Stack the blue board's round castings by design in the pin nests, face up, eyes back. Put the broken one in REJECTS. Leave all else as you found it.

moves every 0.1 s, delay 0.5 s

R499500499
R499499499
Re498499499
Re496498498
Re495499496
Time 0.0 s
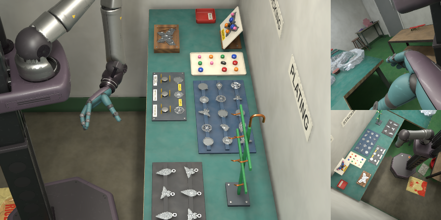C546 R441829553529542414409486462096t515488623i521606624m504606625r487607622l472604602e448730632

Re493498495
Re492498494
Re490499494
Re490499494
Re491500494
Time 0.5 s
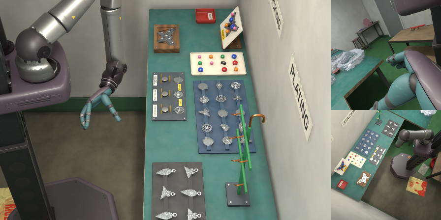C546 R441829553529542414409486462096t515488623i521606624m504606625r487607622l472604602e447730632

R500500498e492500494
Re494501496
hold
R499500499
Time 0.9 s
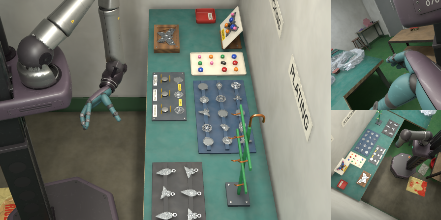C546 R441829553529542414409486462096t515488623i521606624m504606625r487607622l472604602e444729630

hold
hold
B501502500
B505508500
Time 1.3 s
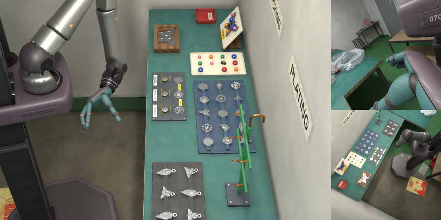C546 R441829553529542414409486462096t515488623i521606624m504606625r487607622l472604602e442729628

B510518500
B516529500
B522538500
B527546499
B530551499
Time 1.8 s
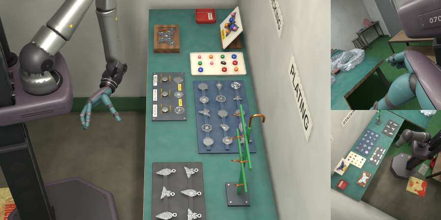C546 R442829554529542414409486462096t515488623i521606624m504606625r487607622l472604602e442730629

B531555499
B532557500
B533558500
B533557500
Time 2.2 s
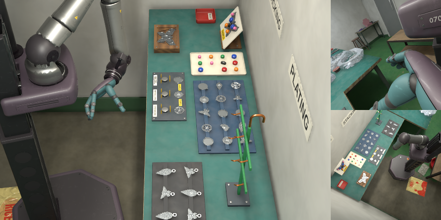C546 R446829571529542414409486462096t515488623i521606624m504606625r487607622l472604602e447730646

B531553499
B527548499
B523541500
B519533500
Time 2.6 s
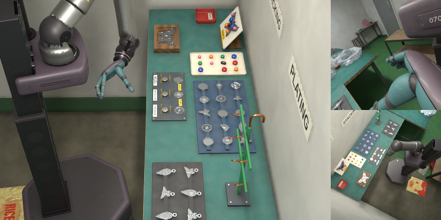C546 R453829598529542414409486462096t515488623i521606624m504606625r487607622l472604602e454730673

B514524500
B508514500
hold
hold
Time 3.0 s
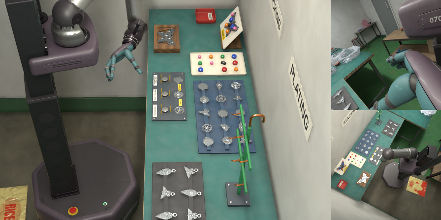C546 R459829621529541414408486462096t515488623i521606624m504606625r487607622l472604602e460730696

hold
hold
hold
hold
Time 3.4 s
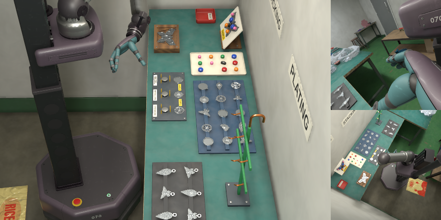C546 R461829629529541414408486462096t515488623i521606624m504606625r487607622l472604602e462730704

hold
hold
hold
Ri498500500m500487500r500495501
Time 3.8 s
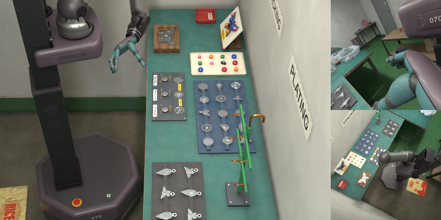C546 R461829629529542414408486462096t515488623i521606624m504606625r487607622l472604602e462730704

Ri496500500m500461491r500472499l501485506
Ri495500500m501444468r501440477l505454502
Rm502454454r502442452l507437477
Ri498500500m502478460r505468448l506454454
Rl504483460
Rr500500489l500499479
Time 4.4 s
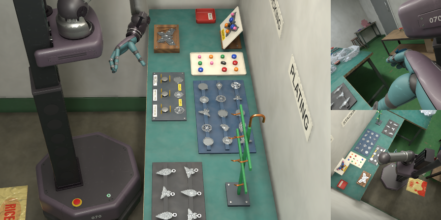C546 R461829629529542414408486462096t515488623i520606624m504598625r487603622l472604603e462730704

Rl501500496
Rr500500499l501500498
Rl501500498e508497490
Rl500501497e514495482
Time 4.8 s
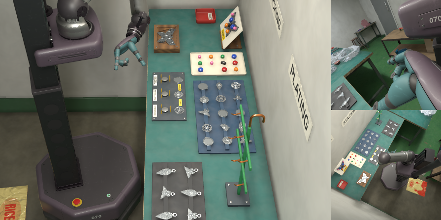C546 R461829629529542414408486462071t515488623i516605624m506544576r490540569l478538567e462730704

Re515495480
hold
hold
hold
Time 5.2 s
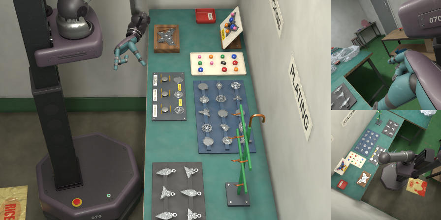C546 R461829629529542414408486462072t515488623i515605624m506544574r490540567l479538562e463729703

hold
R503502498502502494500t500511501i500489501
R508504498504504486500
R514507497506507476500t500514501i500487501
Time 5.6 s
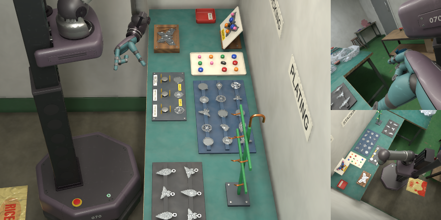C546 R461829629529542414408486462072t515488623i515606624m506544574r490540566l479539559e466728698

R518509497508511469500t500512500i500487500
R521510498509514465500t500513500i500487500
R523510498510517463500t500502500i500499500
R524510498511519462500t500511500i500490500m500500499r500500499l500500499
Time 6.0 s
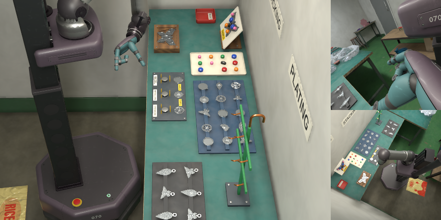C546 R462829629530541414407492464058t515496624i515596625m506544574r490540566l479539559e466727698

R525510498511520463500t500504500i500496500m499500500r500499500l501500500
R525509499511522464500t500503500m499500500r500499500
R525508499511524465500t500504499i500495499m500499500r499500500
R525508500512525466500t500501500i500501500m501500500r500501500
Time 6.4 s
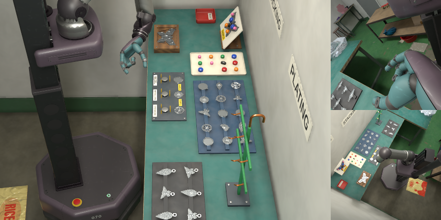C546 R469832628532537413407529478039t515509624i515583625m506544574r490540566l479539559e465723695

R526507500512526467500
R526506500513528469500
R527505501513529470500t500499500
R527504501514530471500
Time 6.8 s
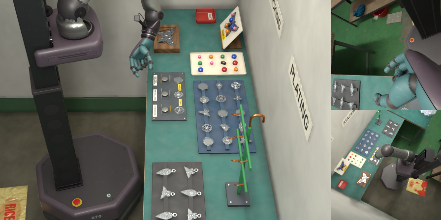C546 R477835628525536410425566505031t515514624i515578625m506543574r490540566l479539559e464718690

R528503501514531472500
R528502500515531473500
R528501500516532475500
R529500500517532476500
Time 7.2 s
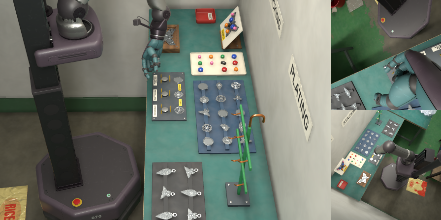C546 R486838628508543410465586538032t515515624i515579625m507544574r490540566l479539559e464713683

R529498501518533478500
R529497500519534479500
R530495500520534480500
R530494499521534481500
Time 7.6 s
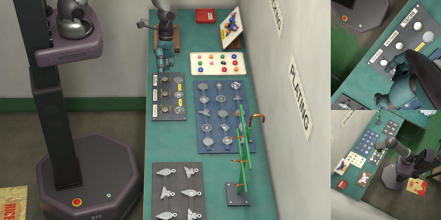C546 R494840629494555417504583555032t515514624i515579625m507544574r490540566l479539559e464709673

R530492498522534482500
R530490498523533484500e493495444
R530488497524533485500e490498441
R530487497526533486500e488501438
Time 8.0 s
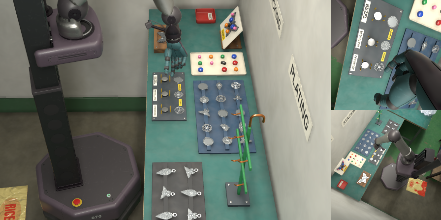C546 R503840630481574436545565561032t515514624i515579625m507544574r490540566l479539559e464705659

R530486495527533487500
R529484494528532488500
R528482493529531489500
R528479492531530490500
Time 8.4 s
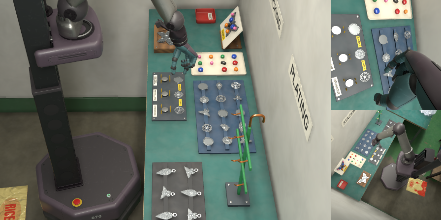C546 R513838631477591465577538550032t515514624i515579625m507544574r490540566l479539559e462703641

R527478491532529491500
R525477490532527492500
R522478490530524494500
R517481491526519495500
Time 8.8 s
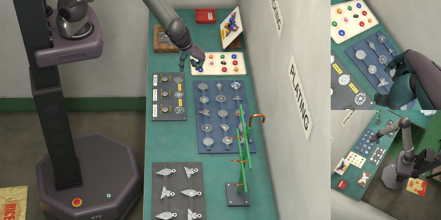C546 R524833631484599503596514526032t515514624i515579625m507544574r490540566l479539559e457705620

R512485493520514497500
R507491496513508498500
R503495498
hold
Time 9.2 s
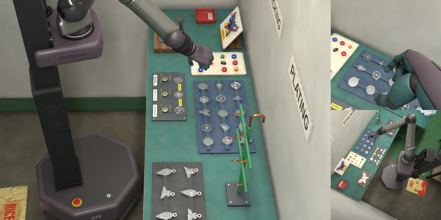C546 R533826630500592540600501497032t515514624i515579625m507544574r490540566l479539559e449713599

hold
hold
hold
hold
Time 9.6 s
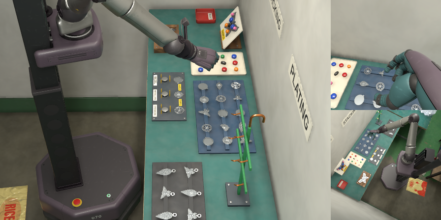C546 R537822629508583555599500485032t515514624i515579625m507544574r490540566l479539559e445717592

R498499501
R497499501
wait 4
R499502501e501501501
R499507501e500507501
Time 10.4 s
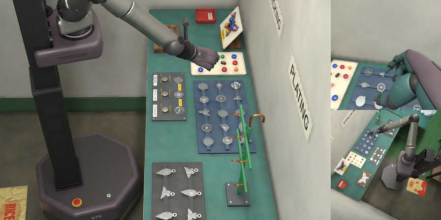C546 R537822629508583556599500485032t515514624i515579625m507544574r490540566l479539559e445717592

R499516501e500516500
R499524500e500525498
R499531500e500532495
R499532500e500533496
R499531500e500531498
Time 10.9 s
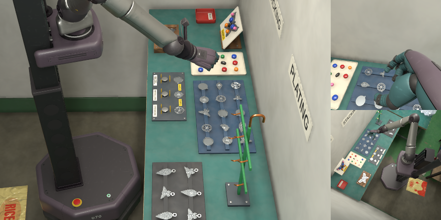C546 R537823629508583556599500485032t515514624i515579625m507544574r490540566l479539559e445718592

R499528501e500529500
R499528501e500528500
R499527501e500528500
R498525501e499526502
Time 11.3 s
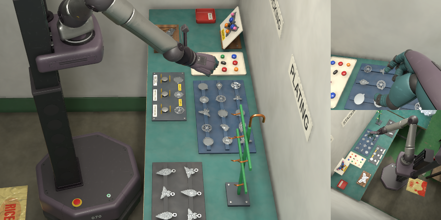C546 R537834628508583556599501485032t515514624i515579625m507544574r490540566l479539559e445727591

R499519500e499520506
R499511500e499511505
Re499505503
hold
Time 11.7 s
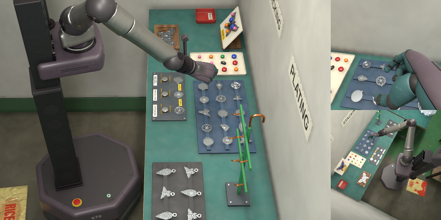C546 R537842629508583556599500485032t515514624i515579625m507544574r490540566l479539559e445737590

hold
hold
R499504503t500494500i500506500
R499510505
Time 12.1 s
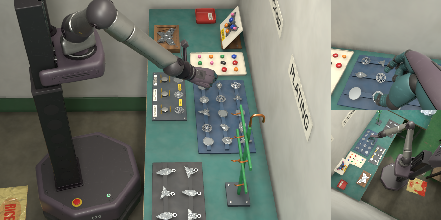C546 R537847629508583556599500485032t515514624i515579625m507544574r490540566l479539559e445742592

R499525508
R499539509499500499500
R499550509
R500551507
R500543505
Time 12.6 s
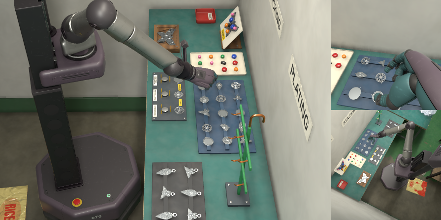C546 R537848629508583556599500485038t515510624i515584625m507544574r490540566l479539559e445743591

R500533504
R499519502
R499509502
hold
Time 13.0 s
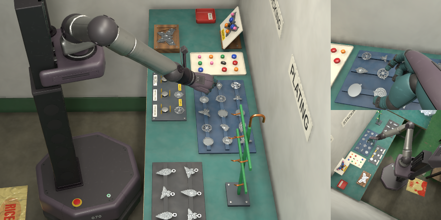C546 R537861632508583555599500485041t515509624i515585625m507544574r490540566l479539559e446762578

hold
hold
Rt500506500i500495500
R499502500
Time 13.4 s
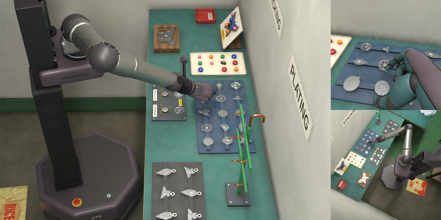C546 R537871633509583555599500485041t515509624i515585625m507544574r490540566l479539559e445774573

R499504501t500506500i500495500
R499506501t500502500i500497500
R499507501t501512499i501487499m500500498r500500498l500500499
R499507501t500504500i500495500m499500500r500500499l499500500
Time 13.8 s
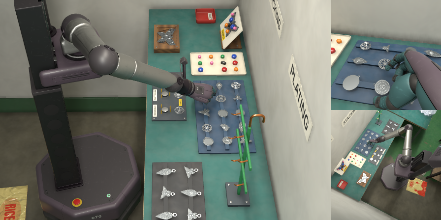C546 R537871633509583555599500485037t515511624i515583625m507544574r490540566l479539559e445775572

R500507501t501514498i501486498m500500498r500500498l500500498
R500507501t500495500i499506500m500500501r500500501l500500501
R500507501
R499506501i499509501
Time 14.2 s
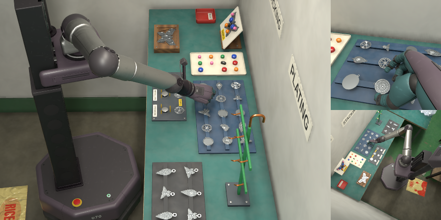C546 R537873633509583555599500485028t515517624i516576625m507544574r490541566l479539559e445777572

R499506501
R499507501
R499507501
R499507500
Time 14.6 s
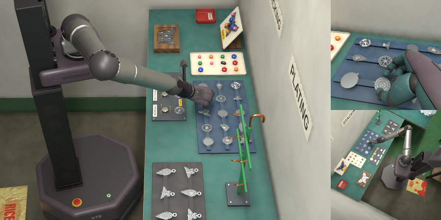C546 R537876633509583555599500485024t515520624i515575625m506544574r490540566l479539559e445780571

R499506500
R499506500
R499505501
hold
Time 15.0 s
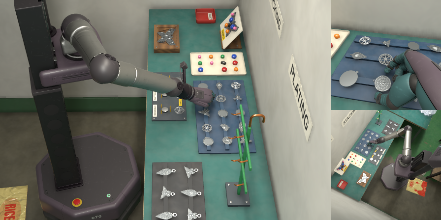C546 R537879633509583555599500485029t515516624i515578625m506544574r490540566l478539560e445783570

R499499501
R499499501
Rt499499501
hold
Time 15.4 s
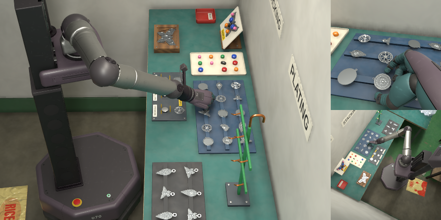C546 R537881633509583555599500485029t516516624i515578625m506544574r490540566l478539560e445786570

hold
Rt499499500
Rt499502500i500498500
Rt500505500i500495500
Ri500495500
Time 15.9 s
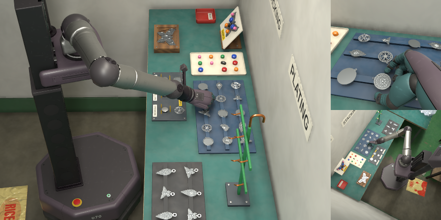C546 R537880633509583555599500485029t515516625i515578625m506544574r490540566l478539560e445785570

Rt500506500i500495500
Rt500506499i500495500
R500501500t500506499i500495500
Rt499503499i500498499
Rt499505499i500495499m500500498r500500498l500500498
Ri500496499m500500497r500500497
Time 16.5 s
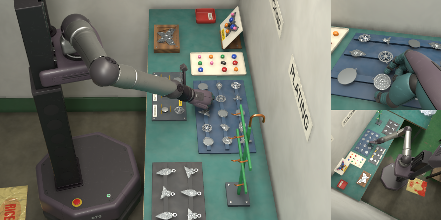C546 R537880633509583555599500485024t516519625i515573625m506544574r490540566l478539560e445785570

Rm500500497l501500497
Rm500500497r500500497
hold
Rm500500498r500501498l500501498
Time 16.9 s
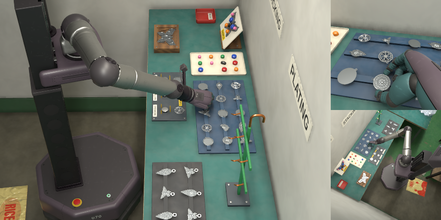C546 R537880633509583555599500485022t516521625i515571625m506544574r490540566l478539560e445785570

hold
hold
R498491501499500502500
R496482502497501504500
R491474504493504510500
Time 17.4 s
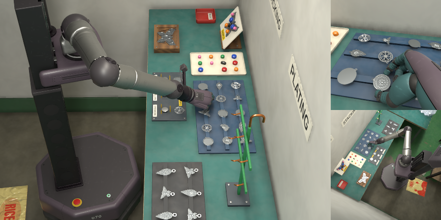C546 R537880633509583555599500485022t516521624i515571625m507544569r490541561l479540555e446785570

R484472506489509516500
R475472508489517520500
R466475509490526521500
R460481509494531517500
R458487509496533512500
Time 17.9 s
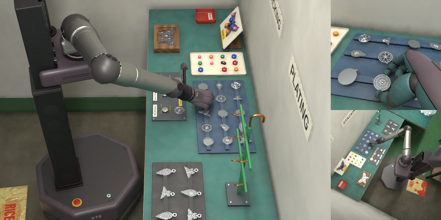C546 R536877633506585553599504484021t515521624i515571625m507544569r490541561l479540555e448776573

R460493508498532506500
R463497508499531501500
R465500508499531496500e498516486
R465502509499531493500e505524485
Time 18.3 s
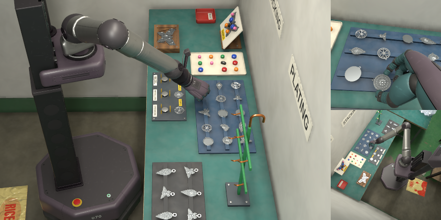C546 R528869635498590544591520464021t515521624i515571625m507544569r490541561l479540555e453751589

R466504509498531490500e516531489
R466505510497531489500e529536497
R467507511496531487500
R468509511494531487500
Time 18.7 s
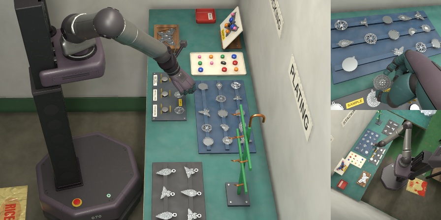C546 R516867638507591541570525433021t515521624i515571625m507544569r490541561l479540555e450751588

R470511511493530486500
R473513510492528487500
R478515508492522489500e552551539
R484515506494516492500e540535541
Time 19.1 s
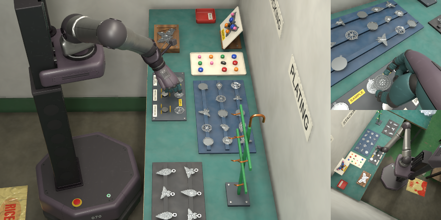C546 R505869640529590532545517412021t515521624i515571625m507544569r490541561l479540555e458762585

R491512503496510495500e526517530
Re513507518
hold
hold
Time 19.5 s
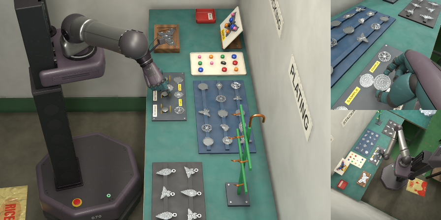C546 R497872643550586512515506401021t515521624i515571625m507544569r490541561l479540555e477780595

hold
hold
Rt502505499i501495499
hold
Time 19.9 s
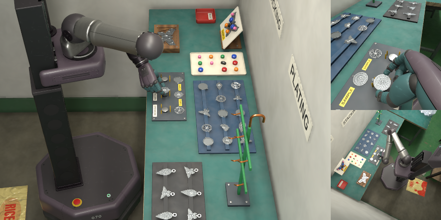C546 R494876644556583503504501400021t515521624i515571625m507544569r490541561l479540555e483784603

hold
hold
R500502500500501500500e502500504
R500505500500502500500e505498510
R500508500t499505500e507498514
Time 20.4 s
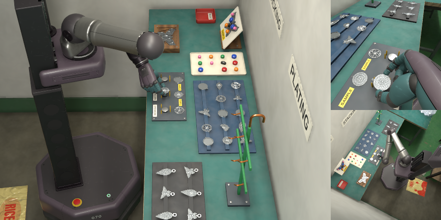C546 R494876644556583502504500400021t516521624i515571625m507544569r490541561l479540555e483784603

R499510500e507500514
R499510500
R499508500
hold
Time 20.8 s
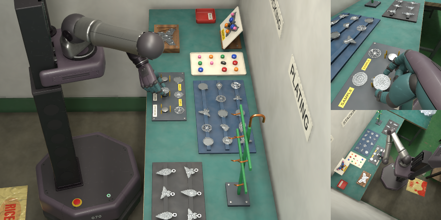C546 R494877644556583502503500400021t516521624i515571625m507544569r490541561l479540555e484784604

R499502500
hold
hold
R499499500t501504499i500497499
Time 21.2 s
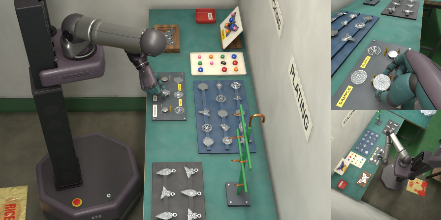C546 R494880644556583501502500400021t515521625i515571625m507544569r490541561l479540555e486784607

R500497500t500501500i500499500
R500488499t500499500i500501500
R503479496499498501500t500497500i500503500
R512477486499494504500t500495500i500505500
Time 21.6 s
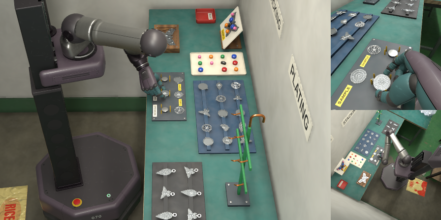C546 R494880644556583501502500400021t515521625i515571625m507544569r490541561l479540555e486784608

R523480473499489507500t500487499i500513500m500500503r500500502l500500502
R537485458499483509500t500489499i500511500m500500504l500499503e449442463
R547488447499478509500t500493500m500500504e440442463
R554490439498475508500i500502500m500500503r500500502l500499503e438449467
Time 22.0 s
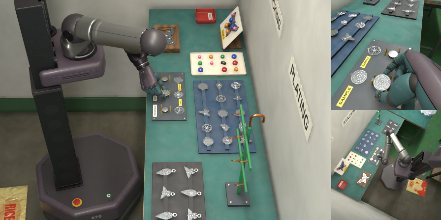C546 R495877643556583502502500400023t515520625i515573625m507544569r490541561l479540555e485781607

R556492436498473506500e444459475
R557494435498473504500t500501500r500500502e453473479
R557496435499473502500e463486481
R557497435500473499500r500499501
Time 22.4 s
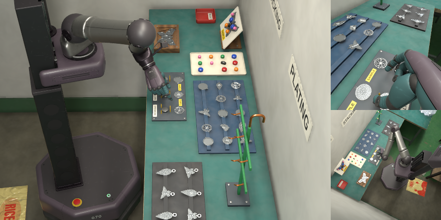C546 R505872633547588509518500402041t515508624i515585625m507544572r490541563l478539557e471764597

R557499435502473497500
R556501435504473495500r500499501
R555503435505473494500
R551506438507475493500
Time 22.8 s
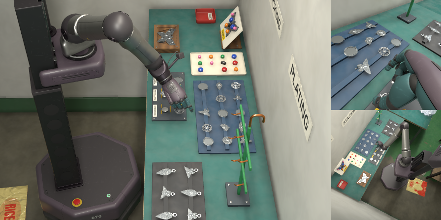C546 R524871612537591520546500411041t515508624i515585625m507544574r490541565l478539559e455753589

R545508444508478492500
R534511457508484493500
R522513471507489495500
R512510485
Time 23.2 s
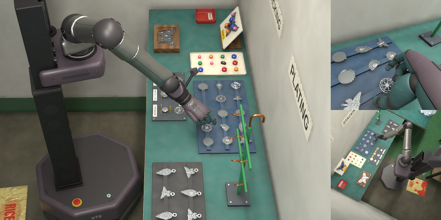C546 R543871592532588534571501430041t515508624i515585625m507544574r490540566l478539560e449759581

R505506494502498498500
hold
hold
hold
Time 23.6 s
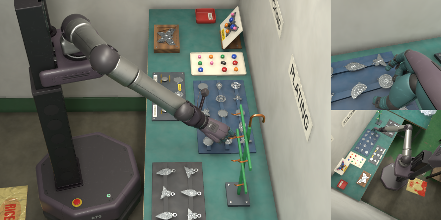C546 R555874577529583548585501447041t515508624i515585625m507544574r490540566l478539560e446778572

hold
hold
hold
R499499502
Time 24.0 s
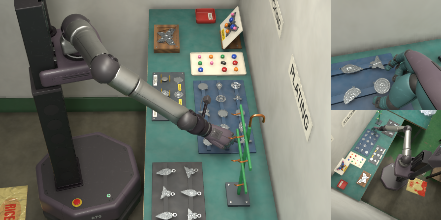C546 R557875575530581550586500449041t515508624i515585625m507544574r490540566l478539560e446782571

hold
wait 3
R498503501t500504500i500494500
R498508501
R498511501t500504500i500495500
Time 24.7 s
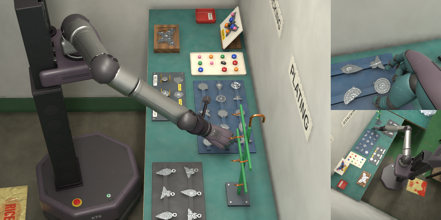C546 R557875575530581550586500449041t515508624i515585625m507544574r490540566l478539560e446782571

R499512501t500503500i500495500
R499509501t500503500i500495500
R499506501t500503500i500495500
Rt500504500i500495500
Rt500504500i500495500
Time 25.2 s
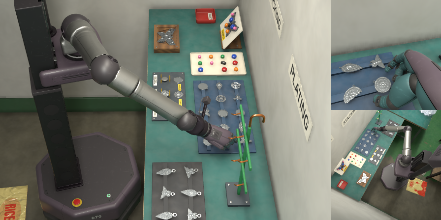C546 R557877575530581550586500449034t515512624i515580625m507544574r490540566l478539560e446784570

Rt500504500i500495500
Rt500504500i500495500
Rt500505500i500495500
Rt500502500i500498500
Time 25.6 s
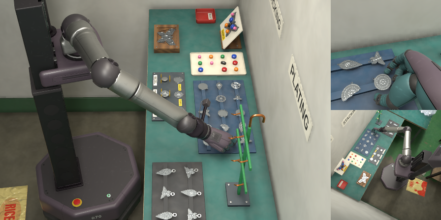C546 R557880576530581550586500449028t515516624i515574625m507544574r490540566l478539560e446787570

Rt500504499i501496499m500500498r500501498l501500498
Rt500506499i501494499m500500497r500500497
R498495502m500500497l501500497
R496487505499502502500m500500497r500500497
R489479515498507506500
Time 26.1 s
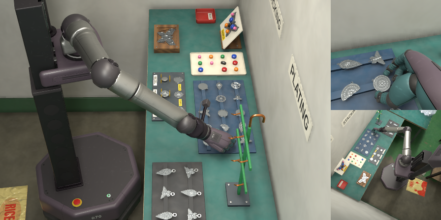C546 R557880575530581550586500449022t515519625i515570626m507544574r490540566l478539560e446787570

R479475530497514511500m500500498l500501499
R467475544497521514500
R456478553498527515500r499501499l500501499
R448482557499529513500e528420575
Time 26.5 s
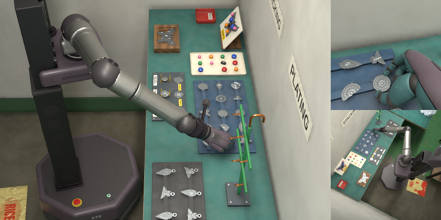C546 R556879576530581550586500448022t515519624i515569626m507544570r491540563l479539557e446785570

R444486558499530510500e519437569
R441490559500529506500e510455555
R439495560500527503500e507469542
R439498561499526500500e508483531
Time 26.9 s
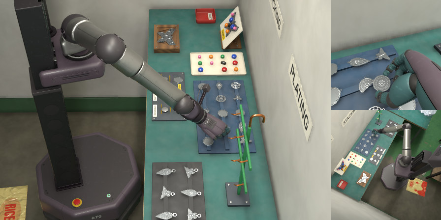C546 R548872588527586542573510433022t515519624i515569626m507544569r490541561l479540555e454759584

R439501562498524497500
R440503561497523495500
R440506560496521492500
R443509557494519490500
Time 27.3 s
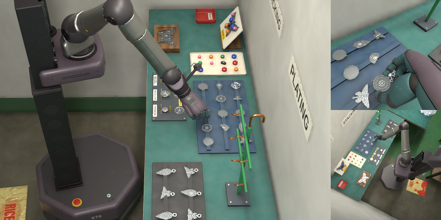C546 R530868607533589532546515412022t515519624i515569626m507544569r490541561l479540555e458742603

R448512553493517489500
R456514543493514490500
R467516532495510492500e547555535
R479514519496506495500
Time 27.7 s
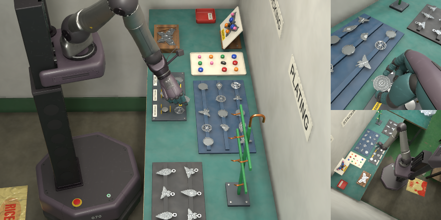C546 R511869626545587519521511403022t515519624i515569626m507544569r490541561l479540555e465742611

R489509510
hold
R498501501500500499500
hold
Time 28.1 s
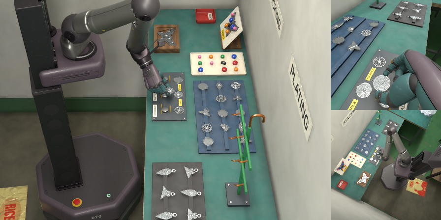C546 R497873641556583504505502400022t515519624i515569626m507544569r490541561l479540555e484759624

Rt502506500
hold
hold
hold
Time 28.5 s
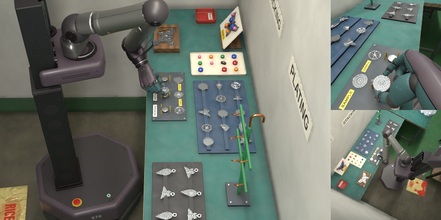C546 R494875643558581501502500400022t515519624i515569626m507544569r490541561l479540555e488765627

R500500499
hold
Rt499506499
hold
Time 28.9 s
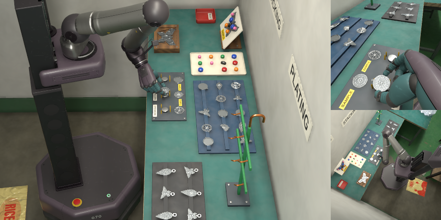C546 R494875643559581501503500400022t516519625i515569626m507544569r490541561l479540555e488765627

hold
R499502500
R498505500500499500500
R498508500
R499509499
R499508499
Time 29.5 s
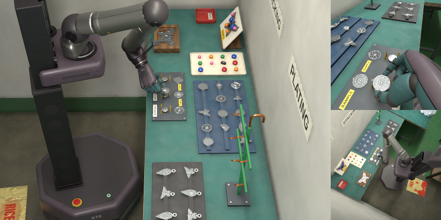C546 R494876643559581501503500400022t516520625i515569626m507544569r490541561l479540555e488765627

R499507500
R499504500
hold
hold
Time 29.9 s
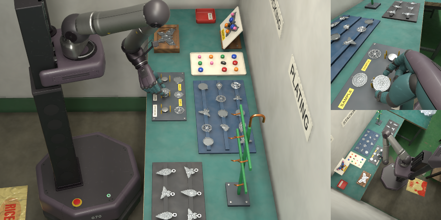C546 R494877643559581502503500400022t515520625i515569626m507544569r490541561l479540555e489768628

hold
Rt500503499i500497499
R499497499t499500500i500499500
R500488499500499501500t500498500i500502500
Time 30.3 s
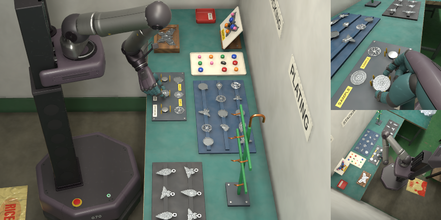C546 R494880643558581502504500400021t515520625i515569626m507544569r490541561l479540555e490770628

R502480498499498502500t500496500i500504500
R509477496496495505500t500490500i500512500m500500501r500500501l500500501
R517481493492490509500t500488500i500516500m500500503r500500502l500499502
R528486488487484514500t500492500m500500504r500499503l500499503e480465496
R536489484484478517500i500506499m500500504r500499503
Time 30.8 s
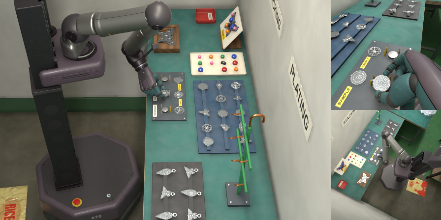C546 R494879643558581502504500400023t515519625i515570626m507544569r490541561l479540555e490768628

R540492482481474519500r500500502
R543493481480470519500r500500502l501500502
R543494481480468518500
R543495481480466518500
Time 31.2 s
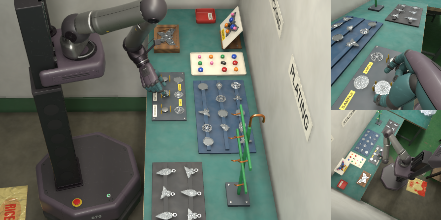C546 R499873641551586501514493401042t515507625i515586626m507543571r490541563l478539557e484757627

R542496482479466517500
R542497482479465516500
R542499483479465515500e497496502
R542500482479465514500
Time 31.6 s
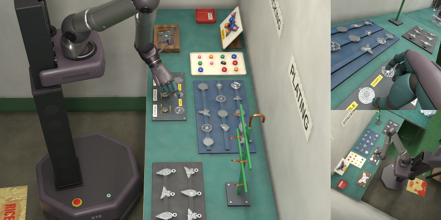C546 R512871635532595494546479414043t515507625i515587625m507544574r490540566l479539559e478748627

R541501482478465514500
R541501482477466514500
R541502483476467514500m500500501
R542504483475468513500
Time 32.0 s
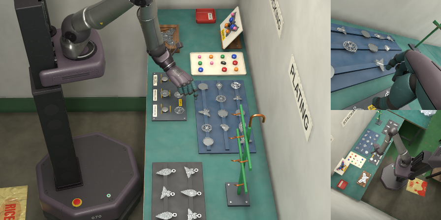C546 R524870629519597483576475440043t515507625i515587625m507544574r490540566l479539560e475744629

R541506483475470512500
R538508484475474511500
R530511487479480509500
R522511491484486506500
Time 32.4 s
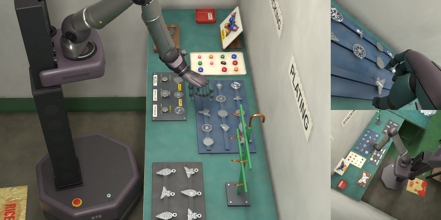C546 R538871623513593465596479481043t515507625i515587625m507544574r490540566l479539560e477745631

R512509495
hold
R501501499499499500500
hold
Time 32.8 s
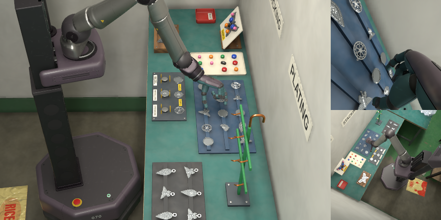C546 R551872616515582445598494517043t515507625i515587625m507544574r490540566l479539560e482750637

R499499500
hold
hold
hold
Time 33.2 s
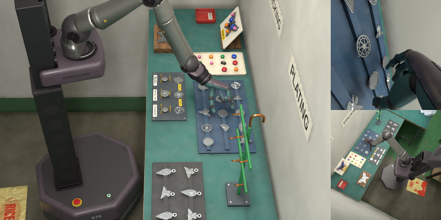C546 R556875614517576438596500527043t515507625i515587625m507544574r490540566l479539560e484753639

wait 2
R499503500t500503500i500494501
R499508500
R499512500i500494500e506511496
R499512500t500502500i500496500e506511496
R499510500t500502500i500495500e505509496
R499507500t500502500i500495500e504507498
Rt500503500i500494500e502504499
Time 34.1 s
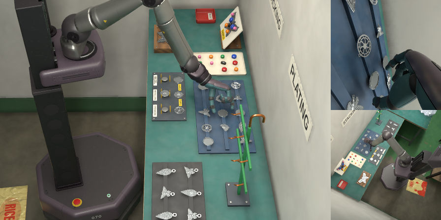C546 R556876614517576438596500527039t515509625i515583626m507544574r490540566l479539560e485754639

Rt500504500i500494500
Rt500504500i500494500
Rt500504500i500494500
Rt500505500i500494500
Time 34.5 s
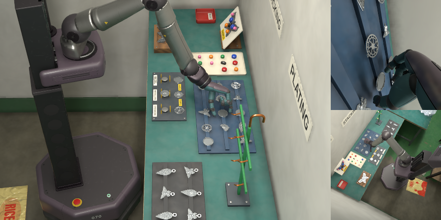C546 R556880614517576438596500527033t515511625i515576626m507544574r490540566l479539560e486757638

Rt500501500i500498500
Rt500505499i500495498m500500498r500500499l500500499
Rm500500497r500500497l500500497
R497495501500499500500t500507499i500493499m500500497
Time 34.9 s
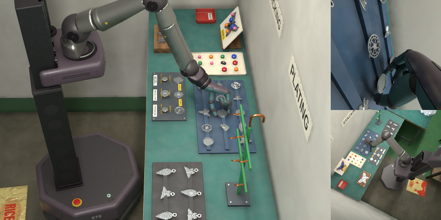C546 R556880614517576438596500527027t515515625i515570626m507544574r490540566l479539560e487757638

R494487504500497500500m500500497r500500497l500500497
R484481512500492500500i501494499m500500497r500501498l500501498
R471480523500484500500r500501498
R456483535500476500500
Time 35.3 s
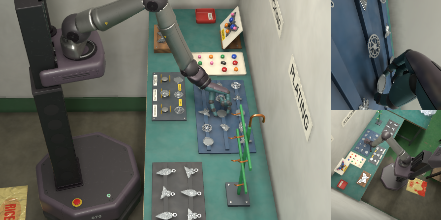C546 R556880614517576438596500527026t515515624i515568625m507544573r490540565l479539559e487757638

R445486543500469500500e476476470
R439489549500465500500e477480468
R436491552500463500500
R435493553501462500500
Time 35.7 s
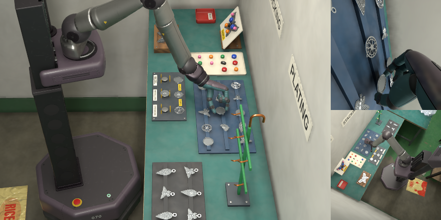C546 R552876618522576439594500534025t515515624i515568626m507544569r490541561l478540556e483752636

R435495553501461500500
R435498553501461500500
R435499553501461500500e494502484
R437502551501463500500e499506487
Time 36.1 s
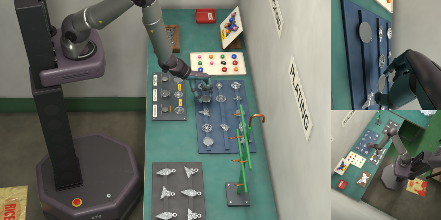C546 R534872633542576451575501566025t515515624i515568625m507544569r490541561l478540555e476745627

R440505548501465500500
R450509540501470500500
R463513529500477501500
R478513518500486501500
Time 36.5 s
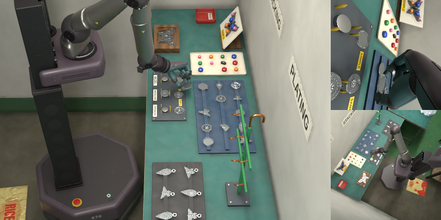C546 R514871652559576474540501592025t515515624i515568625m507544569r490541561l478540555e472743621

R488510509
hold
R498501500500499500500
hold
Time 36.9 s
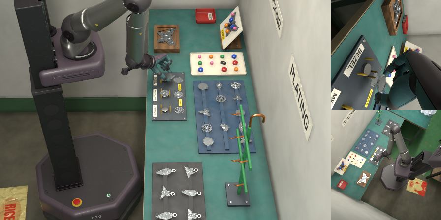C546 R496874667565576498504500600025t515515624i515568625m507544569r490541561l478540555e474747619

hold
R500503500
R500506500
R500509500
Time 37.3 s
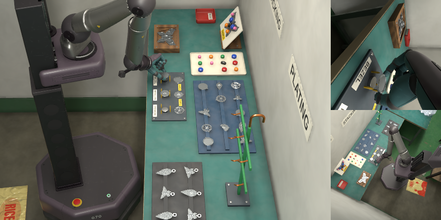C546 R494875669564577500500500600025t515515624i515568625m507544569r490541561l478540555e476749619

R499510500
R499510500
R499508500
R499505500
hold
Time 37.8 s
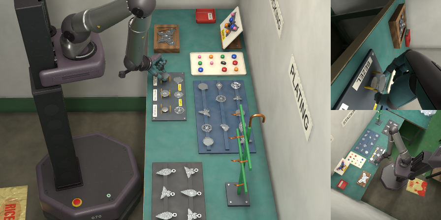C546 R494877669564577500500500600025t515515624i515568625m507544569r490541561l478540555e478751619

hold
hold
R499499500t501505500i501496500
R499497499t500502500i500499500
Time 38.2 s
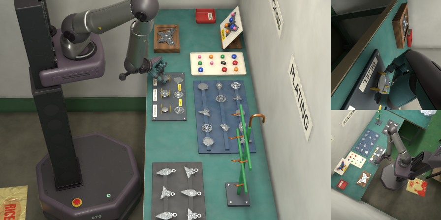C546 R495880669564577500500500600025t515515624i515568625m507544569r490541561l478540555e480755619

R500488498t500499500i500501500
R502479495500503500500t500497500i500503500
R510476482500509500500t500495500i500505500
R519480467500517500500t500488500i500517500m500500502r500500502l500500502e476476490
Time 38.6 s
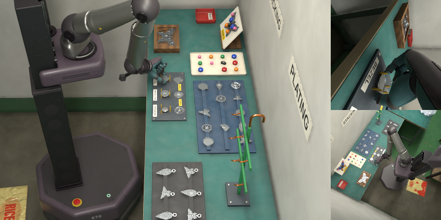C546 R495880669564577500500500600025t515515624i515568625m507544569r490541561l478540555e480755619

R531485449500526500500t500493500m500500504r500499503
R538489437501532500500t500498500i500510500r500499503
R543492430500536500500m499500503r500500502l500500501
R544494427500537500500r500500502l500500501
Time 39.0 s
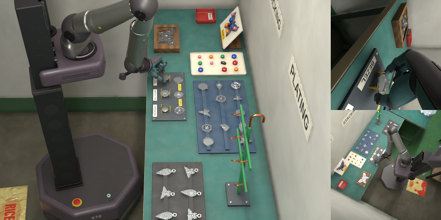C546 R495876668564577499501500600029t515513625i515571626m507544569r490541561l478540555e476749619

R545496426500537500500
R545498426500538500500m500500501e498499499
R545499425500538500500l501499501
R545501426500538500500
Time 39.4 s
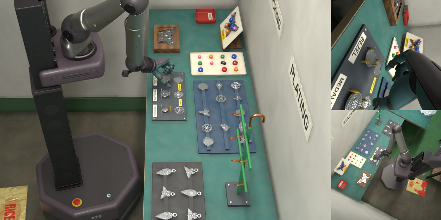C546 R505871651561577481530500596044t514506625i515586626m507544573r490540564l478540557e469743615

R544504428500536500500
R542506434500534500500l500500501
R533509447500527500500
R523512463500519500500
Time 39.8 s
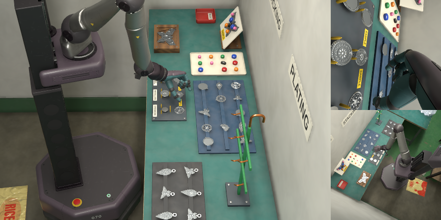C546 R522871622545577455570500571042t515507625i515586626m506543574r490540566l478540558e467742614

R512510479499511500500
hold
hold
R500500500
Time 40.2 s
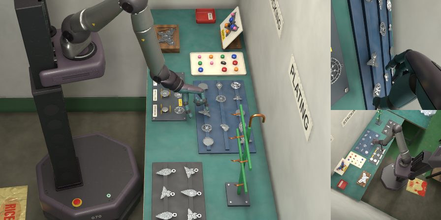C546 R533872601527578443591500542042t515507625i515586626m506543574r490540566l479539559e472746618

hold
hold
R500504501t500503500i500498500e501504495
R500508501e504508494
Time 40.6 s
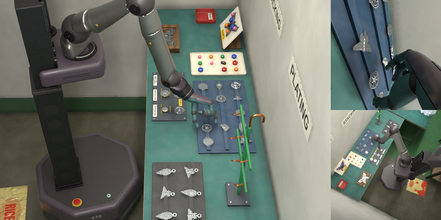C546 R538875594519578440595500530042t515507625i515586626m506543574r490540566l478539560e476749619

R500512501t500503500e506511494
R500512501500500499500t500503500i500498500e506511496
R499510501t500503500e505510497
R499506500t500503500i500498500e503506498
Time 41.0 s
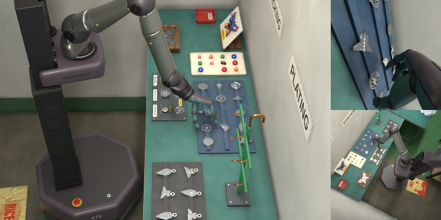C546 R538875594519577440595500530042t515508625i515586626m506543574r490540566l478539560e476749619

R499503500t500503500i500497500e502503499
Rt500503500e501502500
R499500500t501503500i500496500
Rt501503500i500495500
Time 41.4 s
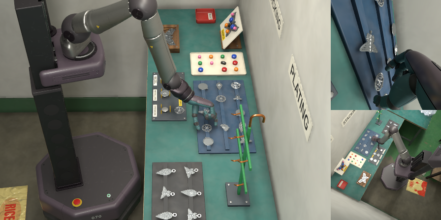C546 R538880594519577440595500530036t515512625i515583626m506543574r490540566l478539560e478753618

Rt500504500i500494500
Rt500504500i500493500
Rt500504500i500493500
Rt500504500i500492500
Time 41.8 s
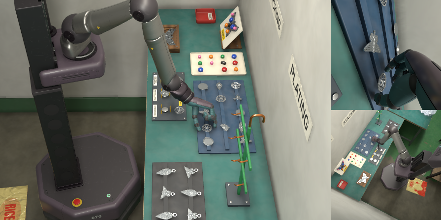C546 R538880594519577440595500530031t515515625i515579626m506543574r490540566l478539560e478754617

Rt500501500i500496499
Rt500505499i500494498m500500498r500500499l501500499
Rm500500497r500500497l500500497
Rt500507499i500494499m500500497
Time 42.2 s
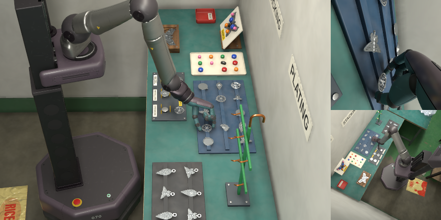C546 R538880594519577440595500530024t515519625i515573626m506543574r490540566l478539560e478754617

Rm500500497r500500497l500500497
hold
hold
R496492502499498499500t501506499i501494499m500500498r500501499l500501499
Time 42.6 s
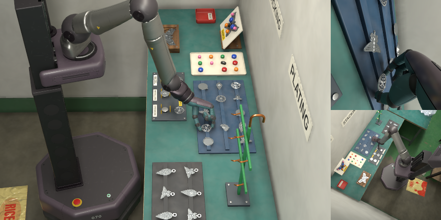C546 R538880594519577440595500530023t515519625i515570625m506544573r490540565l479539559e478754617

R492484504496495499500
R482481509491488496500
R472482515487480494500
R461487521485471492500
R455489525486466491500
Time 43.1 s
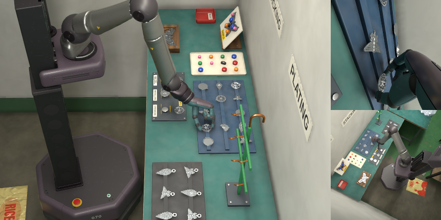C546 R538880594520577440595500530023t515519625i515571626m506544569r490540562l478540556e478753617

R451491526490463492500
R451493526494462494500
R453495525498463498500
R454497524501464501500
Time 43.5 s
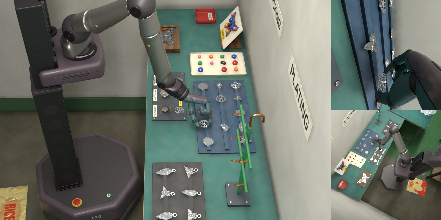C546 R531874598536568436588500548023t515519624i515571626m506544568r490541561l478540555e475750617

R455499523503464505500
R456501522504464509500
R458503520504465514500
R462506518503468518500
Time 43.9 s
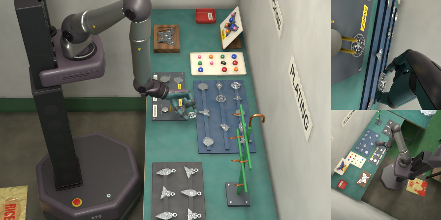C546 R519871606562559448564500577023t515519624i515571626m506544568r490541561l478540555e471750610

R471510513502475517500
R480513508501483513500
R489511503500491508500
hold
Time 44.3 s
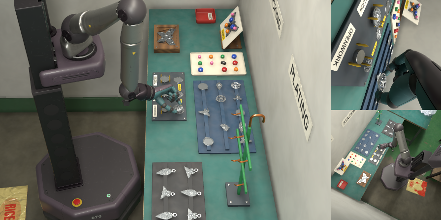C546 R505871615574563478529500596023t515519624i515571626m506544568r490541561l478540555e468748607

hold
hold
hold
hold
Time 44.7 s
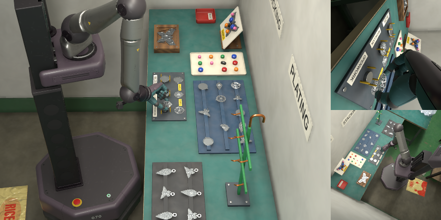C546 R495875621565576500501500600023t515519624i515571626m506544568r490541561l478540555e470748610

R500503501t499506499
R500506501500499500500
R499509501
R499510501
R499510501
R499508500
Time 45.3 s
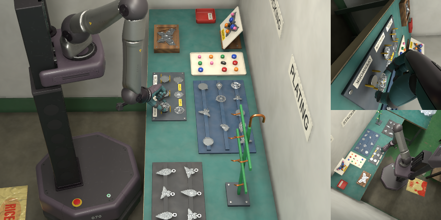C546 R495876620564577500500500600023t515519624i515571626m506544568r490541561l478540555e470748610

R499505500
hold
hold
hold
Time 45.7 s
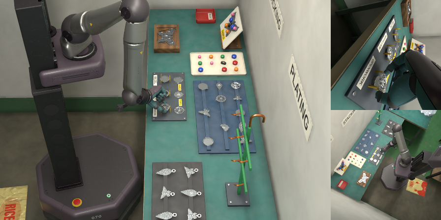C546 R495879621564577501499500600023t514519624i515571626m506544568r490541561l478540555e472751609

R499499500t501503500i501497500
R499496500t500499500i500499500
R500487501500501501500t500498500i500502500e492487503
R502478502501503502500t500496500i500504500e489478509
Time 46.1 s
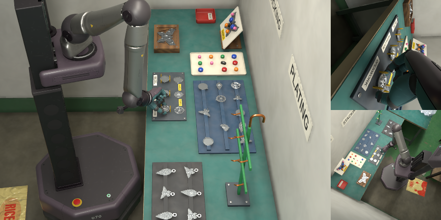C546 R495880621564577501499500600023t514519624i515571626m506544568r490541561l478540555e472752608

R511475506503508505500t500490500i500513500m500500502r500500501l500500501
R521477511506515509500t501489500i500514500m500500504r500500502l500499502
R533481516509524514500t501493500m500500504r500499503l501499503
R541484519511530517500i500504500m500500504r500500502l501499503
R545487521513534517500r500500502l500500502
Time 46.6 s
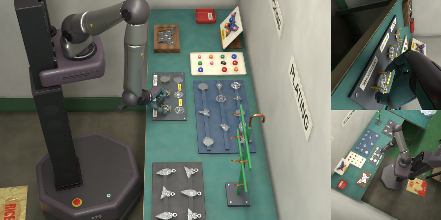C546 R495877621563578500500500600026t514517624i515573626m506544568r490541561l478540555e471749609

R545490521514536516500r500500502
R544492520516537515500l500500501
R544493519517537513500
R544494518517537512500
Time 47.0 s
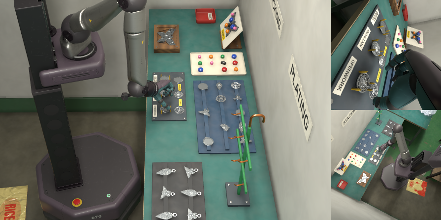C546 R504871625551586494523493597043t515507624i515586626m506543573r490540564l479539558e469741618

R543495519517537511500
R542496518518537509500
R541497518519537508500
R541499517519537507500
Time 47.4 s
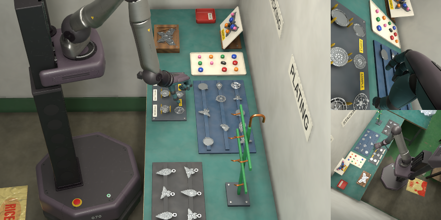C546 R518869631531595493562486577043t515507624i515587626m506543574r490540566l478539559e469738626

R541499517519537506500
R541500517520537504500
R540501517520538503500
R540502517521537502500
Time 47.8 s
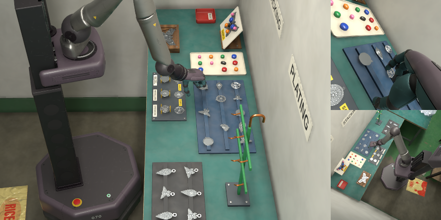C546 R532868638518598502589482541043t515507624i515587626m506543574r490540566l479539560e471739630

R540503518521537501500
R540504517521537499500
R540507518521536498500
R539509517521534496500
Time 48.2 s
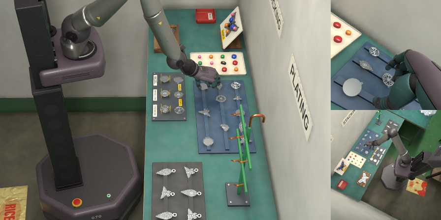C546 R546868644516597517599484496043t515507624i515587626m506543574r490540566l479539560e476742635

R536511516519531495500
R528514513515525495500
R519515510511518496500
R510512505
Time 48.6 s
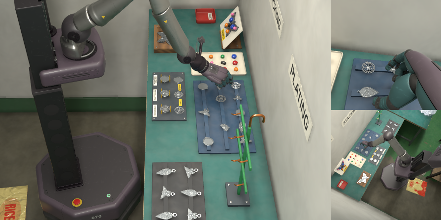C546 R560869650526591532588491453043t515507624i515587626m506543574r490540566l479539560e481748646

R504506502503505498500
hold
hold
R499500499500500500500
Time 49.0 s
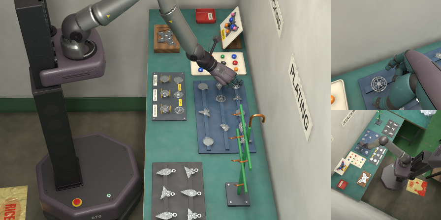C546 R571873655541583539569499428043t515507624i515587626m506543574r490540566l479539560e486756657

hold
R500502499t500504500i500498500
R500506498
R500510498t500504500
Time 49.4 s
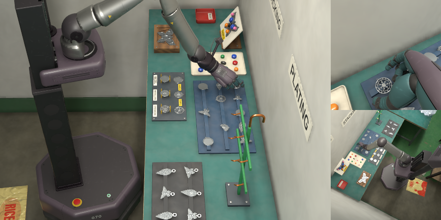C546 R573875656544581539566500425043t515507624i515587626m506543574r490540566l479539560e487758659

R500512498t500504500i500498500
R500511499i500498500
R499509499t500503500i500498500
R499505500t500503500i500497500
Rt500503500
Rt500503500i500496500
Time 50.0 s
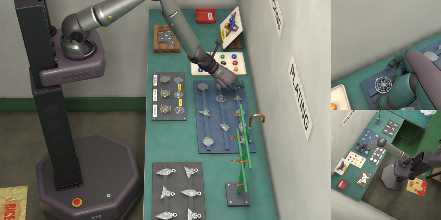C546 R573877655544581539566500425038t515511624i515585626m506543574r490540566l479539560e489760658

Rt500504500i500495500
Rt500504500
Rt500504500i500494500
Rt500504500i500493500
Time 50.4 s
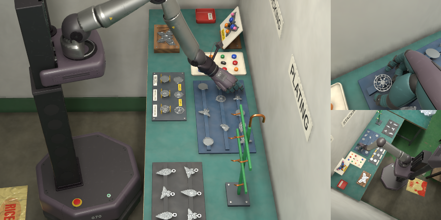C546 R573880655544581539566500425033t515515624i515582626m506543574r490540566l479539560e489762658

Rt500504500i500493500
R499500499500499500500t500505500i500492500
R499499499500495500500t500500499i500494499
R500497499500489501500t500504499i501492498m500500499r500500499l500500499
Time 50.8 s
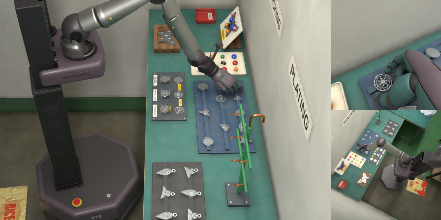C546 R573880655544581539566500425028t515517625i515577626m506543574r490540566l479539560e489762658

R501497499500481501500m500500497r500500498l500500498
R502497498501476500500t500507499i500495499r500500497l501500497
R502498497501476499500t500506499m500500497r500500497
R501500497501481499500m500500497l500501498
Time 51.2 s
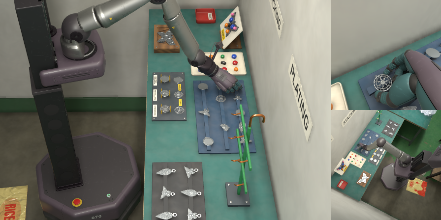C546 R573880655544581539567500426023t516519625i515572627m506543574r490540566l479539560e490762656

R501500498500488499500
Rr499501499
hold
hold
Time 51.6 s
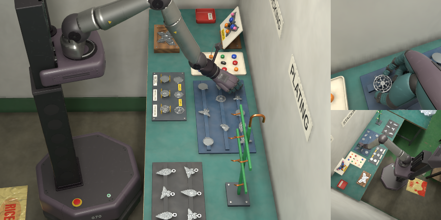C546 R573880656533581548582501443023t515519624i515570626m506543571r490540563l479539557e490763638

hold
R499499500t500504500i500496500
R498498500500501500500t500501500i500499500
R497497501500506500500t500499500i500501500
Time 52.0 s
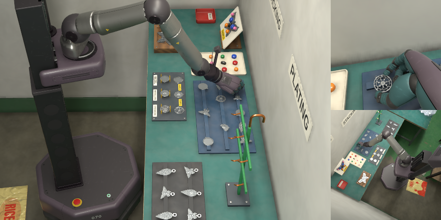C546 R573880655528581551588500452023t515519624i515570626m506543569r490540562l478540556e489765629

R497497501500512500500t500497500i500503500
R496497502500515500500t500495500i500505500
R497497501500515500500t500492500i500511500m500500502r500500502l500500501
R497497500500511500500t500497500i500508499m500500504l500500502
Rm500500504r500500502
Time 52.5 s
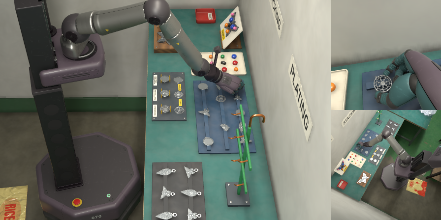C546 R573880655528581551588500452024t515518624i515571626m506543569r490541561l478540556e489765630

Rm500500503r500500502
Rm500500502r500500502l500500501
Rr500500502
hold
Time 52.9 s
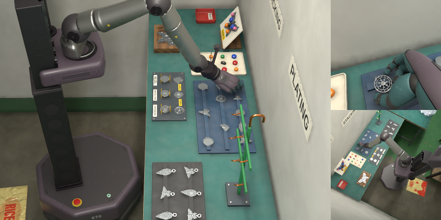C546 R572880655536581546578500438035t515511624i515580626m506543570r490541563l478540557e489762643

R499501500t500505500i500495500l501499501
R499503500
R499504500t500505500i500495500l501499501
Rt500504500i501496500
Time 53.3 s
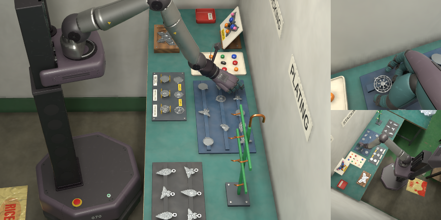C546 R572879655537581545577500436035t515512624i515581625m506543574r490540565l478540558e489761645

Rt500504500i501496500
Rt500504500i500496500
Rt500504500i500496500
Rt500501500i499500500
Rt500504499i501497499m500500499r500500499l500500499
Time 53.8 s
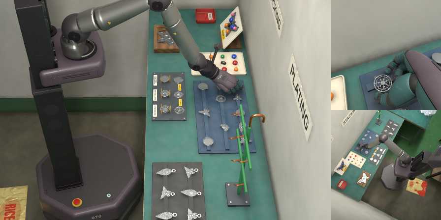C546 R572880655537581545577500436026t515518624i515575625m506543574r490540566l479539559e490762645

Rm500500497r500500497l500500498
Rt499505499i500496500l500500497
Rm500500497r500500497
R496495498499501500500i500496500m500500497r500501498l501501498
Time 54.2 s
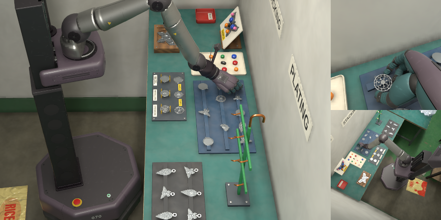C546 R572880655537581545577500436024t516519625i515573625m506543574r490540566l479539559e490762645

R492487496499502500500r500501498
R479481491500505500500
R462479483500508499500e485471507
R445483476500512500500
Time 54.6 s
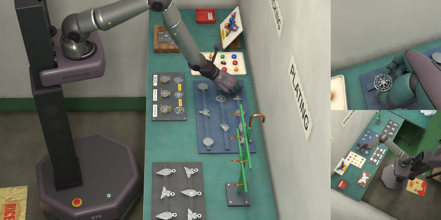C546 R572880655537581545577500436023t515520624i515572625m506543570r490540562l478539556e490762645

R433486471500515500500
R426489468500516500500
R423491466500517500500
R422494465500517500500
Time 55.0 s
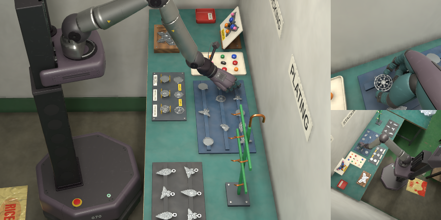C546 R567876653539581543574500433022t515520624i515572625m506543569r490541561l479540555e487756646

R422496466500518500500t501504500l500500499
R422498466500518500500
R423499466500518500500
R425502467500517500500
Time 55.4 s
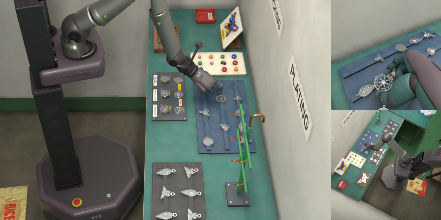C546 R544872642546581536561500421022t515520624i515572625m506543569r490541561l479540555e481747647

R428505469500516500500
R439509473500514500500
R455513480500510500500
R472513488500506500500
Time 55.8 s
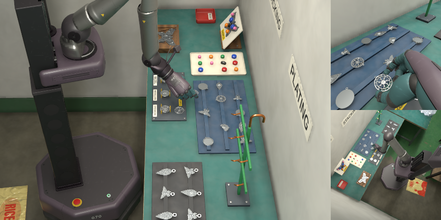C546 R519871631553581525544500410022t515520625i515572625m506543569r490541561l479540555e478744645

hold
R494504498
hold
hold
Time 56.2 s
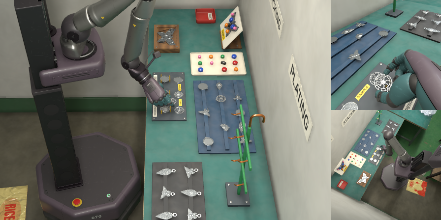C546 R498873621556581516528500404022t515520625i515572625m506543569r490541561l479540555e482750639

hold
hold
hold
hold
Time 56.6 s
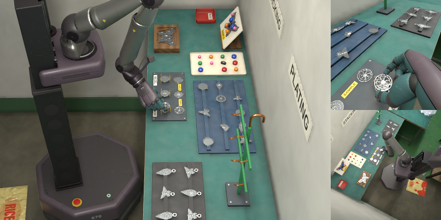C546 R495876620557581515526500403022t515520625i515572625m506543569r490541561l479540555e485754638

hold
R500500500
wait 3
R499502499
R499504499
R499507499
R499508500
R499508500
R499507500
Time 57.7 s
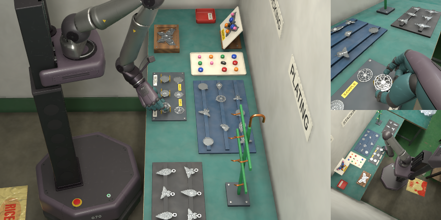C546 R495876620557581515526500403022t515520625i515572625m506543569r490541561l479540555e485754638

hold
hold
hold
hold
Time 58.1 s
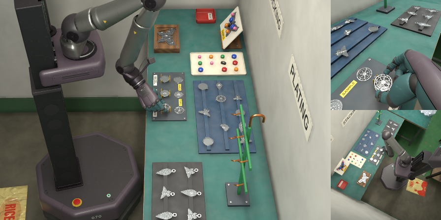C546 R495878620556581515526500403022t515520625i515572625m506543569r490541561l479540555e487757637

Rt500502500i500498500
R499497500t499500500i500499500
R500488499t500498500i500502500
R502480497499499499500t500496500i500504500
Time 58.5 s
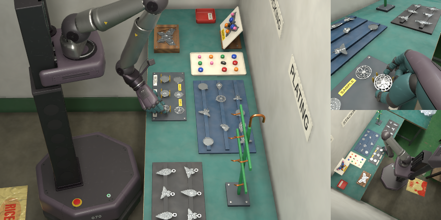C546 R495880620557581515526500403022t515520625i515572625m506543569r490541561l479540555e487759637

R510477488495494498500t500490500i500511500m500500501r500500501l500500501
R519480478490488496500t500488500i500512500m500500503r500500502l500499502
R530485467488481495500t500491500m500500504r500499503l500499504
R536490461488476494500t500496500m500500504r500499503l501499503
R537493458491472494500r500500502l500500502e497507471
R536495458493470495500r500500502l500500501
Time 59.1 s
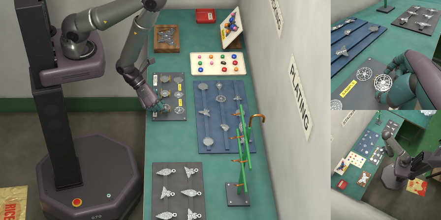C546 R496876619557581515527499404027t515517625i515576626m506543569r490541561l479540555e484753637

R534497460496469496500l500500501
R533498461498469498500m500500501
R532499462499468500500
R532499462500467502500
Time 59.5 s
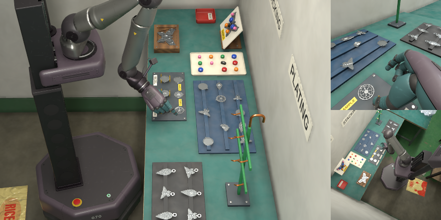C546 R506871609558580517546485413043t515507625i515586626m506543573r490540564l479539558e483752631

R532500462501466504500e499521472
R533501463501465507500e503529475
R532503465501464509500e507537478
R531504468500465510500
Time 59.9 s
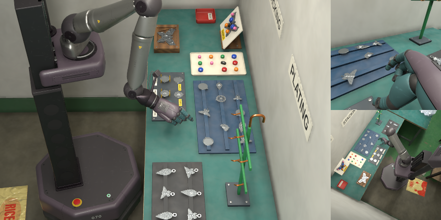C546 R518870597552578533573479434043t515507625i515586626m506543574r490540566l478539559e481755620

R527505472500468511500
R524506477499472511500
R517508484499479509500
R512509490499486506500
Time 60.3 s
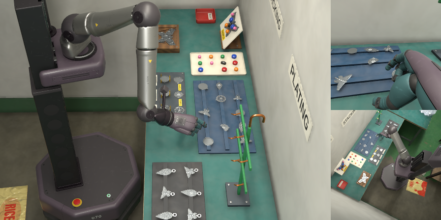C546 R530871584528580553595485472043t515507625i515586626m506543574r490540566l478539559e481764611

hold
R502503498500497501500
hold
hold
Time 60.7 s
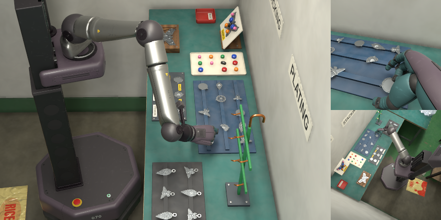C546 R537873576502582558600496502043t515507625i515586626m506543574r490540566l478539559e483779605

hold
hold
hold
hold
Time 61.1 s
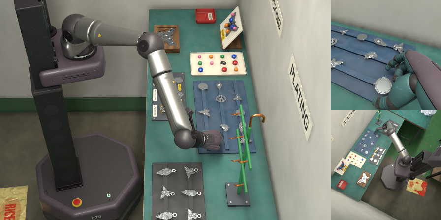C546 R539875574493582557599500512043t515507625i515586626m506543574r490540566l478539559e483785603

R499498502
hold
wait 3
R499504500t500503500i500496500
R499508500
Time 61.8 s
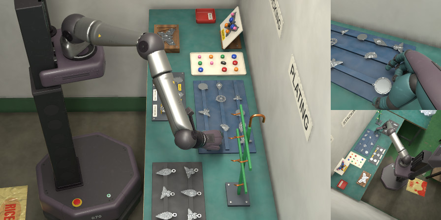C546 R539875574493582557599500512043t515507625i515586626m506543574r490540566l478539559e483784603

R499512500i500496500
R499512500t500503500i500495500
R499510500
R499507500t500503500i500495500
Rt500503500i500495500
R499501501t500503500i500495500
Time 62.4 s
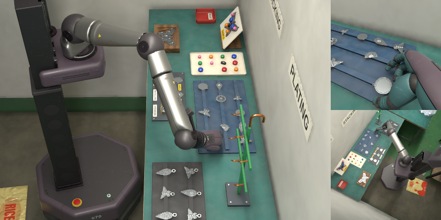C546 R539877574493582557599500512038t515509625i515583626m506543574r490540566l478539559e483786603

R499500501499499500500t500503500i500494500
Rt500504500i500494500
Rt500505500i500494500
Rt500505500i500494500
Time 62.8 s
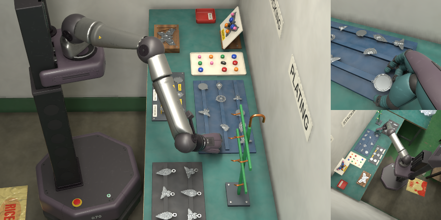C546 R539880574493582557599500512033t515512625i515578626m506543574r490540566l478539559e483788602

Rt500505500i500494500
Rt500504499i500495499m500500499
R498496502501502499500t500505499i501495498m500500497r500500498l501500498
R496489505502504499500r500500497
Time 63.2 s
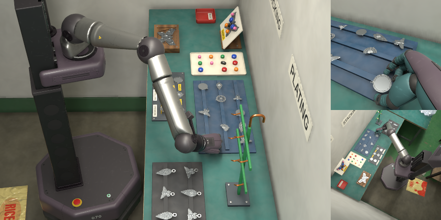C546 R539880574493582557599500512027t515515625i515570626m506543574r490540566l478539559e484788602

R492484512504509498500m500500497l501500497
R486483522507516496500i500496499m500500497r500500497
R480486533510523494500
R474489543512530493500r500501498l500501499
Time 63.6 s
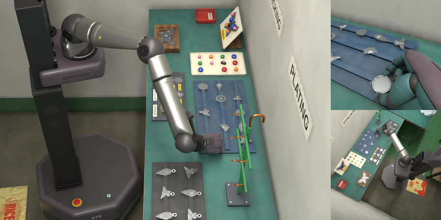C546 R539880574493582557599500512025t515516625i515569626m506543573r490540565l479539559e484788602

R471491551512534493500
R467493557511536493500
R466495560508537494500
R466496559506536495500
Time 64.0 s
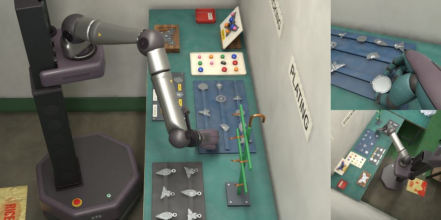C546 R535875581509577563600495492025t515516624i515569625m507543569r490540562l479539556e483778606

R468497557504534496500e503483523
R470497553503531497500e508492525
R471498550502529498500
R473498547501527499500
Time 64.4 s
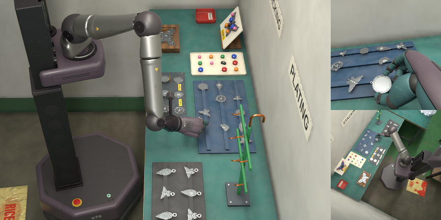C546 R527872600542567561587489452025t515516624i515569625m507543569r490541561l479540555e481763611

R474498546500526500500
R476499544499525501500
R477499543499524503500
R477499543500523503500
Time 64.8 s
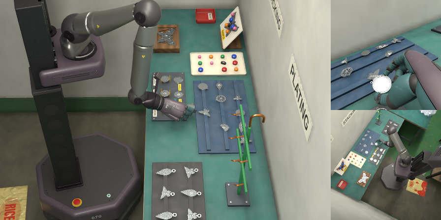C546 R518871617563563544564489424025t515516624i515569625m507543569r490541561l479540555e482759619

R478499543500523504500
R478500544500523505500
R477501546500524507500
R476501550502525509500
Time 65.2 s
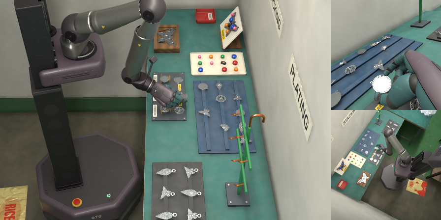C546 R512871629572564527544489411025t515516624i515569625m507543569r490541561l479540555e487761629

R475502553504526511500
R474504556506526514500
R476507551507523514500
R481511540507518512500
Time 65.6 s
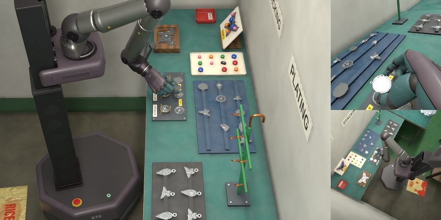C546 R505871643573568508520490402025t515516624i515569625m507543569r490541561l479540555e490763640

R488511525505512508500
R494508512
R498504504502503502500
hold
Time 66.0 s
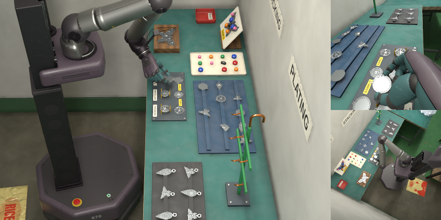C546 R497872661563577492492496400025t515516624i515569625m507543569r490541561l479540555e491766649

hold
hold
hold
hold
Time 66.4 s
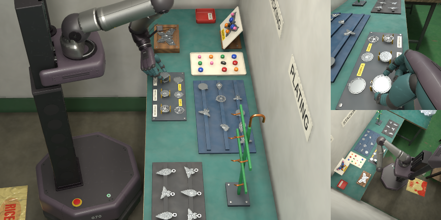C546 R494876667556582489482500402025t515516624i515569625m507543569r490541561l479540555e492769651

R500500498
hold
R500500498
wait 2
R500502499
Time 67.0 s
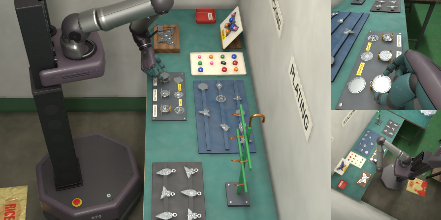C546 R494876667556582489481500402025t515516624i515569625m507543569r490541561l479540555e492768650

R500504499
R500507499
R500508499
R499508500
R499507500
hold
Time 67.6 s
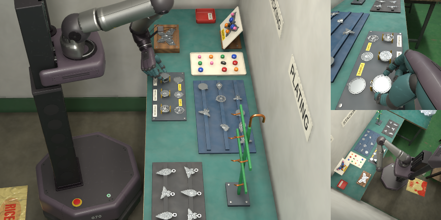C546 R494876667556582489481500402025t515516624i515569625m507543569r490541561l479540555e493769650

hold
hold
hold
R499499499t500502500i500498500
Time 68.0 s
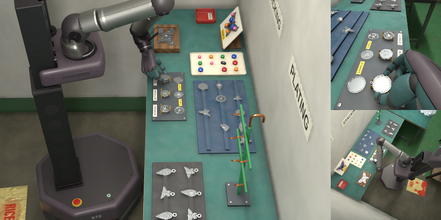C546 R494879667556582489481500402025t515516624i515569625m507543569r490541561l479540555e493771651

R499497499t500499500i500499500
R500488499499499500500t500498500i500502500e498493493
R501480499499498502500t500496500i500504500e494484491
R506478497497492506500t500490500i500515500m500500501r500500501l500500501e491478489
R512481495494485511500i500515500m500500503r500500502l500500502e490476487
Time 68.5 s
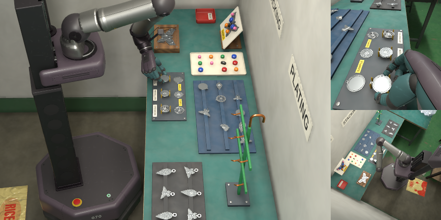C546 R494880667556582489481500402025t515516624i515569625m507543569r490541561l479540555e494772651

R518486494490477516500t500496500m500500504r500499503
R522490493488471519500r500499503l500500502
R524492493486467520500m500500502r500500502
R525494493485464519500i500501500r500500502l500500501
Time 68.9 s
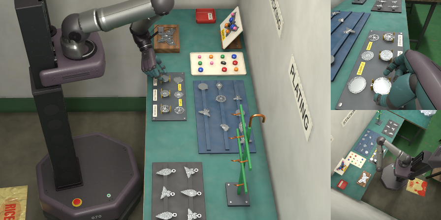C546 R495875666554583490484498401033t515511625i515575625m507543569r490541561l479540556e492767649

R525495494484463518500
R524496494483462517500l500499501e490483494
R523496494482462515500e491485494
R523497494482462514500
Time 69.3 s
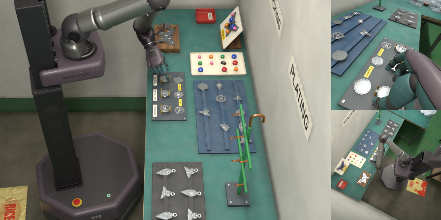C546 R501871665539592493515486402043t515507625i515586625m507543573r490540565l478540558e488760645

R522498495482462512500
R522499495481462511500
R521499495480462510500l501500500
R521500496480462510500
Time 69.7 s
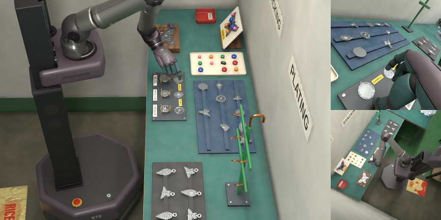C546 R509870663524596489557477422043t515507625i515586625m507543574r490540566l478539559e485753643

R521500496479462509500e494492499
R521501495479462507500
R521502494478462506500
R521502495477463505500
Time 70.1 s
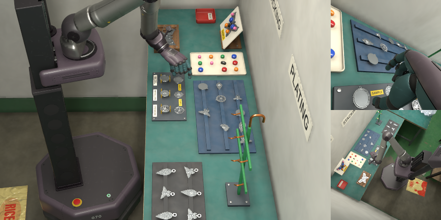C546 R516870661518596477587474459043t515507625i515586625m507543574r490540566l478539559e482749642

R521503495476463503500
R521505495475464502500
R520507494475466500500e506508503
R519509494476470498500
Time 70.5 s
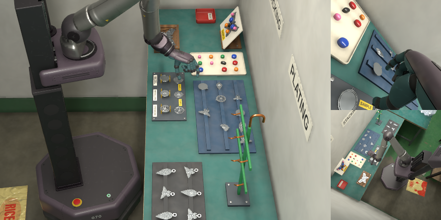C546 R525870658524589461597480512043t515507625i515586625m507543574r490540566l479539559e480746642

R515511495481476497500
R511512496486483497500
R506509498492490498500
hold
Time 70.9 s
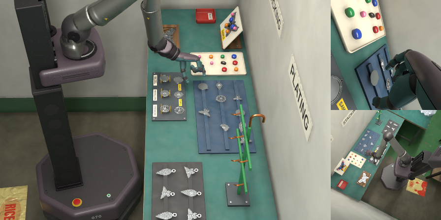C546 R532872657540577450584492554043t515507625i515586625m507543574r490540566l479539559e481747644

hold
hold
hold
hold
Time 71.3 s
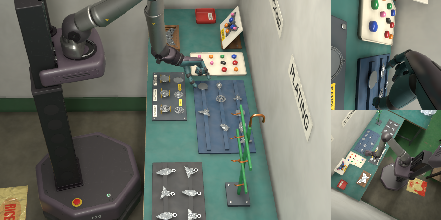C546 R536875655551567447572499569043t515507625i515586625m507543574r490540566l479539559e484751646

hold
hold
R498499500
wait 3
R500504499t500504500i500495500
R500509499
R500512499i500495500
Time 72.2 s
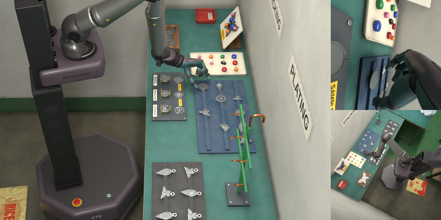C546 R537875655552567447571500570043t515507625i515586625m507543574r490540566l479539559e484752646

R499513500t500503500i500495500
R499510500t500503500i500495500
R499507500t500503500i500495500
Rt500503500i500495500
Rt500504500i500495500
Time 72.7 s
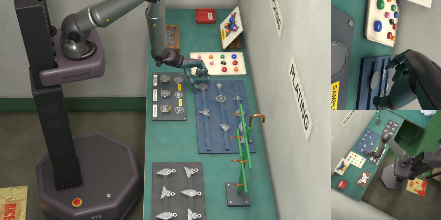C546 R537877655552567447571500570037t515510625i515582625m507543574r490540566l479539559e486754646

Rt500504500i500495500
Rt500505500i500495500
Rt500505500i500495500
Rt500502500i500498500
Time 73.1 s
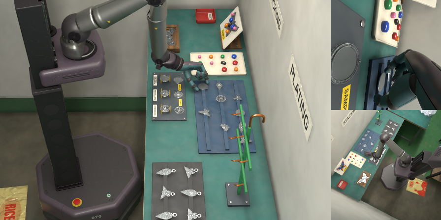C546 R537880655552567447571500570030t515514625i515575625m507543574r490540566l479539559e487757646

Rt500504499i500496499m500500499r500500498l500500499
Rm500500497r500500497l500500498
R500496499501501501500t500506499i500494499l500500497
R500489499502502503500i501494499m500500497r500500497
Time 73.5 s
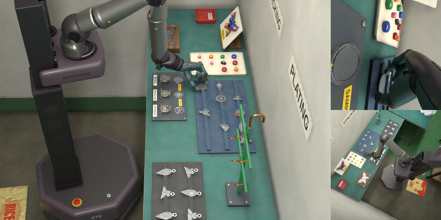C546 R537880655552567447571500570024t515517625i515571626m507543574r490540566l479539559e487757646

R501483500507505507500
R502481500514509513500m500501498r500501498l500501499
R503483500522513518500e476470471
R504485500528515521500e476474463
R504487500532517522500e479483455
R505488499534518522500
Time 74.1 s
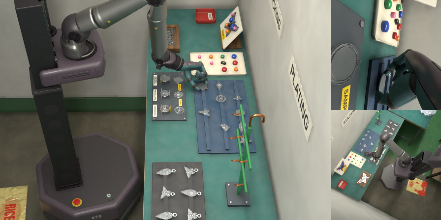C546 R537879655550568447572500569024t515518624i515570625m507543570r490540562l479539556e485753646

R504491498536518520500
R503493498537518518500
R502495497538518516500
R502496497538518514500
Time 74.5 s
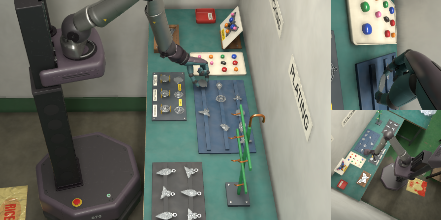C546 R537875656528588461581500558024t515518624i515570625m507544569r491541561l479540555e478745635

R502497497539517512500
R501499497540517510500
R501501497540517508500
R500503497539517506500
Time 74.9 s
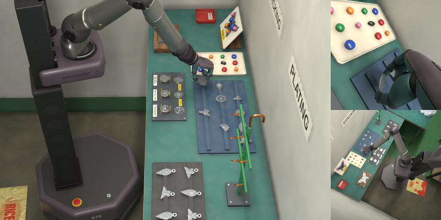C546 R537873657502600496592500540024t515518624i515570625m507544569r491541561l479540555e473748615

R500504498534516503500
R499506499526512502500
R500506499517508500500
R499505498509504500500
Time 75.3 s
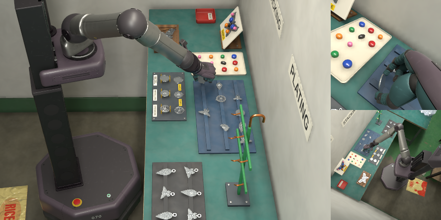C546 R538872658491589546598500518024t515518624i515570625m507544569r491541561l479540555e465766589

R499504497
R498504495
R499504493
R499504490498500500500
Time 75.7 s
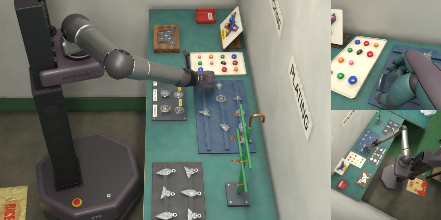C546 R538873659497570571600500504024t515518624i515570625m507544569r491541561l479540555e455789574

R499505489496500500500
R499506489493500500500
R499508492489500500500
R499508494484500500500t501506499i500495499
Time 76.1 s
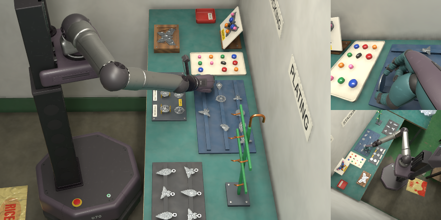C546 R538874658499566575600500502024t515518624i515570625m507544569r491541561l479540555e452793572

R499507497480500499500
R499506499477500499500
R499504502475500499500
R499501503475500500500
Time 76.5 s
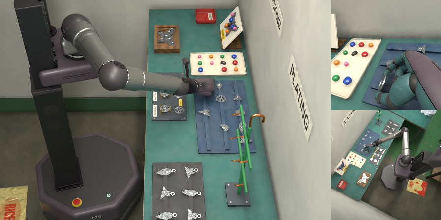C546 R538876654499570572600500501024t515518624i515570625m507544569r491541561l479540555e453790573

R499499504478500500500e527457540
R499498503483500500500e520467534
R499498501489500500500i500498500
Rl500500499
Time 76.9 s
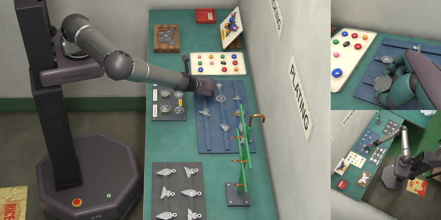C546 R538880652499584555600500501024t515518624i515570625m507544569r491541561l479540555e461778580

Rt499501500i500498500
Rt499502501i500498500
Ri500498500
Rt500502500i500497500
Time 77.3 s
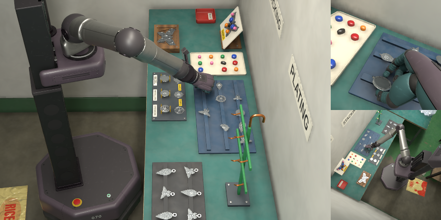C546 R538880652499595533600500501016t516523623i515566625m507544569r491541561l479540555e468766592

Rt500503500i500496500
hold
Rt500503500i500497500
Rt500503499i500496499
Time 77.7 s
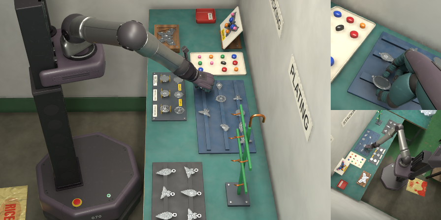C546 R538880652499595531600500501015t515524624i515565625m507544569r491541561l478540555e469765593

hold
Rt500502500i501496499
hold
hold
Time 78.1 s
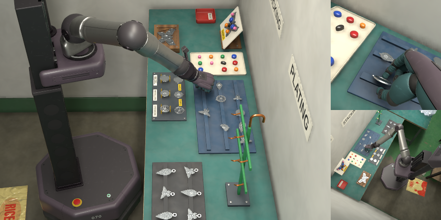C546 R538880652499595531600500501010t515527624i515562625m507544569r491541561l478540555e469765593

Rt500501500
Rt500502500
Ri500496499
hold
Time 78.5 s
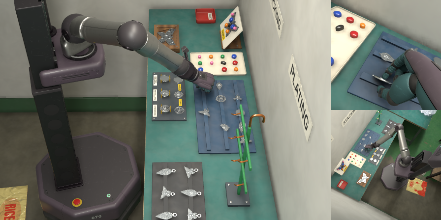C546 R538880652499595531600500501007t515530624i516560625m507544569r491541561l478540555e469765593

hold
hold
hold
hold
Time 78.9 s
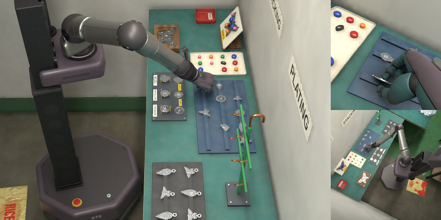C546 R538880652499595531600500501006t515531624i516560625m507544569r491541561l478540555e469765593

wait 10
Rt500501500i500498500
R499499500t500499500i500501500
Rt500497500i500503500
Rt500495500i500504500
Rt500487500i500515500m500500502r500500502l500500502
Rt500481500i500522500m500499503l500499502
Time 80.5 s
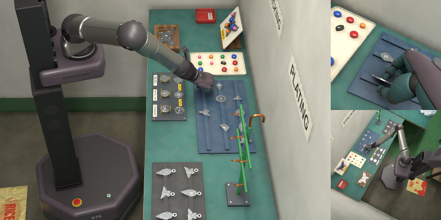C546 R538880652499595531600500501006t515531624i515561625m507544569r491541561l478540555e469765593

Rt500484500m500499504r500499504l500499504
Rm500500503r500500502l501499503
Rt500496500r499500502
Ri499501500m499500501r499500502
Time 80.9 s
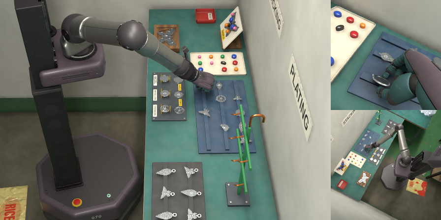C546 R538880652499595531600500501021t515522624i516571625m507544570r491541562l478540556e469765593

Rl500500501
Rm500500501r500500501
hold
hold
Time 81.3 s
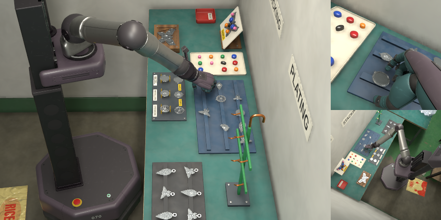C546 R538880652499595531600500501040t515509624i516585625m507544573r490540565l479539559e469765593

R499498500
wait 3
R494496504503504500500
R488492507506507499500
R482491508509512499500
R479491507511515499500
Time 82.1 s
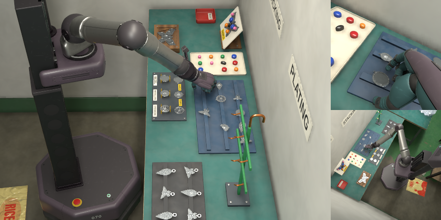C546 R538880652499595531600500501041t515508624i515585625m506544574r490540566l479539560e469765593

R479494505512516498500
R481496504512515498500
R486499502509511498500
R490500502506508498500
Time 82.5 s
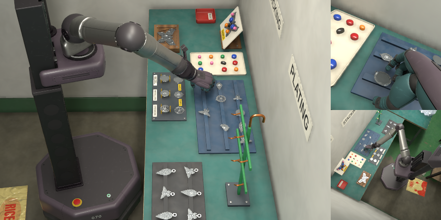C546 R536878654502593536600500495041t515508624i515585625m506544574r490540566l479539560e466767589

hold
hold
hold
hold
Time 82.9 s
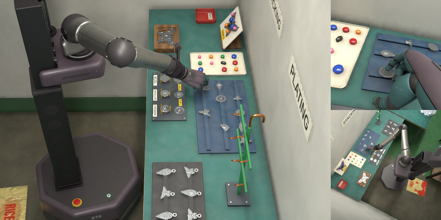C546 R530876655511588546598500478041t515508624i515585625m506544574r490540566l479539560e458776579

hold
hold
hold
R499500501
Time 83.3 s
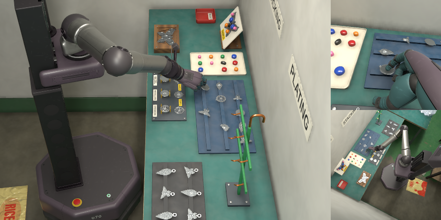C546 R529877656513587548597500474041t515508624i515585625m506544574r490540566l479539560e456780577

hold
hold
R499501500
R499503500
R499505500
R499506500
R499505500
R499499500
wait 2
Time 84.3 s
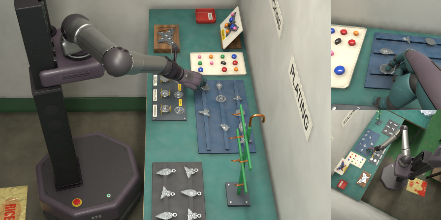C546 R529878656513587548597500474041t515508624i515585625m506544574r490540566l479539560e457781577

hold
hold
hold
R498500500
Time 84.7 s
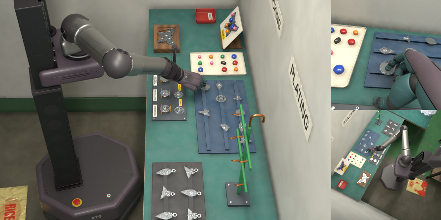C546 R529878656514587548597499474041t515508624i515585625m506544574r490540566l479539560e456782577

R497500500
R495501500i501500500
R495500501
R494500501
R495500501i500499501
Ri499499501
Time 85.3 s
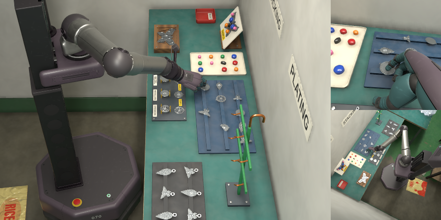C546 R529878656513587548597499474041t515508624i515585625m506544574r490540566l479539560e456781577

hold
R498500500500500501500
Ri499497499
hold
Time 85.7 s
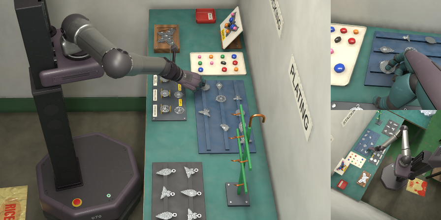C546 R527878656513587548597499474042t515508624i516587625m506544574r490540566l479539560e456782576

hold
R499498500t500512500i500491500
R500496500i500487500
R502493500500499501500t500511500i500488500
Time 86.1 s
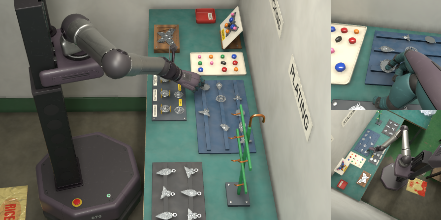C546 R527878656513587548597499474042t515508624i515587626m506544574r490540566l479539560e456781576

R506492500500499502500t500509500i500488500
R512494499500497505500t500508500i500495500
R518497499500496507500t500502500i500495500
R525498498499494510500t500503500i500497500
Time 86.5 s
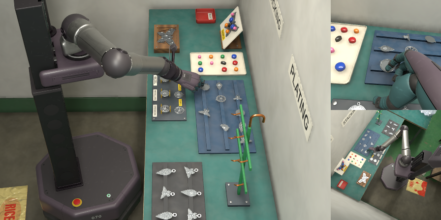C546 R527878656513587548597500474033t515514624i515581625m506544574r490540566l479539560e456780576

R529499497499494511500t500502499i500496499m500500499r500500499l500500499
R530499497499494511500t500504499i500496499m500500497r500500497l500500498
R528499497500494510500t500501500i500498500m499500500r501500500l501500500
R522499498500495507500t500502500i500497500m500500499r500500499l501500499
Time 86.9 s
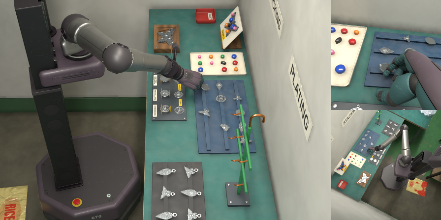C546 R529876655509587548597503476016t515525624i515568625m507544574r490540566l479539560e459773581

R516498499500497505500t500502500m500500498r500501498l500501498
R508499499t500500501i500502500m500500501r500500501l500500501
Rr500500502
Rt500499500l500500502
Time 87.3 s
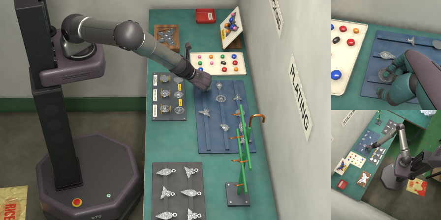C546 R538877654494588548597516483011t515528624i515564625m507544572r490540564l478539558e471759599

R499500500499500500500m500500501
hold
hold
hold
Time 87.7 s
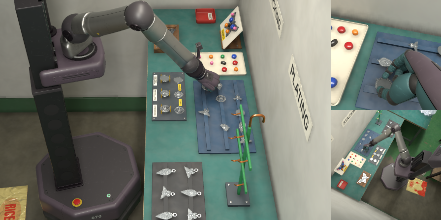C546 R543876654488587548597521486010t515528624i516564625m506543572r490540565l479539558e475755609

R500500500500500499500t500497500i500503500
R501502500499501498500
R501504500
R500505500
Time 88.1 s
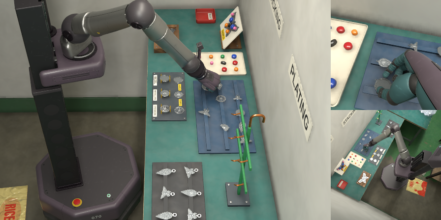C546 R543877654487587547597521486011t515528624i516565625m506543574r490540566l478539560e475755610

R499504501500500499500i499501500
R499503501
R499502500
R499502500
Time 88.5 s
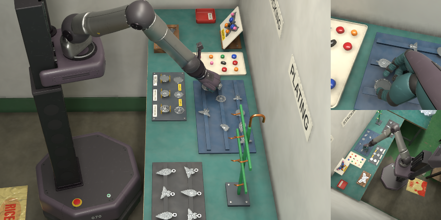C546 R543877654489588547597520486015t515525624i516568625m506543574r490540566l478539560e475756609

hold
hold
R498500500501499502500t500504500i500496500
R498500499501498504500
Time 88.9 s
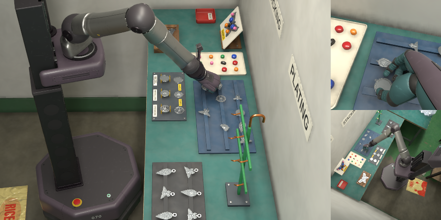C546 R543879654490588547597519486016t515525624i515569625m506543574r490540566l478539560e475758607

R497500499501497506500t500504500i500496500
R497499499501497506500t499501500i500499500
R496499499t500502499i501497499m500500498r500500498l501500498
R496499499501498503500t500504499i501496499m500500497r500500497
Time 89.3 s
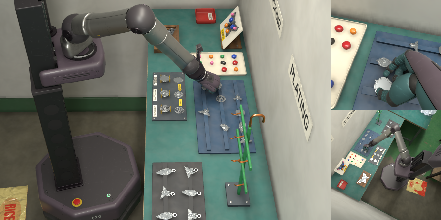C546 R543879654489588547597520486015t515526624i515568625m506543574r490540566l478539560e476758607

Rm500500497l500500497
R497499500t500502500i500498500m500500497r500500497
Rt499498501i499502501m500500503r500500503l500500502
Rt500501500i499500500m500500501r500500501l500500501
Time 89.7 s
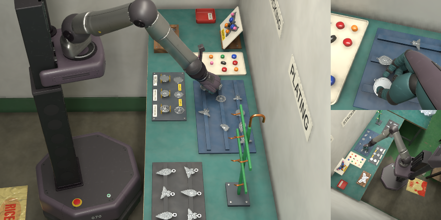C546 R542879654482586548596526489010t515529624i515565625m506543574r490540565l479539559e478755614

Rt499499500i499501500m500500503r500500503l500500503
Rl500500501
R499498500t500494501i500506501
R499496500t500486501i500513501
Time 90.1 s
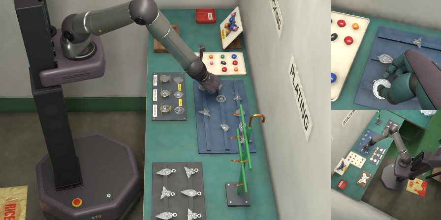C546 R541879653480585548596528490006t516531624i516562625m506543571r490540563l479539557e478755615

R498495500501502498500t500483500i500517500
R496495500501505495500t500487500
R493497499502510492500
R490498499502514490500i500502500
R489499498502516488500
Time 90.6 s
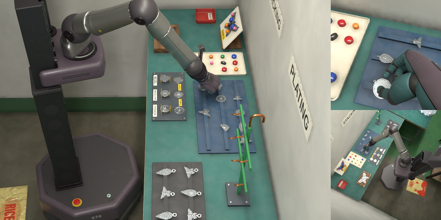C546 R541878653480586548596527490020t515522625i515572626m507543574r490540566l478539559e478754615

R490498498501518486500
R491498498501518485500
R493497499501518486500
R494498500501515488500e477558468
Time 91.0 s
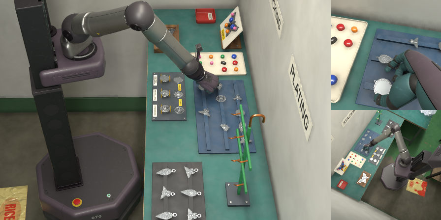C546 R540878653491586551596521482035t515513624i515581625m506543574r490540566l478539559e472758602

R496499500501511491500
R497499500501507494500
hold
hold
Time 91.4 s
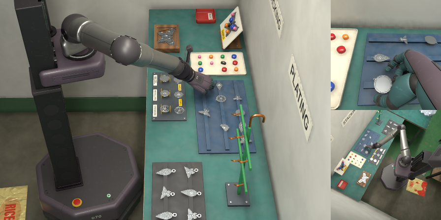C546 R538878653516585551592505461035t515512624i515582625m506543574r490540566l478539559e461779580

hold
hold
R498503501t500506500i500495500
R498505501
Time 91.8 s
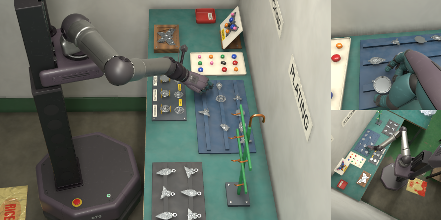C546 R537877653526583550589500454035t515512624i515582625m506543574r490540566l478539559e457790575

R498507501i500495500
R499507500t500504500i500495500
R499505500t500504500i500495500
R499503500t500504500i500495500
Rt500501500i500499500
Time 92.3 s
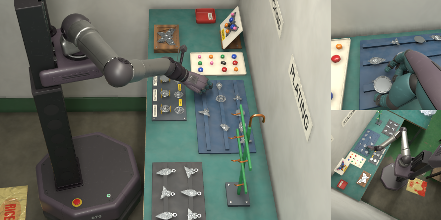C546 R537878653526583550589500454029t515516625i515578625m506543574r490540566l478539559e457791575

Rt500504499i500496499m500500499r500500498l501500499
Rm500500497r500500497l501500497
Rt500505499i501495499
Rm500500497r500500497
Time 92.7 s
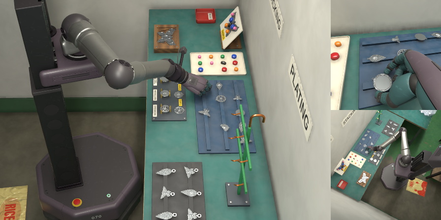C546 R537880653526583550589500454024t515520625i515574625m506543574r490540566l478539559e457793575

Rm500500497l500501498
Ri500496500r499501498
hold
R499495501499500501500
R499485501
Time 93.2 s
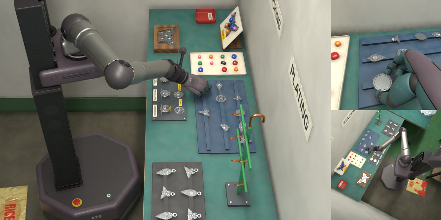C546 R537880653526583550589500454023t516520624i516573625m507543569r490540561l479540555e457793575

R496478501498501504500
R490475502496503509500
R483477503494506514500e514438526
R478479504492509518500e515434533
R471480506493514521500
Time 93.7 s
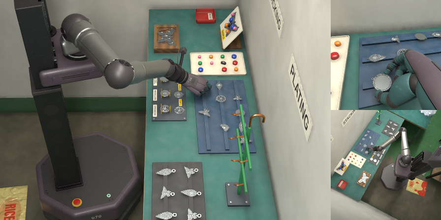C546 R537879653525583549589500454023t515520624i515573625m507543568r490541561l479540555e457791576

R463481507494519522500
R455484510496526520500
R448488513498531516500
R448493515500533509500
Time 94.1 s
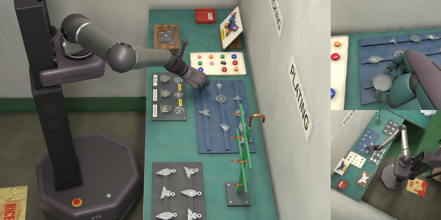C546 R533872653517588544585509449023t515520624i515573625m507543568r490541561l479540555e461773582

R451498516500532502500
R458502516498530495500e527508525
R464505515497527490500e534516531
R468508515495525487500e541523539
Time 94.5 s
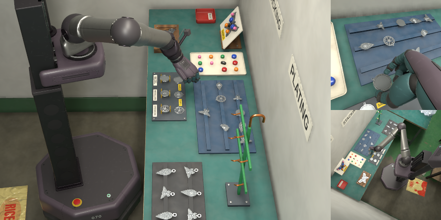C546 R519867656507593536566523428023t515520624i515573625m507543568r490541561l479540555e465758594

R471510516493524484500e547530550
R473512516492523483500
R476514516490523481500
R480516514491519483500e537542569
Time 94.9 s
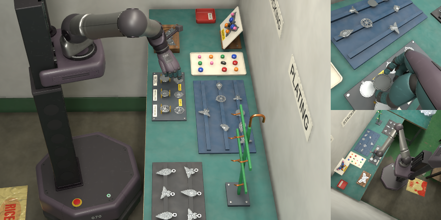C546 R505867661521593531537521410023t515520624i515573625m507543568r490541561l479540555e472759602

R485517511492515486500e526531565
R491515507494510490500e516517549
Re507509531
hold
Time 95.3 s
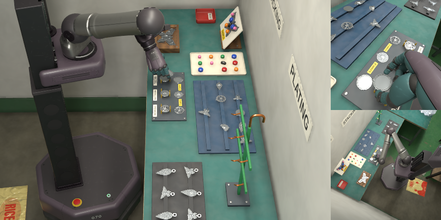C546 R497871665543589514514509401023t515520624i515573625m507543568r490541561l479540555e488769620

R499501499
hold
hold
hold
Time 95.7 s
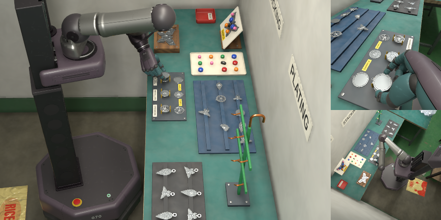C546 R494875668556583500501499400023t515520624i515573625m507543568r490541561l479540555e495778638

Rt499504499i501495499
hold
R500499499
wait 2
R500502499501502500500
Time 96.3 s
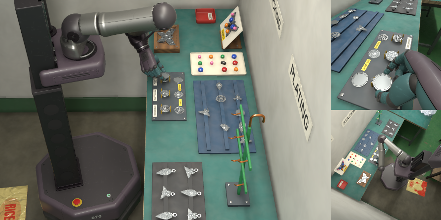C546 R494876668556583500500499400023t515520624i515573625m507543568r490541561l479540555e495778639

R500504499501503500500
R500506499
R499507499t501505500
R499507499
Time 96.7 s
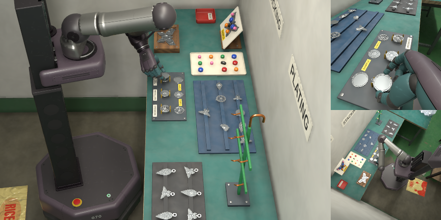C546 R494876668556583500500499400023t514520624i516573625m507543568r490541561l479540555e495778639

R499506499
hold
hold
R500500500
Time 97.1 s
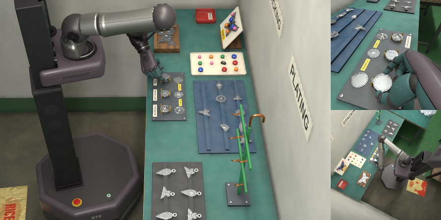C546 R495877667556583499498500400023t514520624i516573625m507543568r490541561l479540555e495779639

hold
hold
R499499500t501502500i500498500
R499497499t500499500i500499500
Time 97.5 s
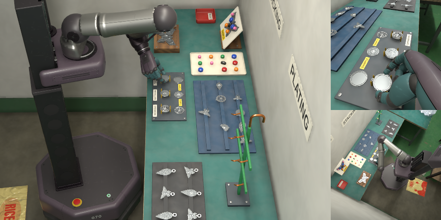C546 R495879667556583499498500400023t515520624i516573625m507543568r490541561l479540555e495780639

R500488499500500501500t500498500i500502500
R502480498500499502500t500496500i500504500
R510478494500496506500t500490500i500511500m500500502r500500501l500500501
R518481490500492511500t500489500i500511500m500500504r500500502l500500502
R527486485499489516500t500492500m500500504r500499504
R532489483498486520500t500497500m500500503l500500502e478470458
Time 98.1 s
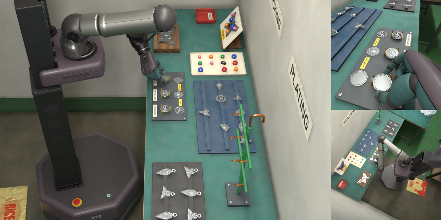C546 R494879667556583499498500400024t515519625i515573625m507543568r490541561l479540555e495780639

R536492482498485522500m500500502r500500502
R537494481497484523500r500500502l500500501
R538495481496483523500
R539496481494483523500l501499501
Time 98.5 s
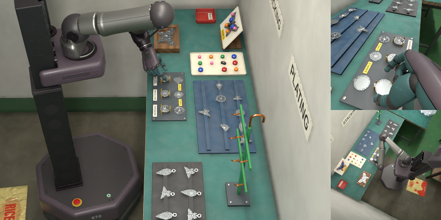C546 R498872666549587501503500400040t515509625i515584625m507543571r490541562l478540556e491769630

R540497482493483523500
R540498482491482523500
R541499481490482524500l500500501e506511502
R542500481488481524500
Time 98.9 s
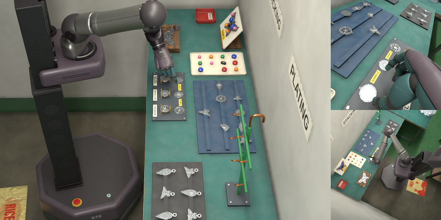C546 R510870659522597505522500402042t515507625i515586625m507543574r490540566l478540558e484762619

R545501481486480525500
R546502480484479525500
R548504479481478526500
R550506479479477525500
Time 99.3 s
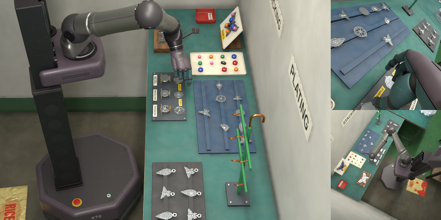C546 R521870654498600499538500408042t515507625i515586625m507543574r490540566l479539559e483762617

R549508480478477524500
R546510481477478521500
R536512484481482516500
R526513488485486511500
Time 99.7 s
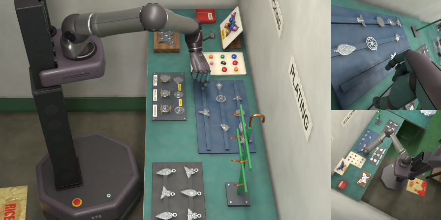C546 R536870647472594480558500418042t515507625i515586625m507543574r490540566l478539560e488769623

R514510493491492506500
hold
hold
hold
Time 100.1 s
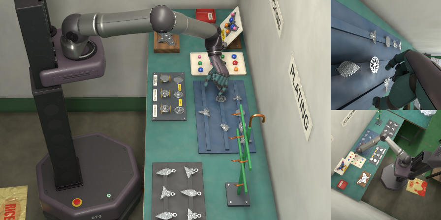C546 R551872639457576451576501435042t515507625i515586625m507543574r490540566l478540560e495781636

hold
R500504500t500504500i500495500
R500509500
R500513500500499499500i499495500
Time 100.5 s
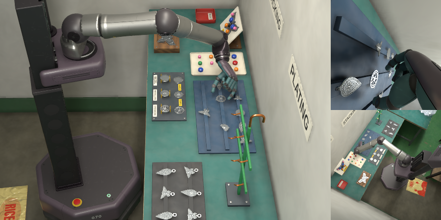C546 R556875636457567439582500442042t515507625i515586625m507543574r490540566l478539560e496786640

R500513500t500503500i500495500
R499510499t500503500i500495500
R499506499500500500500t500503500i500495500
Rt500504500i500495500
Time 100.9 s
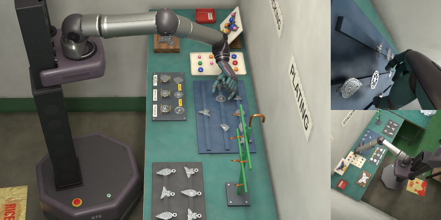C546 R556876636457567439582500443038t515510625i515582625m507543574r490540566l478540560e496786641

Rt500504500i500495500
Rt500504500i500495500
Rt500504500i500495500
Rt500505500i500495500
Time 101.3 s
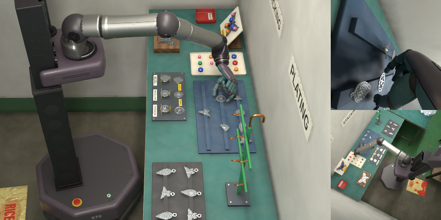C546 R557880636458567439582500443031t515514625i515576625m507543574r490540566l478540560e497789641

Rt500502500i500498500
Rt500504499i500496499m500500499r500501498l501500498
Rm500500497r500500497
R499496500501499499500t500506499i500494499r500500497l500500497
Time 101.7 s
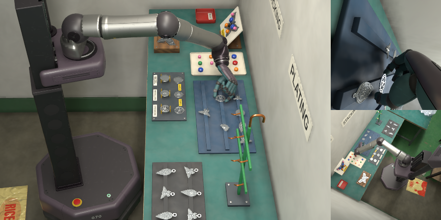C546 R557881636458567439582500443025t515517625i515571625m507543574r490540566l478539560e497789641

R499489500502498497500m500500497r500500497
R499484500507495494500
R498482500513492488500i501495499m500500498r500501498l501500498
R496484500521488484500e482457453
R495486501527486480500e475457442
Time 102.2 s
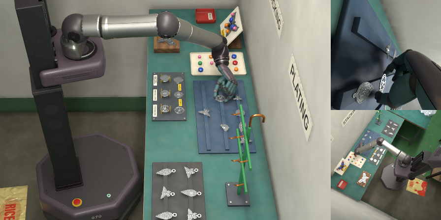C546 R557881636458567439582500443024t515518624i515570625m507543572r490540564l479540558e497789641

R494488501531485480500
R495490501534485480500
R495492501535485482500
R495494500537485484500e458493432
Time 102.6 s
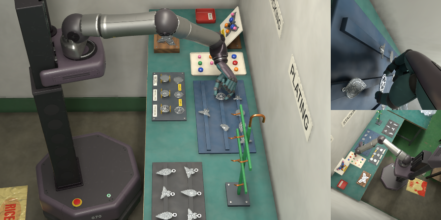C546 R557876636471578445587497450023t515518624i515570625m507543569r490541561l479540555e494778633

R495496500538485487500e455507429
R496497499539485489500
R498498499539485491500
R499499498539485494500
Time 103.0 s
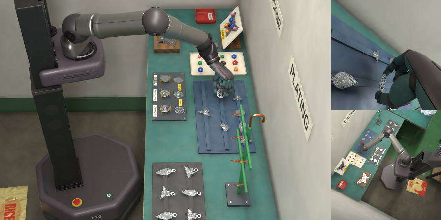C546 R557874638498597474593492464023t515518624i515570625m507543569r490541561l479540555e483767612

R500501498537486496500
R501502498534487498500
R501503498531488499500
R502503499528488500500
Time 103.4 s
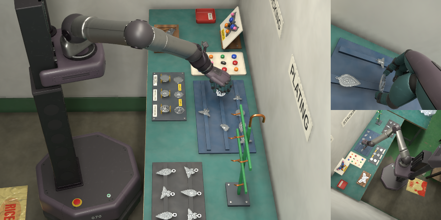C546 R556873639511599512596492475023t515518624i515570625m507543569r490541561l479540555e469771590

R501505499524489501500
R500506500519490502500
R499506500513493502500
R499504499
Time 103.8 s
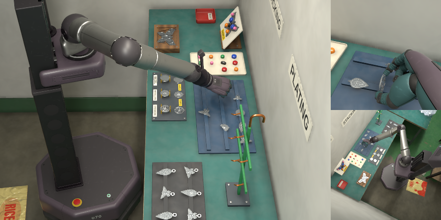C546 R556873641509583555599497490023t515518624i515570625m507543569r490541561l479540555e464775584

R499503497
R499503495
R499504493
R499504490498500500500
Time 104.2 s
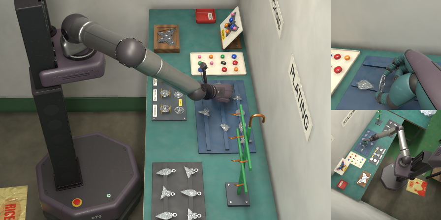C546 R557874641501569573600499500023t515518624i515570625m507543569r490541561l479540555e469779587

R499503489495500500500
R499502489492500499500
R499503492489500499500
R499505494485500499500
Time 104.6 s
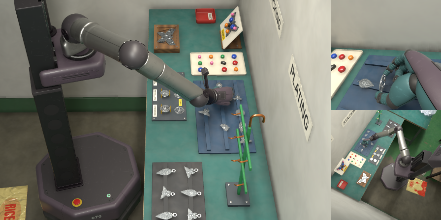C546 R556876640499565576600500502023t515518624i515570625m507543569r490541561l479540555e469781587

R500506496483500500500
R499506498485500500500
R499504499489500500500
R499503500
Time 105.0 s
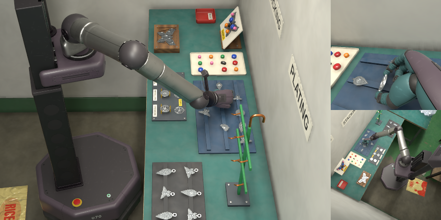C546 R556877636499570572600500502023t515518624i515570625m507543569r490541561l479540555e469780587

hold
hold
hold
R499499500t500503500i500497500
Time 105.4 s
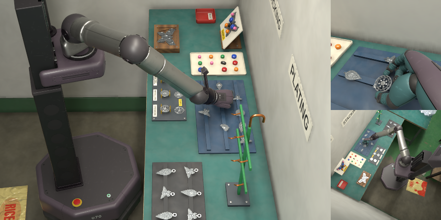C546 R557880634499581559600500502023t515518624i515570625m507543569r490541561l479540555e470775590

R499498500t499500500i500500501
R499497500500496500500t500498500i500502500
R499497500500490500500t500496500i500504500
R500497499501484499500t500491500i500511499m500500501r500500501l500500501
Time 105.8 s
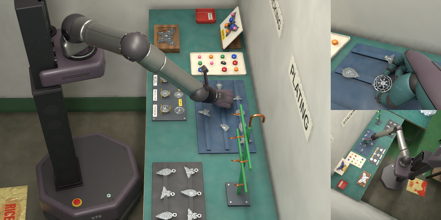C546 R557880634499583556600500502023t515518624i515569625m507543569r490541561l479540555e471775590

R500498500501481500500t500494500m500500503r500500502l500500502
R499499499501482500500t500498500i500506500m500500504
R499499500501485500500t500502500m500500504r500500502l500500502
R498499500501490500500r500500502l500500502
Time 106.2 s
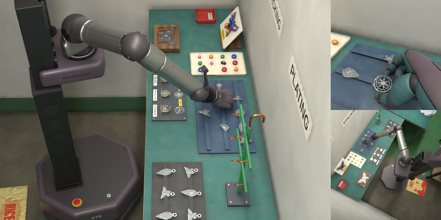C546 R557880634498583556600500504025t515517624i515571626m507543569r490541561l479540555e472774591

Rr500500502
Rr500500502l500500502
hold
hold
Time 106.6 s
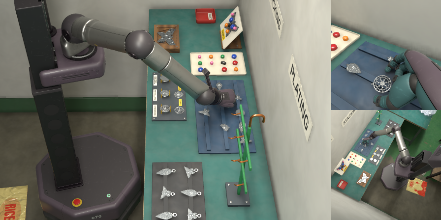C546 R556880634487582555597500524036t515511624i515581626m507543572r490541563l479540557e476776595

hold
hold
hold
R499498501
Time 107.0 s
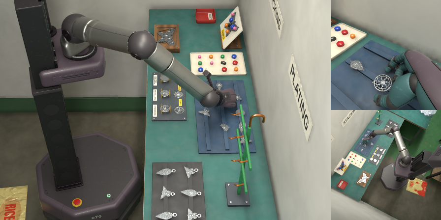C546 R556880634483582555595500530034t515512625i515581626m507543574r490541566l478540559e476777596

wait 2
R499501501t500505500i500495500
R499503500
Ri500495500
Rt500504500i500494500
Rt500504500i500494500
R499500501t500504500i500493500
Rt500505500i500493500
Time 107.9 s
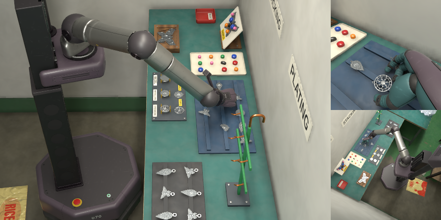C546 R556880634483582555595500530031t515515625i515579626m507543574r490541566l478540559e477778596

Rt500504499i500495499
Rt500505499m500500498r500500498l501500498
Rm500500497r500500497
R498495500498502500500i501496499m500500497l501500497
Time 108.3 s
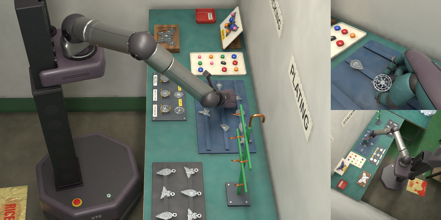C546 R556880634483582555595500530024t515519625i515572626m507543574r490541566l478540559e477778596

R496487500497503501500m500500497r500500497
R491479498492509502500
R484475496487516503500l500501498
R475475493483524505500
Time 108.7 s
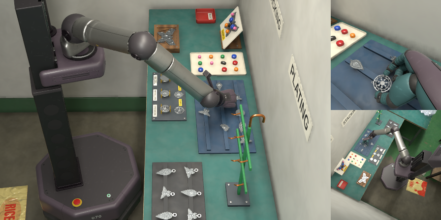C546 R556880634483582555595500530023t515518624i515570626m507543572r490541564l479540558e477778596

R468478492481531508500
R463481490483536510500
R460484490486539510500
R458487488490541509500
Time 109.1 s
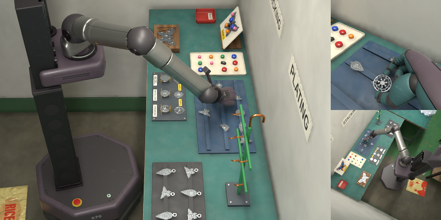C546 R553875633487586549598504518023t515519624i515570625m507543569r490541561l479540555e474768597

R456490488493542507500
R455492489496542505500e483473519
R453495490498543502500e481483502
R451499490500543500500
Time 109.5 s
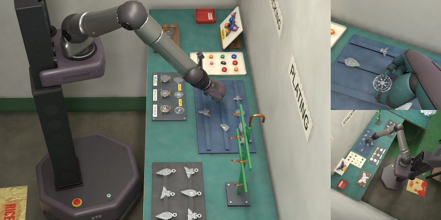C546 R542869629494593536596515476023t515519624i515570625m507543569r490541561l479541555e468747607

R450501491501543496500
R451503492501542493500
R452504494500540489500
R453506495498539487500
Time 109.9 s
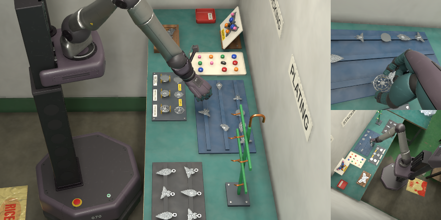C546 R530866626504595532577517438023t515519624i515570625m507543569r490541561l479541555e462737614

R454508496496538485500
R456511498494537484500
R459513499493534483500e543548498
R466515500492529485500
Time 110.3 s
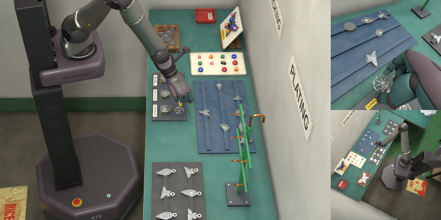C546 R513868622528593524535513407023t515519624i515570625m507543569r490541561l479541555e458737610

R475516500493521488500
R484514500495513492500
hold
hold
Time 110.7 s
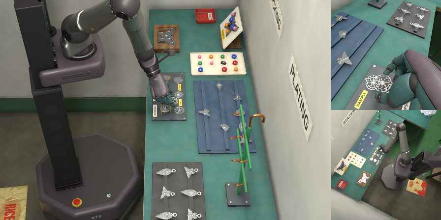C546 R499871620550587502497504400023t515519624i515570625m507543569r490541561l479541555e468747608

hold
hold
hold
hold
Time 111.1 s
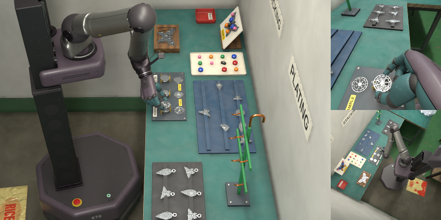C546 R495875620557582490482500402023t515519624i515570625m507543569r490541561l479541555e478760609

R499500500
R500500499
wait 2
R499500500
hold
Rt501505499m500501499r500501499
hold
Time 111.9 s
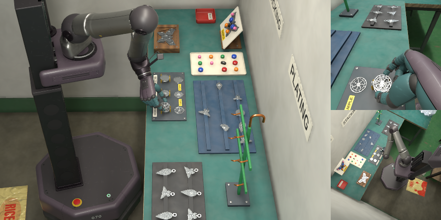C546 R495875620557582490482500402023t515519624i515570625m507543569r490541561l479541555e478761609

R499501500500501500500
R499503500
R499506500
R499507500
R499507500
R499506500
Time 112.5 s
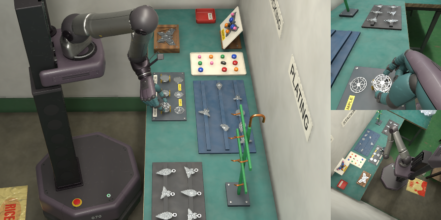C546 R495876620557582489482500402023t515519624i515571626m507544568r490541560l479541555e479761609

hold
hold
hold
hold
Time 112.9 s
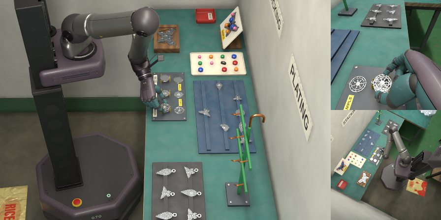C546 R495878620556582489481500402023t516519624i515571626m507544568r490542560l479541555e480763609

R499499500t500502500i500498500
R499497500t499500500i500499500
R500488500t500498500i500502500
R502480500499499502500t500496500i500504500
R511478499497496506500t500490500i500513500m500500502r500500501l500500501
R522481499494492512500t500490500i500513500m500499504r500499503l500500502e486471507
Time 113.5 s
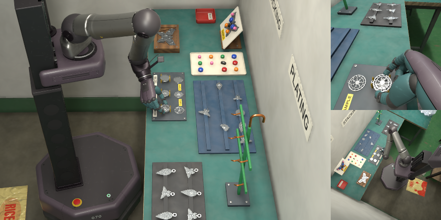C546 R495879620556582489481500402023t516519624i515571626m507544568r490542560l479541555e480764609

R534486498491486517500t500494500m500499504r500498503
R543489498489482521500m499500503r500499503l500500502
R548492498488478524500m499500502
R551494497487476525500r500500502l500500502
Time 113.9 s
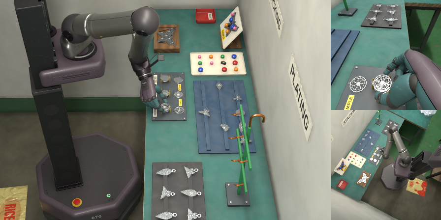C546 R495875620556582489482499402028t515516624i515574626m507544568r490542560l479541555e478758610

R552495498486473525500m500500501
R553496497485471524500l500499501e507500513
R555497498484469524500l501499501e509504512
R556498498484468524500e511508512
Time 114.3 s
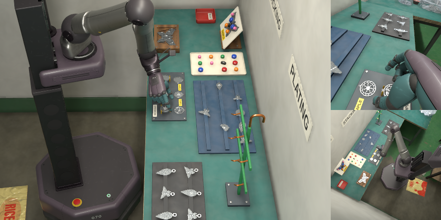C546 R508871619538592487502485401041t515508624i515586626m506544573r490540564l478540557e475751615

R557499498483468524500e513511513
R557500499483468524500
R556501499482468524500
R557502499481468524500
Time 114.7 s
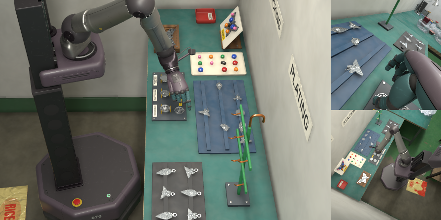C546 R523870618518597482533476409041t515508624i515586626m506544574r490540565l478540559e477750619

R556504499480469523500
R556506499479471523500
R554508500478475522500
R551510500479478520500
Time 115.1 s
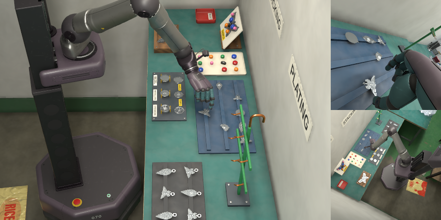C546 R541870617500594467569476432041t515508624i515586626m506544574r491540566l479540559e481754624

R540512500482484516500
R529513500486489511500
R515510500492494506500
hold
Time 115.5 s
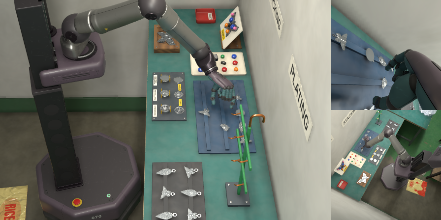C546 R562871616490581442594489468041t515508624i515586626m506544574r491540566l479540559e488762630

hold
hold
hold
R500504500t500505500i500496500
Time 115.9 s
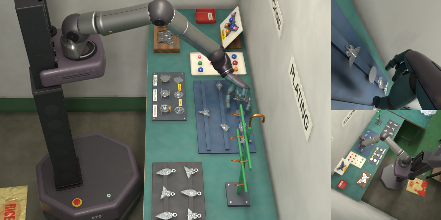C546 R573874615488569428599499483041t515508624i515586626m506544574r491540566l479540559e493774636

R500509500
R500513500t500505500i500496500
R500513500t500504500i500496500
R500510500t500503500i500496500
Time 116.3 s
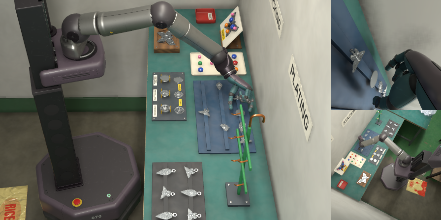C546 R574875615489567427599500484041t515508624i515586626m506544574r491540566l479540559e493774636

R499506500t500503500i500495500
R499503500t500504500i500495500
Ri500494500
Rt500504500i500494500
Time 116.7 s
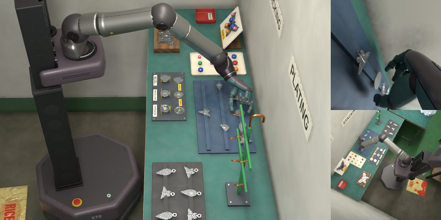C546 R574879615489567427599500484032t515514624i515580626m506544574r491540566l479540559e494777637

Rt500504500i500494500
Rt500504500i500494500
Rt499500500i500497499
Rt500504499i500494498m500500499r500501499l500500499
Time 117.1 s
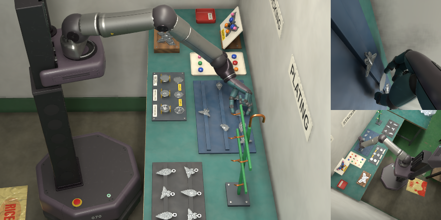C546 R574880615489567427599500484026t515518624i515575626m506544574r491540566l479540559e495779637

Ri500495499m500500497r500501498l500500498
R498496500501499500500t501506499r500500497l500500497
R495489501503499499500m500500497r499500497e496489491
R490483501509498497500m500500497l500500498
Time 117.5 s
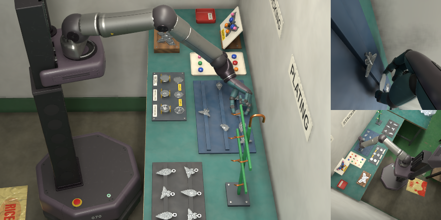C546 R574880615489567427599500484022t515519625i515571626m506543574r491540566l479540559e495779637

R484481502518496495500i501495499r500501498
R478482503527495494500
R474485503535494493500
R473488503540494493500
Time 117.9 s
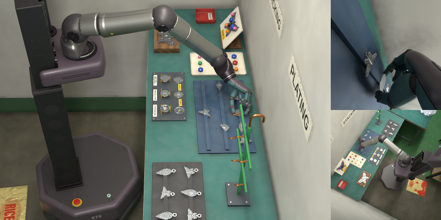C546 R574880615489568427599500485022t515520624i515570626m506544571r490540563l479540557e494777636

R474490502542495494500e459475438
R477492501543495496500e460488438
R480494500543496497500e464496446
R484496499542496497500
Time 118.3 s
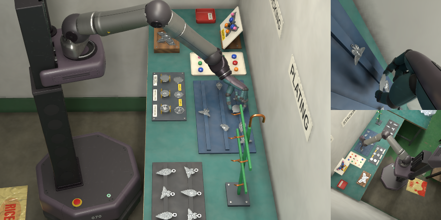C546 R569875617497584446599497490022t515520624i515570626m506544569r490541561l479540555e487764624

R487498498540496498500
R490499497539496498500e501502500
R492500496539496499500e506514496
R493502496540496501500
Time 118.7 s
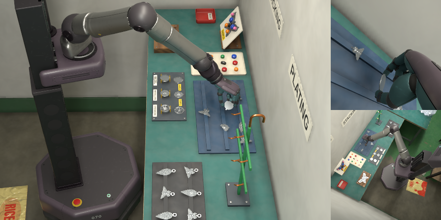C546 R561873619504599491600495493022t515520624i515570626m506544569r490541561l479540555e474758605

R493505495539495503500
R495507496535495503500
R497509497527496502500
R498508498519497501500
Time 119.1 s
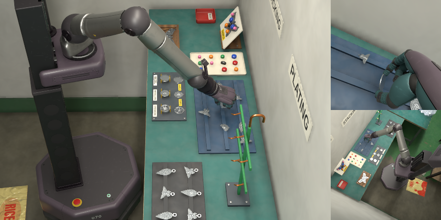C546 R558873620506591540600496496022t515520624i515570626m506544569r490541561l479540555e472758602

R499506498
R499504496
R499503495
R499503493499500500500
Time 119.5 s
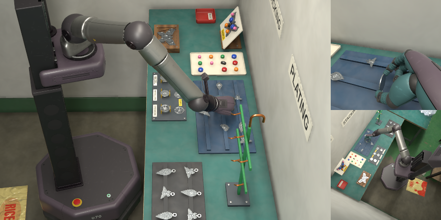C546 R557874620500570571600500500022t515520624i515570626m506544569r490541561l479540555e474771595

R499503490498500500500
R499503489495500500500
R499503489493500500500
R499503491489500500500
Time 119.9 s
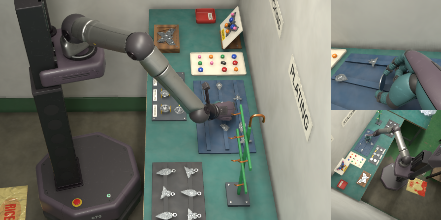C546 R556876619499566575600500501022t515520624i515570626m506544569r490541561l479540555e474777593

R499504494485500500500
R499504497483500499500
R499505498485500499500
R499504499489500500500
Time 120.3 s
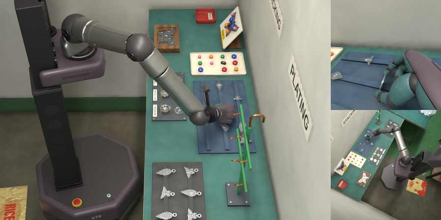C546 R556877615499569573600500501022t515520624i515570626m506544569r490541561l479540555e474777593

hold
R499501501497500500500
hold
hold
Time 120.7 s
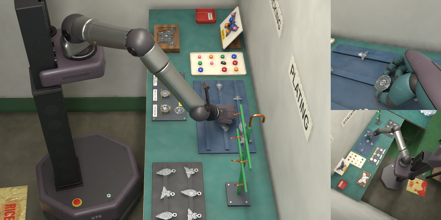C546 R556879613500580560600500501022t516520624i515570626m506544569r490541561l479540555e475773596

hold
hold
hold
hold
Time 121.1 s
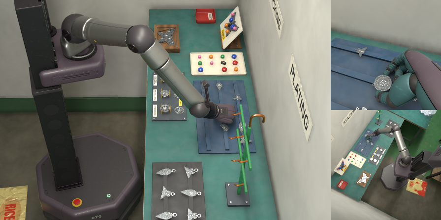C546 R556880613499583556600500501022t516520624i515570625m506544569r490541561l479540555e475772597

R499498501
hold
hold
R499499501
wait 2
Rt500502500i500498500
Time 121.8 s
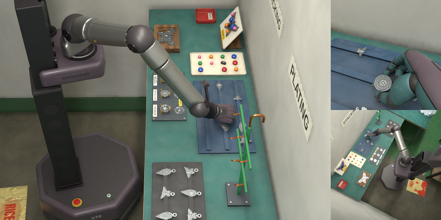C546 R556880613500583556600500501022t516520624i515570625m506544569r490541561l479540555e475771597

R499498501500499500500t500499500i500499500
R499497500500496500500t500498500i500502500
R499496500501491500500t500496500i500504500
R500497499501487500500t500492500i500511500m500500501r500500501l500500501
R500498499502483500500t500495500i500509500m500500503r500500502l500500502
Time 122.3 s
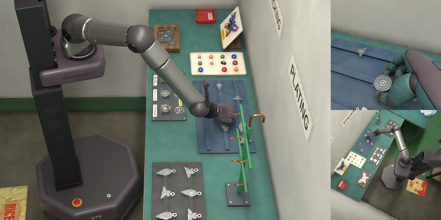C546 R556880613500583556600500501022t515520624i515570626m506544569r490541561l479540555e475771597

R499499499501484500500t500498500m500500504
R499499499501487500500i500501500m500500504r500500502l500500502
R499499500501492500500r500500502l500500502
hold
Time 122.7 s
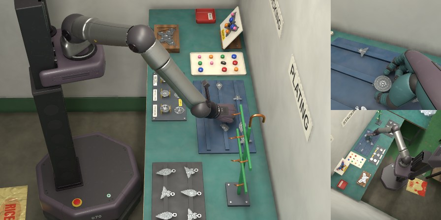C546 R556879613495583556600500509029t515515624i515575626m506544569r490541561l479540556e476773598

Rm500500501r500500502
hold
Rr500499501
hold
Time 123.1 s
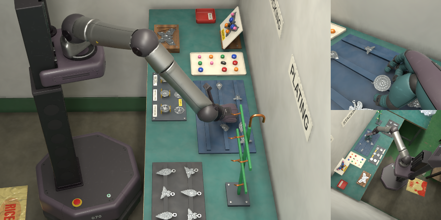C546 R556879612486582556597500524034t515513624i515580626m506543573r490541564l478540558e479778599

R498500501499500500500t500505500i500495500l501499501
R498502501
R498503501t500505500i500495500
R499503501t500504500i500494500
Rt500504500i500494500
Rt500504500i500494500
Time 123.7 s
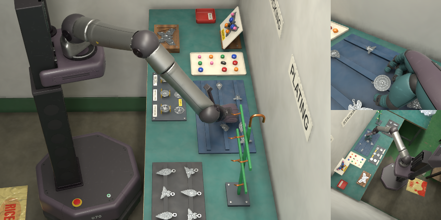C546 R556879612485582556597500526032t515514624i515579626m506543574r491540566l479539559e479778599

Rt499504500i499493499
Rt500501500i500496499
Rt500504499i501494498m500500498r500500498l500501498
Rm500500497r500500497l500500498
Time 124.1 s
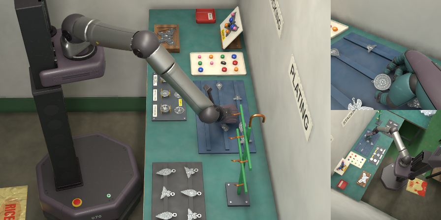C546 R556880612485582555597500526024t516519624i515573626m506543574r491540566l479539560e479779599

R498498501t499505499i500494499m500500497l500500497
R497491502498502501500m500500497r499500498
R495483504496505502500
R490477508490513504500m500500498r500501498l500501498
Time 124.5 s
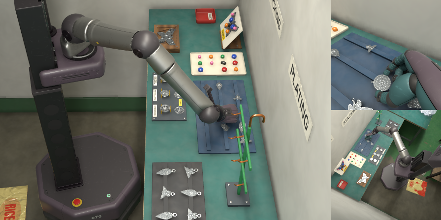C546 R556880612485582555597500526022t516520624i515571625m506543574r491540565l479539559e479779599

R482476512485521508500
R474477516483529511500e487427542
R467479519483535514500
R463483520486539514500
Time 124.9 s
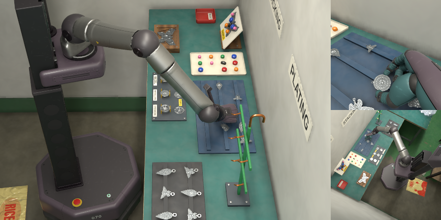C546 R556879613486583554597501524021t515520624i515570625m506544570r490540562l479539557e479776599

R460485520489541514500
R457488520493543512500
R455490522496544509500
R453493523498545505500
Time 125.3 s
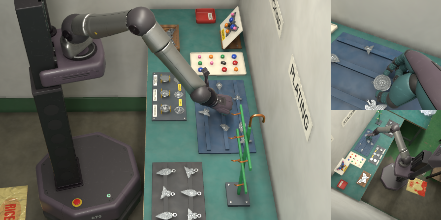C546 R548871618490590542598516488021t515520624i515570625m506543569r490541561l479540555e475754611

R450496523499545502500
R450500522499542499500
R451502521499539496500
R454503521498536493500
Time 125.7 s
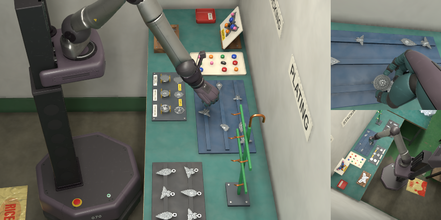C546 R536868623496593538582524448021t515520624i515570625m506543569r490541561l479540555e471738630

R456504522496534490500
R455506523494534487500
R454509524492534485500
R455512524489533483500
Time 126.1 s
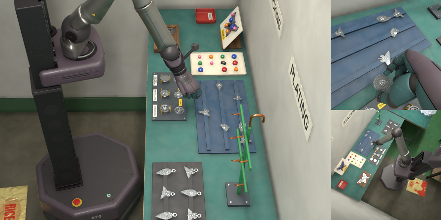C546 R519867631517593533543523413021t515520624i515570625m506543569r490541561l479540555e464732633

R457514523487531482500
R465516518488525485500
R474517512490518488500
R485512506494510493500
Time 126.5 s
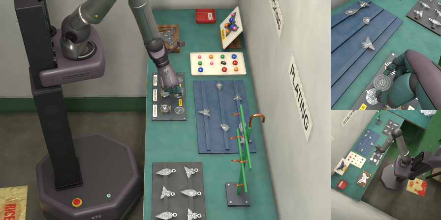C546 R507869638537591519513515402021t515520624i515570625m506543569r490541561l479540555e468735637

hold
R497502500499502499500
hold
hold
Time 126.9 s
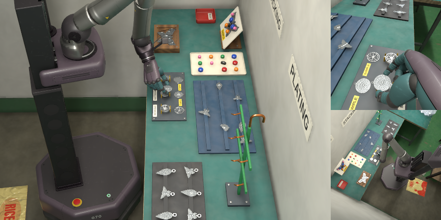C546 R495875644555583491483501402021t515520624i515570625m506543569r490541561l479540555e482749651

hold
Rt501505499
hold
R500500499
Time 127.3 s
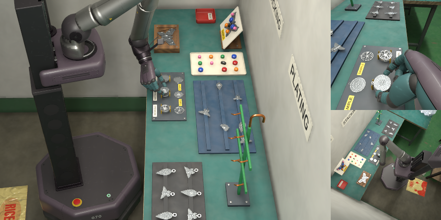C546 R494876644556582488480499402021t515520624i515570625m506543569r490541561l479540555e485753654

R501500498
hold
R500500499
hold
hold
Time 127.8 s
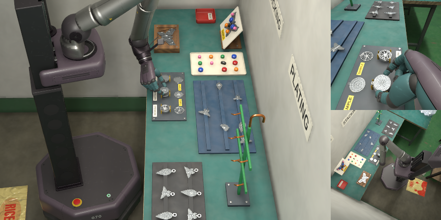C546 R494876644556582488480499402021t515520624i515570625m506543569r490541561l479540555e485753654

R499502500500501500500
R499504500500502500500
R499506500
R500507499
R500507499
R499506499
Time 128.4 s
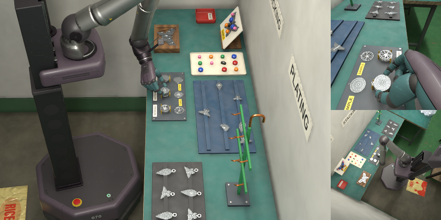C546 R494876644556582488480499402021t515520624i515570625m506543569r490541561l479540555e485753654

hold
hold
hold
R500499499t500504500i501496500
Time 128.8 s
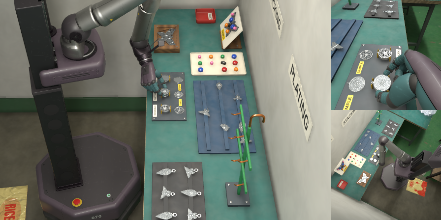C546 R494878644556582487478499402021t515520624i515570625m506543569r490541561l479540555e486756655

R500497499t500501500i500499500
R500488499t500499500i500501500
R502480497500498501500t500497500i500503500
R509478492499492506500t500495500i500505500e484472483
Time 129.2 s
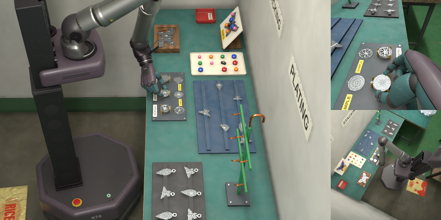C546 R494879644556582487478499402021t515520624i515570625m506543569r490541561l479540555e487757655

R518481485497485511500t500494500i500507500m500500502r500500502l500500502e482472478
R528486477494476516500t500498500m500500504l500499502e481473474
R534490472492470520500m500500504l501499503
R538492470490465521500m500500503r500500502
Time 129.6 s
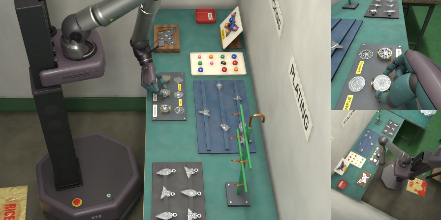C546 R495875643555582488479499402025t515518624i515573626m506543569r490541561l479540555e485753654

R539493469488463521500m500500502l500500502
R539494470487462520500r500500502
R538496470486462518500l500500501
R538497471485462517500r500500502
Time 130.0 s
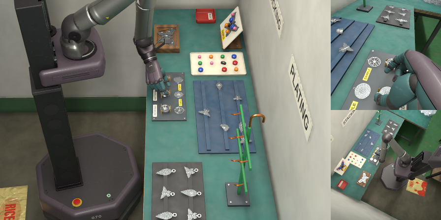C546 R504871637541591495507492401031t515515624i515579626m506543573r490541563l479539558e479744647

R537498472484462516500
R537498472482462515500
R536499473482462514500
R536500473481461512500
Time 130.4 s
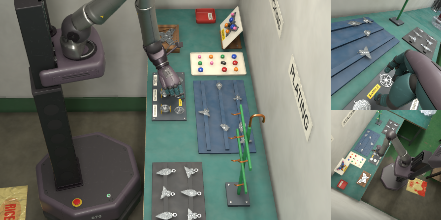C546 R514870628524597496545485412031t515515624i515579626m506543574r491541565l479539559e474739641

R535501473481461511500
R535502473480462510500e507512482
R535502473479463509500e507514479
R535503472477463507500
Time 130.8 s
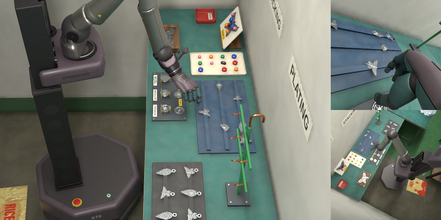C546 R527870619510598484580483443031t515515624i515579626m506543574r491541566l479539559e474739639

R535505472476463506500
R534506473476465504500
R532508474478468503500
R525511479482474501500
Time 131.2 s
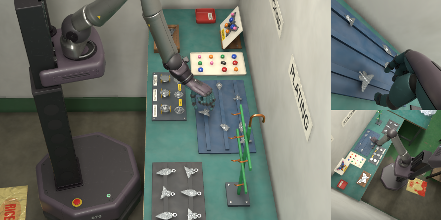C546 R539870609508594466598486487031t515515624i515579626m506543574r491541566l479539559e476742634

R518512485486481500500
R510509492492489499500
R505504497
hold
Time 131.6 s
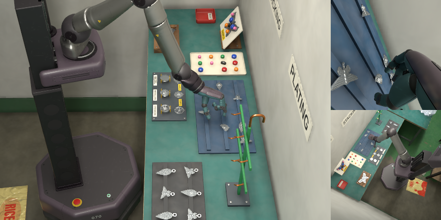C546 R552872598522581446594496533031t515515624i515579626m506543574r491541566l479539559e479749627

hold
R499499500500500500500
hold
R499502500t500505500i500494500
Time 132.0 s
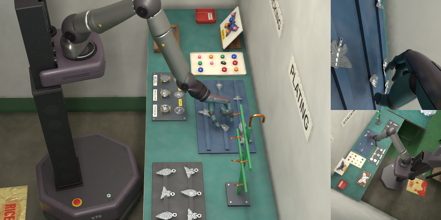C546 R556875595530576442589500545031t515515624i515579626m506543574r491541566l479539559e481754623

R499506501
R499510501i500494500
R500512501t500504500i500493500
R500511501i500493500
R499508500t500504500i500493499
Rt500504500i501493499
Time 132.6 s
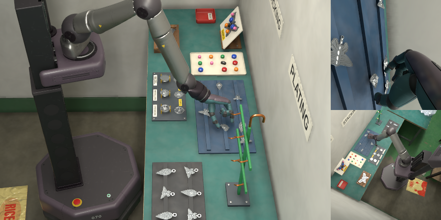C546 R556876595530576442589500546025t515518624i515575626m506543574r491541566l479539559e481755622

Rt500504500i501494500
R499500500t500504500i500496500
Rt500501500i499500500
Rt500504499i500497498m500500498r500500498l500500499
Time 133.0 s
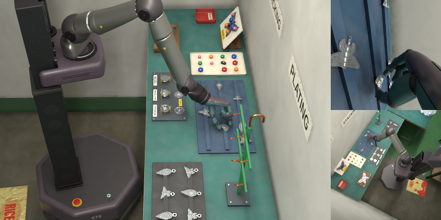C546 R556879595530576442589500546019t515522624i515568626m506543574r491541566l479539559e483758622

Rm500500497r499500497l500500498
Rt500505499i501495499m500500497l501500497
Rm500500497r500500497
Rm500500497l500501498
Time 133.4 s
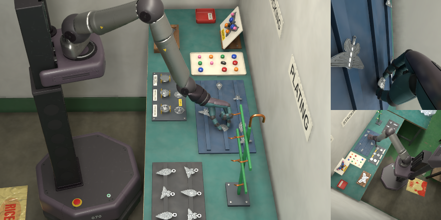C546 R556880595530576442589500546013t515525625i515563626m506543574r491541566l479539559e483759622

Rr500501498
hold
R499498501
hold
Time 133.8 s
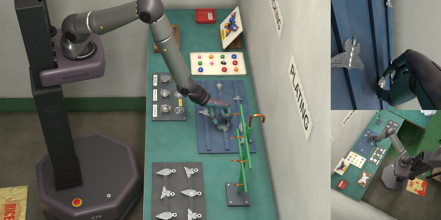C546 R556880595530576442589500546013t515525624i516563625m507544570r490541563l479539556e483759622

hold
hold
R498491505500498500500
R498483513501495501500
R497479531503490502500
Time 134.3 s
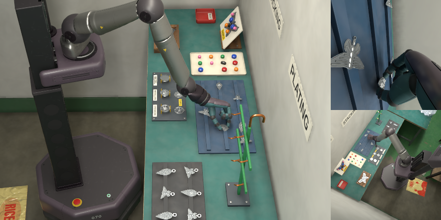C546 R556880595530576442589500546013t515525624i516563625m507544569r490541561l478540555e483758622

R496480549504485503500
R495483565505481503500
R495485575505479504500e487484496
R495487580506479504500e491488499
R495489581505480505500e494491503
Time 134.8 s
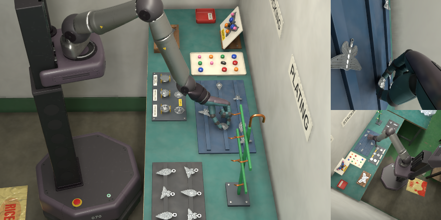C546 R556877598531576443587500548013t515525624i516563625m507544569r490541561l478540555e481755622

R495490581505481504500e499493509
R495492582504482504500e502496513
R495492582504484504500
R495493581503485505500
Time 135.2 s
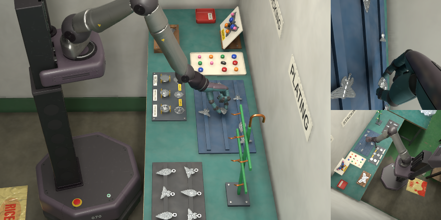C546 R555872619539580455576501565013t515525624i516563625m507544569r490541561l478540555e477749622

R496494582503487504500
R496495582503488504500
R495495582503489504500
R495496582502490504500
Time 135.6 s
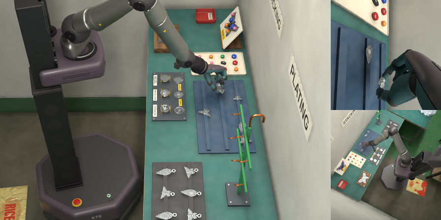C546 R554869650543585469558500581013t515525624i516563625m507544569r490541561l478540555e477747627

R495496582502491503500
R496497583502492503500
R496497582502494503500
R495497582501495503500
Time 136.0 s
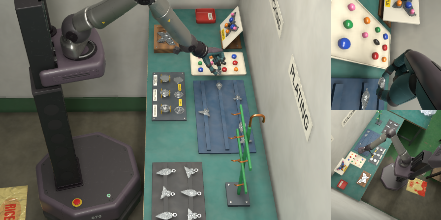C546 R553868674543587477547500588013t515525624i516563625m507544569r490541561l478540555e480747637

R495498582501496502500t501505499r500500499
R495498583501497502500
R496498583
R495499583501500502500
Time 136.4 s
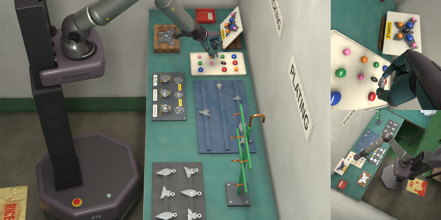C546 R552867705541590483537500593013t515525624i516563625m507544569r490541561l478540555e482748653

R495500583501501501500
R495501582501502501500
R496502582501504500500
R496503581501505500500
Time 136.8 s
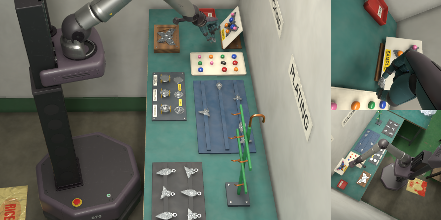C546 R551867729539591485534500594012t515525624i516563625m507544569r490541561l478540555e480752673

R496506579500507499500
R496508572500507499500
R495511556500506499500
R496513537501505499500
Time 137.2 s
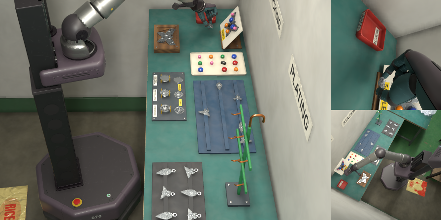C546 R550867760537592485536501593012t515525624i516563625m507544569r490541561l478540555e474760695

R497510519
R499505507
R499501501500500499500
R500500498
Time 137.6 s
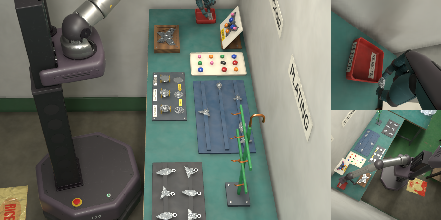C546 R549870782536592483542501591012t515526624i516563625m507544569r490541561l478540555e466777713

hold
hold
R500502499
R499506499
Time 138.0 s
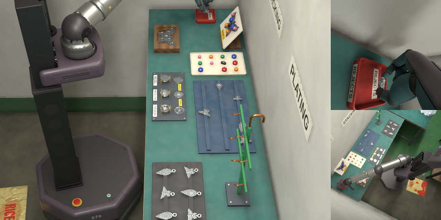C546 R548873789535592482545500589012t515526624i516563625m507544569r490541561l478540555e464784717

R499511499
R499513498
R499515498
R499514498
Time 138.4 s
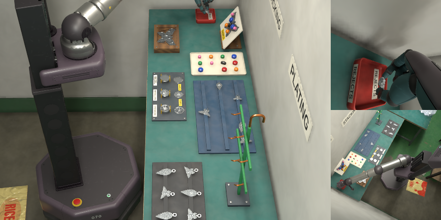C546 R548873789536591482545500589012t515526624i516563625m507544569r490541561l478540555e464784717

R500510499
R500507499
hold
hold
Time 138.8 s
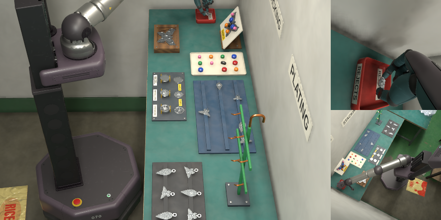C546 R548878789536591482545500589012t515526624i516563625m507544569r490541561l478540555e464788717

hold
hold
hold
hold
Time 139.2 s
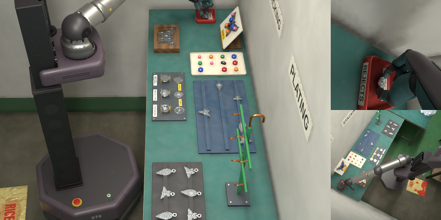C546 R548881789536591482545500589012t515526624i516563625m507544569r490541561l478540555e464791717

R499498498
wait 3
R499498498t500503500i500496499
R499495498t500501500i500499500
R498486498t500499500i500501500
R494474498500500499500t500497500i500503500
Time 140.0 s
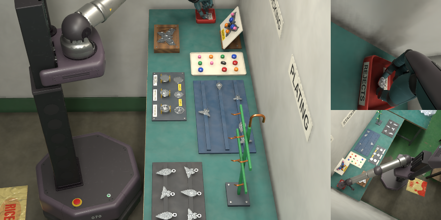C546 R548881789536591482545500589012t515526624i516563625m507544569r490541561l478540555e464790717

R484461495498500496500t500495500i500505500
R476451491496500493500t500489500i500515500m500500502r500500502l500500502
R477442489494500489500t500493500i500513500l500499502
R486438489493500487500m500500504l501499503
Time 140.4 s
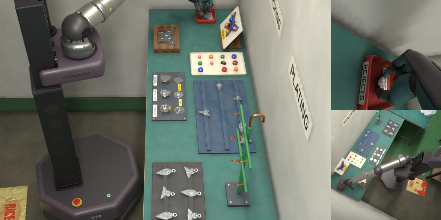C546 R548879789536591482545500589014t515524624i516564626m507544569r490541561l478540555e464789717

R499446493494501488500m500500504r500500502l500500502
R508459497495501491500r500500502l501500502
R509477499r500500502
R506488500499500497500
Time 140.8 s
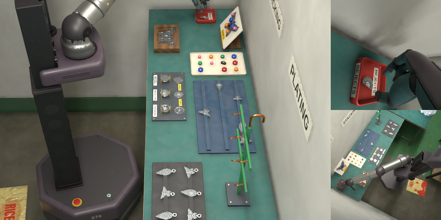C546 R543866787542588479545500589029t515516625i515576626m507543570r490541562l478540557e455773720

Rr500499501
Rr500499501
hold
hold
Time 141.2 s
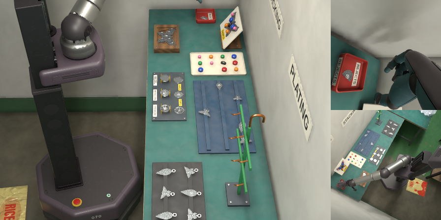C546 R544851785551582473545500589031t515515624i515579625m507543574r490541564l479539559e447767721

hold
hold
hold
R499499498
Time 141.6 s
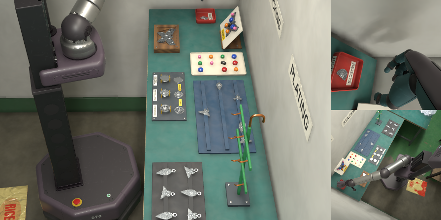C546 R545850785553581473545500589031t515515624i515579625m507543574r490540566l479539560e447766722

hold
hold
hold
hold
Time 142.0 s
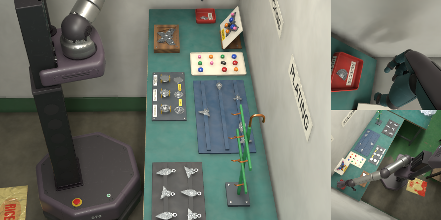C546 R545850785553581473545500589031t515515624i515579625m507543574r490540566l479539560e447766722

hold
hold
hold
hold
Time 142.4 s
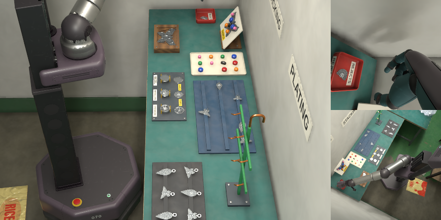C546 R544850785553581473545500589031t515515624i515579625m507543574r490540566l479539560e447766722

done
